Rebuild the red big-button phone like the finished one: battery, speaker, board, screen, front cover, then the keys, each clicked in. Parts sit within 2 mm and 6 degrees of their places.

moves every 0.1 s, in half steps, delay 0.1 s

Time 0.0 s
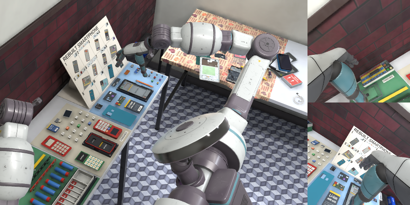C546 R509783571500600500410500544119t521486652i530630654m506630655e648728555 L397771448500600500590500457119t522514652i530370654m506370654e431766334

hold
B495500500
B482500500
B466499500
B454499500
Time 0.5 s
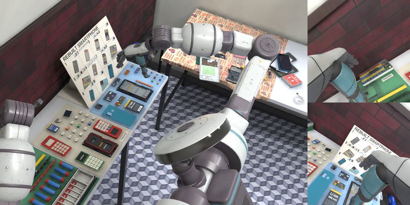C546 R514784569501600500410501544119t521486652i530630654m506630655e654728552 L401772446501600499590499457119t522514652i530370654m506370654e437766331

B452499500
B459499500
B474499501
hold
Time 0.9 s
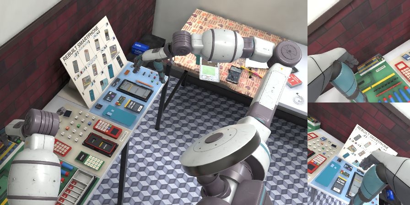C546 R532782561500600500410499544119t521486652i530630654m506630655e670728545 L420769438500600500590500457119t522514652i530370654m506370654e453766324

hold
hold
hold
hold
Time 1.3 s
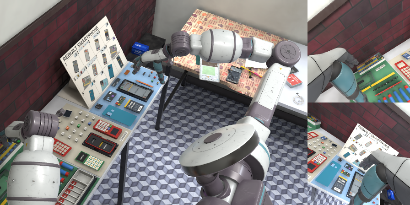C546 R530783561501600500410501543119t521486652i530630654m506630655e669728545 L417771439501600500590499457119t522514652i530370654m506370654e453766324

hold
hold
hold
hold
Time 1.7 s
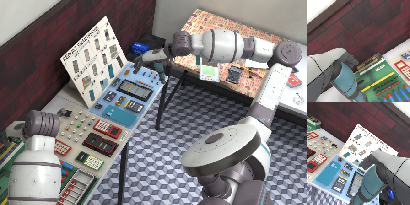C546 R530783561500600500410500544119t521486652i530630654m506630655e669728545 L418771438500600500590500457119t522514652i530370654m506370654e453766324

hold
hold
Ri499500500m500495500
Ri496500500m500471496
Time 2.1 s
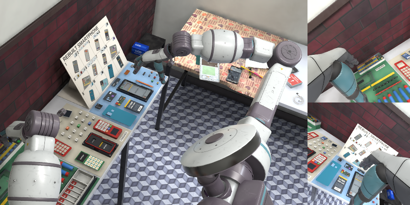C546 R531782561500600500410500544119t521486652i530630654m506629654e669728545 L418771438500600500590500457119t522514652i530370654m506370654e453766324

Ri494500499m501438475
Ri493500499m502437452
Rm502460449
Rm502485469
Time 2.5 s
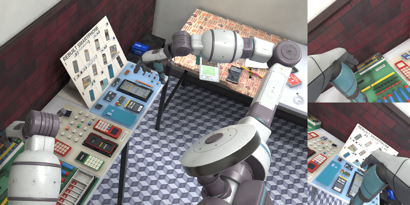C546 R530782561500600500410500544087t521486652i522629653m508559609e669728545 L418771438500600500590500457119t522514652i530370654m506370654e453766324

Rm501496489
Rm501498493
hold
Rm500500496
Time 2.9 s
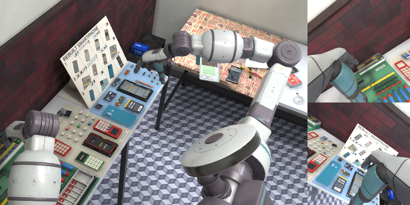C546 R530782561500600500410500544085t521486652i522630653m509554594e669728545 L418771438500600500590500457119t522514652i530370654m506370654e453766324

hold
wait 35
R484504493t500503501i500490502
R466510487t500506501i500486502
R451516482t500509501i500485501e453506527
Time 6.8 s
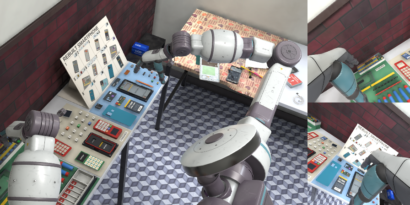C546 R528783560500600500410500544081t521488652i522624654m509555593e666728547 L419771438500600500590500457119t522514652i530370654m506370654e453766324

R443518479t500510500i500488500e445478517
R439520478t500510500i500490500e435424493
R427520469t500511500i500490496e416394478
R416524464t500511500i501490491e401410486
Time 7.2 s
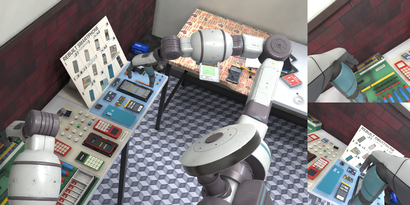C546 R516787556501600500410501544060t522500653i522607654m509555593e651715547 L418771439500600499590499457119t522514652i530370654m506370654e453766324

R407530462t500510499i502490486e391434493
R403532463t500510494i501496492
R401534462t501511487i501497492
R400534460t502511484i500498497e383478499
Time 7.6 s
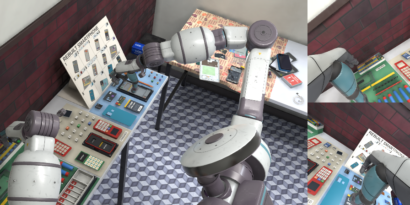C546 R496793548501600500410501543040t522515650i523596641m509555593e626702545 L418771438500600499590499457119t522514652i530370654m506370654e453766324

R400534460t501511496i501493495m500500499
R401536462t499497503i500500499m500499500e387500497
R401536462t500499497i500500498m500499500e397526510
R403536463t500503496i500497499m500500499e401544517
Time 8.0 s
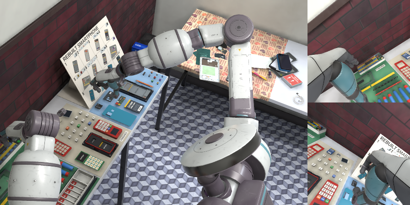C546 R475800539501600500410501543031t523522643i524592637m509554593e602703545 L418771438500600500590500457119t522514652i530370654m506370654e453766324

R403538466500498503500t500499497i500500499m500501500e406558521
R404540464t501500496e406572521
R404542464m500500501e409584521
R404544464e411580512
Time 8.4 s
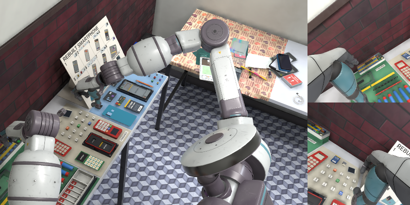C546 R455809531501600500409501542030t524523636i524592636m509555593e582717549 L418771438500600500590500457119t522514652i530370654m506370654e453766324

R407548467i500501500e411578504
R409552466e414586501
R417558468e418588497
R426564474e428582492
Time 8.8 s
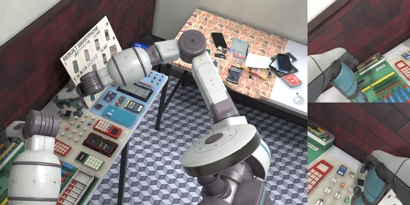C546 R436820523501600500409501542030t524523634i524593636m509554593e563734548 L418771438500600500590500457119t522514652i530370654m506370654e453766324

R450558483e447562492
R473546491e470544497
R489524497e490526502
Re497516503
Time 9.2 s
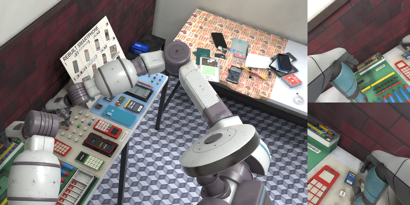C546 R427831520501600500409501542030t524523634i524593636m509554593e555744547 L418771438500600500590500457119t522514652i530370654m506370654e453766324

hold
hold
R486514492
R474526484e471526489
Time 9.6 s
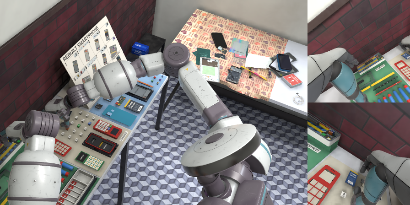C546 R426831520500600500409500542030t524523634i524593636m509554593e555745547 L418771438500600500590500457119t522514652i530370654m506370654e453766324

R478530485e480538495
R491522497e496534504
R500510503e502516504
R501506501t500501499i500498499e497508500
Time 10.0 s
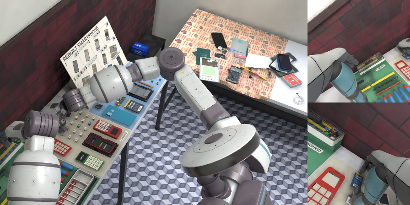C546 R423837518501600500409501542030t524523634i524593636m509554593e552751547 L418771438500600500590499457119t522514652i530370654m506370654e453766324

R500504500t500505499i501495499
hold
Ri501495500
R500502500t500498501i500499500
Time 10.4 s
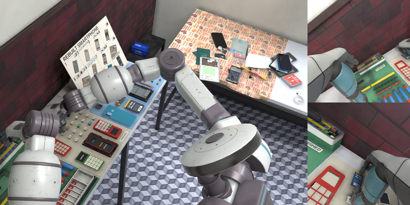C546 R423837518500600500409500542026t524526634i525590635m509554593e552752547 L418771438500600500590500457119t522514652i530370654m506370654e453766324

Rt500501500i500497499m500500498
Rt500503499i500496498m500499496
R500498500t500504499i500495498
R500486500t500506498i501493499m500500496
R504474498m500500496
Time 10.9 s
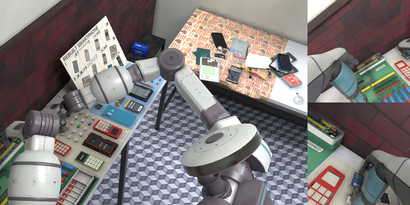C546 R423837518500600500409500542026t524525634i525589635m509554589e552751547 L418771438500600500590500457119t522514652i530370654m506370654e453766324

R529466489m500500496
R559468479i501493498m500500496
R583474474e560482529
R595484469m500500496e565490531
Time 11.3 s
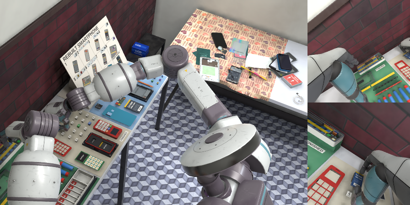C546 R431831515500600500409500542026t524525634i525589636m509554584e560747551 L418771438500600500590499457119t522514652i530370654m506370654e453766324

R601492466e567494531
R602494465m500500497e567494528
R602494465i501493497m500501498
R604500463
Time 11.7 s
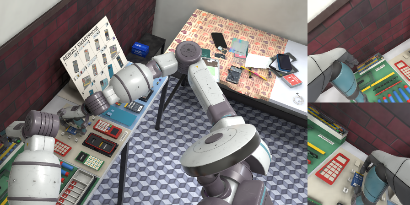C546 R452829508499600500409499542026t524525634i525589636m509554580e574746557 L418771438500600500590500457119t522514652i530370654m506370654e453766324

R602502465m500502498
R601506466e560504518
R595510466e557510518
R587514469e547512514
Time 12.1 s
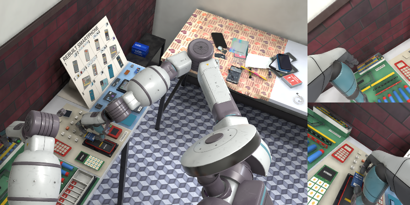C546 R473829501499600500409499542027t524525634i525589636m509556578e587747561 L418771438500600500590500457119t522514652i530370654m506370654e453767324

R564516478e534510510
R541516486e516510504
R518514492
hold
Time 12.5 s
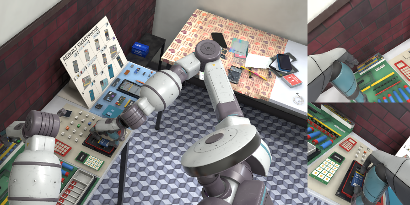C546 R485832497500600500409500542027t524525634i525589636m509556578e592749562 L418771438500600500590500457119t522514652i530370654m506370654e453766324

hold
hold
hold
hold
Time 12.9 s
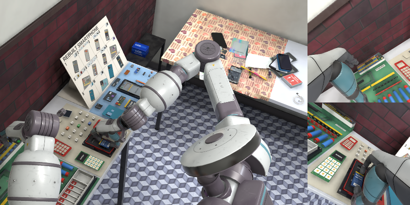C546 R485833497501600500409501542027t524525634i525589636m509556578e592748562 L418771438500600500590500457119t522514652i530370654m506370654e453766324

hold
R500510500494500500500
R501518501490500502500
R501518501492502500500
R501510499
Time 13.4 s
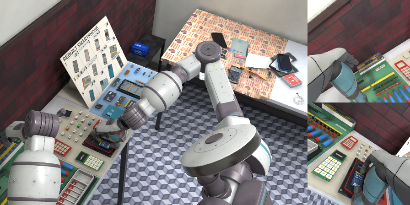C546 R485835497500600495410502543027t524525634i525589636m509556578e594750563 L418771438500600500590500457119t522514652i530370654m506370654e453766324

R500504497
hold
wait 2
Rt500504498i501495498
Rt500501500i500498500
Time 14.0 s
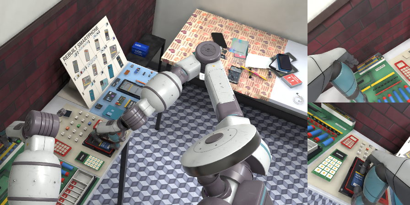C546 R485836496500600495410503543027t524525634i525589635m509556578e593751563 L418771438500600500590500457119t522514652i530370654m506370654e453766324

Rt500499500i500501500
hold
Rt500498500i500502500
Rt500498501i500503500m500499503
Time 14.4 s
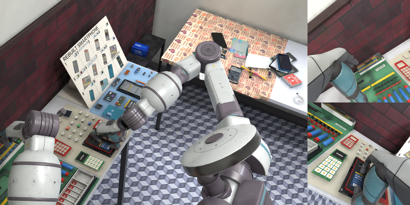C546 R485836496500600495410503543028t524525634i525590636m509556578e593751563 L418771438500600500590500457119t522514652i530370654m506370654e453766324

hold
Rt500498500
hold
R500494500t500498500
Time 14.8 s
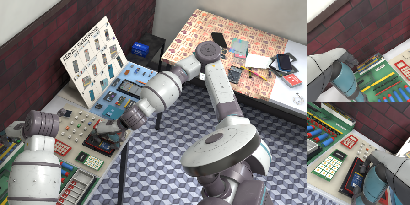C546 R485836496500600495410503543031t524523634i525592636m509555581e593751563 L418771438500600500590500457119t522514652i530370654m506370654e453766324

R500486500501498501500t500502499i500499499m500499512
R500486497509498503500t500506499i500495500
R500494494513500504500t500509499i501492500
R498500496510500504500t500511500i501490500
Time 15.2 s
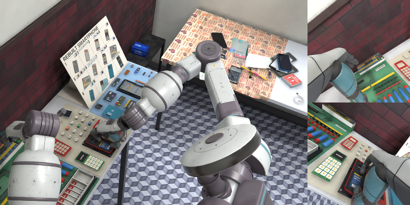C546 R485834496499600500409499542023t524528633i525588635m509554592e592749562 L418771438500600500590500457119t522514652i530370654m506370654e453766324

R499502499504500501500t500510500i501490500
R500500500t500507500i501495500
Rt500505500i501496500
Rt500495499i500498499m500500499
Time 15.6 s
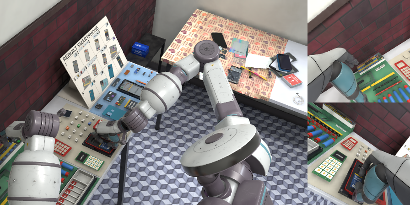C546 R485834496498600502409498542008t524538634i526579635m509554593e591749562 L418771438500600500590500457119t522514652i530370654m506370654e453766324

Rt500495500i500498500m500501500
Rt500499500m500500501
Rt500503500m500500501
Rt500505500
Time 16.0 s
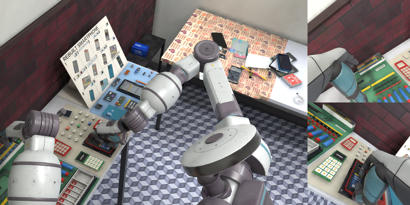C546 R485834496498600502409498542010t524536633i526577635m509554593e591749562 L418771438500600500590500457119t522514652i530370654m506370654e453766324

R500508500t500501499i500499499m500500499
R500520500t500499500i499500500
R500528500t500499500i499500500
R500528500t500502500i500498500
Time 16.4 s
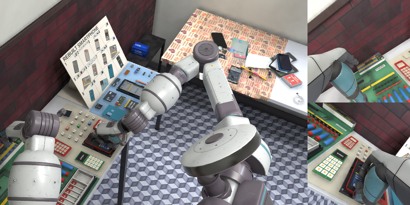C546 R485837496498600502409497542008t524537633i526576635m509554592e590750562 L418771438500600500590500457119t522514652i530370654m506370654e453766324

R503528500t500505499i500497499m500500496
R501534501t501505499i501496499e492524500
R500534503t501500502i500502501m500500502
Rt501498503i499505502m500500503
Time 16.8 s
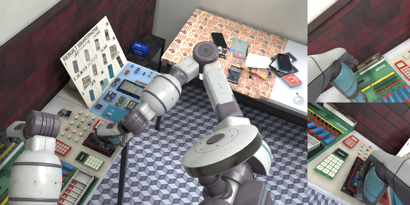C546 R485837495499600501409499542002t523541630i527573633m509554590e590751562 L419770438500600500590500457119t522514652i530370654m506370654e453766324

R500520503t501495504i498508503
R500504503t501494504i498509504m500500501
R500492503t501493504i498509504
R501484501
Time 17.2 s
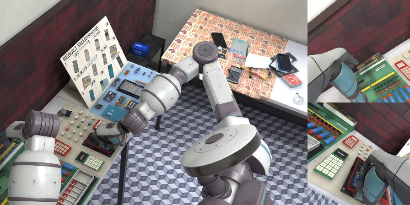C546 R485836496499600501409499542009t524537634i526580635m509554593e590750562 L418771438500600500590499457119t522514652i530370654m506370654e453767324

R501484501i499504502
Rt500501499i501498499
Rt500502498i501496498
hold
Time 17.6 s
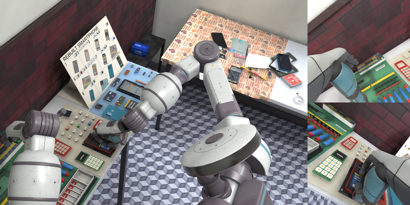C546 R485834496498600502409498542011t525536634i526581636m509554593e591749562 L418771438500600500590500457119t522514652i530370654m506370654e453766324

Rt500499499i500500499
R500496500
R500490500
R487484507501490499500
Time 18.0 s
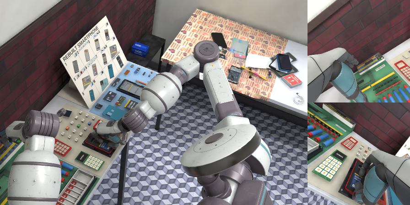C546 R485834496498600502409498542012t524535633i526581635m509554593e591749562 L418771438500600500590500457119t522514652i530370654m506370654e453766324

R469480518501478499500
R446480531504462498500
R426486543504450498500e503498500
R415492552506444500500
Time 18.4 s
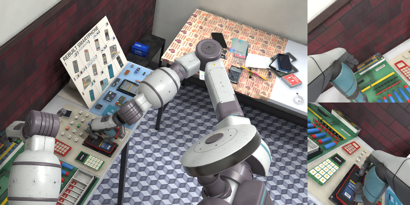C546 R475830502499600504402499518012t524535633i526581635m509554593e592747562 L418771438500600500590500457119t522514652i530370654m506370654e453766324

R411496553506442500500
R415496552504444501500
R421496549504448501500
R426498546504452504500
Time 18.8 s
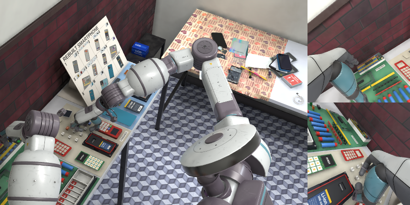C546 R458829512498600508402499478012t524535633i526581635m509554593e585744560 L418771438500600500590500457119t522514652i530370654m506370654e453766324

R430500542504456504500
R433502541504456504500
R432504543504454504500
R428504544504454504500
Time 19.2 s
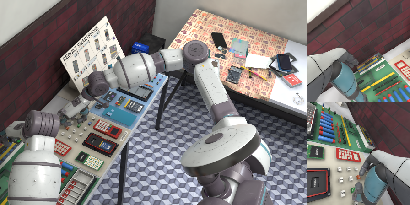C546 R443829521493599509415498448012t524535633i526581635m509554593e575750558 L418771438500600500590500457119t522514652i530370654m506370654e453766324

R426504546504452504500
R425506547504446504500
R429510546506444505500
R444510533504454504500
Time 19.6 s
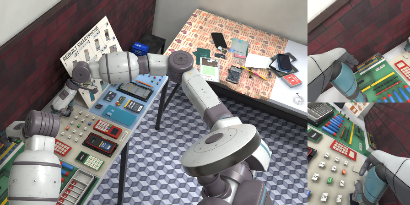C546 R427831531487599507440498420012t524535633i526581635m509554593e558763552 L418771438500600500590500457119t522514652i530370654m506370654e453766324

R465508522504466504500
R483504512503482503500
hold
hold
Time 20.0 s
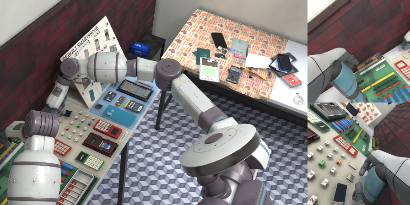C546 R422832533484599506454498411012t524535633i526581635m509554593e550767547 L418771438500600500590500457119t522514652i530370654m506370654e453766324

hold
R504514487
R505528477
R504534482500500503500
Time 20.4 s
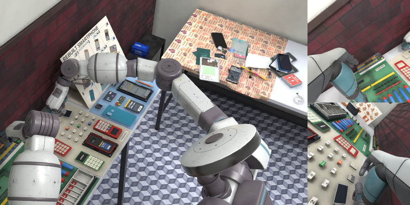C546 R423835531484599506454498411012t524535633i526581635m509554593e551768548 L418771438500600500590500457119t522514652i530370654m506370654e453766324

R503526494
R501516499
R500508500t500501500i500499500
R500506500t499505500i500495500
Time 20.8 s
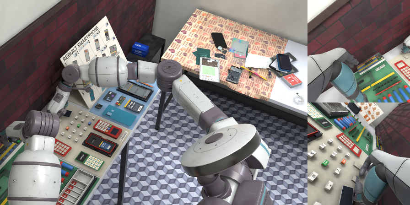C546 R423838530483598506454497411012t524535633i526581635m509554593e551770548 L418771438500600500590500457119t522514652i530370654m506370654e453766324

R500504500
Rt500503500i501495500
Rt500498500i500498500
Rm500500499
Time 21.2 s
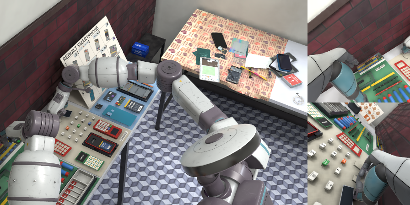C546 R423839530483598506454497411007t524538633i527576635m509554593e551770548 L418771438500600500590500457119t522514652i530370654m506370654e453766324

Rt501502498i501497498m500500497
R500498500t501506498i501495498m500499496
R500480500i501495498m500500496
R506462497m500500496
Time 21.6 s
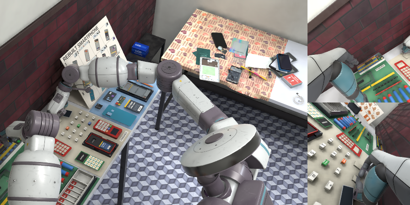C546 R423838530483598506454497411002t524541632i527573634m509554589e551769548 L418771438500600500590500457119t522514652i530370654m506370654e453766324

R526456484t500503499i500497499m500500496
R551464469t500502500i500498500m500500496
R572474456t500499502i500500502m500500507
R577484454t500502502i500498502
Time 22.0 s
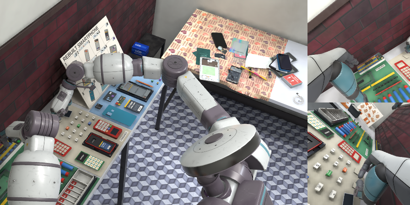C546 R432830525483598507453498412000t525544632i527570634m509554586e561763554 L418771438500600500590500457119t522514652i530370654m506370654e453766324

R549492469499500499500t500503502
Rt499505501i500496501
R499502499t499505500i500496500
Rt499505500i500497500
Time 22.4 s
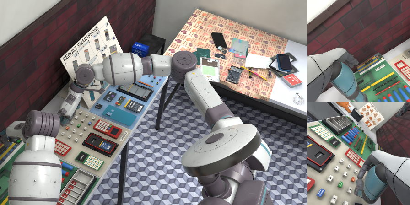C546 R438829521483598506453498412000t524548633i528566636m509554593e567762556 L418771438500600500590500457119t522514652i530370654m506370654e453766324

Rt500500499i500499500
Rt501501499i501497499m500500498
R497500503i501498499
R488500510t500496500i499505500m500500499
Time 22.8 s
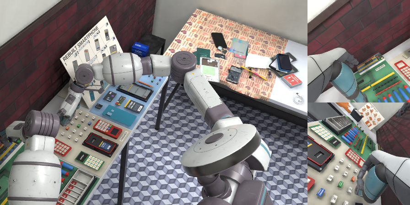C546 R438829521483598506453497412000t524548633i528565636m509554592e567762556 L418771438500600500590500457119t522514652i530370654m506370654e453766324

R472500521t500490500i498513500m500500501
R456502535t500487502i498515500
R446506543t500491500
R443510545
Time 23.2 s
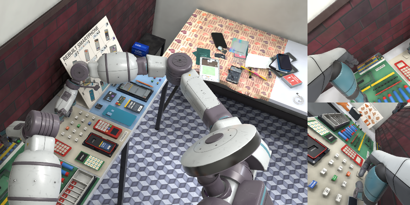C546 R430829527483598506454497411010t524536634i526580635m509554593e559764552 L418771438500600500590500457119t522514652i530370654m506370654e453766324

R450512538
R465512528
R482508516
hold
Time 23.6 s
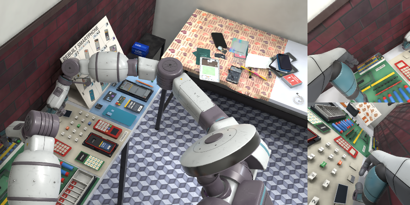C546 R423832533483598506454497411012t524536633i526581635m509554593e551767548 L418771438500600500590500457119t522514652i530370654m506370654e453766324

R499502501
hold
hold
hold
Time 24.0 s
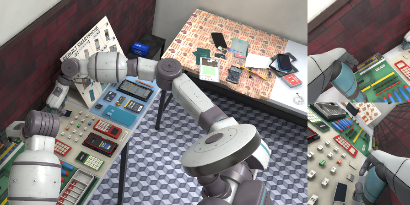C546 R422832534483598506453498412012t524536633i526581635m509554593e551767548 L418771438500600500590500457119t522514652i530370654m506370654e453766324

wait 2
R504514487497498500500
R505528474497494500500
R504534479
R501524493
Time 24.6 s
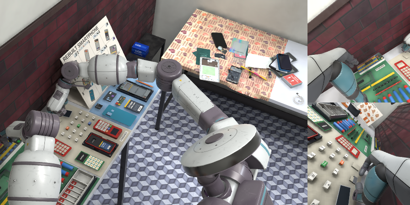C546 R423836530483598505456496410012t524535633i526581635m509554593e551769548 L418771438500600500590500457119t522514652i530370654m506370654e453766324

R501516501
R501510501t500502500i500498500
Rt500505500i500495500
R499504499
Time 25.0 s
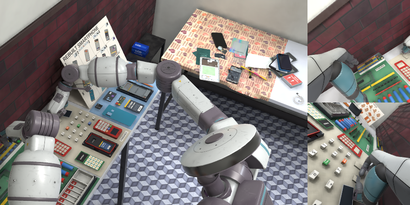C546 R423839530483598504456496410009t524537633i526579636m509554593e551770548 L418771438500600500590500457119t522514652i530370654m506370654e453766324

Ri501495500
Rt500497500i500499500
Rt501500499i501498499m500500499
Rt501503498i501496498m500500496
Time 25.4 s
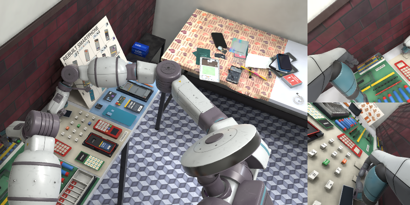C546 R423839530483598505456496410007t524537633i527576636m509554592e550770548 L418771438500600500590500457119t522514652i530370654m506370654e453766324

Rt501505498i501495498
Rt500505498i500494498m500500496
Rt500506498m500500496
R499498501i501494497m500500496
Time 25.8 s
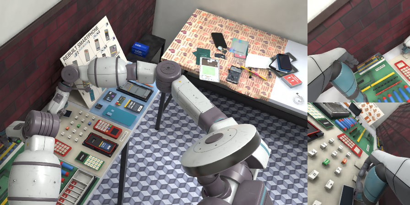C546 R423839530483598505456496410007t524538633i526576636m509554587e550770548 L418771438500600500590500457119t522514652i530370654m506370654e453766324

R497496503m500500496
R496496502m500500496
R497494500
R500490500m500500496
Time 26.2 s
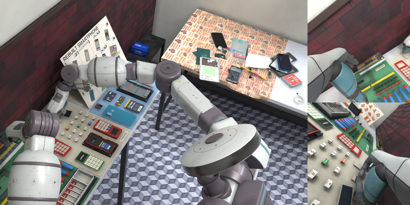C546 R422838530483598504456496410007t524537634i527576635m509554582e550770547 L418771438500600500590500457119t522514652i530370654m506370654e453766324

R500486500
R500484500
R500486500m500502499
hold
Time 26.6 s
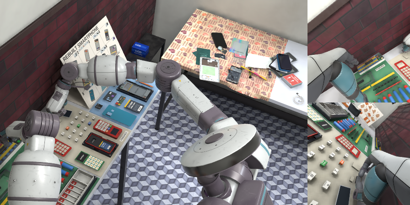C546 R422835530483598505456496410007t524537634i527576635m509555579e550769547 L418771438500600500590500457119t522514652i530370654m506370654e453766324

hold
hold
R511490494
R525478485
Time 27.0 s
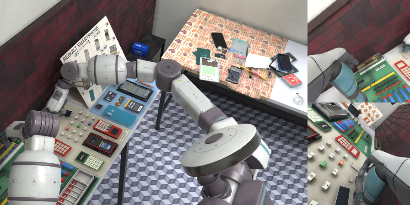C546 R423835530483598504456496410008t524537634i527576635m509556579e551768548 L418771438500600500590499457119t522514652i530370654m506370654e453766324

R547474470
R567478459499502499500
R577484454
R578488453497502500500
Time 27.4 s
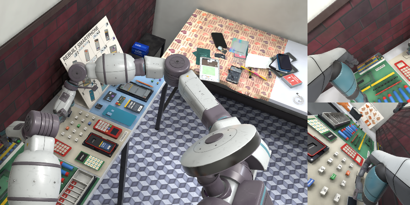C546 R436830522483598505455497411008t524537634i527576635m509556579e563763555 L418771438500600500590500457119t522514652i530370654m506370654e453766324

R579494451496502499500
R579496451
R581500450497502497500e564496522
R578502450
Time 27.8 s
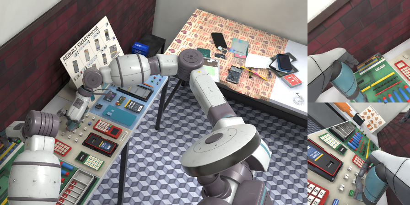C546 R452829512484599504453496412008t524537634i527576635m509556579e578760560 L418771438500600500590500457119t522514652i530370654m506370654e453767324

R576508451497502497500
R572510456
R557516466
R535518478497500500500
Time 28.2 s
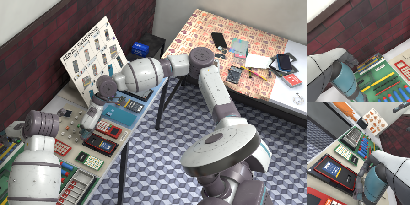C546 R467831503484599503452495412008t524537634i527576635m509556579e589759563 L418771438500600500590500457119t522514652i530370654m506370654e453767324

R515516490
R504508498499500499500
hold
hold
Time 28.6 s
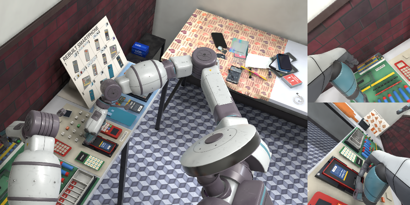C546 R469833502485599502452495413008t524537634i527576635m509556579e590760564 L418771438500600500590500457119t522514652i530370654m506370654e453767324

hold
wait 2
R499508499503502500500
R500514497504504501500
R500514497504504501500
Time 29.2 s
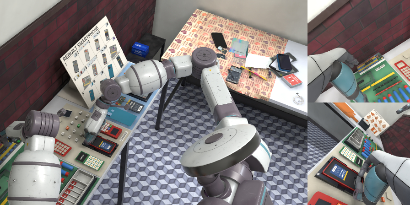C546 R469834502485599504451496413008t524537634i527576635m509556579e590760564 L418771438500600500590500457119t522514652i530370654m506370654e453767324

R500510500
hold
hold
hold
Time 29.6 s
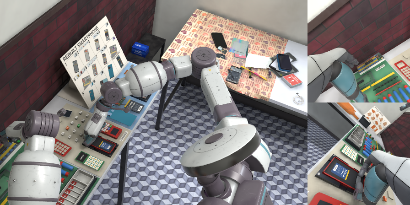C546 R469836501484599505450497414008t524537634i527576635m509556579e590759563 L418771438500600500590500457119t522514652i530370654m506370654e453767324

hold
R500500503
hold
R501502501
hold
Rt501505498i500496499
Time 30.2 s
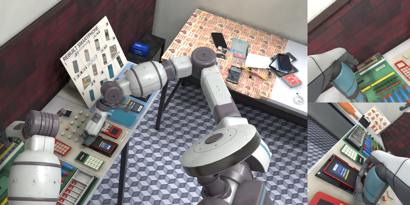C546 R469836502484599505450497414008t524538634i527576635m509556579e590760564 L418771438500600500590500457119t522514652i530370654m506370654e453767324

Rt500502499i500499499
Rt500499500i500501500
hold
Rt500498500i500501500
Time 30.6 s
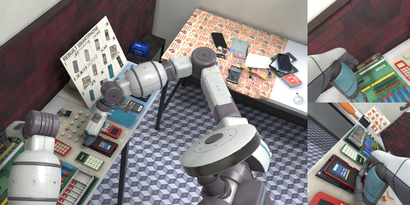C546 R469836502484599505450497414008t524538633i526577635m509556579e590760564 L418771438500600500590500457119t522514652i530370654m506370654e453767324

Ri500502500
Rt500497501
Rt500497501
R500500500
R500494500
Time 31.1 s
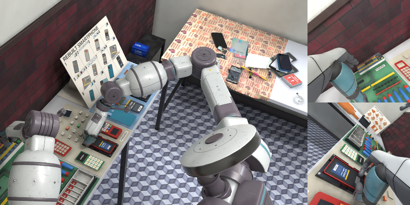C546 R469836502484599505450497414012t523535633i526579635m509556579e590759564 L418771438500600500590500457119t522514652i530370654m506370654e453767324

R500486500500504500500t501501500i500498500m500498514
R504488498499522499500t501505500i500497500
R508494497498542496500e518472501
R511498497497554494500t500504500e520468499
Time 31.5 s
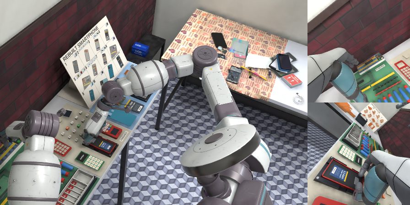C546 R470834502487599507437497422006t524538634i526576635m509554592e592756564 L418771438500600500590499457119t522514652i530370654m506370654e453767324

R510498495497556494500t500500499i500498499e516464498
R508500497497556494500i500500499e508470497
R507500496496558496500e504490498
R507500498496562496500t500502500i500498500m500500499e506504503
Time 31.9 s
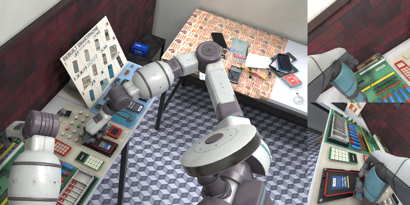C546 R472834501495600508411499454006t524538633i527575635m509554593e594751563 L418771438500600500590499457119t522514652i530370654m506370654e453767324

R507498498494564497500t500504499i500496499m500500496
R507500498494568497500t500501501i500501501m500500501
R506498500493574496500t500500501e474504495
R504500501491578497500t500500501
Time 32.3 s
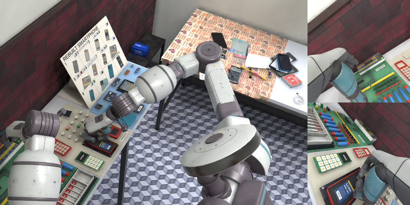C546 R474833501501600505400501502004t524540633i527575635m509554593e592751563 L418771438500600500590500457119t522514652i530370654m506370654e453767324

R504500501493572499500
R504500501494558500500
R504500498499534499500
hold
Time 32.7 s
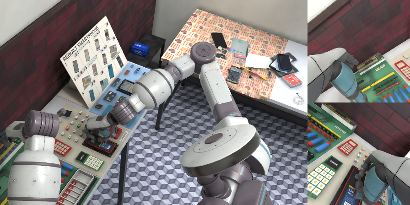C546 R475833501502600499409502542004t524541634i527576636m509554593e586751562 L418771438500600500590500457119t522514652i530370654m506370654e453767324

hold
hold
R500500500500500500500
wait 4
R500512500
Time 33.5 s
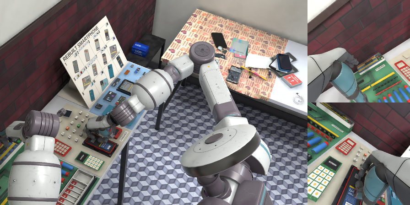C546 R475833501502600500410502543004t524541634i527576636m509554593e586750561 L418771438500600500590500457119t522514652i530370654m506370654e453767324

R500522500
R500526500e497518503
R500522500
R501522501
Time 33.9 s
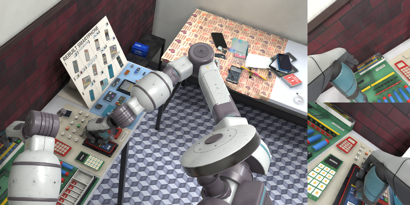C546 R475837501502600500410501543003t524541633i527575634m509554593e585753562 L418771438500600500590500457119t522514652i530370654m506370654e453767324

R501526501
R501526501
R501524501t500499501i499501502
R501512501
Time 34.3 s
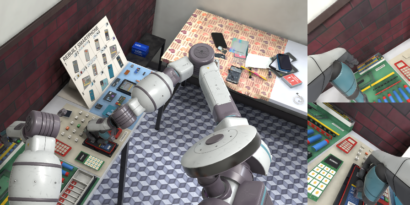C546 R475837501500600500410500543002t524542632i527575634m509554593e586753562 L419770438500600500590500457119t522514652i530370654m506370654e453767324

R501498501i499502503
R501488501t500498502
R500480500t500499501
R500484500
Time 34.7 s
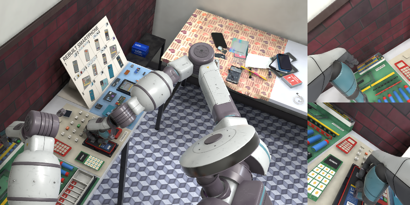C546 R475835501502600500410502543005t524540634i526577637m509554593e586751561 L418771438500600500590499457119t522514652i530370654m506370654e453767324

Rt500500499i500499499
hold
R500500500
Rt500499500i500501499
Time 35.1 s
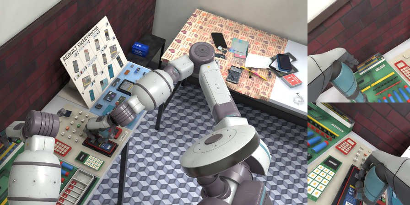C546 R475834501502600500410502543004t524540633i526576636m509554593e586751561 L418771438500600500590500457119t522514652i530370654m506370654e453767324

R500494500t500495500i499505499
R499490499500496500500t500492501i499508500
R497484494500480500500t500489501i499510500
R497482489500462500500t500489501i499511500e523502505
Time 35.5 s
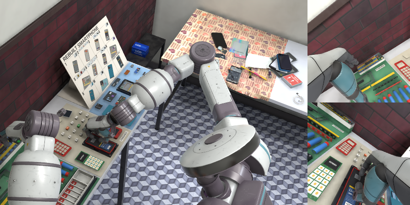C546 R475832500502600500407502537016t524533634i525584635m509554593e587750561 L418771438500600500590500457119t522514652i530370654m506370654e453767324

R494484475501440501500t499489503i498511503
R490488463500426503500t500493503
R486492454499422501500t500496502e504496501
R482496450497424500500i500501501e481486493
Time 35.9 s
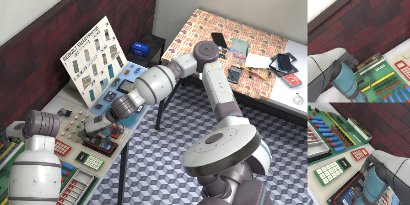C546 R473829493501600502401501490032t524522637i524594638m509554593e590749562 L418771438500600500590500457119t522514652i530370654m506370654e453767324

R482502450497426500500e471490492
R483502454496430502500
R488508458496432502500
R488506466497434500500e460536495
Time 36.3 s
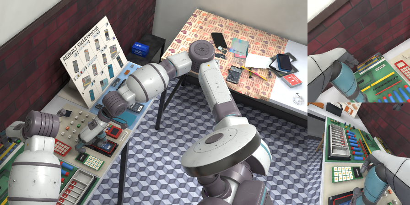C546 R469830484500600501419500442032t524522637i524595639m509554593e583749560 L418771438500600500590500457119t522514652i530370654m506370654e453766324

R489508471497434500500
R492508476497440500500e454534490
R494508483497448500500e459522488
R497506492499464499500e471518492
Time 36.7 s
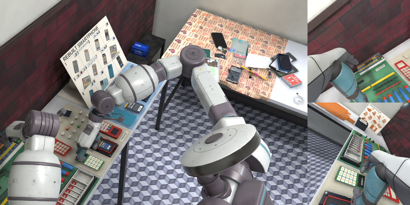C546 R467831478499600499451499413032t524522637i524595639m509554593e574756558 L418771438500600500590500457119t522514652i530370654m506370654e453766324

R498504496499482499500
hold
hold
R503504497
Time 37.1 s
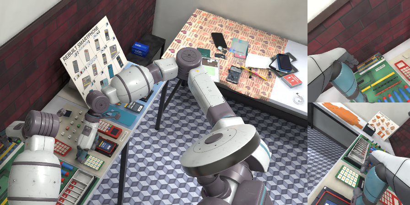C546 R467832478500600499458499409032t524522637i524595639m509554593e572757558 L418771438500600500590500457119t522514652i530370654m506370654e453767324

R505516486
R508528477
R505528483
R501522493
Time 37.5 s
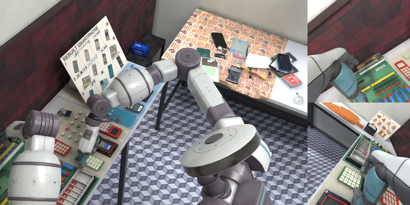C546 R468836475500600499458499409032t524522637i524595639m509554593e571758557 L418771438500600500590500457119t522514652i530370654m506370654e453767324

R500514500
R500508500t500502496i500498497
R500504500t500505496i501495496
R500504500i501495497
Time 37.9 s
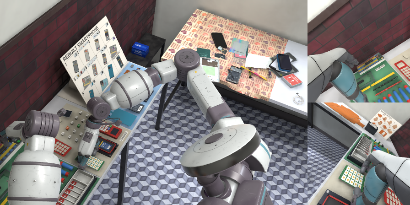C546 R469838474500600499458499409029t524524634i524592636m509554593e570759557 L418771438500600500590500457119t522514652i530370654m506370654e453767324

Rt500504499i500496499
Rt500499502i500498500m500500499
Rt500501501i500496499m500500497
Rm500499496
Rt501504498i501495499m500499496
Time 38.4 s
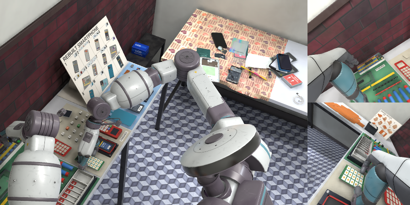C546 R468838474500600499458499409027t524525634i525591635m509554591e570759557 L418771438500600500590500457119t522514652i530370654m506370654e453767324

R500498500m500500496
R500492500m500500497
R500478500t500503499m500501497
R502468504
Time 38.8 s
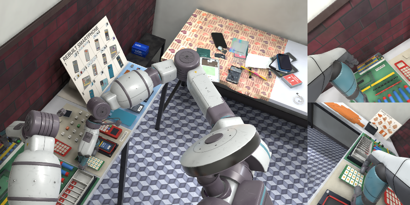C546 R468837474500600499458499409026t524525634i525591636m509554587e571758557 L418771438500600500590500457119t522514652i530370654m506370654e453767324

R510462521
R521466542
R530476564
R535492577e563512521
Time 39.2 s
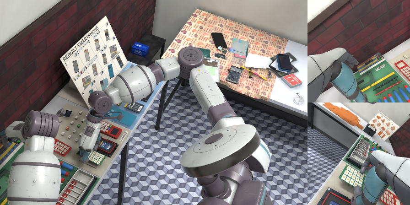C546 R471830480499600499458499409027t524525634i525591636m509554585e578756560 L418771438500600500590500457119t522514652i530370654m506370654e453767324

R535508577e561518520
R530518567e551522516
R520522546e533514509
R509522525e517512505
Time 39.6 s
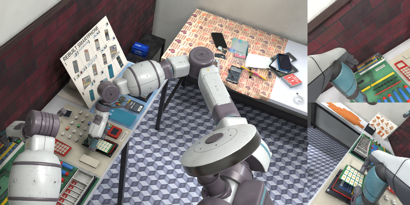C546 R478832496499600498458498409027t524525634i525591636m509554585e589761563 L418771438500600500590500457119t522514652i530370654m506370654e453766324

R503514508e504504501
hold
hold
hold
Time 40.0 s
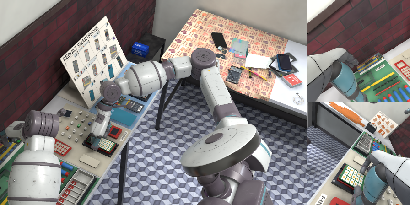C546 R479834497500600499458499409027t524525634i525591636m509554585e590761564 L418771438500600500590500457119t522514652i530370654m506370654e453766324

hold
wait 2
R499498501506500511500
R499498501509498520500
R500500500507498515500
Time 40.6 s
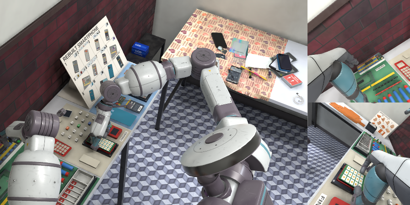C546 R478834498495600501458499409027t524525634i525591636m509554585e592761564 L418771438500600500590499457119t522514652i530370654m506370654e453766324

R500504500
R500506500
R500506500
hold
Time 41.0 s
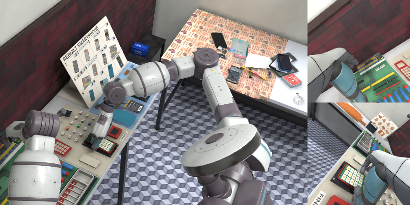C546 R478835498490599504459499409027t524525634i525591636m509554585e593761564 L418771438500600500590500457119t522514652i530370654m506370654e453766324

hold
hold
hold
R503502500
R504502498i500496499m500500499
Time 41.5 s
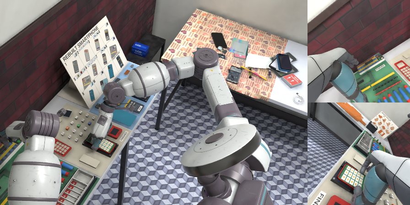C546 R478835498490599503459499409027t524525634i525591636m509554585e593761564 L418771438500600500590500457119t522514652i530370654m506370654e453766324

Rt500501500i500499500
Rt500499500i500501500m500500501
R500500500m500500501
Rt500498500i500502500
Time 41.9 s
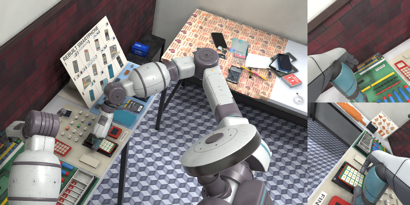C546 R479835498490599503458499409027t524525634i525591635m509554585e593761564 L418771438500600500590500457119t522514652i530370654m506370654e453766324

hold
Ri500502500
hold
hold
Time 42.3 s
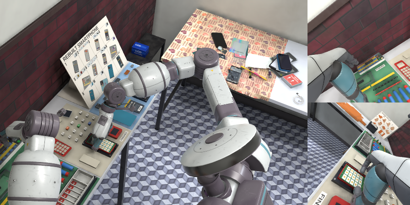C546 R479835498490599503459499409030t524524634i525593635m509554586e593761564 L418771438500600500590500457119t522514652i530370654m506370654e453766324

R499500499
R498500496
hold
Rt499497503i499502503
Ri499502504
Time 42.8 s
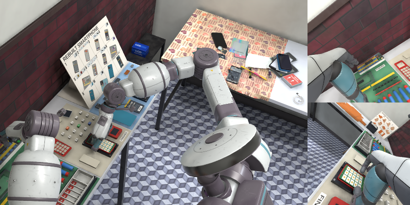C546 R479835497490599503459499409030t524523634i525593636m509554586e593761564 L418771438500600500590500457119t522514652i530370654m506370654e453766324

Rt499497503
Rt497498502
Rt497498502
R500494503t498498502
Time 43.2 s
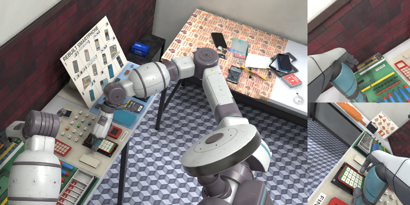C546 R479834497490599504458499409033t523522637i524595639m509554586e593760564 L418771438500600500590500457119t522514652i530370654m506370654e453766324

R500486503500504500500t500497502
R501486501499520499500t502499501m500500501
R504494498497538497500t502503496i500498497m500500507
R504498498499550499500t502507495i501495496e530480503
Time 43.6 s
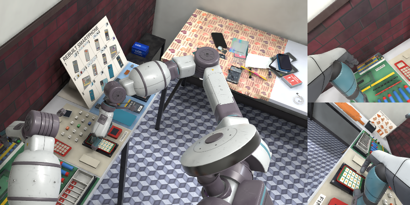C546 R479833497492600504450499414035t523520639i524595639m509554586e595758564 L418771438500600500590499457119t522514652i530370654m506370654e453766324

R504500498497558500500
R503500500497562500500i501496499
R501498501496562499500t500501499i500496499e517482500
R503498500496560499500i500496500e511500503 Le500500500
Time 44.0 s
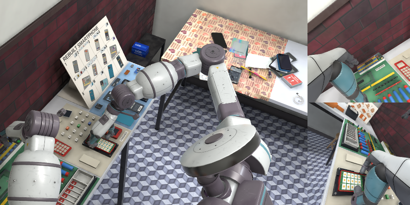C546 R480832497495600505419499442025t524526634i525589635m509554592e600753564 L418771438500600500590500457119t522514652i530370654m506370654e453766324

R503500500497562500500t500502500e504508501
R501500501497566500500t500503500i500499500
R500498500497568500500t500503499i500498499e484506499 Le500500500
R501500499497574500500t500501500i500499500
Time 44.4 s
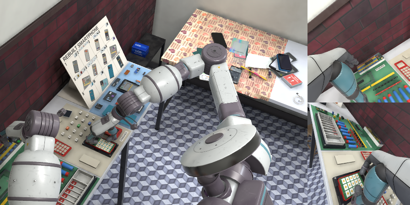C546 R480832498498600503401499484021t524529633i525586635m509554592e600754565 L418771438500600500590500457119t522514652i530370654m506370654e453767324

R503502500497578500500
R501500501497570503500t500502500i500498500m500500499e455498493
R500500500499554501500t500501500i500501500m500500501
R501500501500530500500t500501500i500501500
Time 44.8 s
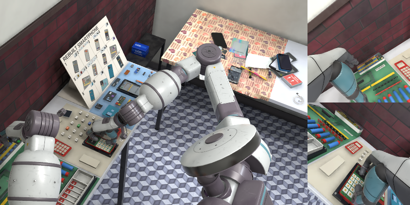C546 R481832497498600501406498535019t524530633i525585635m509554592e592754563 L418771438500600500590500457119t522514652i530370654m506370654e453767324

R500500500i500501500
hold
hold
R500516500
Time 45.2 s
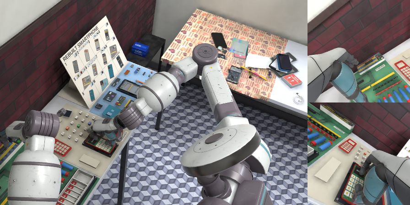C546 R481832498499600501409498542019t524531633i525586635m509554593e590754563 L418771438500600500590500457119t522514652i530370654m506370654e453767324

R500530500
R500536500e493522502 Le500502500
R500534500
R501536499
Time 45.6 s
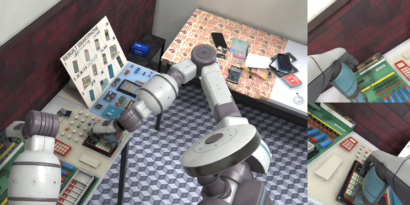C546 R481836498498600501409498542019t524531633i525585634m509554593e589757563 L418771438500600500590500457119t522514652i530370654m506370654e453767324

R500542500
R499542501t501501501m500500499
R499538501i500499501m500500498
R501518501m500500499
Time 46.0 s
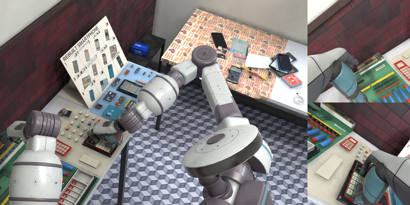C546 R481837497497600501410497543017t524532631i526585633m509554593e589757563 L419770438500600500590500457119t522514652i530370654m506370654e453767324

R503498500t500498502i499501502
R501486499t500496502i499502503m500500501
R501480499
R501484499
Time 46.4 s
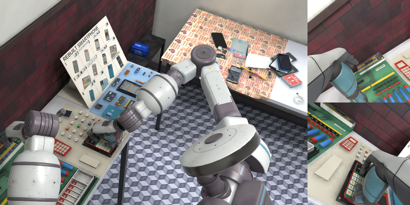C546 R481835497499600501409498542020t524530633i525586635m509554592e589755563 L418771438500600500590499457119t522514652i530370654m506370654e453767324

hold
hold
R499500501
hold
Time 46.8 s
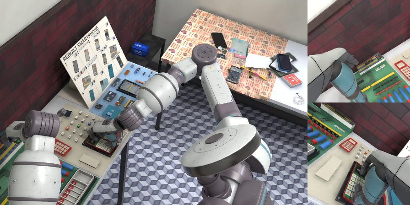C546 R481834497499600501409498542021t524529633i525587635m509554593e589754563 L418771438500600500590500457119t522514652i530370654m506370654e453767324

hold
R500496500t500501500i500499500
R499492501e501502501
R489486512500498500500e504502501
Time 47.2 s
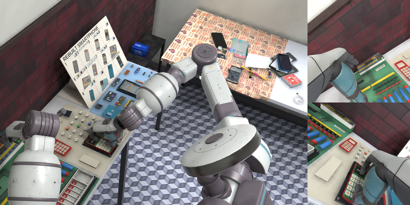C546 R481833498499600501409498542020t524530633i525586635m509554593e590754563 L418771438500600500590500457119t522514652i530370654m506370654e453767324

R477482528500496500500
R457482548500494500500
R441488565500492500500
R431494575499490499500e497502500
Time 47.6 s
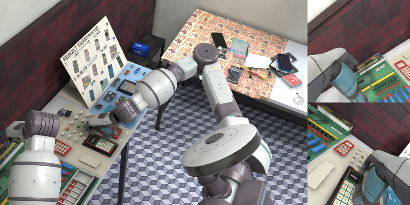C546 R472830507499600501408499538020t524530633i525586635m509554593e590753563 L418771438500600500590500457119t522514652i530370654m506370654e453767324

R427496580499490499500e490504499
R427498580500492500500e482502496
R427500580501492501500e477500495
R429504578500492500500e473506494
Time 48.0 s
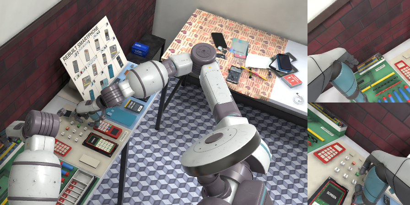C546 R457829523500600501405500532020t524530633i525586635m509554593e586753562 L418771438500600500590500457119t522514652i530370654m506370654e453767324

R427504580499492501500e470510494
R431506575499490501500e464508491
R438510571501492501500e464512491
R453510552501494501500
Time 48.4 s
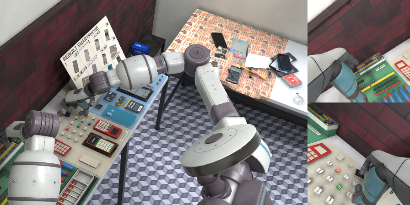C546 R443830539501600500403501526020t524530633i525586635m509554593e579755560 L418771438500600500590500457119t522514652i530370654m506370654e453767324

R470512535501494501500
R483504515
R496502504
hold
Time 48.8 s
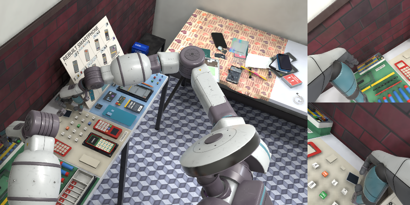C546 R438832544500600501403500523020t524530633i525586635m509554593e576756559 L418771438500600500590500457119t522514652i530370654m506370654e453767324

hold
hold
hold
R488516492
R478530485
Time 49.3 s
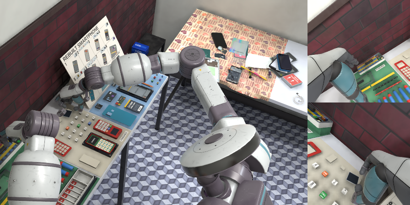C546 R438832544500600501403500523020t524530633i525586635m509554593e575756559 L418771438500600500590500457119t522514652i530370654m506370654e453767324

R483532486
R491520495500500503500
R499510501
R503506503t500501500i500498500
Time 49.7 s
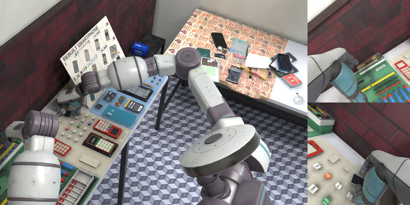C546 R435838542499600501403499523020t524530633i525586635m509554593e572758558 L418771438500600500590499457119t522514652i530370654m506370654e453767324

R501504501500500500500t500504500i500495500
R500504500t500504500
R499502499t500504500i501495500
Ri501495500
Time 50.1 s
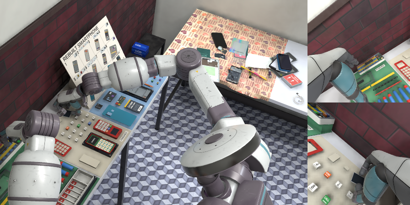C546 R436838542499600501403499523015t524533633i526582635m509554593e572758558 L418771438500600500590500457119t522514652i530370654m506370654e453767324

Rt500500499i500498499
Rt501502498i501496498m500500497
Rt501504498i501495497m500499496
hold
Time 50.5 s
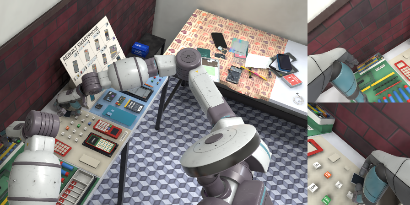C546 R436838542499600501403499523015t524533633i526581636m509555591e572758558 L418771438500600500590500457119t522514652i530370654m506370654e453767324

R500500500m500500496
R500496500m500500496
R500488500m500500496
R500476500m500500496
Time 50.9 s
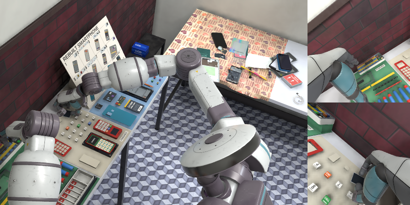C546 R436838542499600501403499523014t524533634i526581635m509554586e572758558 L418771438500600500590500457119t522514652i530370654m506370654e453767324

R511468488500502500500
R529464467500504500500m500500496e524484506
R548470446500508500500e534488510
R562480432500510500500m500501497
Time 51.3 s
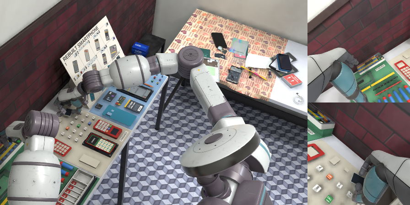C546 R439831537499600501403499525014t525533634i526581635m509554581e577755559 L418771438500600500590499457119t522514652i530370654m506370654e453767324

R569492425501512499500
R569494422501512499500
R570500423499512499500e524496506
R570504423499512499500e517506505
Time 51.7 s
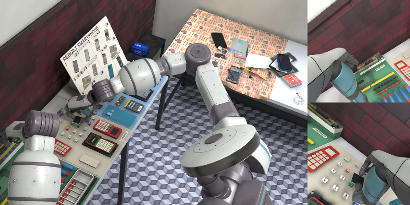C546 R454829522498600502406498534015t525533634i526581635m509555579e584752561 L418771438500600500590499457119t522514652i530370654m506370654e453767324

R569510425499514499500
R563514428500514497500
R549518442500512497500
R534520461500508497500
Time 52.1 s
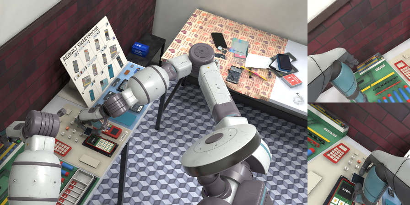C546 R468831507499600501410498543015t525533634i526581635m509555579e585753561 L418771438500600500590499457119t522514652i530370654m506370654e453767324

R519518480499504499500
R507510493499502499500
hold
hold
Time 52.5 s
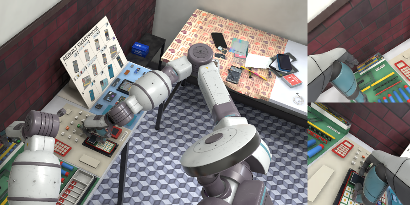C546 R471834503499600501411499546015t525533634i526581635m509555579e584753561 L418771438500600500590500457119t522514652i530370654m506370654e453767324

hold
hold
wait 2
R501506501500502503500
R501510501499504504500
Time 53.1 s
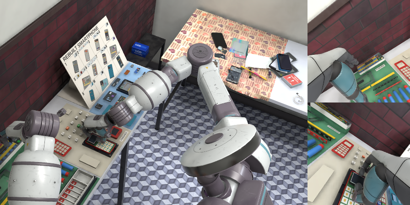C546 R471834503499600501411498546015t525533634i526581635m509555579e584754561 L418771438500600500590500457119t522514652i530370654m506370654e453767324

R501510501497504503500
R501508501
hold
hold
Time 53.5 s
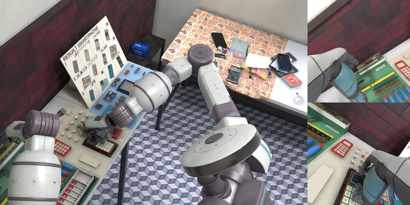C546 R471836503497600500412498548015t525533634i526581635m509555579e585755562 L418771438500600500590500457119t522514652i530370654m506370654e453767324

hold
Rt500502499i500498499
Rt500499500i500499500
Ri500501500
hold
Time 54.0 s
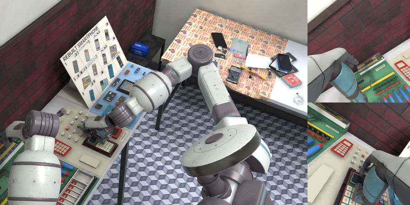C546 R471836503497600500412498548015t525532634i526581635m509555579e585755562 L418771438500600500590500457119t522514652i530370654m506370654e453767324

Rt500499500i500502500
Rt500498500i500502500
Rt500497500i499504500
Rt500498500
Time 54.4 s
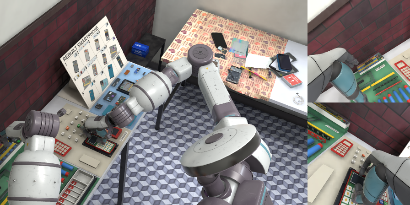C546 R471836503497600500412498548019t525530634i526584635m509555579e585755562 L418771438500600500590500457119t522514652i530370654m506370654e453767324

Ri499503500
Ri500502500
R500496500
R500490500e499500499
R507488496501498499500t500501500i500499500m500499514e503502500
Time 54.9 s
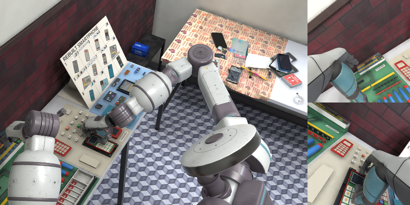C546 R471835503497600500412498548021t524529634i525587635m509555579e585754562 L418771438500600500590500457119t522514652i530370654m506370654e453767324

R521494487501496496500
R525496482500492494500
R524500484498492493500
R515500490500494494500
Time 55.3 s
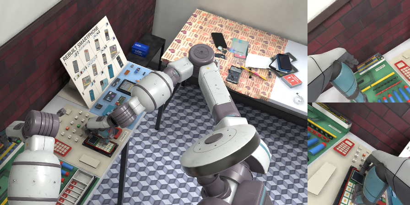C546 R475834500500600500410500544019t524530634i525586635m509554593e587754562 L418771438500600500590500457119t522514652i530370654m506370654e453767324

R507500496
hold
hold
R500506500
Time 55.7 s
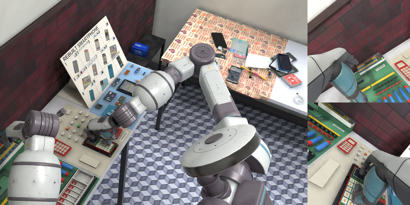C546 R477834499502600500409502542019t524530634i525586635m509554593e587753562 L418771438500600500590500457119t522514652i530370654m506370654e453767324

R500512500
R500522500
R500528500
R501534499
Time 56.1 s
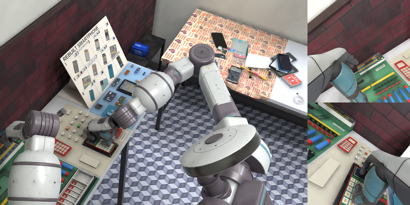C546 R476836500501600500410501543019t524530634i526584632m509554593e586754562 L418771438500600500590500457119t522514652i530370654m506370654e453767324

R501538499
R504536498t500501500i499503505
R504532498
R504514498i499503506
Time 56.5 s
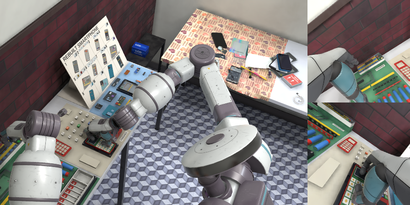C546 R476837500500600500410499543018t524531633i526584631m509554593e587755562 L419770438500600500590500457119t522514652i530370654m506370654e453767324

R503494500i499503507e499496499
R501484499e501494499
R501482499i499504504
R500488500
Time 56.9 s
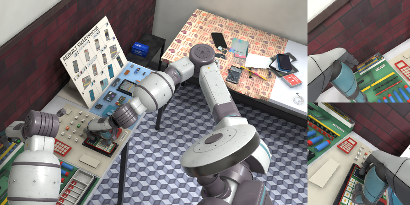C546 R477834499502600500410502543019t524531633i525587638m509554593e587754562 L418771438500600500590500457119t522514652i530370654m506370654e453767324

R500494500i500499498
Ri501498497
hold
hold
R500508500
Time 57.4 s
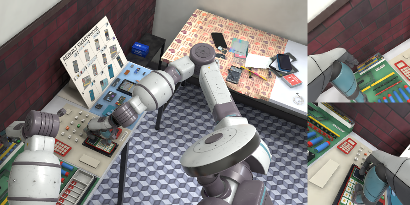C546 R477833499502600500410502543019t524531633i526586636m509554593e587753562 L418771438500600500590500457119t522514652i530370654m506370654e453767324

R500518500
R500530500
R500536500
R503540500i499501501
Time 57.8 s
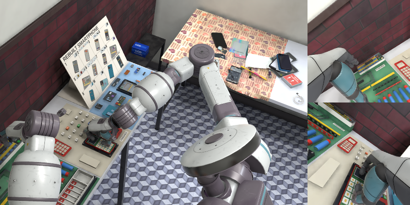C546 R476836500501600500410501543018t524531633i526584632m509554593e586755562 L418770438500600500590500457119t522514652i530370654m506370654e453767324

R504544498
R504544498i499502504
R504538498i499502506
R503518500e499504501
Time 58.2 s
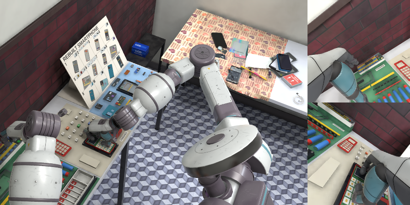C546 R476837500499600500410499543018t524532632i526585631m509554593e586755562 L419770438500600500590500457119t522514652i530370654m506370654e453767324

R503494500t500499502i499502507e500496500
R504484498t500499501
R504482498i499503504
R500486500t500500499
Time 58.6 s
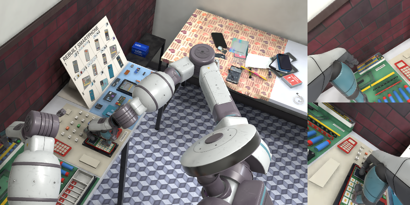C546 R477834499502600500409501542020t524530634i525587638m509554593e587754562 L418771438500600500590500457119t522514652i530370654m506370654e453767324

Ri500499498
Ri501499497
R500500500
Rt500499501i500501499
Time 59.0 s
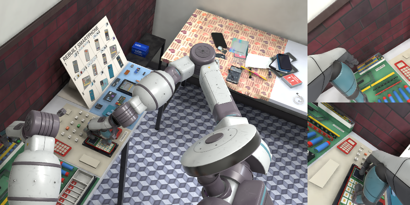C546 R477833499502600500410502543019t524530633i526586636m509554593e587753562 L418771438500600500590500457119t522514652i530370654m506370654e453767324

Rt500496500i499504499
Rt500493502i499507501
Rt498491505i498508505
Rt499494505
Rt499497503i499503503
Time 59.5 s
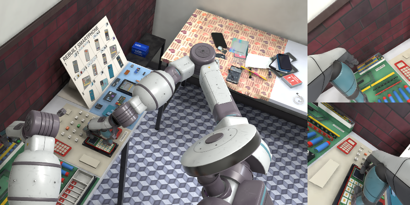C546 R477833499502600500410502543031t523522637i524594639m509554593e587753562 L418771438500600500590500457119t522514652i530370654m506370654e453767324

R497498500500496500500t499499501
R487490499500482500500t500500501
R474484498500464500500
R449484496499444501500t501500500e499500499
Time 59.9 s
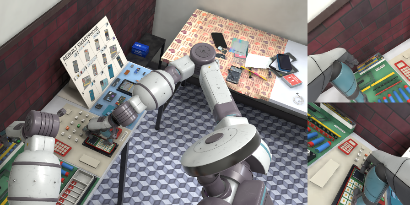C546 R475832499502600501406502534034t523521639i523596640m509554593e588752562 L418771438500600500590500457119t522514652i530370654m506370654e453767324

R426486494499432501500
R419492492499432501500e461474486
R422498492499438501500e448450476
R425498495497444503500e444462475
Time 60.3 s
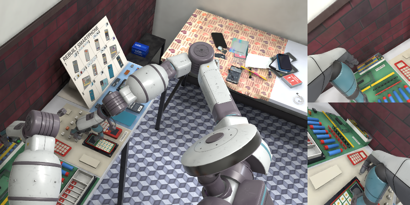C546 R461830498502600501401502489034t524521639i523596640m509554593e580747559 L418771438500600500590500457119t522514652i530370654m506370654e453767324

R428496495499446504500
R432502496497448503500
R432504496497448503500
R429506496499444501500
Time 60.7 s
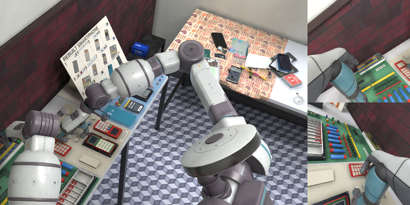C546 R446829497500600500412500452034t524521639i523596640m509554593e567750555 L418771438500600500590500457119t522514652i530370654m506370654e453767324

R431508495499440501500
R436510495499442501500
R449510496499448501500
R466508498499460501500
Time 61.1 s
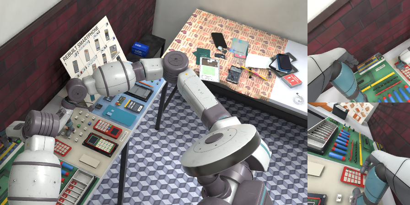C546 R432831495499600499439499420034t524521639i523596640m509554593e551763548 L418771438500600500590500457119t522514652i530370654m506370654e453767324

R484506499499478501500
R497502500501494501500
hold
hold
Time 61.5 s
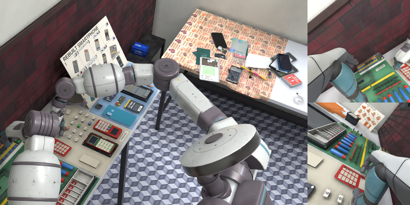C546 R429832495499600498451498413034t524521639i523596640m509554593e547765546 L418771438500600500590500457119t522514652i530370654m506370654e453767324

R504514487e501510501
R506524476e501514501
R507526481
R503518494
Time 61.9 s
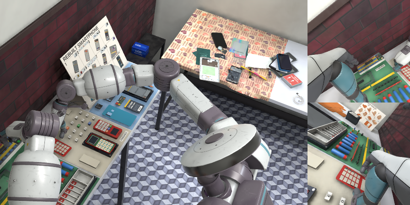C546 R430835492499600499451498413034t524521639i523596640m509554593e548767546 L418771438500600500590500457119t522514652i530370654m506370654e453767324

R500514500
R500510500t500502497i500498497
R500506500t500505495i501495495
hold
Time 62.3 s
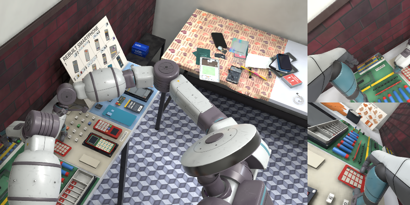C546 R430838492499600499451498413032t524522637i524594639m509554593e547768546 L418771438500600500590500457119t522514652i530370654m506370654e453767324

Rt500500501i500500501
Rt500501502i500497501m500500498
Rt500503501i501494500m500499496
R500502500t500502501i501496500
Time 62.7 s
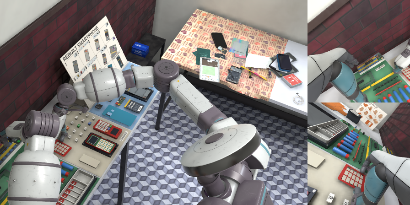C546 R430838492499600499451498413030t524523637i524594638m509554592e547768546 L418771438500600500590500457119t522514652i530370654m506370654e453767324

Rt500503499i501496498m500500496
R500500500m500500496
R500494500i500496498
R500478500t500504499i500495499m500500496
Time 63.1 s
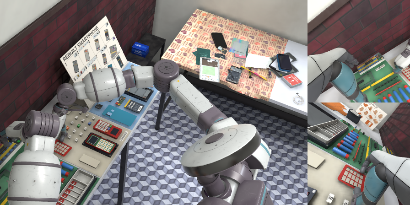C546 R430837492499600499451498413030t524523637i524593637m509554587e547767546 L418771438500600500590500457119t522514652i530370654m506370654e453767324

R504466501
R527462503t500505498i501494498m500500496
R555468506500498500500
R579474509m500501497
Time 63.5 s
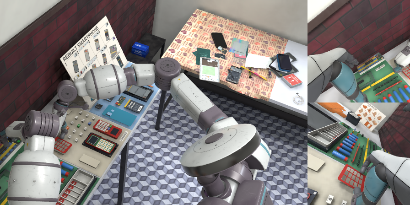C546 R434831492499600499451498413030t524523636i524593637m509554582e553763549 L418771438500600500590499457119t522514652i530370654m506370654e453767324

R592484510499496499500
R598492510499496499500
R598498510499494499500m500501498
R599502511e586506534
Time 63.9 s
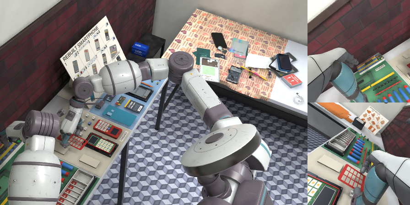C546 R453828494498600499453498412031t524523636i524593637m509555580e570761558 L418771438500600500590500457119t522514652i530370654m506370654e453767324

R597506511499496499500e584510530
R592512510499496499500e578512525
R579514509499494499500
R558518505
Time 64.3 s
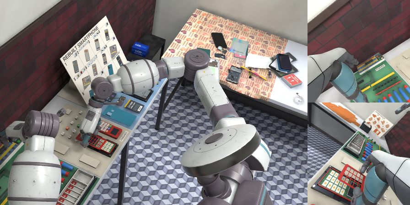C546 R473829497498600499456498410031t524523636i524593637m509555579e587763563 L418771438500600500590500457119t522514652i530370654m506370654e453767324

R533520503
R514514502
R503506500
hold
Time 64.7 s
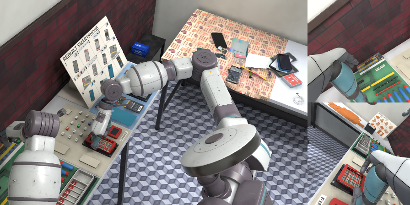C546 R479832497498600498457498410031t524523636i524593637m509555579e591764564 L418771438500600500590500457119t522514652i530370654m506370654e453767324

hold
hold
hold
R500500500500498500500
hold
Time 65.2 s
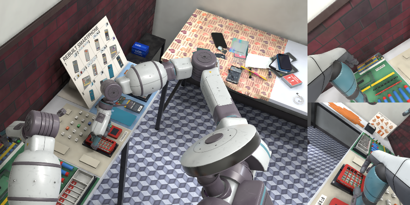C546 R479832497499600498458498409031t524523636i524593637m509555579e591764564 L418771438500600500590500457119t522514652i530370654m506370654e453767324

hold
R499506499506500503500
R499510499511500505500
R499510499
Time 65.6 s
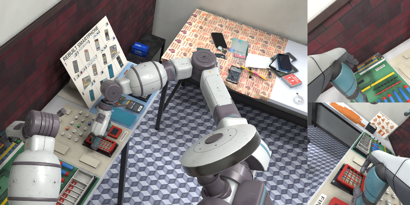C546 R479834497497600502458501409031t524523636i524593637m509555579e591763564 L418771438500600500590500457119t522514652i530370654m506370654e453767324

hold
R500504500
hold
hold
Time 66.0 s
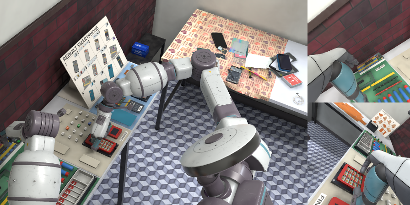C546 R479835497496600503458501409031t524523636i524593637m509555579e591763564 L418771438500600500590500457119t522514652i530370654m506370654e453767324

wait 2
R500502500
R500502500501504501500t500504500i500497500m500500503
R500502500503508500500t499501502i499500502m500500507
Rt498499503i499503504m500499513
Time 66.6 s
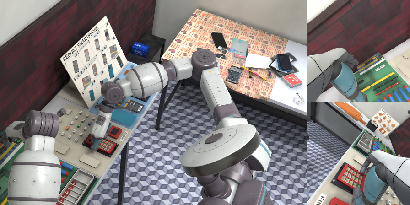C546 R479835497496600504455502411031t524523637i524593638m509555582e591763564 L418771438500600500590500457119t522514652i530370654m506370654e453767324

Rt498498502m500498510
Rt498497502i499503503m499500507
Rt498496502i500501501
Rt498496502
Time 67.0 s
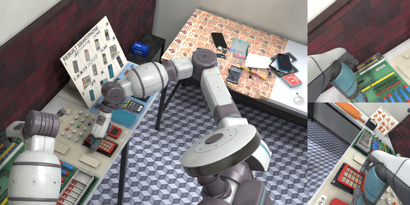C546 R479835497497600505455503411034t522521639i523596642m508554593e591762564 L418771438500600500590500457119t522514652i530370654m506370654e453767324

Ri500500499
Ri500499499
Rt502500500
R500500500500498500500t502501499
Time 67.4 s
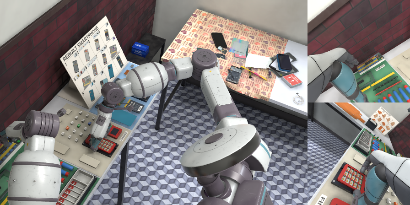C546 R479835497497600505455503411036t521519640i523596641m508555593e591763564 L418771438500600500590500457119t522514652i530370654m506370654e453767324

R500500500500496500500t502502499
R500500500500496500500
R500498500
R500490500t501501500
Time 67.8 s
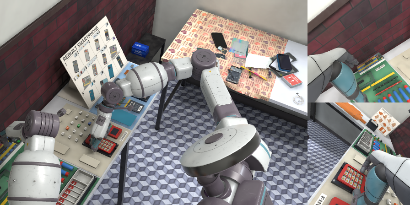C546 R479835497496600504457503410035t523520639i523596641m508555593e591763564 L418771438500600500590500457119t522514652i530370654m506370654e453767324

R500482500499500499500
R499484501493498496500
R496494504489498495500
hold
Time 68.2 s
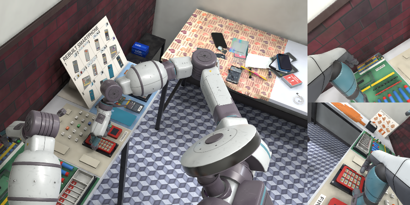C546 R479832497499600500458499409034t524521639i523596641m508555593e590763564 L418771438500600500590500457119t522514652i530370654m506370654e453767324

R499502501496500499500
hold
R500498500t500503494i501497494
Rt501507494i502493495
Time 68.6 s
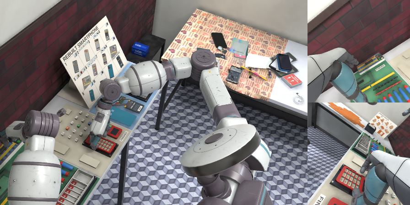C546 R478832497499600498458498409033t524521638i524594639m508555593e590763564 L418771438500600500590500457119t522514652i530370654m506370654e453767324

Rt500509495i501496496
Rt500503498i500496499
Ri500495500
hold
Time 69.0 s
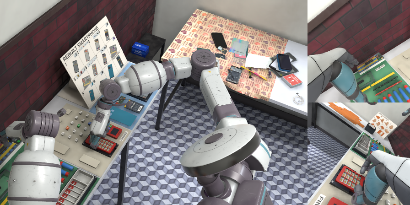C546 R478832498499600498458498409023t524528633i525588635m508555593e590763564 L418771438500600500590500457119t522514652i530370654m506370654e453767324

Rt500502500
Rt500502500i500499499
Rt501504500i501497499m501500497
Rt500502501i500501500m501500500
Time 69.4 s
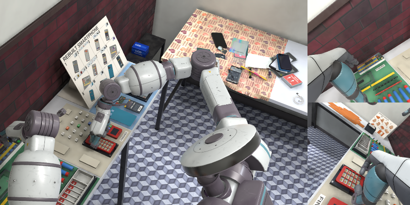C546 R478832498499600498458498409020t524530633i525585635m508555592e590763564 L418771438500600500590500457119t522514652i530370654m506370654e453767324

Rt500501500i500501500m500500501
hold
hold
R500512500
R500522500
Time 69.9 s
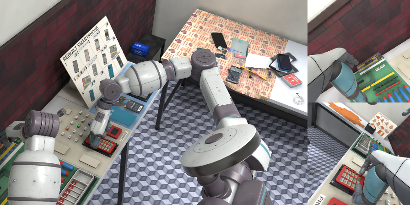C546 R478833498499600498458498409019t524531633i525586635m508555593e590763564 L418771438500600500590500457119t522514652i530370654m506370654e453767324

R500530500
R500530500
R501532501
R501538501
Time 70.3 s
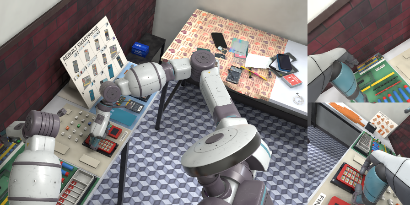C546 R478836498499600498457498410019t524531632i526586634m508555593e590765564 L419770438500600500590500457119t522514652i530370654m506370654e453767324

Rt500502501i500498501m500500498
R500532500i500497501m500500497
R500516500i500498501e500510500
R501498501t500499502i499500502m500500501e504506501
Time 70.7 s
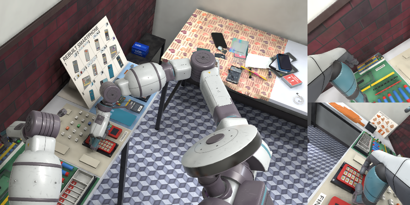C546 R478836497499600498458498409017t524532631i526585633m508555591e589765564 L419771438500600500590500457119t522514652i530370654m506370654e453767324

R501486501500500500500t500497502i499502502
R501480501i499503501
R500482500m500500501
Ri500501500
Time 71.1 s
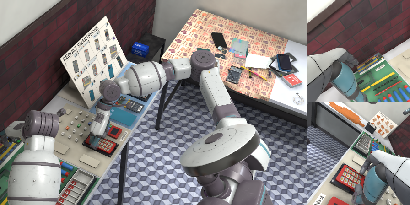C546 R478833498499600498457498409021t524529633i525588635m508555592e590764564 L418771438500600500590500457119t522514652i530370654m506370654e453767324

R500500500
hold
R499498501500504500500t500502500i500498500
R495490509500520500500t500505500i500495500
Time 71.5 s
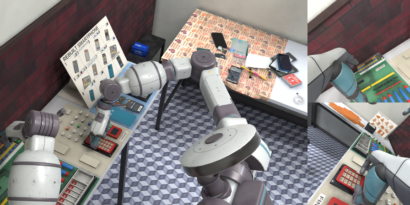C546 R478833498499600498457498410021t524530633i525587635m508555593e590764564 L418771438500600500590500457119t522514652i530370654m506370654e453767324

R485482522500540500500t500509500i501492500
R470482543500562500500t500510500i501490500
R458486562500578500500i500495500e528470502
R450490571501584501500t500504500i500495500e517468500
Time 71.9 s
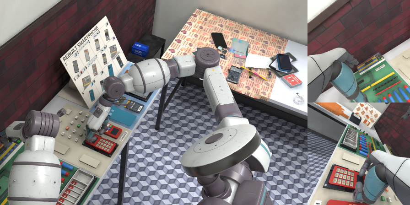C546 R473829506500600499424499435006t524540634i526578635m508555593e595759564 L418771438500600500590500457119t522514652i530370654m506370654e453767324

R448494572501582501500t500494499i500498499e507472498
R447496574501580501500t500494500i500499500e491470495
R445500575501578501500t500498500i500499500e480484495
R447502574503580500500t500503500e467496494
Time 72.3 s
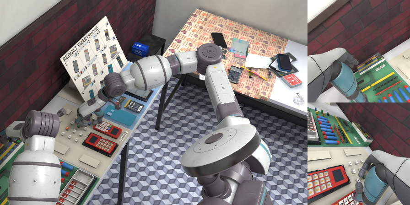C546 R462828521500600499401500487009t524536633i526576635m508555593e594753564 L418771438500600500590500457119t522514652i530370654m506370654e453767324

R447506574503584500500t500505500e456498491
R451508566504582501500t500501500i500499500e446494487
R463508551504570501500
R478510532503550500500t500499500
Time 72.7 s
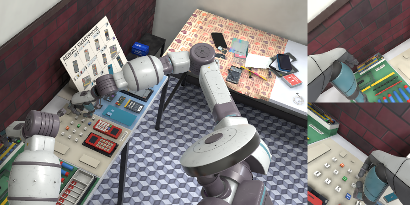C546 R452830535500600499409501542005t524539633i527575635m508555593e584753561 L418771438500600500590500457119t522514652i530370654m506370654e453767324

R491506516503526500500t500502499i500498499m500500499
Rt500501500i500499500m500499500
R500500500503502500500
Rt500502500i500498500m500500499
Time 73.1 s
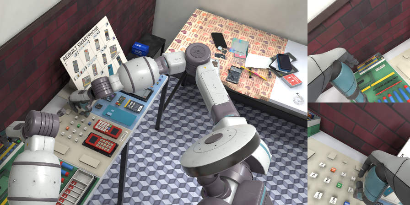C546 R451831537500600500415500553004t524540633i527574635m508554593e581752560 L418771438500600500590500457119t522514652i530370654m506370654e453767324

Rt500502500i500501500m500501500
hold
Rm500500501
R490510499
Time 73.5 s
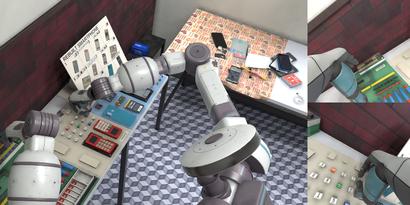C546 R451831537500600501415500553003t524542633i527575635m508555593e581752560 L418771438500600500590500457119t522514652i530370654m506370654e453767324

R477524495
R477530495
R489524497
R499514499
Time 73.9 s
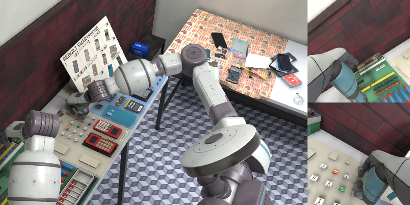C546 R447836536501600501415500553003t524542633i527575635m508554593e577753559 L418771438500600500590499457119t522514652i530370654m506370654e453767324

R503508500
Rt500504500i500496500
R500504500t500505500i500495500
hold
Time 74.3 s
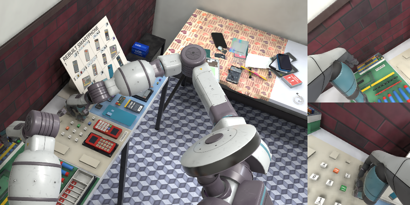C546 R447837536500600501415500553000t524545633i527572635m508554593e577754559 L418771438500600500590500457119t522514652i530370654m506370654e453767324

Rt500504500i500495500
Rt500500499i500499499
Rt501502498i501497498m500500498
Rt501504497i501495497m500499496
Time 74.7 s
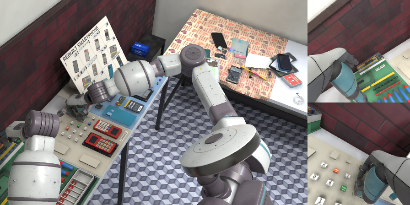C546 R447837536500600501415500553000t524545633i527571635m508554592e577754559 L418771438500600500590500457119t522514652i530370654m506370654e453767324

R500492500
R500480500t501506498m500500496
R514470485i501495497m500500496e513490504
R533466465m500500496e523488505
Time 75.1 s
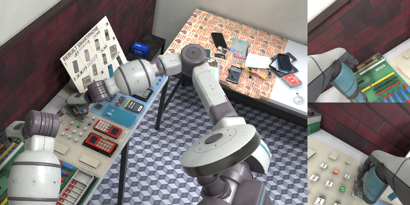C546 R448834535500600501415500553000t524545634i527571635m508554587e578753559 L418771438500600500590499457119t522514652i530370654m506370654e453767324

R549468445m500500496e527488506
R560476430500498497500e526486505
R567486426i501495498m500500496e527492506
R569494425
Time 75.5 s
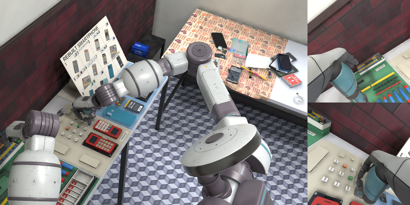C546 R460828521501600501415500552000t524545634i527571635m508554583e584750561 L418771438500600500590499457119t522514652i530370654m506370654e453767324

R569496425m500501497
R570498423498500496500
R569502422e509496503
R567504423498498496500m500501499e504500501
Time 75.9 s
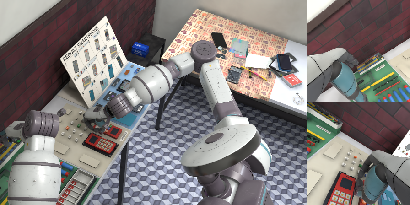C546 R475828505501600500415501552000t524545634i527571636m508555580e587749561 L418771438500600500590500457119t522514652i530370654m506370654e453767324

R566510427e500500500
R560514433e491502497
R547520448
R529522467497500497500
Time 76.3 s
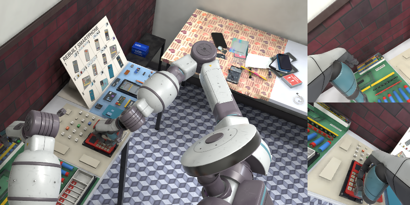C546 R487830492502600500414502551000t524545634i527571636m508556579e587750561 L418770438500600500590500457119t522514652i530370654m506370654e453766324

R514520483
hold
hold
hold
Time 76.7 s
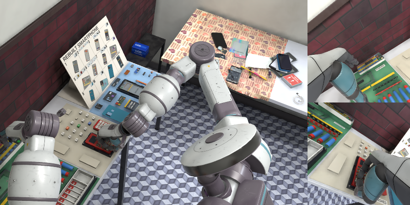C546 R489833490503600499414503551000t524545634i527571636m508556579e586750561 L418771438500600500590499457119t522514652i530370654m506370654e453766324

hold
hold
hold
R500504500501500499500
R501508499
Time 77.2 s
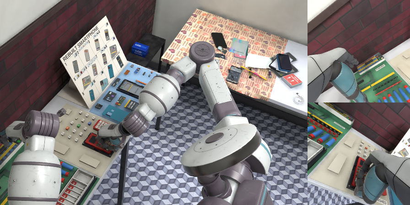C546 R489833490504600499414503551000t524545634i527571636m508556579e585750561 L418771438500600500590500457119t522514652i530370654m506370654e453766324

R501510499
R500510500500502500500
hold
hold
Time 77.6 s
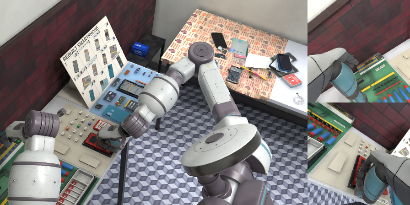C546 R489835489504600500415504552000t524545634i527571636m508556579e584751561 L418771438500600500590500457119t522514652i530370654m506370654e453766324

hold
R500500500t500504497i500496498
Rt500502499i500499499
Rt500499500i500501500
hold
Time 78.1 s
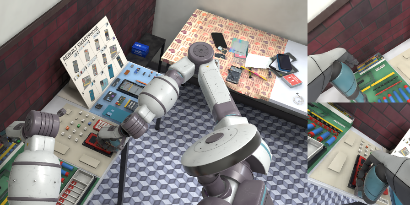C546 R489835489504600500415504552000t524545633i527571635m508556579e584751561 L418771438500600500590500457119t522514652i530370654m506370654e453766324

Rt500498500i500501500
Rt500496500i500504500m500499505
Rt500497500m500498509
Ri499502500m500498509
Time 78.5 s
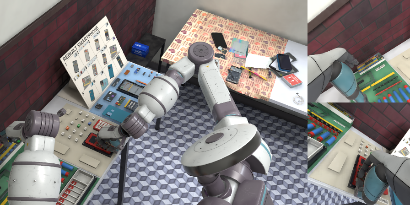C546 R489835489504600500415504552002t524542634i527574635m508554584e584751561 L418771438500600500590500457119t522514652i530370654m506370654e453766324

Rm500500507
R501492499m500501505
R506486497m500500503
R515488490500500503500m500500502
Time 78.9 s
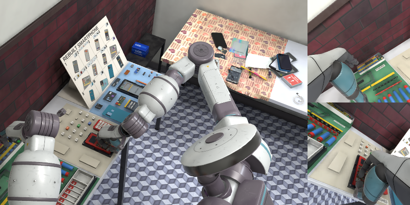C546 R490833489504600500415504552003t524541634i527575636m508554591e585750561 L418771438500600500590500457119t522514652i530370654m506370654e453766324

R524496487t500501500
R518504490
R507510496
R500520497500500500500
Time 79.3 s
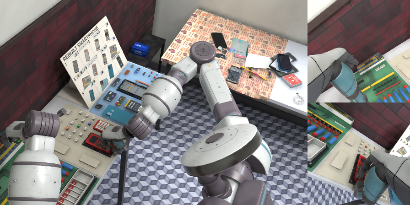C546 R493833487503600500415502552002t524542633i527575636m508554592e586750561 L418771438500600500590500457119t522514652i530370654m506370654e453766324

R499526499
R500522500
hold
Ri499503503
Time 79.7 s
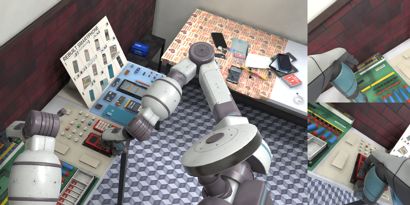C546 R492835487501600500415501552001t524542634i527573633m508554592e585751561 L419771438500600500590500457119t522514652i530370654m506370654e453766324

Ri499503504
R503514500
R503500500i499504505e500506500
R499484501
R476476511i499504504
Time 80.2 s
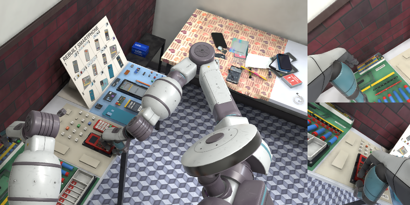C546 R493834487502600500415502552002t524542634i526575637m508554592e586751561 L418771438500600500590500457119t522514652i530370654m506370654e453767324

R450470521500500500500i500501501
R429478529i500499498
R416486536501500501500i500498497e470494491
R411494539e461504488
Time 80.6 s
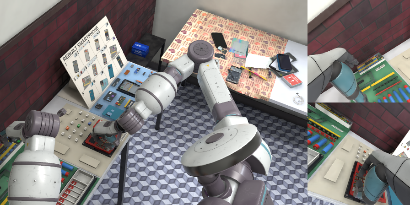C546 R479829493502600500415502552003t524542634i526576636m508554592e581748560 L418771438500600500590500457119t522514652i530370654m506370654e453767324

R409498541i500499499
R411500539502500504500
R413502539
R416504536502500504500e459510486
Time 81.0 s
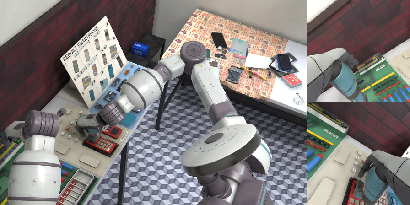C546 R460829501501600501415501552002t524542634i527575635m508554592e573748557 L418771438500600500590500457119t522514652i530370654m506370654e453767324

R425506533e464512488
R444510524502500504500e473510491
R464508515e481508493
R485508508
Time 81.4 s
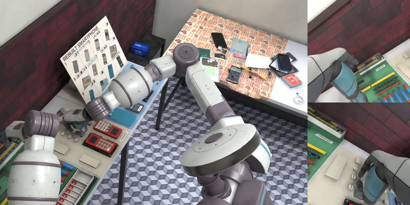C546 R448831507500600501415499552002t524542634i527575635m508554592e566750554 L418771438500600500590500457119t522514652i530370654m506370654e453767324

hold
hold
R500500500
R497502500
R487512496
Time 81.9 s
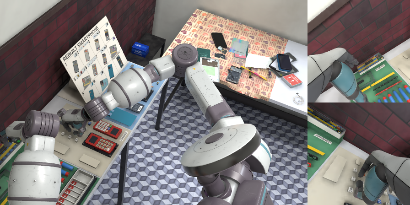C546 R447831507499600501415499552002t524542634i527575635m508554592e566750554 L418771438500600500590500457119t522514652i530370654m506370654e453767324

R477524495500502500500
R480526495
R491520497
R500512500
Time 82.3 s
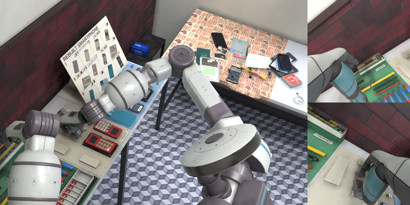C546 R443835506499600501415499553002t524542634i527575635m508554592e562752552 L418771438500600500590499457119t522514652i530370654m506370654e453767324

R501506501t500502500i500498500
R500504500t500505500i501495500
R500504500
Rt500504500i501495500
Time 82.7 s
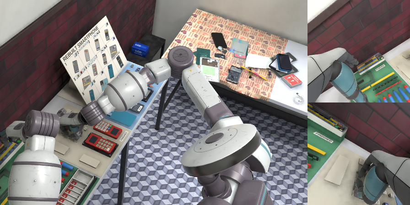C546 R444837506499600502415498553000t524545634i527572635m508554592e562752552 L418771438500600500590500457119t522514652i530370654m506370654e453767324

Rt500500499i500499499
Rt500502498i500498498m500500499
Rt501504497i501496497m500500496
R500498500t501505497i501495498
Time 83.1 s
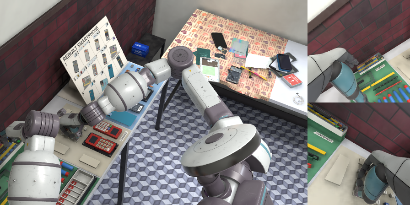C546 R444837506499600502415498553000t524545633i527571635m509554592e562753553 L418771438500600500590500457119t522514652i530370654m506370654e453767324

R500488500m500500496
R501478499500496500500m500500496
R511472497500478500500t501506497m500500496
R522472494500456500500m500500496e550496520
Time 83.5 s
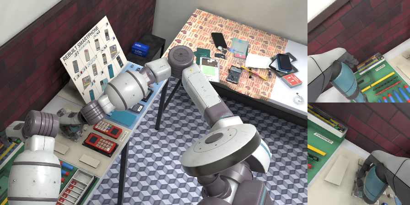C546 R444834506499600502414498550000t524545633i528571635m509554586e564750553 L418771438500600500590500457119t522514652i530370654m506370654e453767324

R537478491499434499500e572498529
R545482485499420499500m500500496e570476522
R543486486499422499500e561458514
R541490486499430499500e544460506
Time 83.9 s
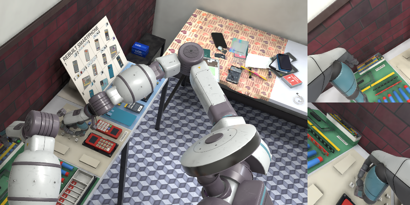C546 R452830504499600502400499504000t524545633i527571636m509554582e577746558 L418771439500600500590500457119t522514652i530370654m506370654e453767324

R536494488499436499500m500501498e533482506
R535496489499438499500e530512512
R535496489497438497500
R538498489497438497500
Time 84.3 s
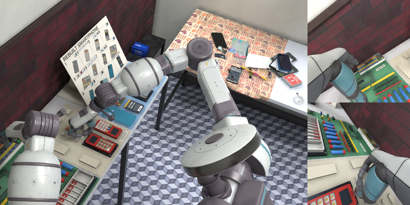C546 R459828501499600502409500459000t524545633i527571636m509555579e583746560 L418771438500600500590500457119t522514652i530370654m506370654e453767324

R539498488499434499500
R543498486499428499500
R548498485500422497500e490548505
R552500483501414496500
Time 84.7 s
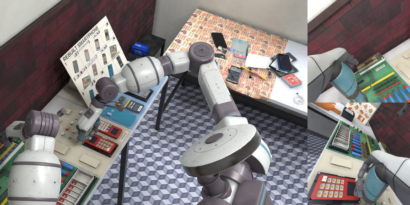C546 R468827498499600502439500421000t524545633i527571636m509555579e585755562 L418771438500600500590500457119t522514652i530370654m506370654e453767324

R553504482501406496500
R555504480500404497500
R556508481501404496500
R553508482501404496500e443514482
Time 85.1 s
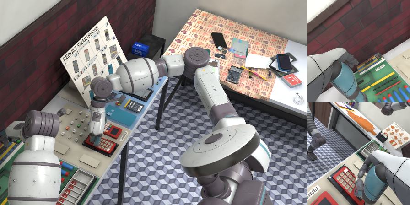C546 R479828495498600502500502400000t524545633i527571636m509555579e578759560 L418771438500600500590500457119t522514652i530370654m506370654e453767324

R546512483503404497500e440512479
R536516488503404497500e436506475
R528516491504408496500e433504472
R517514494503424497500
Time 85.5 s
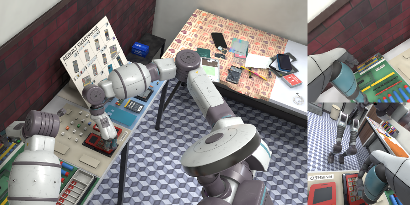C546 R488830492497600501564503423000t524545633i527571636m509555579e566761556 L418771438500600500590500457119t522514652i530370654m506370654e453767324

R508512497503444497500
R504508498503470497500
hold
R500500500
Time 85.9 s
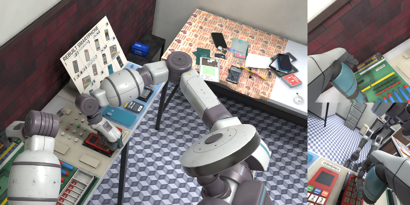C546 R490832491497600501586503449000t524545633i527571636m509555579e561761553 L418771438500600500590500457119t522514652i530370654m506370654e453767324

hold
hold
hold
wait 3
R499504499
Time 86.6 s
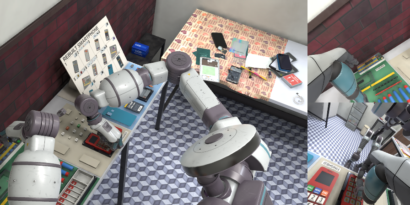C546 R490832491498600501586503448000t524545633i527571636m509555579e560761553 L418771438500600500590500457119t522514652i530370654m506370654e453767324

R497508497500502497500
R498512496
R499510499
R500506500
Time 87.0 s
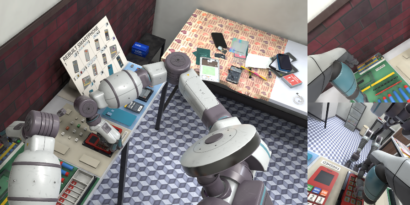C546 R490834491499600502585502448000t524545633i527571636m509555579e559762553 L418771438500600500590500457119t522514652i530370654m506370654e453767324

R500502500
hold
Rt501505498i500494497m500501499
Rt501504499i501496498
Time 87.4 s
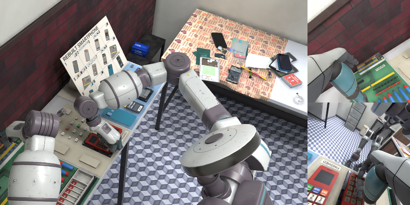C546 R490835491499600501585502448000t524545633i527571636m509555579e559762553 L418771438500600500590500457119t522514652i530370654m506370654e453767324

Rt500501499i500499499m500500501
Rt500500499i500501500m500499501
Rt500499499
Ri500502500
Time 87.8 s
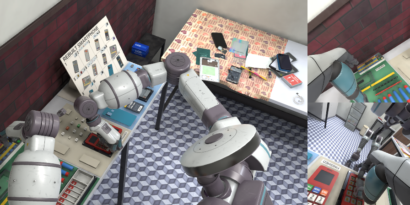C546 R490835491499600501585502448000t524545633i527571635m509555579e559762553 L418771438500600500590500457119t522514652i530370654m506370654e453767324

Rt500497500i500503500m500499502
Ri500503500m500499507
Rm500499509
Rm500500508
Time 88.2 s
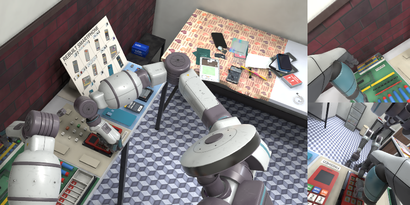C546 R490835491499600501585502448002t524542633i527575635m509554586e559762553 L418771438500600500590500457119t522514652i530370654m506370654e453767324

R499492501m500500506
R494486503m500501504
R483488509499500501500
R476496513
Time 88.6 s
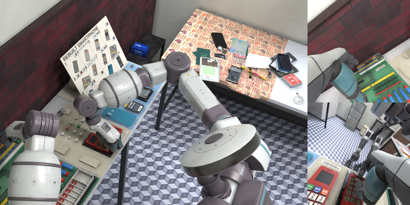C546 R488833491498600501585502448003t524542633i527575635m509554592e559761552 L418771438500600500590500457119t522514652i530370654m506370654e453767324

R482504510m500500501
R493512504
R500520500500500500500
R503524500
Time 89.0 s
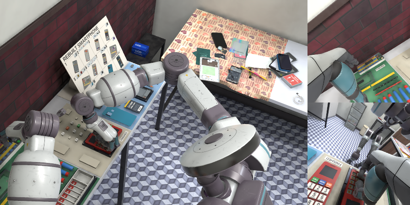C546 R486834493498600501585502448002t524542633i527574634m509554593e558761552 L418771438500600500590500457119t522514652i530370654m506370654e453767324

R501522501i499501501
hold
Ri498504504
Ri498504505
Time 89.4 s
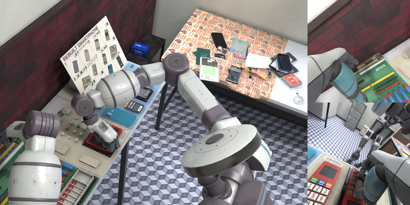C546 R486835493499600501585501448001t524542633i527572632m509554593e558762552 L419771438500600500590500457119t522514652i530370654m506370654e453767324

R499512501i498505505
R499500501i498505506
R497486503499504501500e506498503
R493478510499522501500i498505504e519498509
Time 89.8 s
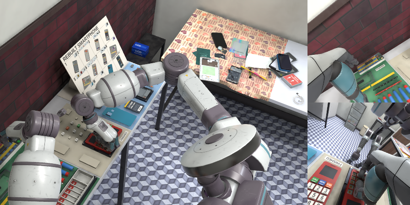C546 R486834493499600500585501447003t524542633i526576637m509554593e558761552 L418771438500600500590499457119t522514652i530370654m506370654e453767324

R489478520500544500500e532498516
R481482532500568500500i500499498e547496523
R474486539499584501500i501497497e562498528
R470490546499592501500e570504531
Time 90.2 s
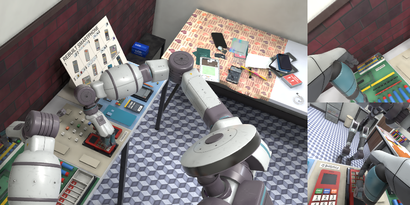C546 R482830499499600501553501415003t524542633i526576636m509554593e566761556 L418771438500600500590500457119t522514652i530370654m506370654e453767324

R469494548499596501500
R467496549499596501500
R469496548499594504500
R469498548499594504500
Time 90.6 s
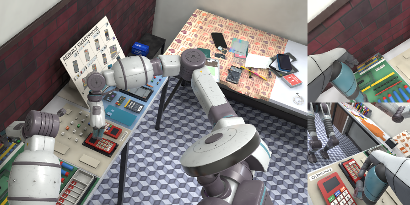C546 R475829509501600502487502401003t524542633i527575636m509554593e581760561 L418771438500600500590500457119t522514652i530370654m506370654e453767324

R469498548499596504500
R469498548500594503500e563486512
R469500545500590503500e551478510
R473502540499584504500e538472503
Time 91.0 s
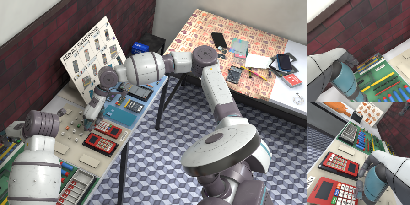C546 R469829519502600501428502431003t524542633i527575636m509554593e592756564 L418771438500600500590500457119t522514652i530370654m506370654e453767324

R474500536500576506500
R477502533502570504500
R478502529501568501500
R480502527501566501500e493470493
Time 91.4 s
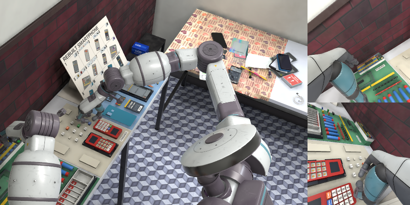C546 R464829526501600500403501477003t524542633i527575636m509554593e595748563 L418771438500600500590500457119t522514652i530370654m506370654e453767324

R482502525503566503500e490490496
R485504522503568503500e480496495
R486506520501570501500e473494494
R486504517501566501500e464492491
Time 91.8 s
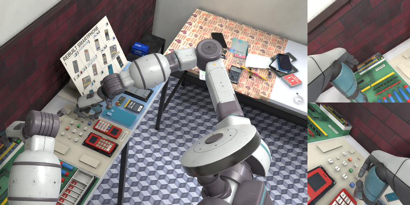C546 R460830531501600499403501525003t524542633i527575636m509554593e592746562 L418771438500600500590500457119t522514652i530370654m506370654e453767324

R492506512503558500500e459492488
R495504506504540501500e471494492
R497500503504518501500
hold
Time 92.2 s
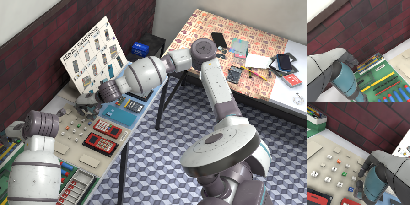C546 R459831533500600500415500552003t524542633i527575636m509554593e586745560 L418771438500600500590500457119t522514652i530370654m506370654e453767324

hold
R499502499
R487514496
R477524495
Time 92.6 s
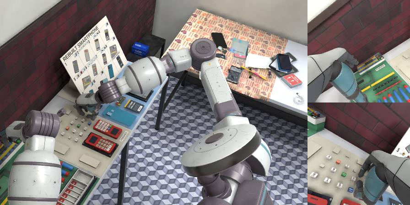C546 R458832532500600501415500552003t524542633i527575636m509554593e585745560 L418771438500600500590500457119t522514652i530370654m506370654e453767324

R482526496
R493522499
R500512503
R501506501500500500500i500498500
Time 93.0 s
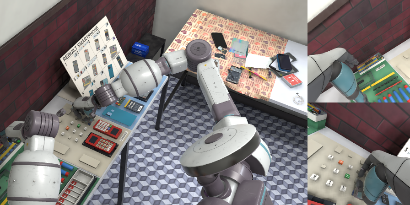C546 R456836532500600501415500552003t524542633i527575636m509554593e582747559 L418771438500600500590500457119t522514652i530370654m506370654e453767324

R500504500t500504500i500495500
hold
R500502500t500504500i501495500
Rt500503500i501495500
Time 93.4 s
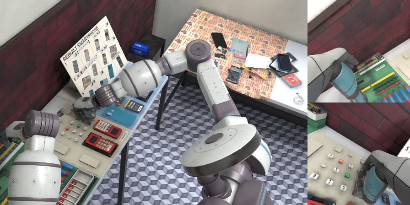C546 R456837532500600501415500552000t524545633i527571636m509554593e582747559 L418771438500600500590500457119t522514652i530370654m506370654e453767324

Rt500500499i500498499
Rt501502498i501497497m500500497
R500500500t501505497i501495496m500499496
R500488500
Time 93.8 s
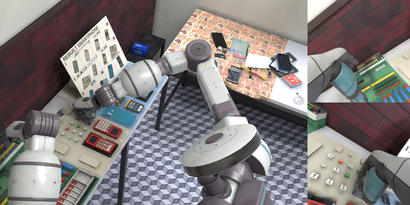C546 R456837532500600501415500552000t524544633i528570635m509554590e582747559 L418771438500600500590500457119t522514652i530370654m506370654e453767324

R503476497m500500496
R518466481m500500496
R539464462m500500496
R558470445500500497500m500500496e533490506
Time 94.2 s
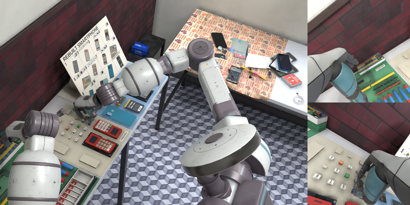C546 R460831528500600501415500552000t524544633i527570635m509554585e585744560 L418771438500600500590499457119t522514652i530370654m506370654e453767324

R569480436
R573490431m500500496
R574494430497500497500
R576500429m500501497
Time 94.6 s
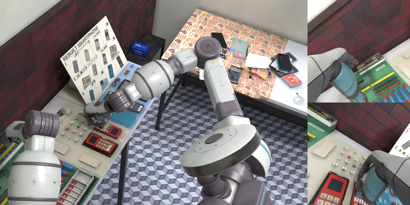C546 R475828514501600501415501552000t524544633i527570635m509554581e592742561 L418771438500600500590500457119t522514652i530370654m506370654e453767324

R574504430498500496500e520500505
R569510433e511506505
R561518442498498496500
R543524458
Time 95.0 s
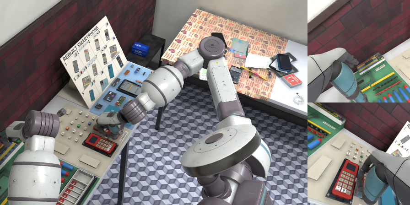C546 R489829501502600500415502552000t524544633i527570635m509555579e595743562 L418771438500600500590500457119t522514652i530370654m506370654e453767324

R526524475
R511516488
hold
hold
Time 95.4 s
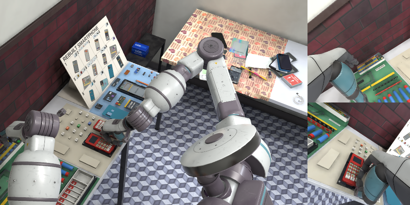C546 R493833497503600500414503552000t524544633i527570635m509555579e594744562 L418771438500600500590500457119t522514652i530370654m506370654e453767324

hold
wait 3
R500504503500500497500
R500508503
R499510501
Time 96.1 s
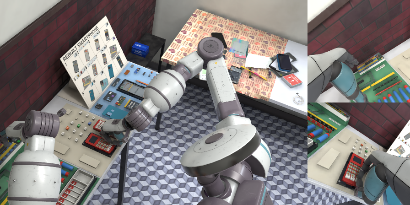C546 R493833498505600499414504552000t524544633i527570635m509555579e594744562 L418771438500600500590500457119t522514652i530370654m506370654e453767324

R500510500
R500506500
hold
hold
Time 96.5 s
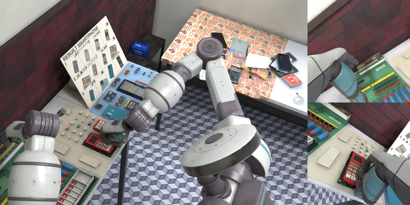C546 R493835498505600499414504552000t524544633i527570635m509555579e593744562 L418771438500600500590500457119t522514652i530370654m506370654e453767324

Rt501505498i501496499m500501499
Rt500502499i500499499m500500499
R500502500t500499500i500501500m500499500
Rm500499501
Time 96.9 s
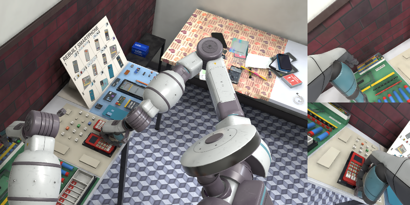C546 R493835498505600499414504552000t524544633i527570635m509555579e593744562 L418771438500600500590500457119t522514652i530370654m506370654e453767324

Rt500498500i500501500
Rt500497500i499504500m500500503
Rt500498500m500500503
Rm500500507
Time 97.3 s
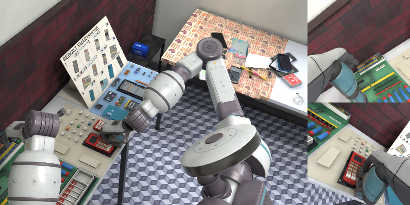C546 R493835498505600499414504552002t524541633i527573635m509555582e593744562 L418771438500600500590500457119t522514652i530370654m506370654e453767324

R500498500m500500506
R503490500
R507484496m500500504
R517488488500500503500t500501500
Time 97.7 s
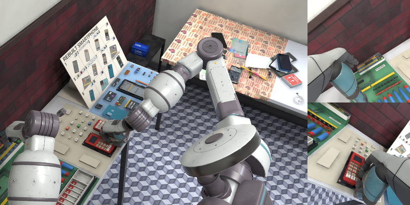C546 R493833497504600499414504552003t524541633i527574635m509554588e594744562 L418771438500600500590500457119t522514652i530370654m506370654e453767324

R525496485502500504500m500500503
R518504490500500503500m500500503
R507510496
R500520500m500500502
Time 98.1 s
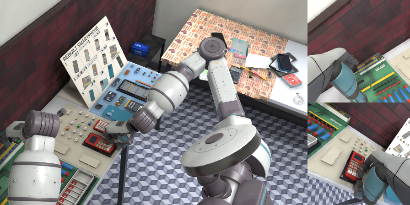C546 R497833495502600500414502552002t524542633i527574635m509554592e596744562 L418771438500600500590500457119t522514652i530370654m506370654e453767324

R499526501
R500522500i500501501
hold
Ri499503503
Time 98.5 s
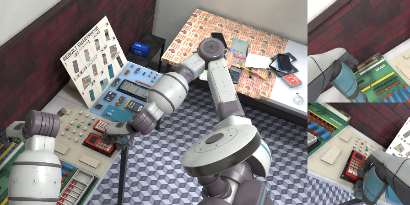C546 R496835496501600500414501552001t524542633i527573633m509554593e595745562 L419770438500600500590500457119t522514652i530370654m506370654e453767324

Ri499503504
R501514499i499504504
R501500499i499504505e499506501
R497486503i499504505e503498500
R472476518i499504504
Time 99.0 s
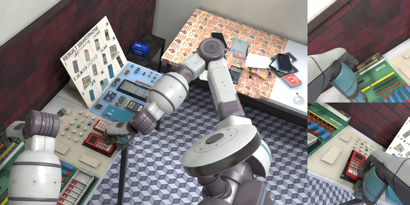C546 R497834495502600500414502552002t524542633i527575636m509554593e596745562 L418771438500600500590500457119t522514652i530370654m506370654e453767324

R444470535i500501500
R422476550500500500500i500498498
R411486559e473492494
R407494563501500501500i500498498e462500491
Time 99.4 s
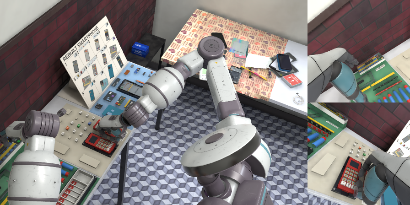C546 R484829503502600500414502552003t524542633i526576637m509554593e592742561 L418771438500600500590500457119t522514652i530370654m506370654e453767324

R406498565e459502491
R404500563e453502489
R406504562502502504500e453504489
R408504559e452506487
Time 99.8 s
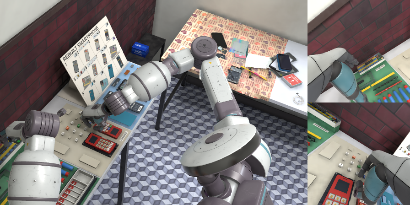C546 R464829517503600500414502552002t524542633i527575635m509554593e582742558 L418771438500600500590500457119t522514652i530370654m506370654e453767324

R417508556e454506487
R436510544e464512491
R458510529e477512495
R481506515e487504496
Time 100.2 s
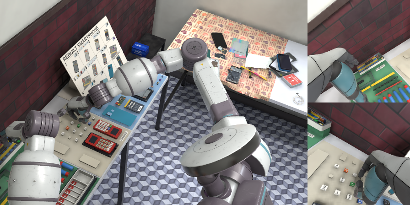C546 R448830527502600500415501552002t524542633i527575635m509554593e574744556 L418771438500600500590500457119t522514652i530370654m506370654e453767324

Re496502499
hold
hold
R487514496
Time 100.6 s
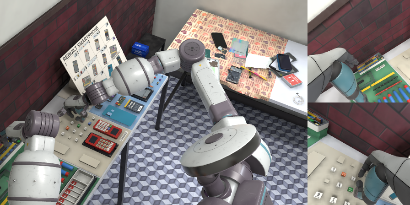C546 R447831528501600501415501552002t524542633i527575635m509554593e573744556 L418771438500600500590500457119t522514652i530370654m506370654e453767324

R476526494
R479528494501502501500
R490520499501502501500
R500512500
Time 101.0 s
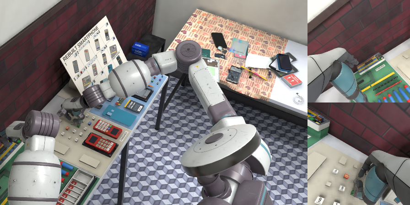C546 R443835527501600501415500553002t524542633i527575635m509554593e569746555 L418771438500600500590499457119t522514652i530370654m506370654e453767324

R501506501t500501500i500498500
Rt500504500i500495500
R500504500i501495500
Rt500504500i501495500
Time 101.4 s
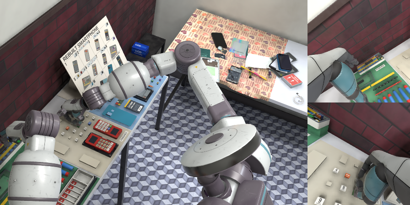C546 R443837527500600501415500553000t524544633i527572635m509554593e569746555 L418771438500600500590500457119t522514652i530370654m506370654e453767324

Rt500499500i500499500
Rt500501499i500498499m500500499
Rt501504497i501496497m500500496
R500498500t501505497i501495497
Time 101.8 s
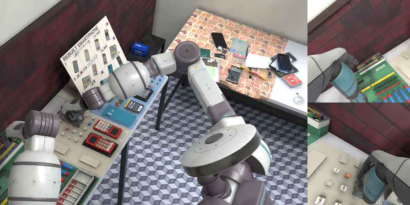C546 R443837527500600501415500553000t524544633i527570636m509554592e569746555 L418771438500600500590500457119t522514652i530370654m506370654e453767324

R500488500m500500496
R501478499500496500500t501506498m500500496
R510470490500478500500m500500496
R519472480500458500500m500500496
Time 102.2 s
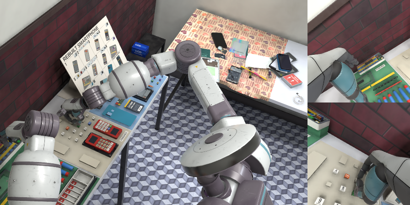C546 R444834527500600501414500550000t524544633i527570635m509554587e571745555 L418771438500600500590500457119t522514652i530370654m506370654e453767324

R532478472499440499500
R537484466499426499500t501506497m500500496e548474510
R539488465499424499500e540458502
R534490467499430499500m500500496e530478503
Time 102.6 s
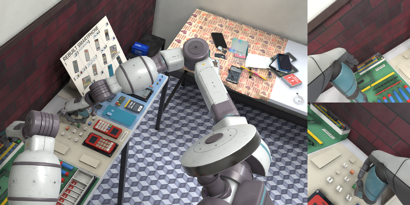C546 R450830521500600502400500507000t524544634i527570635m509554582e580739557 L418771438500600500590500457119t522514652i530370654m506370654e453767324

R533494468499436499500
R533496471499436499500m500501498
R533496471499434499500
R533498468499434499500
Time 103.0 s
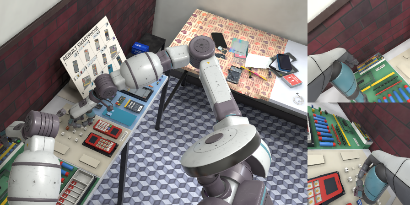C546 R457828514500600503408501461000t524544634i527570635m509555579e585744560 L418771438500600500590500457119t522514652i530370654m506370654e453767324

R536498465499428499500
R540498461497420497500
R546500458498412496500e475550501
R548502455500408497500
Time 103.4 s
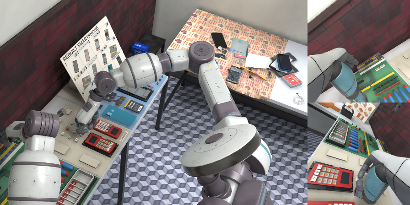C546 R465827506499600502441501419000t524544634i527570635m509555578e583753561 L418771438500600500590500457119t522514652i530370654m506370654e453767324

R550504453500404497500
R547502453500404497500
R547506453501404496500
R545510455501404496500
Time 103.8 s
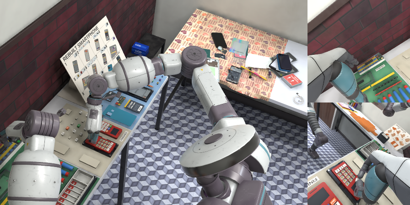C546 R475828497497600502505502400000t524544634i527570635m509555578e573757558 L418771438500600500590500457119t522514652i530370654m506370654e453767324

R541514459501404496500e428510471
R535516469503404497500e428508468
R523516478503412497500e434504468
R515516487503430497500e448502473
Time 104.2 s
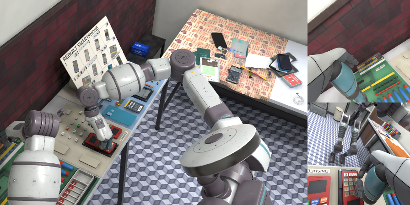C546 R483830489496600501568503426000t524544634i527570635m509555578e560758553 L418771438500600500590500457119t522514652i530370654m506370654e453767324

R507514493503454497500e466502481
R503508497501478499500e480502489
R500502500501494499500e494502497
hold
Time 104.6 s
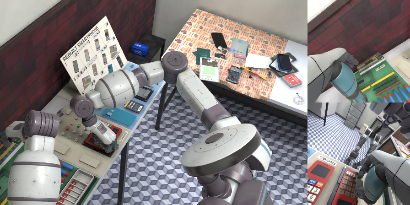C546 R485833488497600500585503448000t524544634i527570635m509555578e556759550 L418771438500600500590499457119t522514652i530370654m506370654e453767324

hold
hold
hold
hold
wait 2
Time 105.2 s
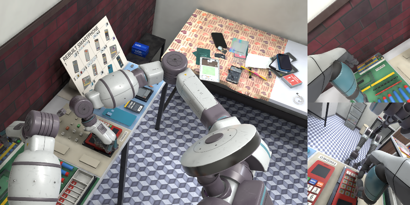C546 R485832488497600501585503448000t524544634i527570635m509555578e555759550 L418771438500600500590500457119t522514652i530370654m506370654e453767324

R501506501
R501510501
R501510501
R500506500
hold
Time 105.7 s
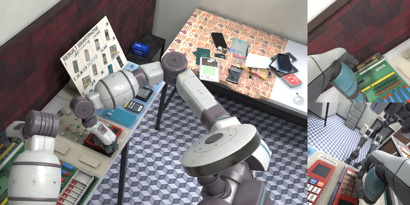C546 R485834488497600501585503448000t524544634i527570635m509555578e555759550 L418771438500600500590500457119t522514652i530370654m506370654e453767324

hold
Rt501505498i501496499
Rt500502499i500499499
R500502500t500499500i500501500
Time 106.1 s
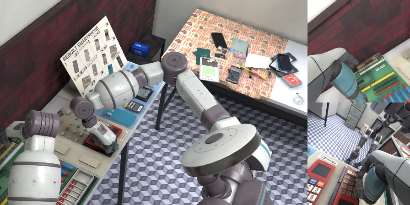C546 R485834488497600501585503448000t524544634i527570636m509555578e555759550 L418771438500600500590500457119t522514652i530370654m506370654e453767324

hold
Rt500498500i500502500
hold
Rt500497500i499504501
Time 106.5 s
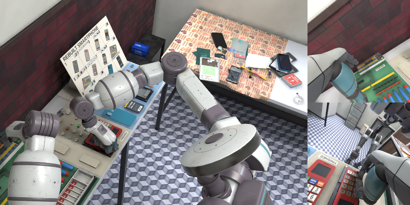C546 R485834488497600501585503448000t524542634i527571635m509555578e555760550 L418771438500600500590500457119t522514652i530370654m506370654e453767324

Rt500499500i499504501
Rt500499500i499504501
hold
R500500500
R499494501i500502501
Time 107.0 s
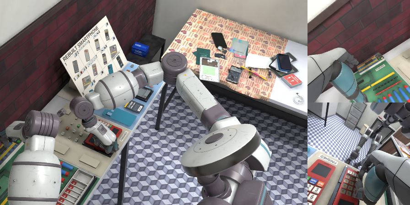C546 R485834488497600501585503448003t524541634i527574635m509555578e555760550 L418771438500600500590500457119t522514652i530370654m506370654e453767324

R494486503
R483488509499500499500m500499504
R475496515m500500507
R481508512500500497500t500501500i500499500m500500507
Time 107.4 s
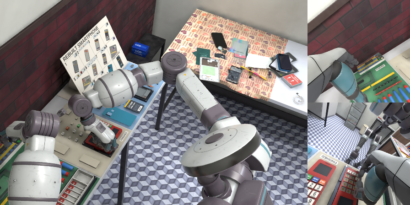C546 R482832490498600500585502448004t524541634i527576636m509555582e554759549 L418771438500600500590500457119t522514652i530370654m506370654e453767324

R492514503m500500508
R499522499m500500507
R501524499
R500522500m500500503
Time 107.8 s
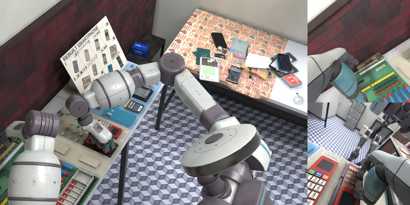C546 R481835490499600500585501448002t524542634i527573634m509555591e552760548 L419770438500600500590500457119t522514652i530370654m506370654e453767324

R497520503i499502502
Ri499503503
R497518503i499503504
R497514503
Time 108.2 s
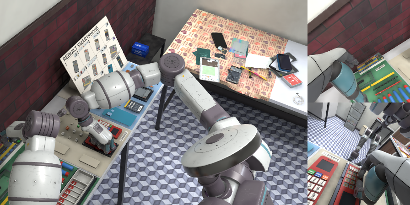C546 R481835490499600500585501448002t524542634i527573633m509554593e552760548 L419771438500600500590500457119t522514652i530370654m506370654e453767324

R497502503i499504505
R497488503500504503500
R492480506499522501500i499504504
R488476510499542501500e529496516
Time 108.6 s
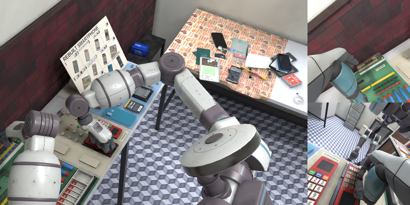C546 R480833491499600500582501443003t524542634i526577638m509554593e554759549 L418771438500600500590499457119t522514652i530370654m506370654e453767324

R479480519500566500500i500499499e543504524
R472486526500584500500i500497498
R465492531497594500500i500498498
R464494532497596503500
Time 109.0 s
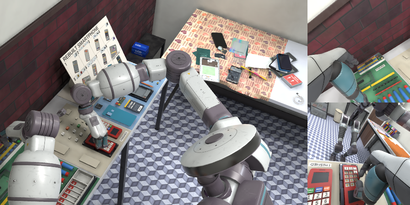C546 R475829495500600501539501408003t524542634i526575636m509554593e563759554 L418771438500600500590500457119t522514652i530370654m506370654e453767324

R464496532497596503500i500499499
R464494532497596503500
R464496532497596503500
R464500529499594504500e564484519
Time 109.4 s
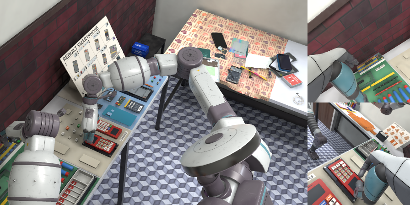C546 R467829502501600501471501404002t524542634i527575636m509554593e576755559 L418771438500600500590500457119t522514652i530370654m506370654e453767324

R465500528499590504500e550476511
R467502526499586504500
R471500525499578504500
R475502520500568503500
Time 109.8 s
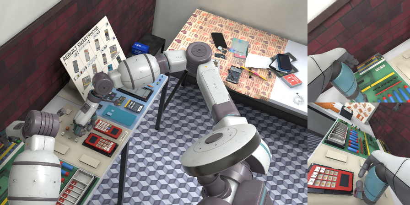C546 R460829508500600500420500439002t524542634i527575636m509554593e583748560 L418771438500600500590500457119t522514652i530370654m506370654e453767324

R475502518500562503500
R479502516500558503500e488422475
R483504515501556501500e484428474
R486502512501554501500e487464485
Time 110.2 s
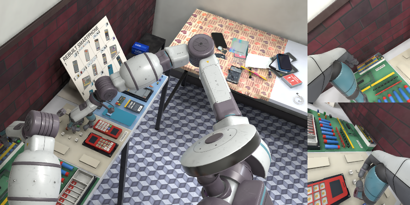C546 R455829512500600500402500478002t524542634i527575636m509554593e581734556 L418771438500600500590499457119t522514652i530370654m506370654e453767324

R486504512503554503500e489512500
R486504515503562503500e488546510
R486504515501572501500e479560510
R486504512501572501500e463540498
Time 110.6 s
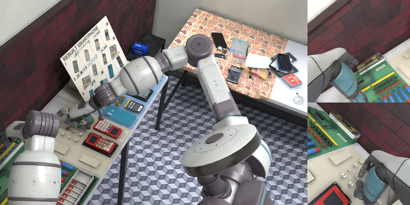C546 R453830514499600500403499523002t524542634i527575636m509554593e579741557 L418771438500600500590500457119t522514652i530370654m506370654e453767324

R489504506504562501500e456516488
R493502502504544501500e461500486
hold
hold
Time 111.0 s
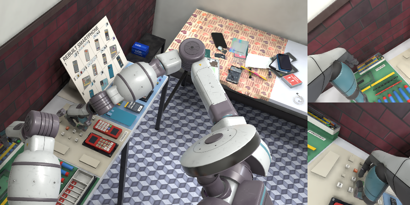C546 R451831515499600501415498552002t524542634i527575636m509554593e572742555 L418771438500600500590500457119t522514652i530370654m506370654e453767324

hold
hold
R486514498
R476526496
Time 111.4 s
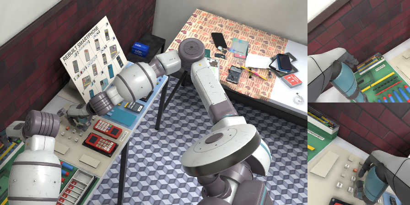C546 R450832515499600502415498552002t524542634i527575636m509554593e571743555 L418771438500600500590500457119t522514652i530370654m506370654e453767324

R480528498
R492520500
R500512500
R501506499t500502500i500498500
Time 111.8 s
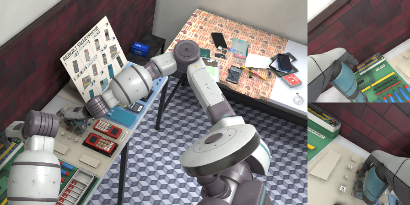C546 R448836515499600502415498552002t524542634i527575636m509554593e568744554 L418771438500600500590499457119t522514652i530370654m506370654e453767324

R500504500t500505500i501495500
Ri501495500
Rt500504500i501495500
R500500500t500500499i500499499
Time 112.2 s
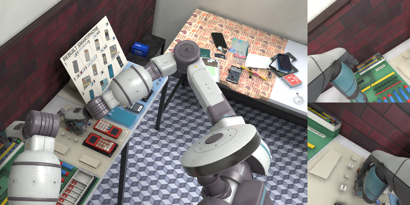C546 R448837515499600502415498552000t524545634i527571636m509554593e568745554 L418771438500600500590500457119t522514652i530370654m506370654e453767324

Rt500502498i500497498m500500499
Rt501504497i501495497m500499496
Rt501505497i501495497
R500490500m500500496
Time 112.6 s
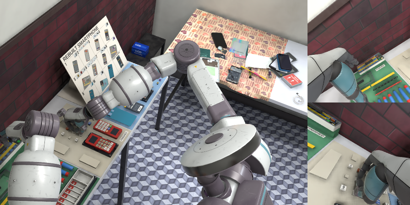C546 R448837515499600502415498552000t524545633i527570636m509554589e568745554 L418771438500600500590500457119t522514652i530370654m506370654e453767324

R506476497t501506497i501494497m500500496
R527464487m500500496
R553460473500498497500m500500496
R578466461e546486513
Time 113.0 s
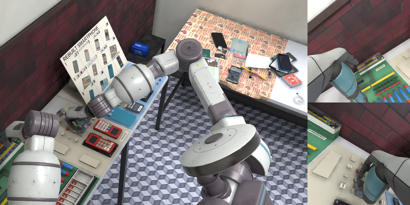C546 R453831512499600502415498552000t524545633i527570636m509554585e572741555 L418771438500600500590499457119t522514652i530370654m506370654e453767324

R593478454498500496500m500500496
R599492451
R599500451498500496500
R595508452497500494500m500501498e544502514
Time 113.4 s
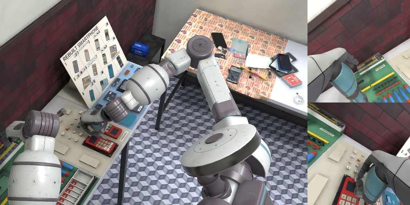C546 R473828502501600501414500552000t524545633i527570636m509554581e583739558 L418771438500600500590500457119t522514652i530370654m506370654e453767324

R587516458e537508513
R563524469497500494500e521510509
R538526481e504512504
R515518492
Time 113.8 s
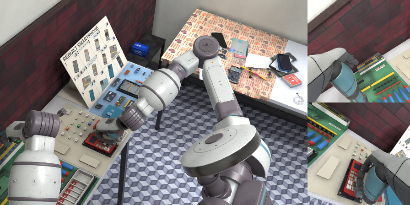C546 R487832495503600500414503552000t524545633i527570636m509555579e588742560 L418771438500600500590500457119t522514652i530370654m506370654e453767324

R504506498
hold
hold
hold
hold
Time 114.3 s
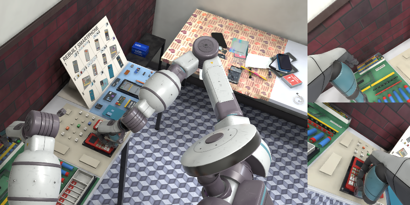C546 R488832495504600499415503552000t524545633i527570636m509555579e588742560 L418771438500600500590500457119t522514652i530370654m506370654e453767324

hold
R501504501
R502508504
R502510504501500501500
R500510500
hold
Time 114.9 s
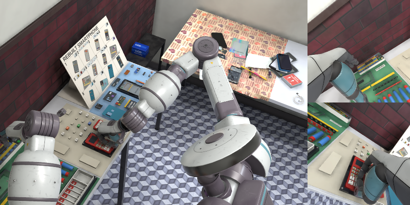C546 R488834496503600500415503552000t524545633i527570636m509555579e588743560 L418771438500600500590500457119t522514652i530370654m506370654e453767324

hold
hold
Rt501504498i501496498m500501499
Rt500502499i500499499m500501500
Rt500499500i500501500m500499500
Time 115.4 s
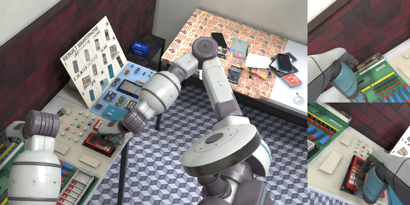C546 R488834495503600500414503552000t524545633i527570636m509556579e588743560 L418771438500600500590500457119t522514652i530370654m506370654e453767324

R500502500m500499501
Rt500498500i500501500
Rt500496500i499504500m500499505
hold
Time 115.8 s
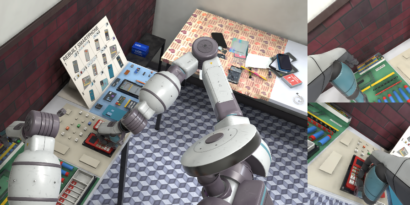C546 R488835495503600500414503552000t524543633i527572635m509554581e588743560 L418771438500600500590500457119t522514652i530370654m506370654e453767324

Rm500500503
R500498500t500498501i500501500
R503492500
R506486497m500500501
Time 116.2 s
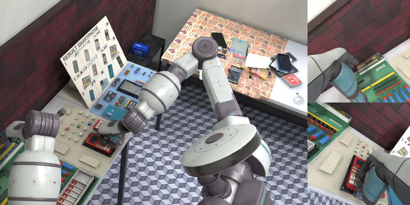C546 R488834495503600500415503552004t524540634i527575635m509554584e588743560 L418771438500600500590500457119t522514652i530370654m506370654e453767324

R514488488t500501500m500500504
R522496482499500501500m500500506
R517504488m500500506
R507512496m500500505
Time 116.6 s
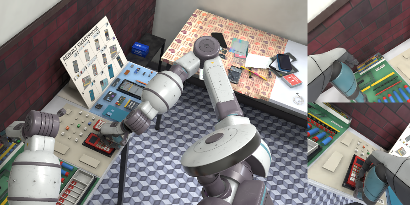C546 R491833493502600499415502552003t524541634i527575636m509554589e589742560 L418771438500600500590500457119t522514652i530370654m506370654e453767324

R500520500
R499526499
R500520500
hold
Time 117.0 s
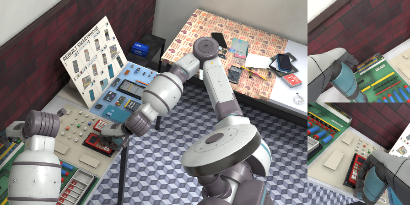C546 R491835493501600500415501552002t524541634i527573633m509554592e589743561 L419771438500600500590500457119t522514652i530370654m506370654e453767324

R501516499i499502503
Ri499503504
R501514499
R501500499i499504505
R499486499
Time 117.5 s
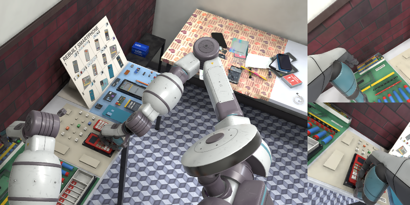C546 R491834493501600499415501552002t524541634i527574635m509554592e589743561 L418771438500600500590500457119t522514652i530370654m506370654e453767324

R478474506i499503504e490490493
R451470514i500501501
R428478520i500499498
R416486525i500498497
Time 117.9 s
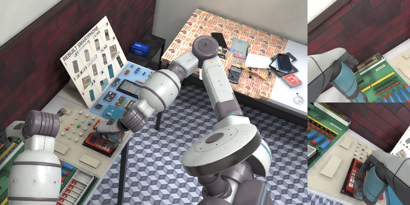C546 R483829495502600499415502552004t524541634i526576637m509554592e585740559 L418771438500600500590500457119t522514652i530370654m506370654e453766324

R409494527
R409500527500502500500i500499499e446500482
R416504525e446508482
R426508520500500500500e456506486
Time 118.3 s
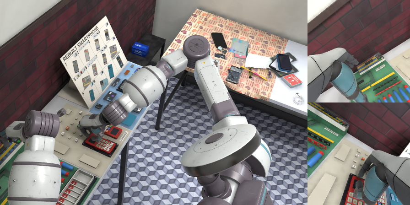C546 R464829501504600499415504553003t524541634i527575635m509554592e574739555 L418771438500600500590499457119t522514652i530370654m506370654e453767324

R444508516e467502488
R468510511e477508492
R486506506
hold
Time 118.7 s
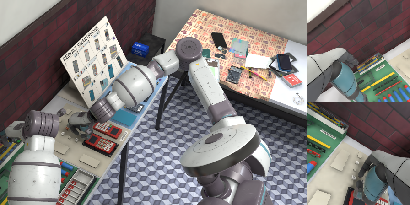C546 R456831503504600499415504552003t524541634i527575635m509554592e568740553 L418771438500600500590500457119t522514652i530370654m506370654e453767324

hold
R500500500
R497502500
R487512496
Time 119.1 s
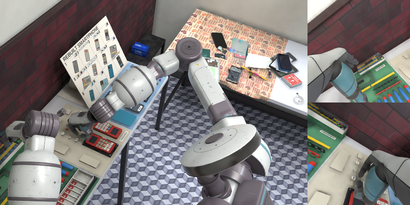C546 R455831503503600499415503552003t524541634i527575635m509554592e568740553 L418771438500600500590500457119t522514652i530370654m506370654e453767324

R476524494
R480526495
R491522497
R500512500
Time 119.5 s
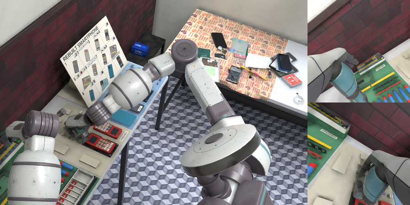C546 R452836502504600499415504552003t524541634i527575635m509554592e564742551 L418771438500600500590499457119t522514652i530370654m506370654e453767324

R501506501t500502500i500498500
R500504500t500505499i501495500
hold
Rt500504500i501495500
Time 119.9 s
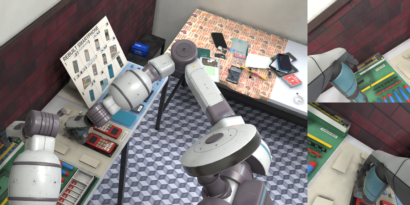C546 R452837502503600499415503552000t524545633i527571635m509554592e564743551 L418771438500600500590500457119t522514652i530370654m506370654e453767324

Rt500499500i500499500
Rt500501499i500498499
Rt501503497i501496497m500500496
R500500500t501505497
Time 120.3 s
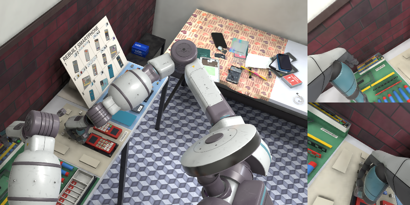C546 R452837502503600499415503552000t524544633i527570635m509554591e564743551 L418771438500600500590500457119t522514652i530370654m506370654e453767324

R500490500m500500496
R506476500t501506498i501495498m500500496
R524464498i500495498m500500496
R549460494m500500496
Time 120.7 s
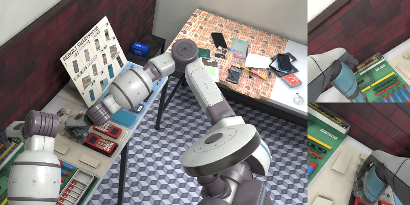C546 R454833502503600499415503552000t524545633i528570636m509554586e566740552 L418771438500600500590499457119t522514652i530370654m506370654e453767324

R575468494m500500496e560488521
R590480492e567500525
R597492493i501494497m500500496e570506525
R596498492e571504523
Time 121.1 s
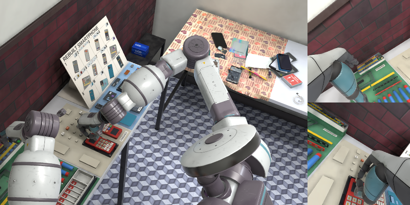C546 R471827500502600499415503552000t524544633i527570636m509554581e580739557 L418771438500600500590500457119t522514652i530370654m506370654e453767324

R593510492e564512519
R582518492m500502499
R555522494
R531524496
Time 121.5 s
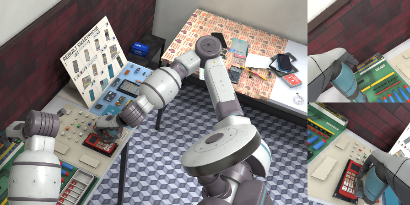C546 R488830499502600499415503552000t524544633i527570636m509556579e592742561 L418771438500600500590500457119t522514652i530370654m506370654e453767324

R511516500
R503506500
hold
hold
hold
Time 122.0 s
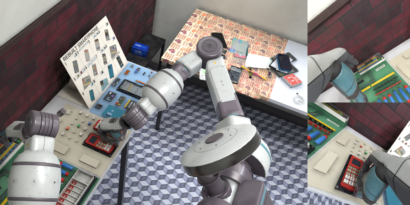C546 R490832499503600499415503552000t524544633i527570636m509556579e593743561 L418771438500600500590500457119t522514652i530370654m506370654e453767324

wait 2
R500504500501498499500
R499508501500498497500
R499512501
R500510500
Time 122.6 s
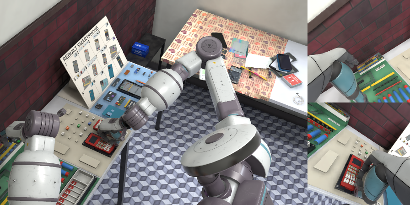C546 R489834499505600499414504551000t524544633i527570636m509556579e592743561 L418771438500600500590500457119t522514652i530370654m506370654e453767324

R500506500
hold
hold
Rt501504498i501496498
Rt500502499i500499499
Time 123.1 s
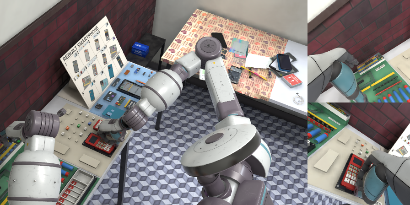C546 R489834499505600499414504551000t524544633i527570636m509556579e592743561 L418771438500600500590500457119t522514652i530370654m506370654e453767324

Rt500499500i500501500
hold
Rt500498500i500501500
Rt500497500i499504500m500499505
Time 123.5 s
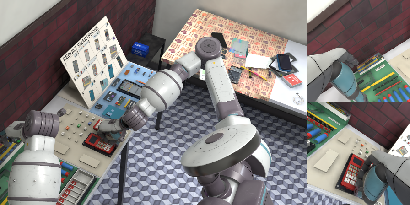C546 R489834499505600499414504551000t524543633i527571636m509556579e592743561 L418771438500600500590500457119t522514652i530370654m506370654e453767324

Rt500498500m500498508
Rm500499507
Ri500501500
R501492499
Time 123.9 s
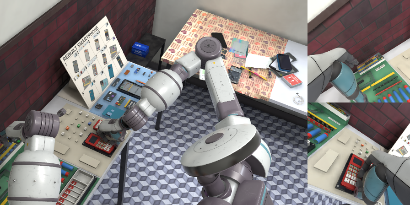C546 R489834499505600499414504551003t524542633i527575636m509555587e592743561 L418771438500600500590500457119t522514652i530370654m506370654e453767324

R507486496
R518488490501500501500m500500503
R525496485502500504500m500499504
R518504490m500500504
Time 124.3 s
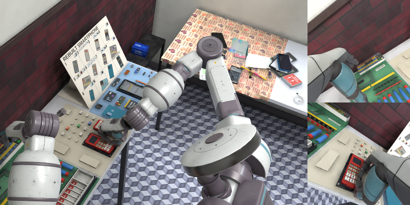C546 R493832497503600500414503552003t524541633i527575636m509554589e594742561 L418771438500600500590500457119t522514652i530370654m506370654e453767324

R508510497500500503500m500500503
R500520500
R499526501
R500522500
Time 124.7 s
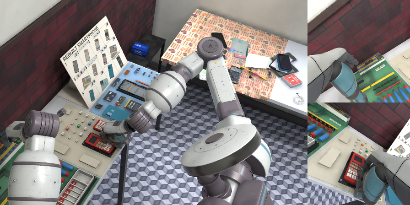C546 R493835497501600500414501552002t524541633i527573633m509554592e594744562 L418771438500600500590500457119t522514652i530370654m506370654e453767324

hold
Ri499503503
Ri499503504
R501514499
R503500500e499506499
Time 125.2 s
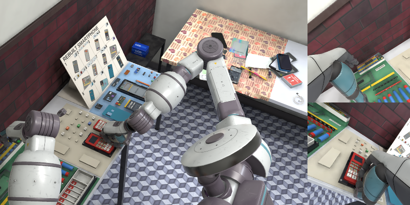C546 R493835497500600500414500552002t524541633i527573633m509554592e594744562 L418771438500600500590500457119t522514652i530370654m506370654e453767324

R497486500i499504505
R471476508
R438468516
R414476521i500499498
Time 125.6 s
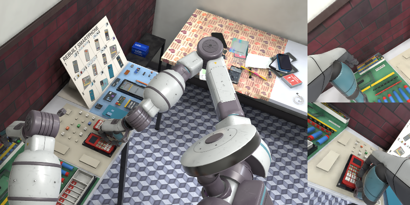C546 R487831498502600500414502552004t524541633i526577638m509554592e591742561 L418771438500600500590500457119t522514652i530370654m506370654e453767324

R400486524i500498498e442486483
R396494528501500501500i500498498m500500501e436494481
R395498530i500499499e434498479
R395500527e433502478
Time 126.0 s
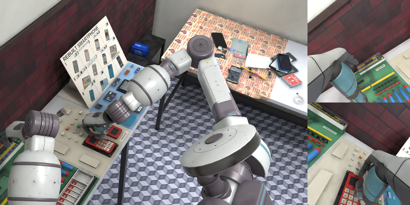C546 R466829504502600500414502552003t524541633i526575636m509554593e578739556 L418771438500600500590500457119t522514652i530370654m506370654e453767324

R395502527e430508475
R399504525502502504500
R409510524
R431510517
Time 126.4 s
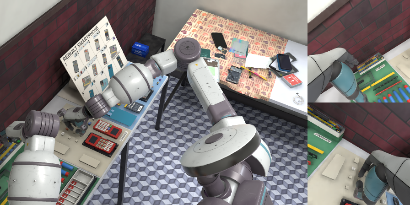C546 R445829509502600500415501552003t524541633i527575636m509554593e564740551 L418771438500600500590500457119t522514652i530370654m506370654e453767324

R455510513
R479506508
hold
hold
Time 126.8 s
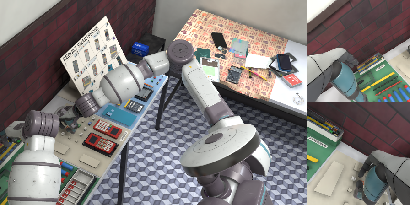C546 R439831511501600501415500552003t524541633i527575636m509554593e559741549 L418771438500600500590500457119t522514652i530370654m506370654e453767324

hold
R486514498
R474526495
R480528495
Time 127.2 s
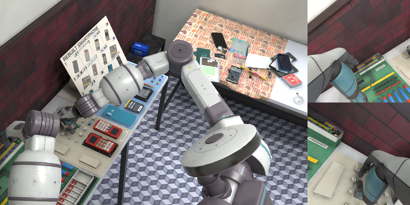C546 R436833510501600501415500552003t524541633i527575636m509554593e557742548 L418771438500600500590500457119t522514652i530370654m506370654e453767324

R493522499
R500512500
R501506501t500501500i500498500
R500504500t500505500i501495500
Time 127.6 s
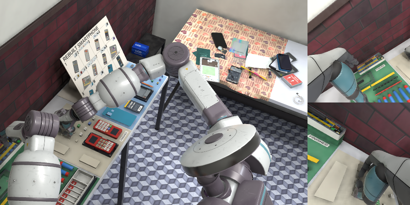C546 R435836510501600501415500552003t524541633i527575636m509554593e555744547 L418771438500600500590500457119t522514652i530370654m506370654e453767324

Ri501495500
Rt500504500i501495500
Rt500499500i500499500
Rt500501498i500498498m500500499
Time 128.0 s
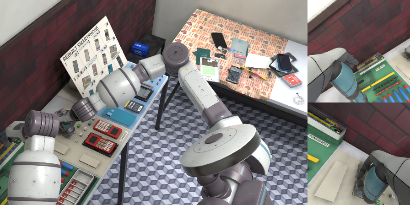C546 R435837510501600501415500552000t524545634i527570636m509554593e555744547 L418771438500600500590500457119t522514652i530370654m506370654e453767324

Rt501503497i501496497m500500496
Rt501505497i501495497
R500490500m500500496
R504476498t501506498m500500496e511494505
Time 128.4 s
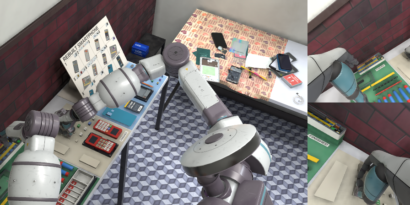C546 R435836510501600501415500552000t524544633i528570635m509554589e555744547 L418771438500600500590500457119t522514652i530370654m506370654e453767324

R525464491m500500496
R550464482m500500496
R574470471499498499500m500500496
R588480468
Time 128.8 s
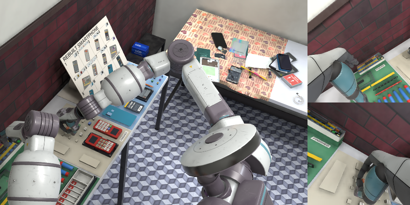C546 R445829507500600501415500552000t524544633i527570635m509555584e563740550 L418771438500600500590499457119t522514652i530370654m506370654e453767324

R594488465500500497500m500500496e556488523
R595494463e552496521
R597500462498500496500e549498518
R595504463m500501498e547498517
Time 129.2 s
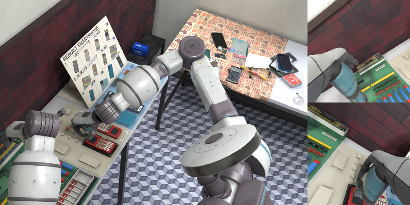C546 R464827499501600501414501552000t524544633i527570635m509555580e574738555 L418771438500600500590500457119t522514652i530370654m506370654e453767324

R591512465498500496500e543500516
R580518471498500496500e533506512
R556524479e517512508
R532522486498500496500
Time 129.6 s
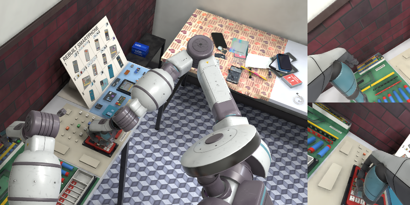C546 R481830493502600500415502552000t524544633i527570635m509556578e581740558 L418771438500600500590500457119t522514652i530370654m506370654e453767324

R514516494
hold
hold
R500500500
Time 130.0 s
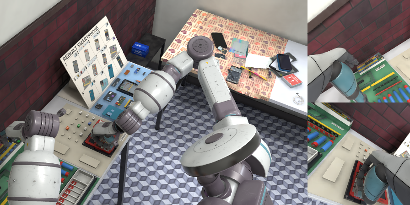C546 R483832492504600499415503552000t524544633i527570635m509556578e581740558 L418771438500600500590500457119t522514652i530370654m506370654e453767324

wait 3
R500504500
R500508500
R500510500
R500508500
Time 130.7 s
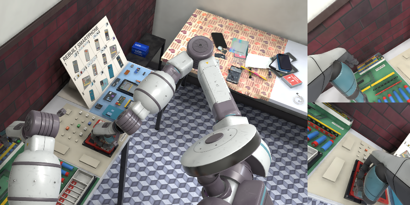C546 R483834492504600499415504552000t524544633i527570635m509556578e581741558 L418771438500600500590500457119t522514652i530370654m506370654e453767324

hold
R500502500
hold
hold
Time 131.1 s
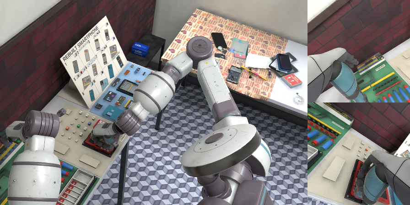C546 R483834492504600499415503552000t524544633i527570635m509556578e581741558 L418771438500600500590500457119t522514652i530370654m506370654e453767324

Rt500503499i500497499
Rt500500499i500500501
R500502500t500499500i500501500
hold
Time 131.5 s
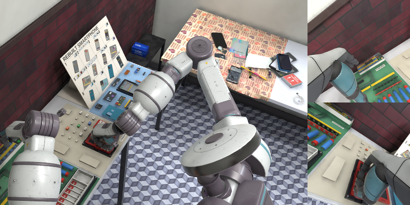C546 R483834492504600499415503552000t524544633i527570636m509556578e581741558 L418771438500600500590500457119t522514652i530370654m506370654e453767324

Rt500498500i500502499m500500501
Rt500497500i499503500
Rt500496500i499503500
Ri500502500
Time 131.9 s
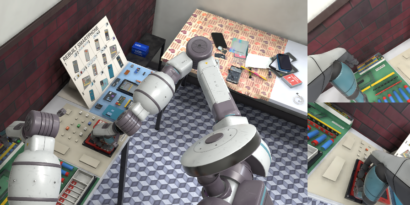C546 R483835492504600499415504552002t524542633i527573635m509556579e581741558 L418771438500600500590500457119t522514652i530370654m506370654e453767324

R503496500t500497501
R504488498
R511486494t500500501m500499504
R521492487500500503500t500502500m500499508
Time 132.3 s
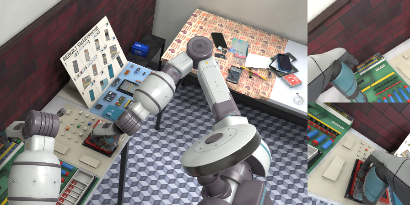C546 R483833492504600499415504552005t524539634i527574635m509556579e582740558 L418771438500600500590500457119t522514652i530370654m506370654e453767324

R524500487m500498509
R513508493501500501500m500500507
R501516499m500500505
R499524501m500501504
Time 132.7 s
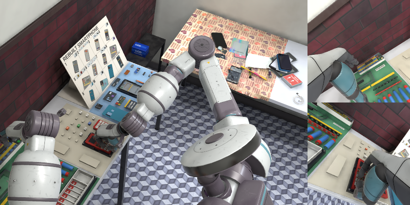C546 R487834490502600500414502552003t524541634i527574635m509554590e582741558 L418771438500600500590500457119t522514652i530370654m506370654e453767324

R500522500i499501501
R503520500
Ri499502502
hold
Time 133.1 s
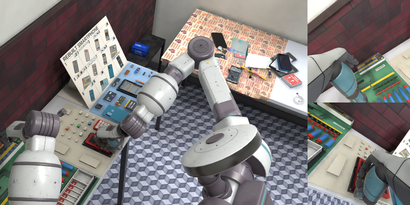C546 R486835490501600500414501552002t524542633i527574634m509555593e582741558 L419770438500600500590500457119t522514652i530370654m506370654e453767324

Rt501500501i499502503
R501510501
R501496501i499503504
R492482512e511494503
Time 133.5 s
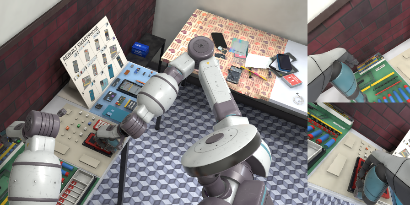C546 R487834490502600500414501552002t524542633i527574635m509555593e582741558 L418771438500600500590500457119t522514652i530370654m506370654e453767324

R477470530500500500500e517494502
R463470551501500501500i500500499e517496502
R451478566i501499498
R444492574503500503500
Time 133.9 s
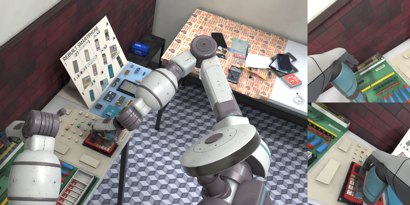C546 R480829500501600500414501552003t525542634i526576636m509555593e586740559 L418770438500600500590500457119t522514652i530370654m506370654e453767324

R441498577502502504500i500499499
R445502572502502504500
R448506567502500504500e497514503
R458508554503500506500e493516502
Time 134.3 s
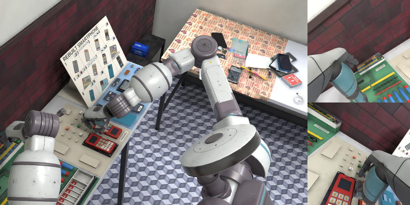C546 R468829515500600501415499552003t525542634i527575635m509555593e586741559 L418771438500600500590500457119t522514652i530370654m506370654e453767324

R473510538e497514503
R486508520
R493504507
hold
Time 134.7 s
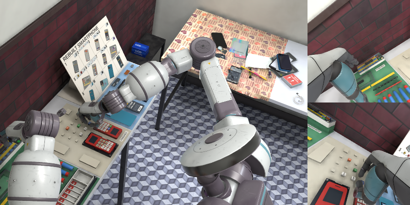C546 R464831520498600502415497552003t525542634i527575635m509555593e585743560 L418771438500600500590500457119t522514652i530370654m506370654e453767324

hold
hold
R487514496
R476524494
R480528495
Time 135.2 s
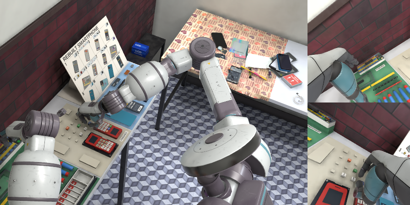C546 R462832520498600502415497552003t525542634i527575635m509555593e582744559 L419771438500600500590500457119t522514652i530370654m506370654e453767324

R491520497
R500512500
R501506501t499502500i500498500
R500504500t500505500i501495500
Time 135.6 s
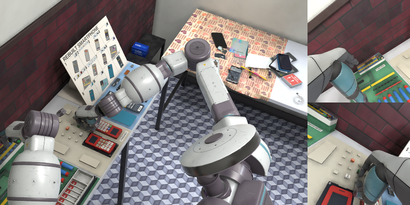C546 R460836519498600503415497552003t525542634i527575635m509555593e580745559 L418771438500600500590500457119t522514652i530370654m506370654e453767324

R500504500t500505500
Rt500504500i501495500
Rt500499500i500499500
Rt500501498i500498498m500500499
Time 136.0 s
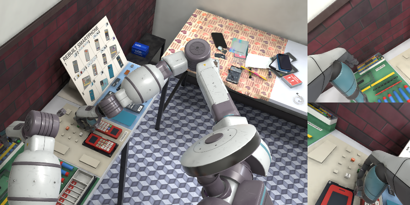C546 R460837519498600503415497552000t524545634i527571636m509555593e580745559 L418771438500600500590500457119t522514652i530370654m506370654e453767324

Rt500504497i500496497m500499496
R499498499t501506497
R499488499i501495498m500500496
R504476496m500500496
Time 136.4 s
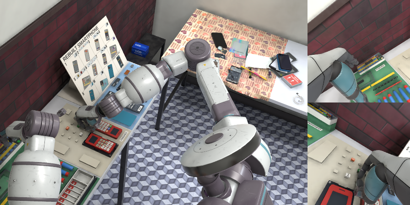C546 R460837519498600502415497552000t524545633i527571635m509554589e580744558 L418771438500600500590500457119t522514652i530370654m506370654e453767324

R524464481m500500496
R544458459500498497500m500500496
R563466439498498496500e527484503
R576482429497500494500m500500496e527492506
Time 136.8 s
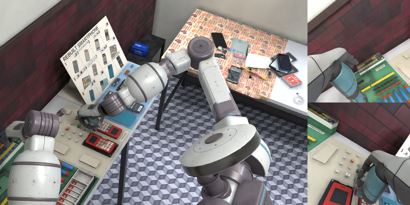C546 R466829514498600502414497552000t524545633i527571635m509554584e585741559 L418771438500600500590499457119t522514652i530370654m506370654e453767324

R580500427496500493500e518496504
R573512431m500500497e506498500
R552524450497500494500m500501498
R530528471497500494500
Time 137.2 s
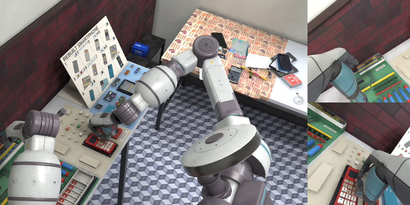C546 R482829499501600500414501552000t524545633i527571635m509554580e587741560 L418771438500600500590500457119t522514652i530370654m506370654e453767324

R514520488
hold
hold
R500500500
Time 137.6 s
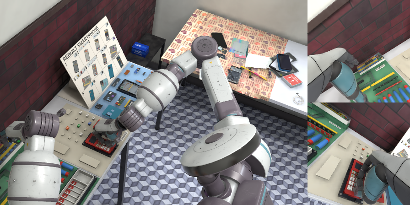C546 R485832496503600499415503552000t524545633i527571635m509555579e587741560 L418771438500600500590499457119t522514652i530370654m506370654e453767324

hold
hold
hold
R500504500
R500508500499500501500
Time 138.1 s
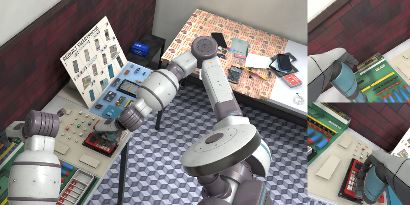C546 R485833496503600499414503552000t524545633i527571635m509555579e586741560 L418771438500600500590500457119t522514652i530370654m506370654e453767324

R499510501
R499508501
hold
R500502500
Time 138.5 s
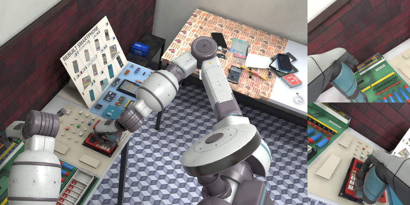C546 R485834497503600499415503552000t524545633i527571635m509555579e586742560 L418771438500600500590500457119t522514652i530370654m506370654e453767324

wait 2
Rt501504498i501496498m500501499
Rt500501499i500499499m500500499
Rt500499500i500501500m500499500
Rm500499501
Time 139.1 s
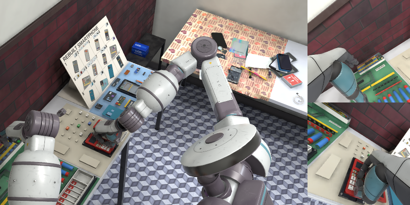C546 R485834497503600499414503552000t524544633i527571635m509555579e586742560 L418771438500600500590500457119t522514652i530370654m506370654e453767324

Rt500499500i500502500
Rt500497500i499504500m500500505
Rm500500507
Rm500499509
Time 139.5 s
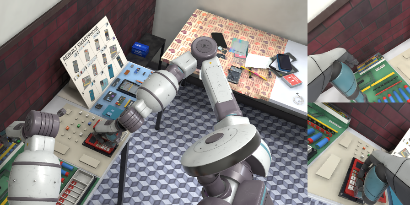C546 R485834497503600499414503552002t524542633i527574635m509555584e586742560 L418771438500600500590500457119t522514652i530370654m506370654e453767324

Rm499500507
R503492497m499500506
R507486496m500500503
R515488490501500501500m500500502
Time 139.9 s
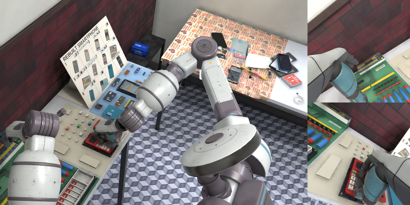C546 R485833496502600499414503552003t524541633i526575635m508554592e587742560 L418771438500600500590500457119t522514652i530370654m506370654e453767324

R524496487
R518506490
R507512496
R501522499501500499500
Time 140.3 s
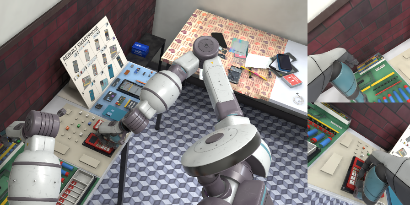C546 R488833494502600499414502552003t524541633i526575635m508554592e588742560 L418771438500600500590500457119t522514652i530370654m506370654e453767324

R500526500
R500520500i500500501
hold
Rt500501501
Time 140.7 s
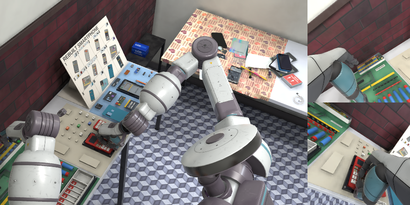C546 R488835494501600500415501552003t524541633i527575634m508554592e587742560 L419770438500600500590500457119t522514652i530370654m506370654e453767324

Ri499500502
R501516501i499501503
R501502501
R500488506e511496503
R488476530e524500506
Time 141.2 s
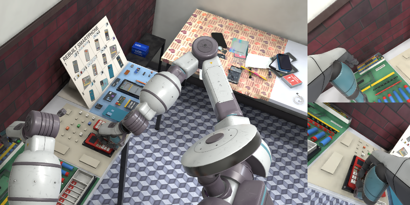C546 R488834494502600500414502552002t524542634i526575636m508554592e588742560 L418771438500600500590500457119t522514652i530370654m506370654e453767324

R478468559500500500500e537500507
R468472583500500503500i500499499
R465488599502502504500
R459494604
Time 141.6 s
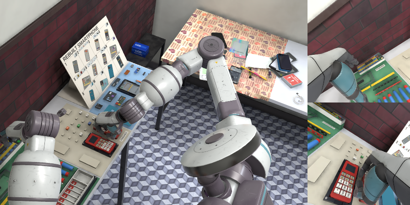C546 R482829510501600500415501552002t524542634i526575636m508554592e596742562 L418771438500600500590500457119t522514652i530370654m506370654e453767324

R460500603503500503500
R462504599504500504500
R466506591e511520505
R474508569502502504500e509518505
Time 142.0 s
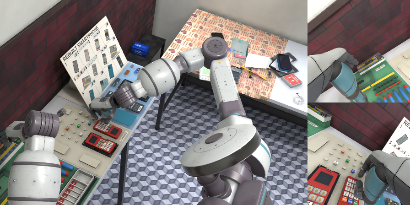C546 R474829531499600502415498552002t524542634i526575636m508554592e600745563 L418771438500600500590500457119t522514652i530370654m506370654e453767324

R481510546
R491506521
hold
R500500500501500501500
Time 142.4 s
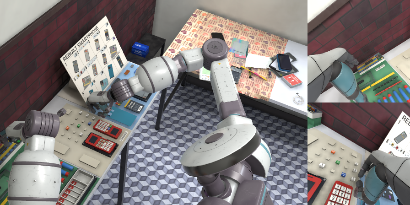C546 R472831537498600502415497553002t524542634i526575636m508554592e600746563 L418771438500600500590500457119t522514652i530370654m506370654e453767324

hold
R499502499
R486514495
R476524494500498500500
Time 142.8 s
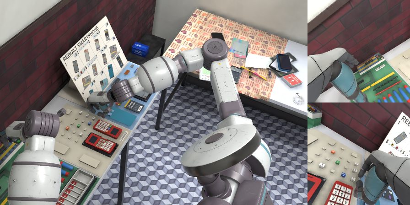C546 R471832537498600502415497553002t524542634i526575636m508554592e599746563 L418771438500600500590500457119t522514652i530370654m506370654e453767324

R480526495
R493520499
R500512500
R501508501t500502500i500497500
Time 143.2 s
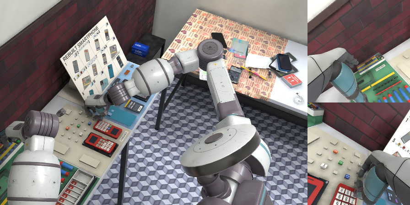C546 R468836537498600503415497552002t524542634i526575636m508554592e595747563 L418771438500600500590500457119t522514652i530370654m506370654e453767324

Rt500505500i501494500
R500504500
Rt500504500i501494500
Rt500500499i500498499
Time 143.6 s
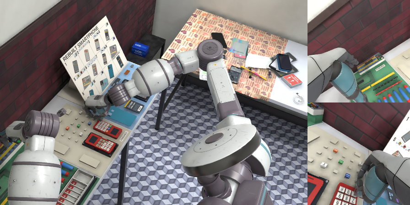C546 R468837537498600503415497552000t524545634i527570637m508554592e595747563 L418771438500600500590500457119t522514652i530370654m506370654e453767324

Rt501503498i501496497m500500498
Rt501505496i501495495m500499496
R499498499
R499488499t501507497i501494497m500500496
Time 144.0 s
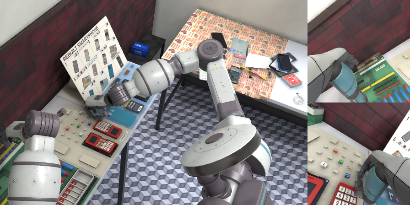C546 R468837537498600503415497552000t524544634i527570635m508553589e595747563 L418771438500600500590500457119t522514652i530370654m506370654e453767324

R501476496m500500496
R514466477m500500496
R526462453499500499500m500500496
R536468430498500496500e506484497
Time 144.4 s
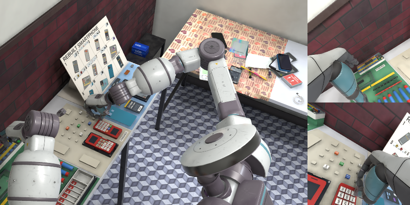C546 R471830532498600502415497552000t524545634i527570636m508554584e597744562 L418771438500600500590499457119t522514652i530370654m506370654e453767324

R542480415m500500496e500488497
R544490407498500496500e494488497
R546500408497498494500m500501497e486488495
R544508412497498494500e479490494
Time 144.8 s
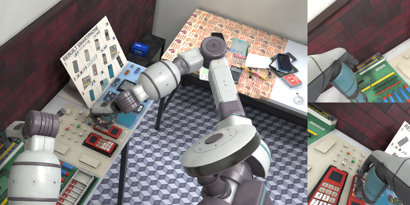C546 R480828513500600501414500552000t524545634i527570636m508554580e596742562 L418771438500600500590499457119t522514652i530370654m506370654e453767324

R539516421497500494500e473494494
R527524445497500494500m500501499
R515524470
R505516489
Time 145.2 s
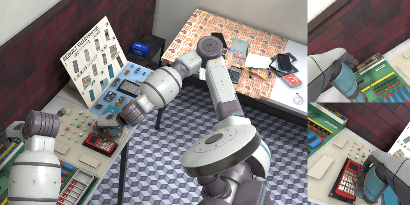C546 R486832501503600500414503552000t524545634i527570636m508555579e592742561 L418771438500600500590500457119t522514652i530370654m506370654e453767324

R501506496
hold
hold
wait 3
R500504500
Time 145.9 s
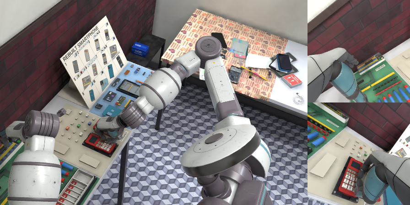C546 R486832500503600500414503552000t524545634i527570636m508555579e591742561 L418771438500600500590500457119t522514652i530370654m506370654e453767324

R499510501
R499512501
R500510500
hold
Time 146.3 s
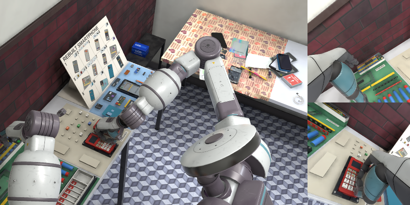C546 R486834501503600500414503551000t524545634i527570636m508555579e590743561 L418771438500600500590500457119t522514652i530370654m506370654e453767324

hold
hold
Rt500503498i500497499
Rt500499500i500499500
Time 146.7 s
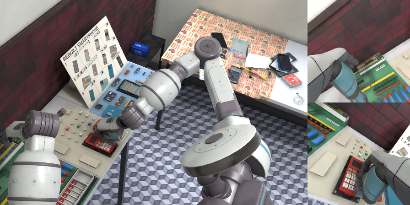C546 R486834500503600500414503551000t524545634i527570636m508555579e590743561 L418771438500600500590500457119t522514652i530370654m506370654e453767324

R500502500i500501500
Rt500499500
Rt500498500i500502500
Ri500502500
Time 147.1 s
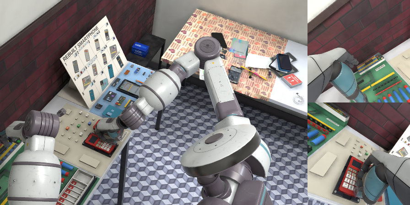C546 R486834500503600499414503552000t524544633i527571636m508555579e590743561 L418771438500600500590500457119t522514652i530370654m506370654e453767324

Rt500495501i499503500
Ri500503500
Rt501495501
hold
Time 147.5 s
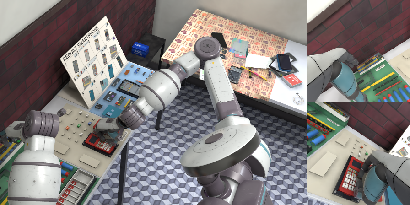C546 R486834501503600500414503551004t524541633i527574636m508555579e590743561 L418771438500600500590500457119t522514652i530370654m506370654e453767324

R503496500
R504488498t500497501
R511486494t499500500m500499502
R522492488t500503499m500499507
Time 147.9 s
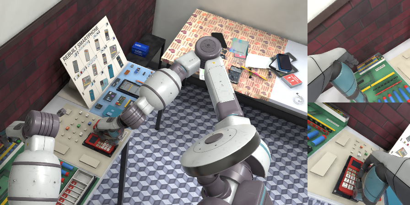C546 R487833500503600499414503551007t524538634i527575636m508555579e591742561 L418771438500600500590500457119t522514652i530370654m506370654e453767324

R522500488500500503500m500500507
R511508494i499500499m500500508
R504516498t500502500m500500507
R500524500m500500506
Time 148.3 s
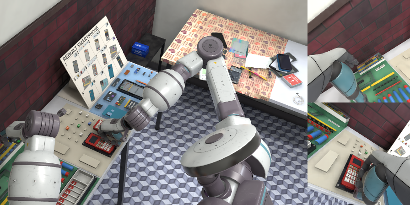C546 R490834498502600500414502551003t525541633i527575635m508554589e593743561 L418771438500600500590500457119t522514652i530370654m506370654e453767324

R499522499m500500503
R500520500m500500502
Ri500501502
Rt500500501
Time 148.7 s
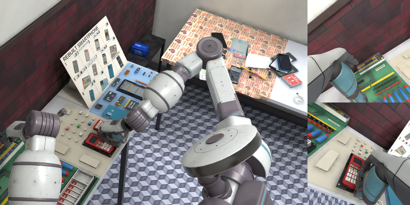C546 R490835498501600500414501552002t524542632i527574634m508554593e592743561 L419770438500600500590500457119t522514652i530370654m506370654e453767324

Ri500501503
R500510500i499501503
R500494500e499502499
R485480508t500500501i499502503
R458468518
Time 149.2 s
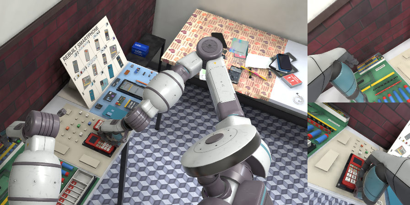C546 R490834498502600499414502552003t524542633i526575636m508554593e593743561 L418771438500600500590500457119t522514652i530370654m506370654e453767324

R431470529i500500499
R412480538500502497500
R402494542e447492486
R404502541t500500499e444506486
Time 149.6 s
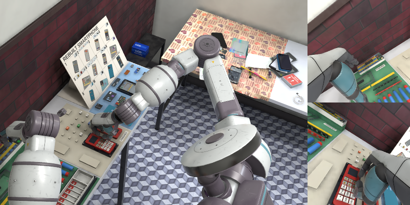C546 R475829505504600499415503552003t524542634i526575636m508554593e584739558 L418771438500600500590500457119t522514652i530370654m506370654e453767324

R423508535
R447510524
R471510514
R487506505
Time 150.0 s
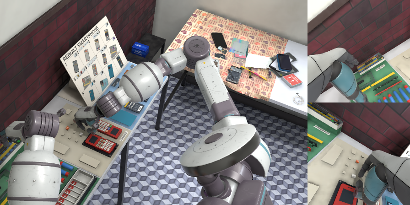C546 R460830511504600499415504552003t524542633i526575636m508554593e576740556 L418771438500600500590500457119t522514652i530370654m506370654e453767324

hold
hold
hold
R487514499
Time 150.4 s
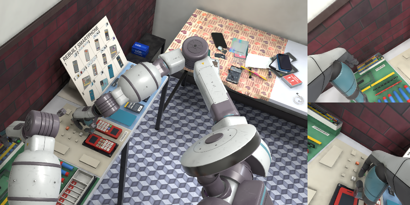C546 R459831512503600499415503552003t524542633i526575636m508554593e576740556 L418771438500600500590500457119t522514652i530370654m506370654e453767324

R474526495
R480528495
R491520497
R500512500
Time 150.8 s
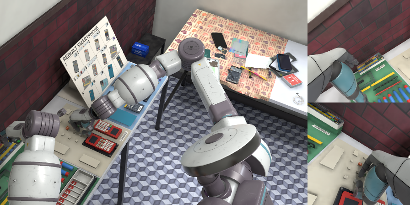C546 R456835511504600500415503552003t524542633i526575636m508554593e571742555 L418771438500600500590499457119t522514652i530370654m506370654e453767324

R501506501t500501500i500498500
R500504500t500505500i501495500
Ri501495500
Ri501495500
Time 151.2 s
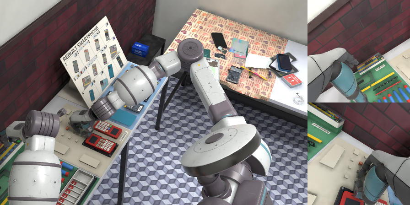C546 R456837511503600499415503552000t524544633i527572636m508554593e571743555 L418771438500600500590500457119t522514652i530370654m506370654e453767324

Rt500498500i500499499
Rt500501499i500498498m500500499
Rt501503498i501496497m500500496
Rt501506498i501495498
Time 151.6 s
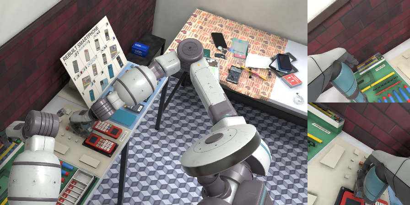C546 R456837511503600499415503552000t524544633i527570635m509554592e571743555 L418771438500600500590500457119t522514652i530370654m506370654e453767324

R500490500t501505497m500500496
R504476498t500506497m500500496
R522462485m500500496
R543458469m500500496
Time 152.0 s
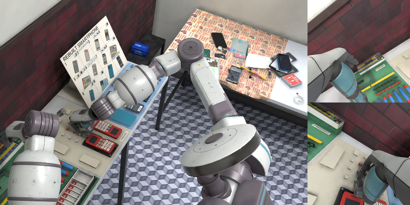C546 R457834510503600499415503552000t524545633i528570636m509554587e573740555 L418771438500600500590499457119t522514652i530370654m506370654e453767324

R564466456i501494497m500500496e536484509
R576482446e534494510
R579500443m500500496e527500509
R572514447
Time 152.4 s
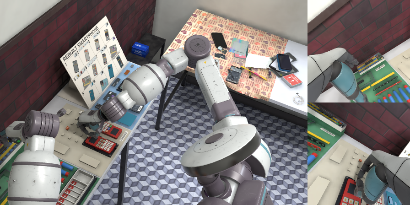C546 R470828501502600500415502552000t524545633i528570636m509555582e580738557 L418771438500600500590500457119t522514652i530370654m506370654e453767324

R550522465500498497500
R528526479m500501498
R511518491
hold
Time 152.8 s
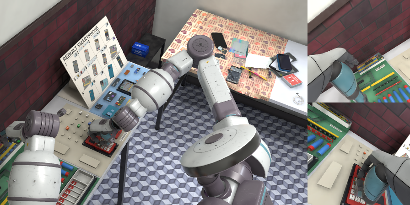C546 R480832494503600500414503552000t524545633i528570636m509555579e580739557 L418771438500600500590500457119t522514652i530370654m506370654e453767324

hold
hold
hold
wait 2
R499506501
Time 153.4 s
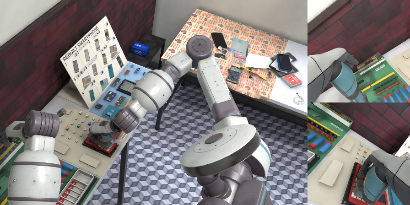C546 R480832494504600500414503552000t524545633i528570636m509556578e580739557 L418771438500600500590500457119t522514652i530370654m506370654e453767324

R499510501
R499512501500500503500
R500508500
R500504500
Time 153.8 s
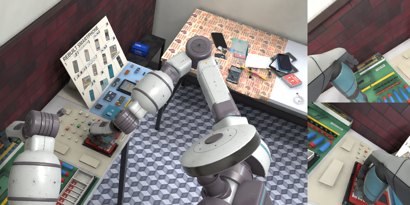C546 R480834494503600500414502551000t524545633i528570636m509556578e580741557 L418771438500600500590500457119t522514652i530370654m506370654e453767324

hold
R500500500
hold
Rt501504498i500496498
Rt500501499i500499499
Rt500499500i500501500
R500502500
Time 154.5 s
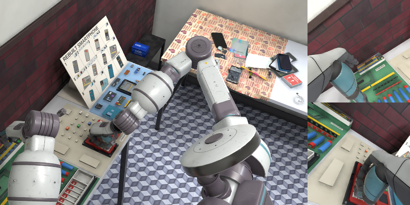C546 R480834494502600500414502552000t524544633i527570636m509556578e580741557 L418771438500600500590500457119t522514652i530370654m506370654e453767324

Rt500499500i500502500
Rt500497500i500504500m500499504
R500500500t500496500
hold
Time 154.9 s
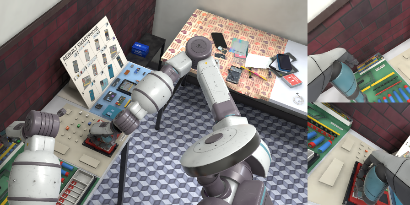C546 R480835494502600500414502552001t524543633i527573636m509555580e580741557 L418771438500600500590500457119t522514652i530370654m506370654e453767324

R500498500t500497501
R501492499
R507486496t500500501m500500502
R517488491t500502500i499500500m500500506
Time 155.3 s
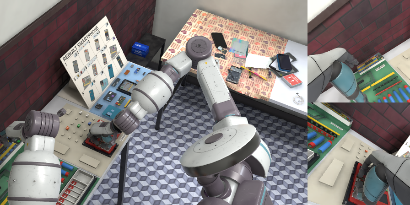C546 R480834494502600500414502552005t524540633i527575636m509555582e581740557 L418771438500600500590500457119t522514652i530370654m506370654e453767324

R524496487m500500507
R518504490m500500507
R507512496m500499504
R501522499m500500503
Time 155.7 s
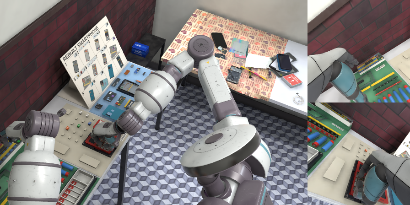C546 R484833492502600500414502552003t524541633i527575636m509554590e582740558 L418771438500600500590500457119t522514652i530370654m506370654e453767324

R500526500e493516502
R500522500e494516503
hold
hold
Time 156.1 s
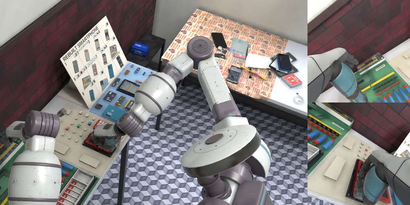C546 R483835492501600500414501552002t524542633i527574634m509554592e581741558 L419770438500600500590500457119t522514652i530370654m506370654e453767324

Ri499502502
R501516501i499502503
R501502501
R499488504
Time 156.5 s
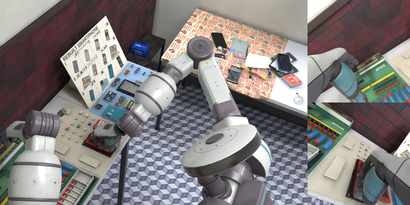C546 R483835492501600500414501552002t524542633i527574634m509554592e581741558 L419771438500600500590500457119t522514652i530370654m506370654e453767324

R485476530
R468470560
R456476585500500500500i500500499e529504508
R449486598501500501500i500499499m500500501
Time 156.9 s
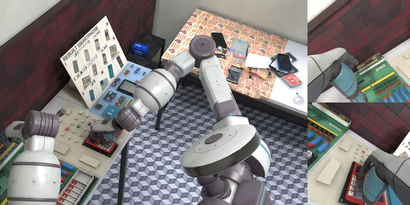C546 R479830500502600500414502551003t524542633i526576637m509554592e586740559 L418771438500600500590500457119t522514652i530370654m506370654e453767324

R446494603
R445498602
R446498601500502503500e503512503
R446502601e502514504
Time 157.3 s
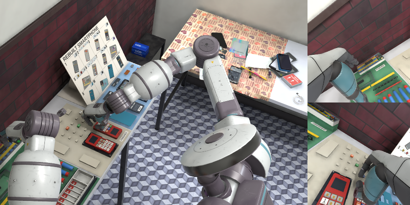C546 R467829521502600500414502551003t524542633i526575636m509554593e588741560 L418771438500600500590500457119t522514652i530370654m506370654e453767324

R450504599e493514502
R453508590e489512500
R462510569503502503500
R474510545
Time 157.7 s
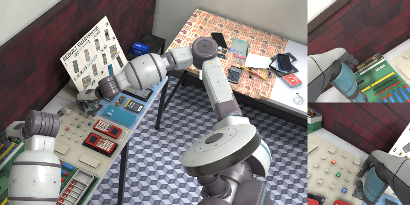C546 R457830541502600500415502552003t524542633i526575636m509554593e586744560 L418771438500600500590500457119t522514652i530370654m506370654e453767324

R488506522
hold
hold
R500500500
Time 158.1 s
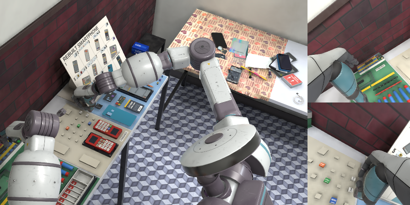C546 R455831545501600501415500553003t524542633i526575636m509554593e585744560 L418771438500600500590500457119t522514652i530370654m506370654e453767324

R497502500
R486514498
R477524495
R481526493
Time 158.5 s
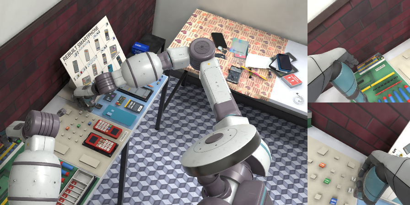C546 R453833545501600501415500553003t524542633i526575636m509554593e582745559 L418771438500600500590500457119t522514652i530370654m506370654e453767324

R491520497
R500512500
R501506501t500502500i500498500
R500504500t500505500i501494500
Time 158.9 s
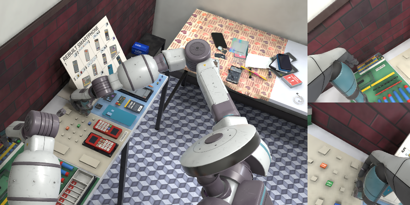C546 R451836545501600501415500553003t524542633i526575636m509554593e581746559 L418771438500600500590500457119t522514652i530370654m506370654e453767324

hold
Rt500504500i501494500
R500500500t500500499i500498499
Rt501502498i501497497m500500498
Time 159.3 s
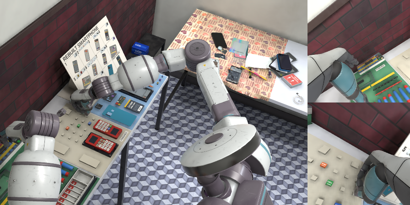C546 R451837545501600501415500553000t524545634i527570637m509554593e581746559 L418771438500600500590500457119t522514652i530370654m506370654e453767324

Rt501504497i501495496m500499496
R500498500t501506497
R500488500m500500496
R501478499500496500500i501495498m500500496
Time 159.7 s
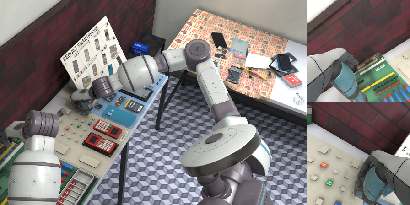C546 R451837545501600501415500553000t524544633i527570635m509553589e581746559 L418771438500600500590500457119t522514652i530370654m506370654e453767324

R507472487500478500500m500500496
R515472476500458500500m500500496
R522478465500442500500e537480505
R524484460499434499500m500500496e531466499
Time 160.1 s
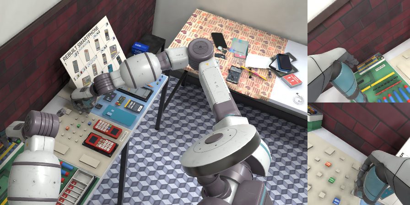C546 R453831541500600501406500534000t524544633i528570636m509554584e587743560 L418771438500600500590500457119t522514652i530370654m506370654e453767324

R524488460499432499500e525474499
R523490461499432499500m500501497
R524496460499432499500
R524496460497432500500
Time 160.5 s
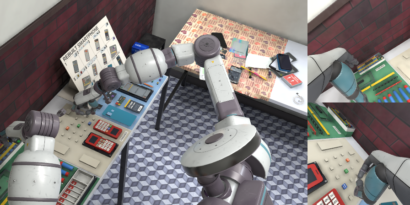C546 R458829533501600502401501486000t524544633i528570636m509554580e591741561 L418771438500600500590500457119t522514652i530370654m506370654e453767324

R526496458499430499500m500501498
R527496457499426499500
R528496450499418499500
R531498444497410497500e463546501
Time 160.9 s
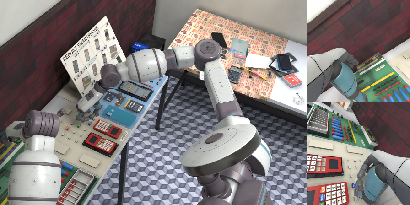C546 R464828524499600503421501439000t524544633i528570636m509556578e590750562 L418771438500600500590500457119t522514652i530370654m506370654e453767324

R534500441498406496500e453538494
R535502440500404497500e442530489
R535504440500404497500
R535506440501404496500
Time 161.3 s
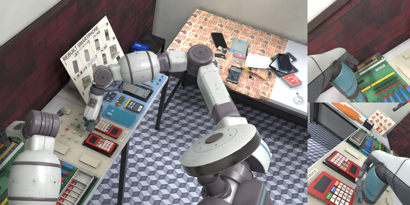C546 R471827512498600502476502403000t524544633i528570636m509556578e580756561 L418771438500600500590500457119t522514652i530370654m506370654e453767324

R532508443501404496500
R531510444501404496500
R527514451501404496500
R523516461503404497500
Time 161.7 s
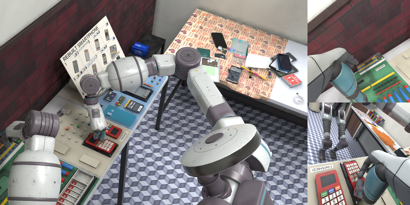C546 R478829500497600502544503410000t524544633i528570636m509556578e565757555 L418771438500600500590500457119t522514652i530370654m506370654e453767324

R516516474501418499500e434506468
R508516486501436499500e450508475
R504510493501462499500e467504483
R501504499501484499500e486500492
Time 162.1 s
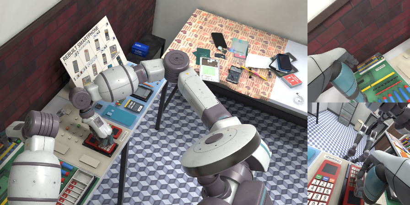C546 R480832495496600500584503445000t524544633i528570636m509556578e555758550 L418771438500600500590500457119t522514652i530370654m506370654e453767324

hold
hold
hold
hold
hold
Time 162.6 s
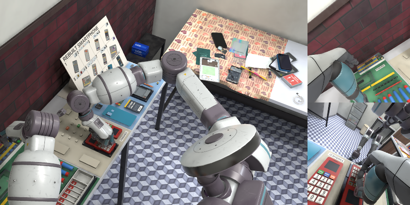C546 R480832495497600501585503448000t524544633i528570636m509556578e555758550 L418771438500600500590500457119t522514652i530370654m506370654e453767324

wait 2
R501504499
R501508499
R500510500499500499500
R500506500
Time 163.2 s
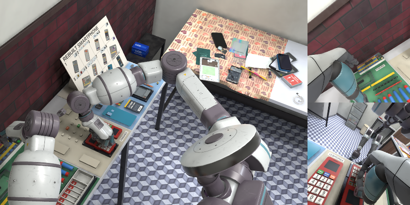C546 R481834495497600500585503448000t524544633i528570636m509556578e555758550 L418771438500600500590500457119t522514652i530370654m506370654e453767324

hold
hold
R500502500t501504498i501496498
Rt500501499i500499499
Rt500499500i500501500
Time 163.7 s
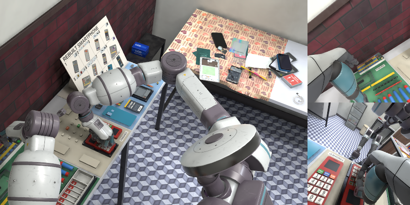C546 R481834495497600500585502448000t524544633i528570636m509556578e555758550 L418771438500600500590500457119t522514652i530370654m506370654e453767324

hold
Rt500499500i500502500
Rt500498500
Rt500497500i499504500
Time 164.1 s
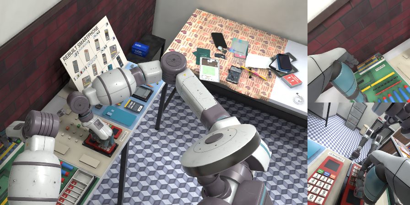C546 R481834495498600500585502448000t524543633i528571635m509556578e554759550 L418771438500600500590500457119t522514652i530370654m506370654e453767324

Rt500498500i499504501
hold
Ri500503501
R500500500
R497494500
R494486503
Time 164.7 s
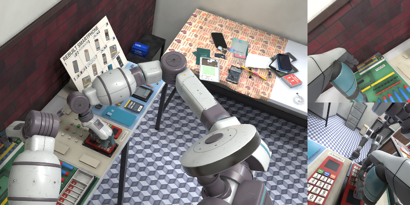C546 R481834495498600500585502448004t524541633i527575636m509556578e554758549 L418771438500600500590500457119t522514652i530370654m506370654e453767324

R483488509m500499504
R475496515500500497500t500501500i500499500m500498508
R481506512m500498509
R492514503i499499499m500500508
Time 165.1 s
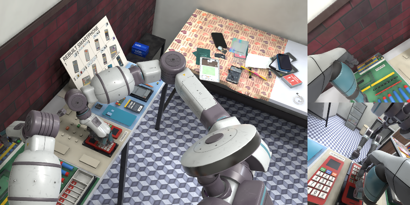C546 R477832497499600500585501448003t524541633i527576636m509554584e552758548 L418771438500600500590500457119t522514652i530370654m506370654e453767324

R500522500m500501506
R501526501m500501504
R500522500
Ri500501503m500500501
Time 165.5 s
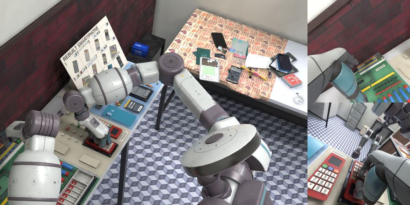C546 R477835497499600500585501448002t524542633i527573633m509554591e551759547 L419770438500600500590500457119t522514652i530370654m506370654e453767324

Ri499503504
Ri499503505
R497514506i499504505
R497500503i499504505
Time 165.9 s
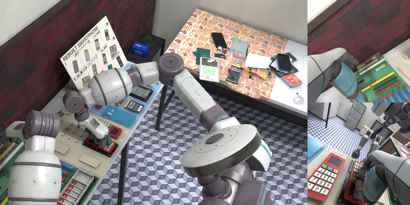C546 R477835497500600500585500448001t524542633i527573633m509554592e551759547 L419771438500600500590500457119t522514652i530370654m506370654e453767324

R497486506501504501500i499504505
R496480513500520503500i499504504
R494476521500542503500i499502501e537500522
R492480534499568501500i500499498m500500501
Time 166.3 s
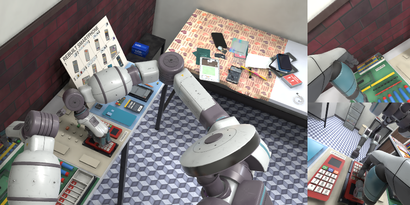C546 R476832498499600501580501440003t524542633i526577638m509554592e555758550 L418771438500600500590499457119t522514652i530370654m506370654e453767324

R488486544499586501500i501498497
R484492551499594501500
R483494553499594501500i500499499
R486494553499596501500
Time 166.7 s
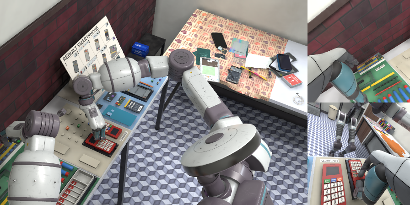C546 R473829508500600502530502405003t524542633i527575635m509554593e569757557 L418771438500600500590500457119t522514652i530370654m506370654e453767324

R486494553497596503500
R486496553497596503500e591500529
R485498554497594503500
R485502554500594503500
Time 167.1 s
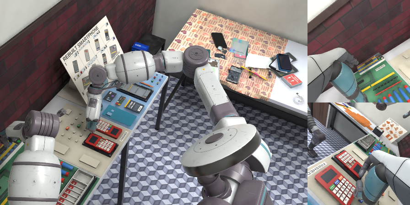C546 R470829519501600501462502407002t524542633i527575635m509554593e586756562 L418771438500600500590500457119t522514652i530370654m506370654e453767324

R484500551500594503500
R486500544500586503500
R487500540502576504500
R488502536502570504500
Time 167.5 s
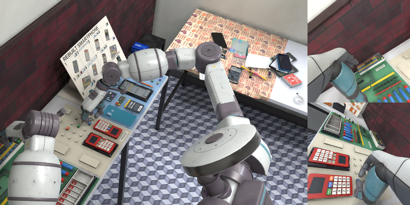C546 R467829530502600501414502448002t524542633i527575635m509554593e596749563 L418771438500600500590500457119t522514652i530370654m506370654e453767324

R490502531500564503500
R491502527500560503500
R492504526501560501500
R494504521503562500500e491484495
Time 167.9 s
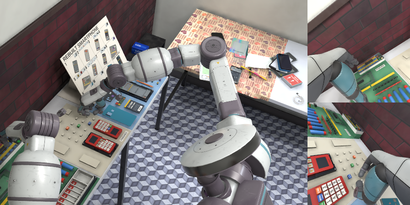C546 R465829536501600500400501492002t524542633i527575635m509554593e597740561 L418771438500600500590500457119t522514652i530370654m506370654e453767324

R493502519503562500500e493520504
R495504520504562501500e490534507
R495504517503560503500e479512499
R496506510501550501500
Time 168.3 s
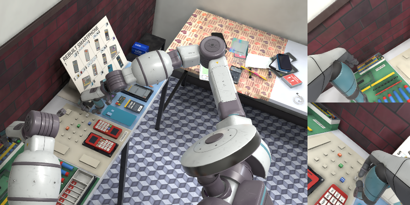C546 R464830540501600500407501536002t524542633i527575635m509554593e595743562 L418771438500600500590500457119t522514652i530370654m506370654e453767324

R496502504503530500500
hold
hold
hold
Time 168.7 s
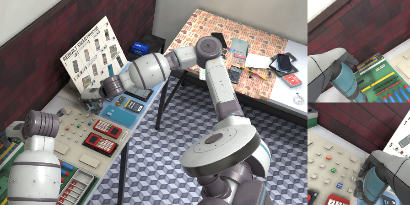C546 R463831541500600501415500553002t524542633i527575635m509554593e592742561 L418771438500600500590500457119t522514652i530370654m506370654e453767324

R487512496
R476524494
R480528495
R492522500
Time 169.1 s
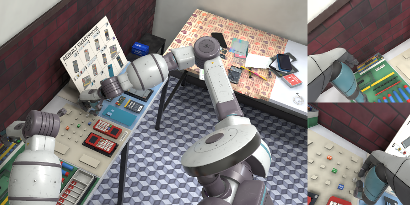C546 R460834541501600501415500552002t524542633i527575635m509554593e587743560 L418771438500600500590500457119t522514652i530370654m506370654e453767324

R501514501
R501506501t500501500i500498500
R500504500t500504500i501495500
hold
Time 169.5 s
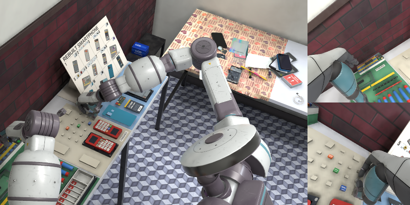C546 R460836541501600501415500552002t524542633i527574635m509554593e587744560 L418771438500600500590500457119t522514652i530370654m506370654e453767324

Rt500504500i501495500
Rt500499500i500498500
Rt500501499i500498499m500500499
Rt500503498i500497498m500500497
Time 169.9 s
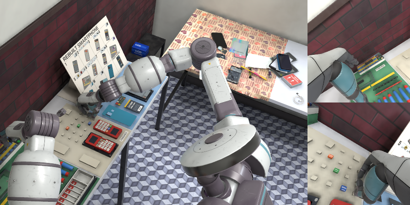C546 R460837541501600501415500552000t524544634i527570636m509554593e587744560 L418771438500600500590500457119t522514652i530370654m506370654e453767324

R500498500t501505497i501496497m500499496
R500490500m500500496
R504476496t501506497i501494497m500500496
R516464474m500500496
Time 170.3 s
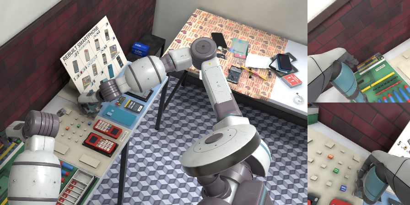C546 R460835541501600501415500553000t524544633i527570635m509554588e588743560 L418771438500600500590500457119t522514652i530370654m506370654e453767324

R533460448499500499500m500500496
R545468424m500500496
R553480409500498497500e514488500
R558492404m500500496e507492498
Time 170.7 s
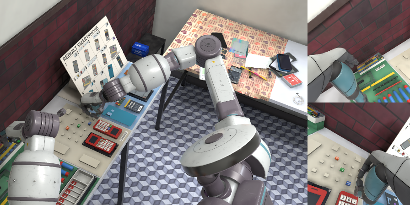C546 R467828529501600500415500552000t524544633i527570635m509554583e592739560 L418771438500600500590500457119t522514652i530370654m506370654e453767324

R558500404498500496500e501492499
R555508407
R550516415498500496500m500501498
R536522438498498496500
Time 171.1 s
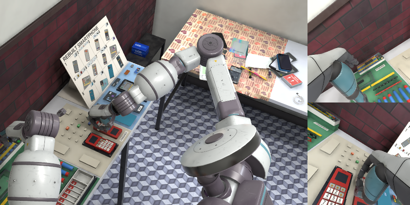C546 R479829509502600500415502552000t524544633i527570635m509554580e591738559 L418771438500600500590499457119t522514652i530370654m506370654e453767324

R522524463
R509518484
hold
R500500500
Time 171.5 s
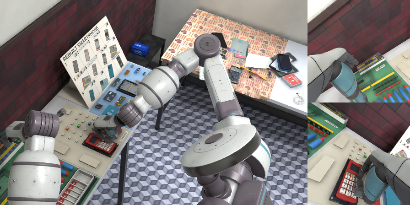C546 R483832502503600500414503552000t524544633i527570635m509555579e589738559 L418771438500600500590499457119t522514652i530370654m506370654e453767324

hold
hold
hold
hold
R499506501
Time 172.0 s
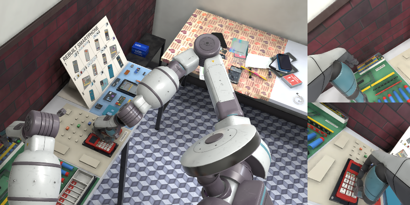C546 R483832502504600500414503551000t524544633i527570635m509555579e589738559 L418771438500600500590500457119t522514652i530370654m506370654e453767324

R499510501
R500512500
R500508500501500501500
hold
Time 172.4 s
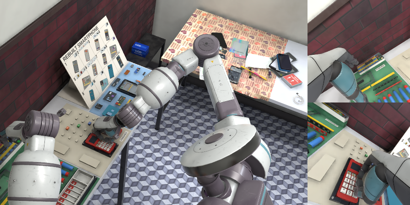C546 R483834502503600500414503552000t524544633i527570635m509555579e588739559 L418771438500600500590500457119t522514652i530370654m506370654e453767324

R500502500
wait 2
Rt501504498i501496498
Rt500501499i500498499
Rt500499500i500501500
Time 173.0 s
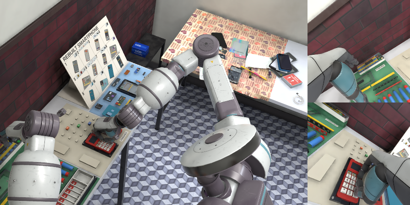C546 R483835502503600500414503551000t524544633i527570636m509555579e588739559 L418771438500600500590500457119t522514652i530370654m506370654e453767324

hold
Rt500499500i500502500
Rt500498500
Rt500497500i500503500
hold
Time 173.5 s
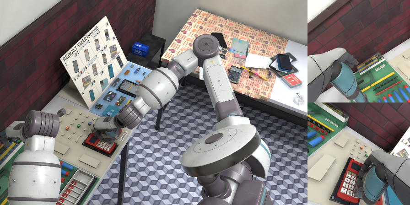C546 R483835502503600500414503551001t524543633i527572635m509555579e588739559 L418771438500600500590500457119t522514652i530370654m506370654e453767324

hold
hold
hold
R503492500
R506486497
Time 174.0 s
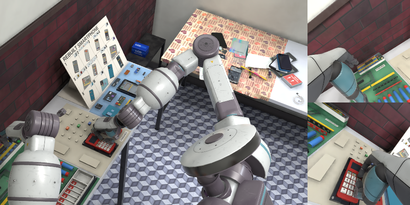C546 R483834502503600500414503551003t524541633i527574636m509555579e588739559 L418771438500600500590500457119t522514652i530370654m506370654e453767324

R517488491m500499505
R525496485499500501500t500501500m500500507
R518504490m500500507
R507512496m500500508e502514504
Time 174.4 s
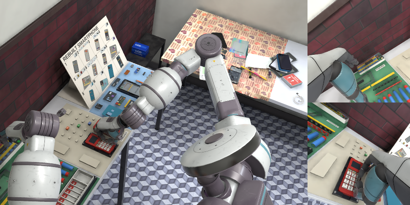C546 R487833500502600500414502551003t524541633i527574636m509555585e591738560 L418771438500600500590500457119t522514652i530370654m506370654e453767324

R500522500500500500500m500500507
R499526501
R500520500i499502501
Rt500500501m500500501
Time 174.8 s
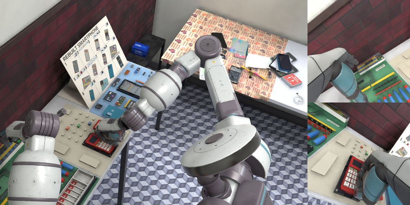C546 R487835500501600500414501552002t524542632i527573634m509555592e590740560 L419770438500600500590500457119t522514652i530370654m506370654e453767324

Ri499503502
R501518501i499503503
R501516501
R501502501t501499502i499503504
R496486504
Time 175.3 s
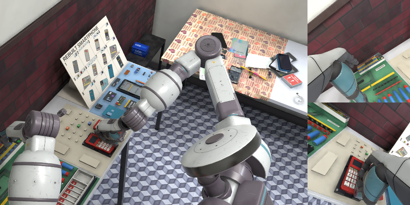C546 R487834500501600500414501551002t524542633i527574634m509554592e591740560 L418771438500600500590500457119t522514652i530370654m506370654e453767324

R478474518i499503504
R457468534i500501501
R439476547t500501499i500499498
R425486556501502501500e477496495
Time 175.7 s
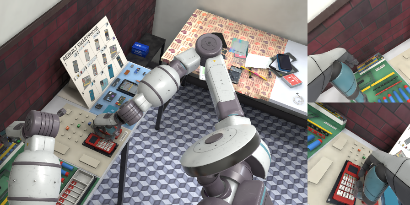C546 R479829506502600500414502551004t524541634i526576637m509554592e589737559 L418771438500600500590500457119t522514652i530370654m506370654e453767324

R420494562e472504495
R421500560e467506494
R427504557
R432508551503500503500
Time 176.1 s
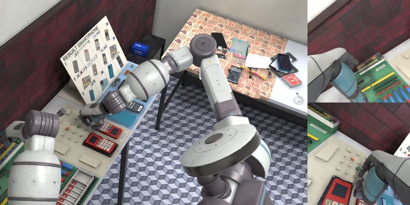C546 R463829518502600500415502552003t524542633i526575635m509554592e582738557 L418771438500600500590500457119t522514652i530370654m506370654e453767324

R450510538
R468512525
R486506512
R496502504
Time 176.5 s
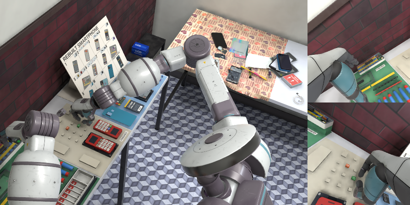C546 R455831524501600501415501552003t524542633i526575635m509554592e578738556 L418771438500600500590500457119t522514652i530370654m506370654e453767324

R501500501
hold
hold
hold
R486514498
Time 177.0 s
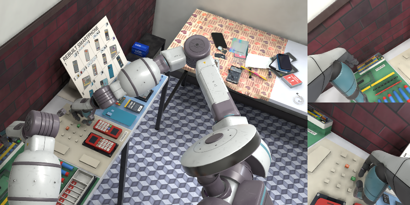C546 R455831524501600501415500552003t524542633i526575635m509554592e578738556 L418771438500600500590500457119t522514652i530370654m506370654e453767324

R476524494
R480528495500502500500
R491520497
R500512500
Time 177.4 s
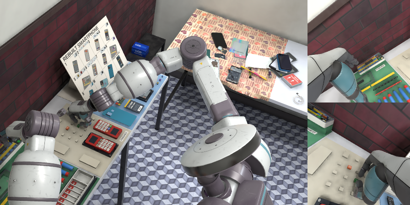C546 R452835523501600501415500553003t524542633i526575635m509554592e573740555 L418771438500600500590499457119t522514652i530370654m506370654e453767324

R501506501i500498500
R500504500t500504500i501495500
R500504500
Rt500504500i501495500
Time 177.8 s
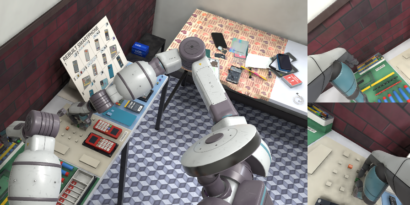C546 R452837523501600501415500553000t524544633i527572636m509554592e573741555 L418771438500600500590500457119t522514652i530370654m506370654e453767324

Rt499503500i500495500
Rt500500499i500498499
Rt500502498i500497497m500500498
R500500500t501505497i501495496m500499496
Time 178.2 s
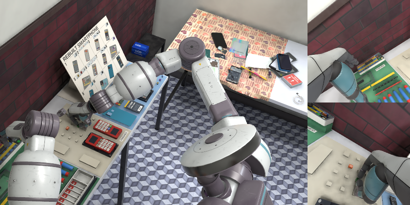C546 R452837523501600501415500553000t524544634i527570636m509554592e573741555 L418771438500600500590500457119t522514652i530370654m506370654e453767324

R500490500
R503476497t501506497m500500496
R515464481m500500496e518486504
R532460464499498499500m500500496e521486504
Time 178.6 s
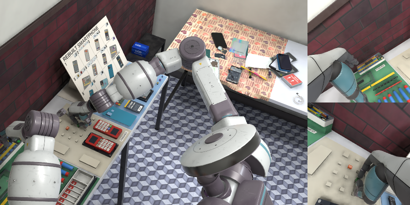C546 R452834523501600501415500553000t524544633i527570635m509554587e575739555 L418771438500600500590499457119t522514652i530370654m506370654e453767324

R549468445m500500496
R559480432
R564492426500500497500m500500496
R564500426498500496500
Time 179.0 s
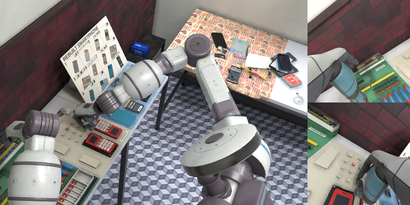C546 R463828511501600501415500552000t524544633i527570635m509554583e579735556 L418771438500600500590499457119t522514652i530370654m506370654e453767324

R560510430e504498501
R552516439m500501498e499504501
R536522459498498496500e496506502
R519522477
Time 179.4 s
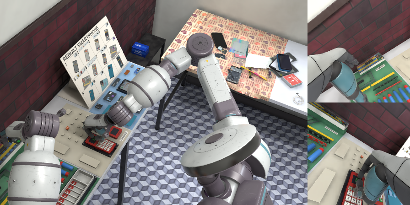C546 R475830497502600500415502552000t524544633i527570635m509555579e579735556 L418771438500600500590500457119t522514652i530370654m506370654e453767324

R507516490
hold
hold
hold
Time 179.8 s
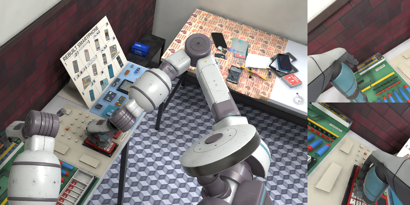C546 R476832495504600500414503551000t524544633i527570635m509555579e578736555 L418771438500600500590500457119t522514652i530370654m506370654e453767324

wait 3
R500506500
R500510500
R500510500500500497500
R500508500
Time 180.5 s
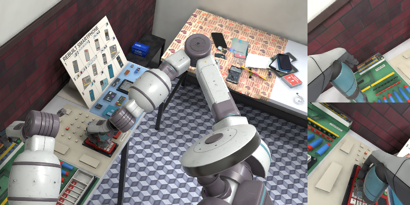C546 R476834495504600500414503551000t524544633i527570635m509555579e577737555 L418771438500600500590500457119t522514652i530370654m506370654e453767324

R500506500500500500500
hold
hold
Rt501505498i501496498m500501500
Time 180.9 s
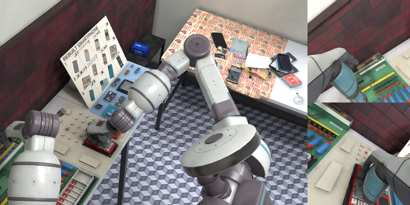C546 R476835495504600500414504551000t524544633i527570635m509555579e577737555 L418771438500600500590500457119t522514652i530370654m506370654e453767324

Rt500502499i500499499m500501500
Rt500499500i500501500m500499500
Rm500499500
Rt500498500i500501500
Rt500498500i500502500
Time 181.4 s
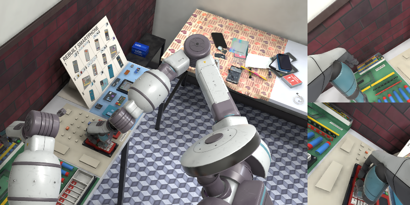C546 R476835495504600500414504551000t524543633i527571635m509555579e577737555 L418771438500600500590500457119t522514652i530370654m506370654e453767324

Rt500497500i500503500
Rt500497500
Rt500497500
R501492499
R506486497t500499500
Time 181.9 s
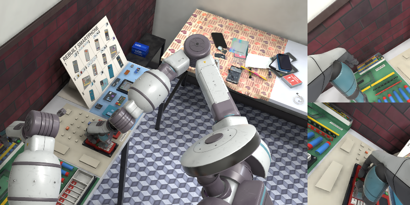C546 R477835495504600500414504551004t524540633i527574635m509555579e577737555 L418771438500600500590500457119t522514652i530370654m506370654e453767324

R517486491500500503500t500501500m500499505
R525496488t500502500i499501500m500499508
R520504491500500503500m500500510
R507512496m500500508
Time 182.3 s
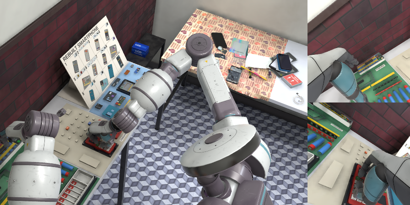C546 R480833493503600500414503551003t524541633i527575635m509554585e580736556 L418771438500600500590500457119t522514652i530370654m506370654e453767324

R500520500m500501505
R497526500m500500503
R500522500
Rt500500501
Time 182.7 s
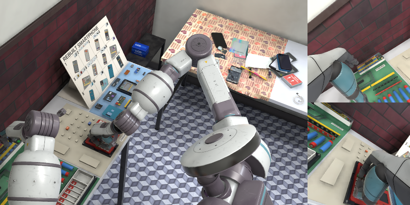C546 R480835493502600500414501552002t524542632i527574634m509554592e579737556 L418771438500600500590500457119t522514652i530370654m506370654e453767324

Ri499501502
Ri499501503
R503516500
R503502500i499502504
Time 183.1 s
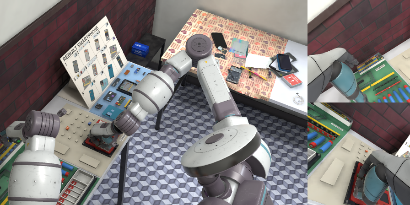C546 R480835493501600500414501552002t524542633i527574634m509554592e579737556 L419771438500600500590500457119t522514652i530370654m506370654e453767324

R500488503
R492476523e518494504
R483470547i500501500e534496510
R476474571501502501500i500499499e540500513
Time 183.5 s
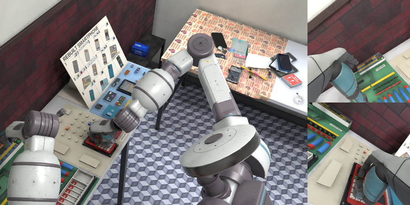C546 R478831498502600500414502551003t524541633i526576637m509554592e583736557 L418771438500600500590500457119t522514652i530370654m506370654e453767324

R473484584i500499498e536506512
R467496590
R467502590i500500499
R471504583
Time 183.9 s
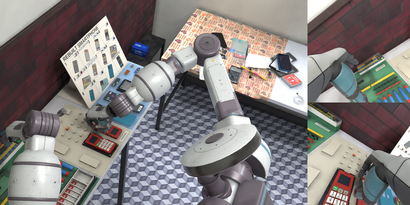C546 R472829516502600500415502552003t524541634i527575635m509554592e589738559 L418771438500600500590500457119t522514652i530370654m506370654e453767324

R475506573502500504500
R482510554
R488510536501502501500
R493506516
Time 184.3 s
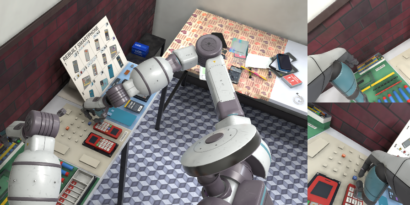C546 R468831529501600500415501553003t524541634i527575635m509554592e591740560 L418771438500600500590500457119t522514652i530370654m506370654e453767324

R497502503
hold
hold
R486512498
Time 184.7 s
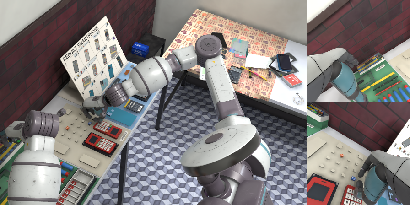C546 R468831529501600501415500553003t524541634i527575635m509554592e591740560 L418771438500600500590500457119t522514652i530370654m506370654e453767324

R474524495
R479526494
R491520497e490516502
R500512500e502512504
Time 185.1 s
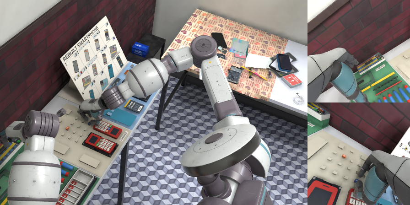C546 R464835528501600501415500553003t524541634i527575635m509554592e586741559 L418771438500600500590499457119t522514652i530370654m506370654e453767324

R503508503t500502500i500498500
R501504501t500505500i501495500
R500504500
Rt500504500i501495500
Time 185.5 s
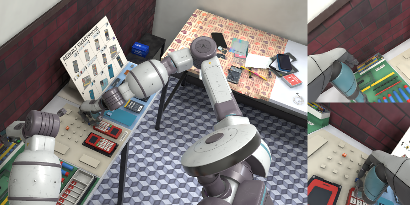C546 R464837528501600501415500553000t524545634i527571636m509554592e586742560 L418771438500600500590500457119t522514652i530370654m506370654e453767324

Rt500499500i500499500
Rt500501498i500498498
Rt501504497i501496497m500500497
Rt501506497i501495497m500499496
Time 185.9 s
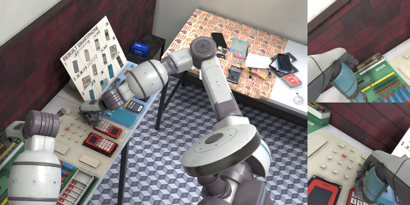C546 R464837528501600501415500553000t524544633i527570635m509554592e586742560 L418771438500600500590500457119t522514652i530370654m506370654e453767324

R500490500
R501476496m500500496
R513462474m500500496
R527458448499498499500m500500496
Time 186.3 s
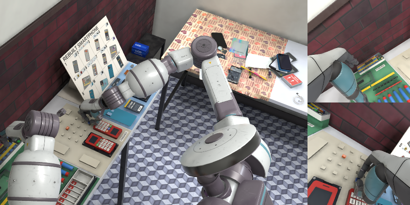C546 R465832526501600501415500553000t524545633i527570635m509553586e587740559 L418771438500600500590499457119t522514652i530370654m506370654e453767324

R537466423m500500496
R544482410500500497500
R545500405498500496500m500500496e483488492
R541512413498498496500e479496494
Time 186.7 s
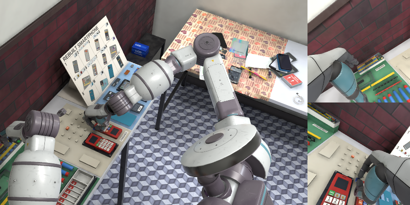C546 R474828509502600500415501552000t524545633i527570635m509553582e587736558 L418771438500600500590500457119t522514652i530370654m506370654e453767324

R531524438m500501498e477504495
R517526464e483504498
R507520484m500502499e487508499
R501508496499500499500
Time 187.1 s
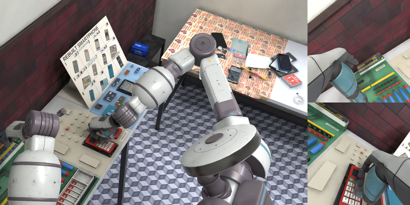C546 R478832499503600500414502552000t524545633i527570635m509555580e583737557 L418771438500600500590499457119t522514652i530370654m506370654e453767324

R499500501499500499500
hold
hold
R500500500
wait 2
R500504500
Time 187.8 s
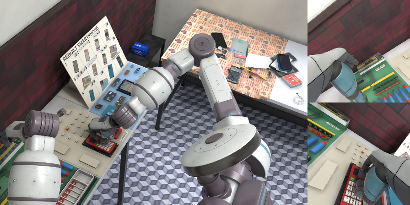C546 R478832499503600500414503552000t524545633i527570635m509556579e583737557 L418771438500600500590500457119t522514652i530370654m506370654e453767324

R500508500
R500510500
R500510500
hold
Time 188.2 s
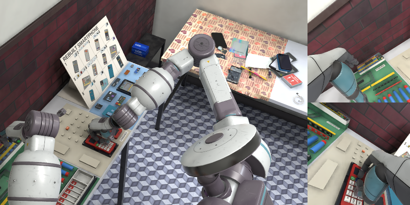C546 R478834499503600500414503552000t524545633i527570635m509556579e582738557 L418771438500600500590500457119t522514652i530370654m506370654e453767324

hold
hold
R500502500t500503499i500498499
Rt499500500i500499500
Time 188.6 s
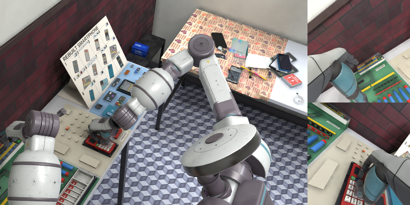C546 R478834499503600500414503552000t524545633i527570635m509556579e582738557 L418771438500600500590500457119t522514652i530370654m506370654e453767324

Rt500499500i500501500
hold
Rt500498500i500502500
Rt500498500i500502500
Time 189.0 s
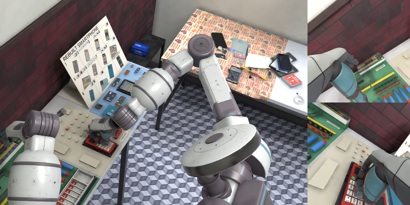C546 R478835499503600500414503552001t524543633i527573635m509556579e582738557 L418771438500600500590500457119t522514652i530370654m506370654e453767324

Rt501497500i500502500
Rt501497500
hold
Rt500498500
R501496499
R504488498
R511486494t500501500i500501500m500499505
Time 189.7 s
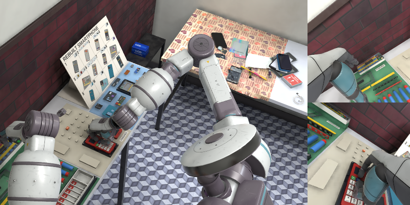C546 R479834499503600500414503552004t524540633i527573635m509556579e583737557 L418771438500600500590500457119t522514652i530370654m506370654e453767324

R522492488501500501500m500500507
R521502487500500503500m500500507
R511508494i499501500m500500507
R503516500m500499506
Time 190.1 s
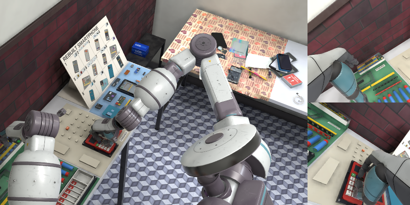C546 R482833497502600500414502552003t525541633i527574635m509555586e584737558 L418771438500600500590500457119t522514652i530370654m506370654e453767324

R500524500m499499505
R499524499
Rt500501500
Rt500501501i500501502
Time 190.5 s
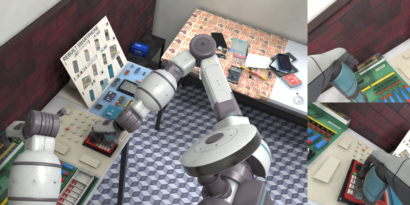C546 R482835497501600500415501552003t524541632i527574634m508554592e584738558 L419770438500600500590500457119t522514652i530370654m506370654e453767324

Ri500501503
hold
R501510499i499501503
R501496499t500501501i499502503
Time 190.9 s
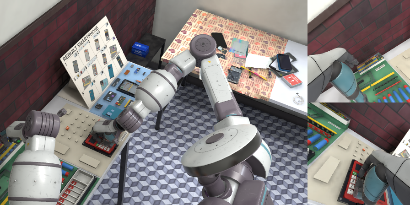C546 R482835497501600500415501552002t524542633i527574634m508554592e584738558 L419771438500600500590500457119t522514652i530370654m506370654e453767324

R487482507i499502503
R460470522
R432470537i500500499e479492491
R415480549t500499500
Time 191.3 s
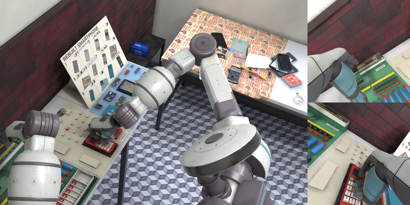C546 R475830501502600500414502552002t524542634i526576637m508554592e582736557 L418771438500600500590500457119t522514652i530370654m506370654e453767324

R408494553501502501500i501499499
R404496555
R407502552i500499500e451508484
R411504551e453514486
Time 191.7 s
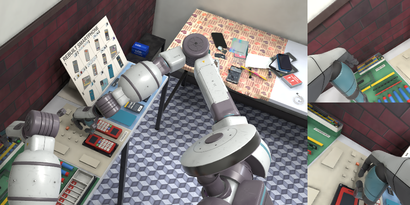C546 R455829513502600500415502552003t524541633i527575636m508554592e573736553 L418771438500600500590500457119t522514652i530370654m506370654e453767324

R426508543502502504500e457516487
R447510533
R472510518
R490506507
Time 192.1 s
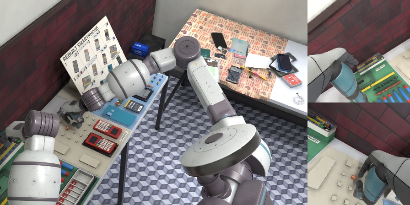C546 R443831519501600500415501553003t524541633i527575636m508554592e566738551 L418771438500600500590500457119t522514652i530370654m506370654e453767324

hold
hold
hold
R486514498
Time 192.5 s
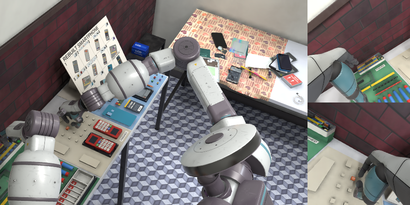C546 R443831520500600501415500553003t524541633i527575636m508554592e566738551 L418771438500600500590500457119t522514652i530370654m506370654e453767324

R473526494
R479528494
R491520497
R500512500
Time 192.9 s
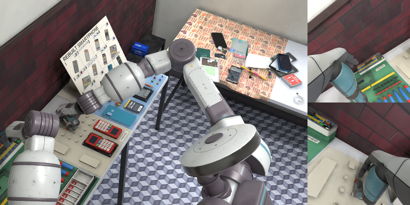C546 R439836519501600501415500553003t524541633i527575636m508554592e561740550 L418771438500600500590499457119t522514652i530370654m506370654e453767324

R503506500t500502500i500498500
R500504500t500505500i501494500
R500504500
Rt500504500i501494500
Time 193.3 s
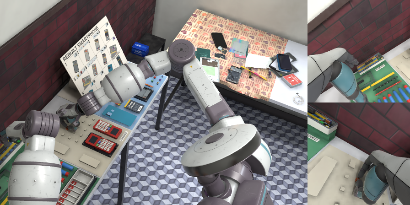C546 R439837519500600501415500553000t524545634i527571636m508554592e561741550 L418771438500600500590500457119t522514652i530370654m506370654e453767324

Rt500500499i500498499
Rt500502498i500497497m500500499
Rt501504497i501495496m501500496
R500498500t501506497
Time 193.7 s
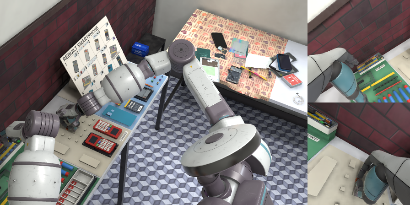C546 R439837519500600501415500553000t524544633i527570636m508554591e561741550 L418771438500600500590500457119t522514652i530370654m506370654e453767324

R500488500i501494497m500500496
R504476498m500500496
R527466489m500500496
R555462477m500500496
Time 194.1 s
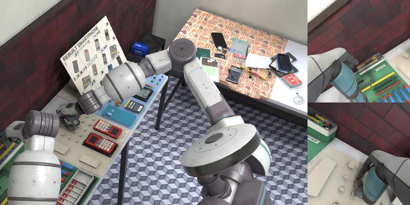C546 R441833518500600501415500553000t524544633i527570636m509554585e563739550 L418771438500600500590499457119t522514652i530370654m506370654e453767324

R580466471500498497500e560480521
R597478465m500500496e566488524
R604492463e566496524
R602498462498500496500
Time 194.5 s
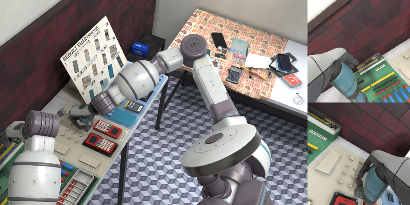C546 R460828511501600501415500552000t524544633i527570636m509554581e577736555 L418771438500600500590500457119t522514652i530370654m506370654e453767324

R598508463m500501498
R590516466498498496500
R564524476
R538526486498500496500
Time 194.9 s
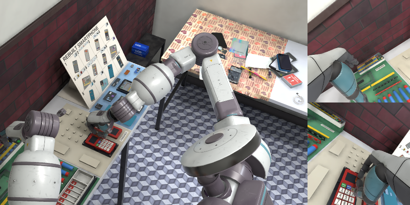C546 R478830504502600500414501552000t524544633i527570636m509555579e587736558 L418771438500600500590500457119t522514652i530370654m506370654e453767324

R515518492
hold
hold
hold
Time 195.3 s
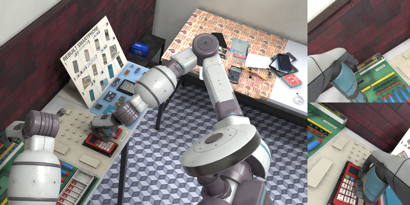C546 R480832503503600500415503552000t524544633i527570636m509555579e587737558 L418771438500600500590500457119t522514652i530370654m506370654e453767324

hold
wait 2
R499506501
R500510503499500501500
R501510501e504512504
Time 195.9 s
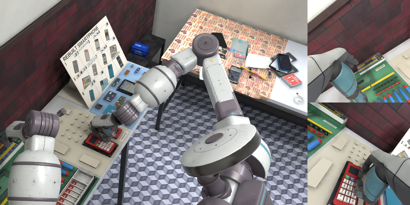C546 R480833503504600500415503552000t524544633i527570636m509555579e587737558 L418771438500600500590500457119t522514652i530370654m506370654e453767324

R500508500e502512504
hold
R500502500
hold
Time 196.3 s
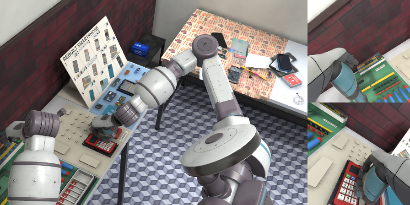C546 R480834504503600499415503552000t524544633i527570636m509555579e587739559 L418771438500600500590500457119t522514652i530370654m506370654e453767324

hold
Rt500504498i501496498m500501500
Rt500501499i500498499m500501500
Rt500499500i500501500m500499500
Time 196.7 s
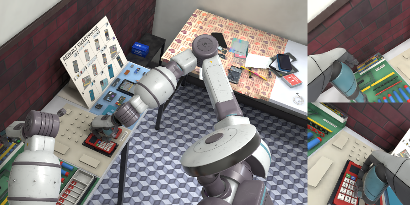C546 R480835504503600499415503552000t524544633i527570636m509556579e587739559 L418771438500600500590500457119t522514652i530370654m506370654e453767324

Rm500499500
Rt500499500i500502500
Rt500497500i499504500m500500503
Rt500497500i499504500
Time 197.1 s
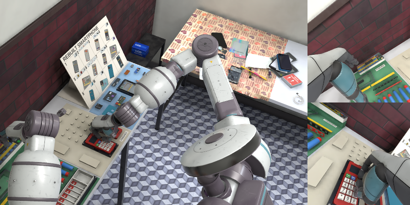C546 R480835504503600499415503552000t524543633i527572636m509555580e587739559 L418771438500600500590500457119t522514652i530370654m506370654e453767324

Rt500498500m500499505
Ri500501500
R501492499m500500503
R506486497
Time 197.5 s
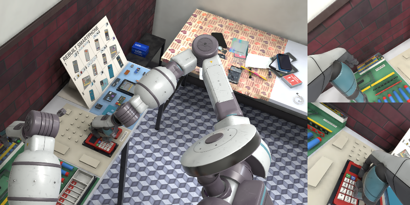C546 R480834503503600499415503552003t524541633i527575636m509554585e587739559 L418771438500600500590500457119t522514652i530370654m506370654e453767324

R515488490t500501500m500500504
R525496485501500501500m500500505
R519504488m500500506
R507510496
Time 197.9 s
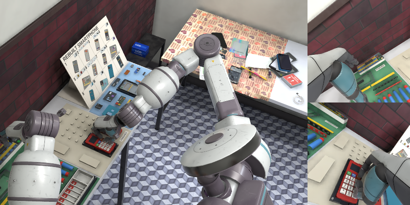C546 R484833501502600500415502552003t524541633i527575636m509554590e589738559 L418771438500600500590500457119t522514652i530370654m506370654e453767324

R500520500
R499526501m500500501
R500522500m500500501
hold
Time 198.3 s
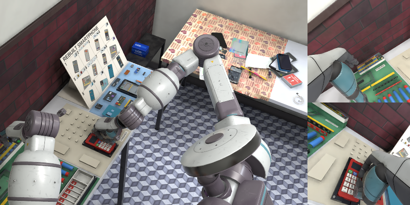C546 R484835501501600500415501552002t524542633i527574634m509554592e588739559 L419770438500600500590500457119t522514652i530370654m506370654e453767324

Rt500500501
Ri499502502
R503516500i499502503
R503502500
R503486503t500497501i499505503
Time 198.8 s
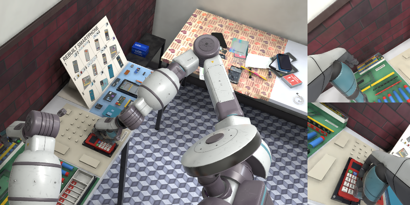C546 R484834501501600500415501552002t524542633i527575635m509554593e588739559 L418771438500600500590500457119t522514652i530370654m506370654e453767324

R513464512t500493500i499509502
R528442523500500500500t500490501i499511500e557492507
R546434536501502501500t500489501i499509498
R558438547t500489501i499509498
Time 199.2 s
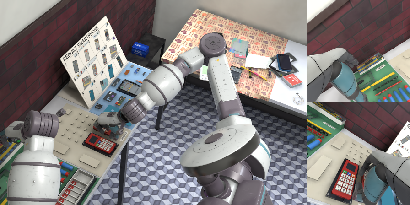C546 R489824506501600500415501552018t524532634i525586636m509554593e600737561 L418771438500600500590500457119t522514652i530370654m506370654e453767324

R559446551t500491501i499507499
R555456547500500500500t500495499
R541468536
R528480523
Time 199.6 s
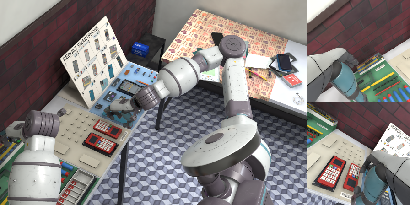C546 R500814515500600500415500553029t524524634i524593635m509554593e620740563 L418771438500600500590500457119t522514652i530370654m506370654e453767324

R513490512501502499500
R504498504
hold
hold
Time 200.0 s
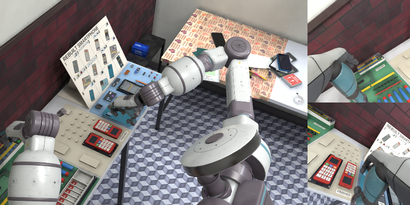C546 R502813517501600501415500553029t524524633i524593635m509554593e623741563 L418771438500600500590500457119t522514652i530370654m506370654e453767324

hold
hold
hold
hold
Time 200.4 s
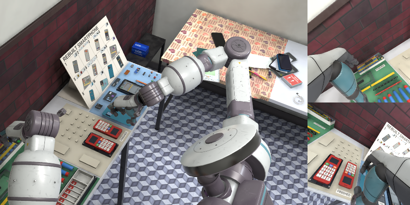C546 R502813517501600501416500554029t524524633i524593635m509554593e623741563 L418771438500600500590500457119t522514652i530370654m506370654e453767324

hold
hold
hold
hold
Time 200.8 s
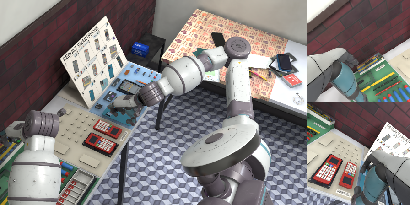C546 R502813517501600501416500554029t524524633i524593635m509554593e623741563 L418771438500600500590500457119t522514652i530370654m506370654e453767324

done
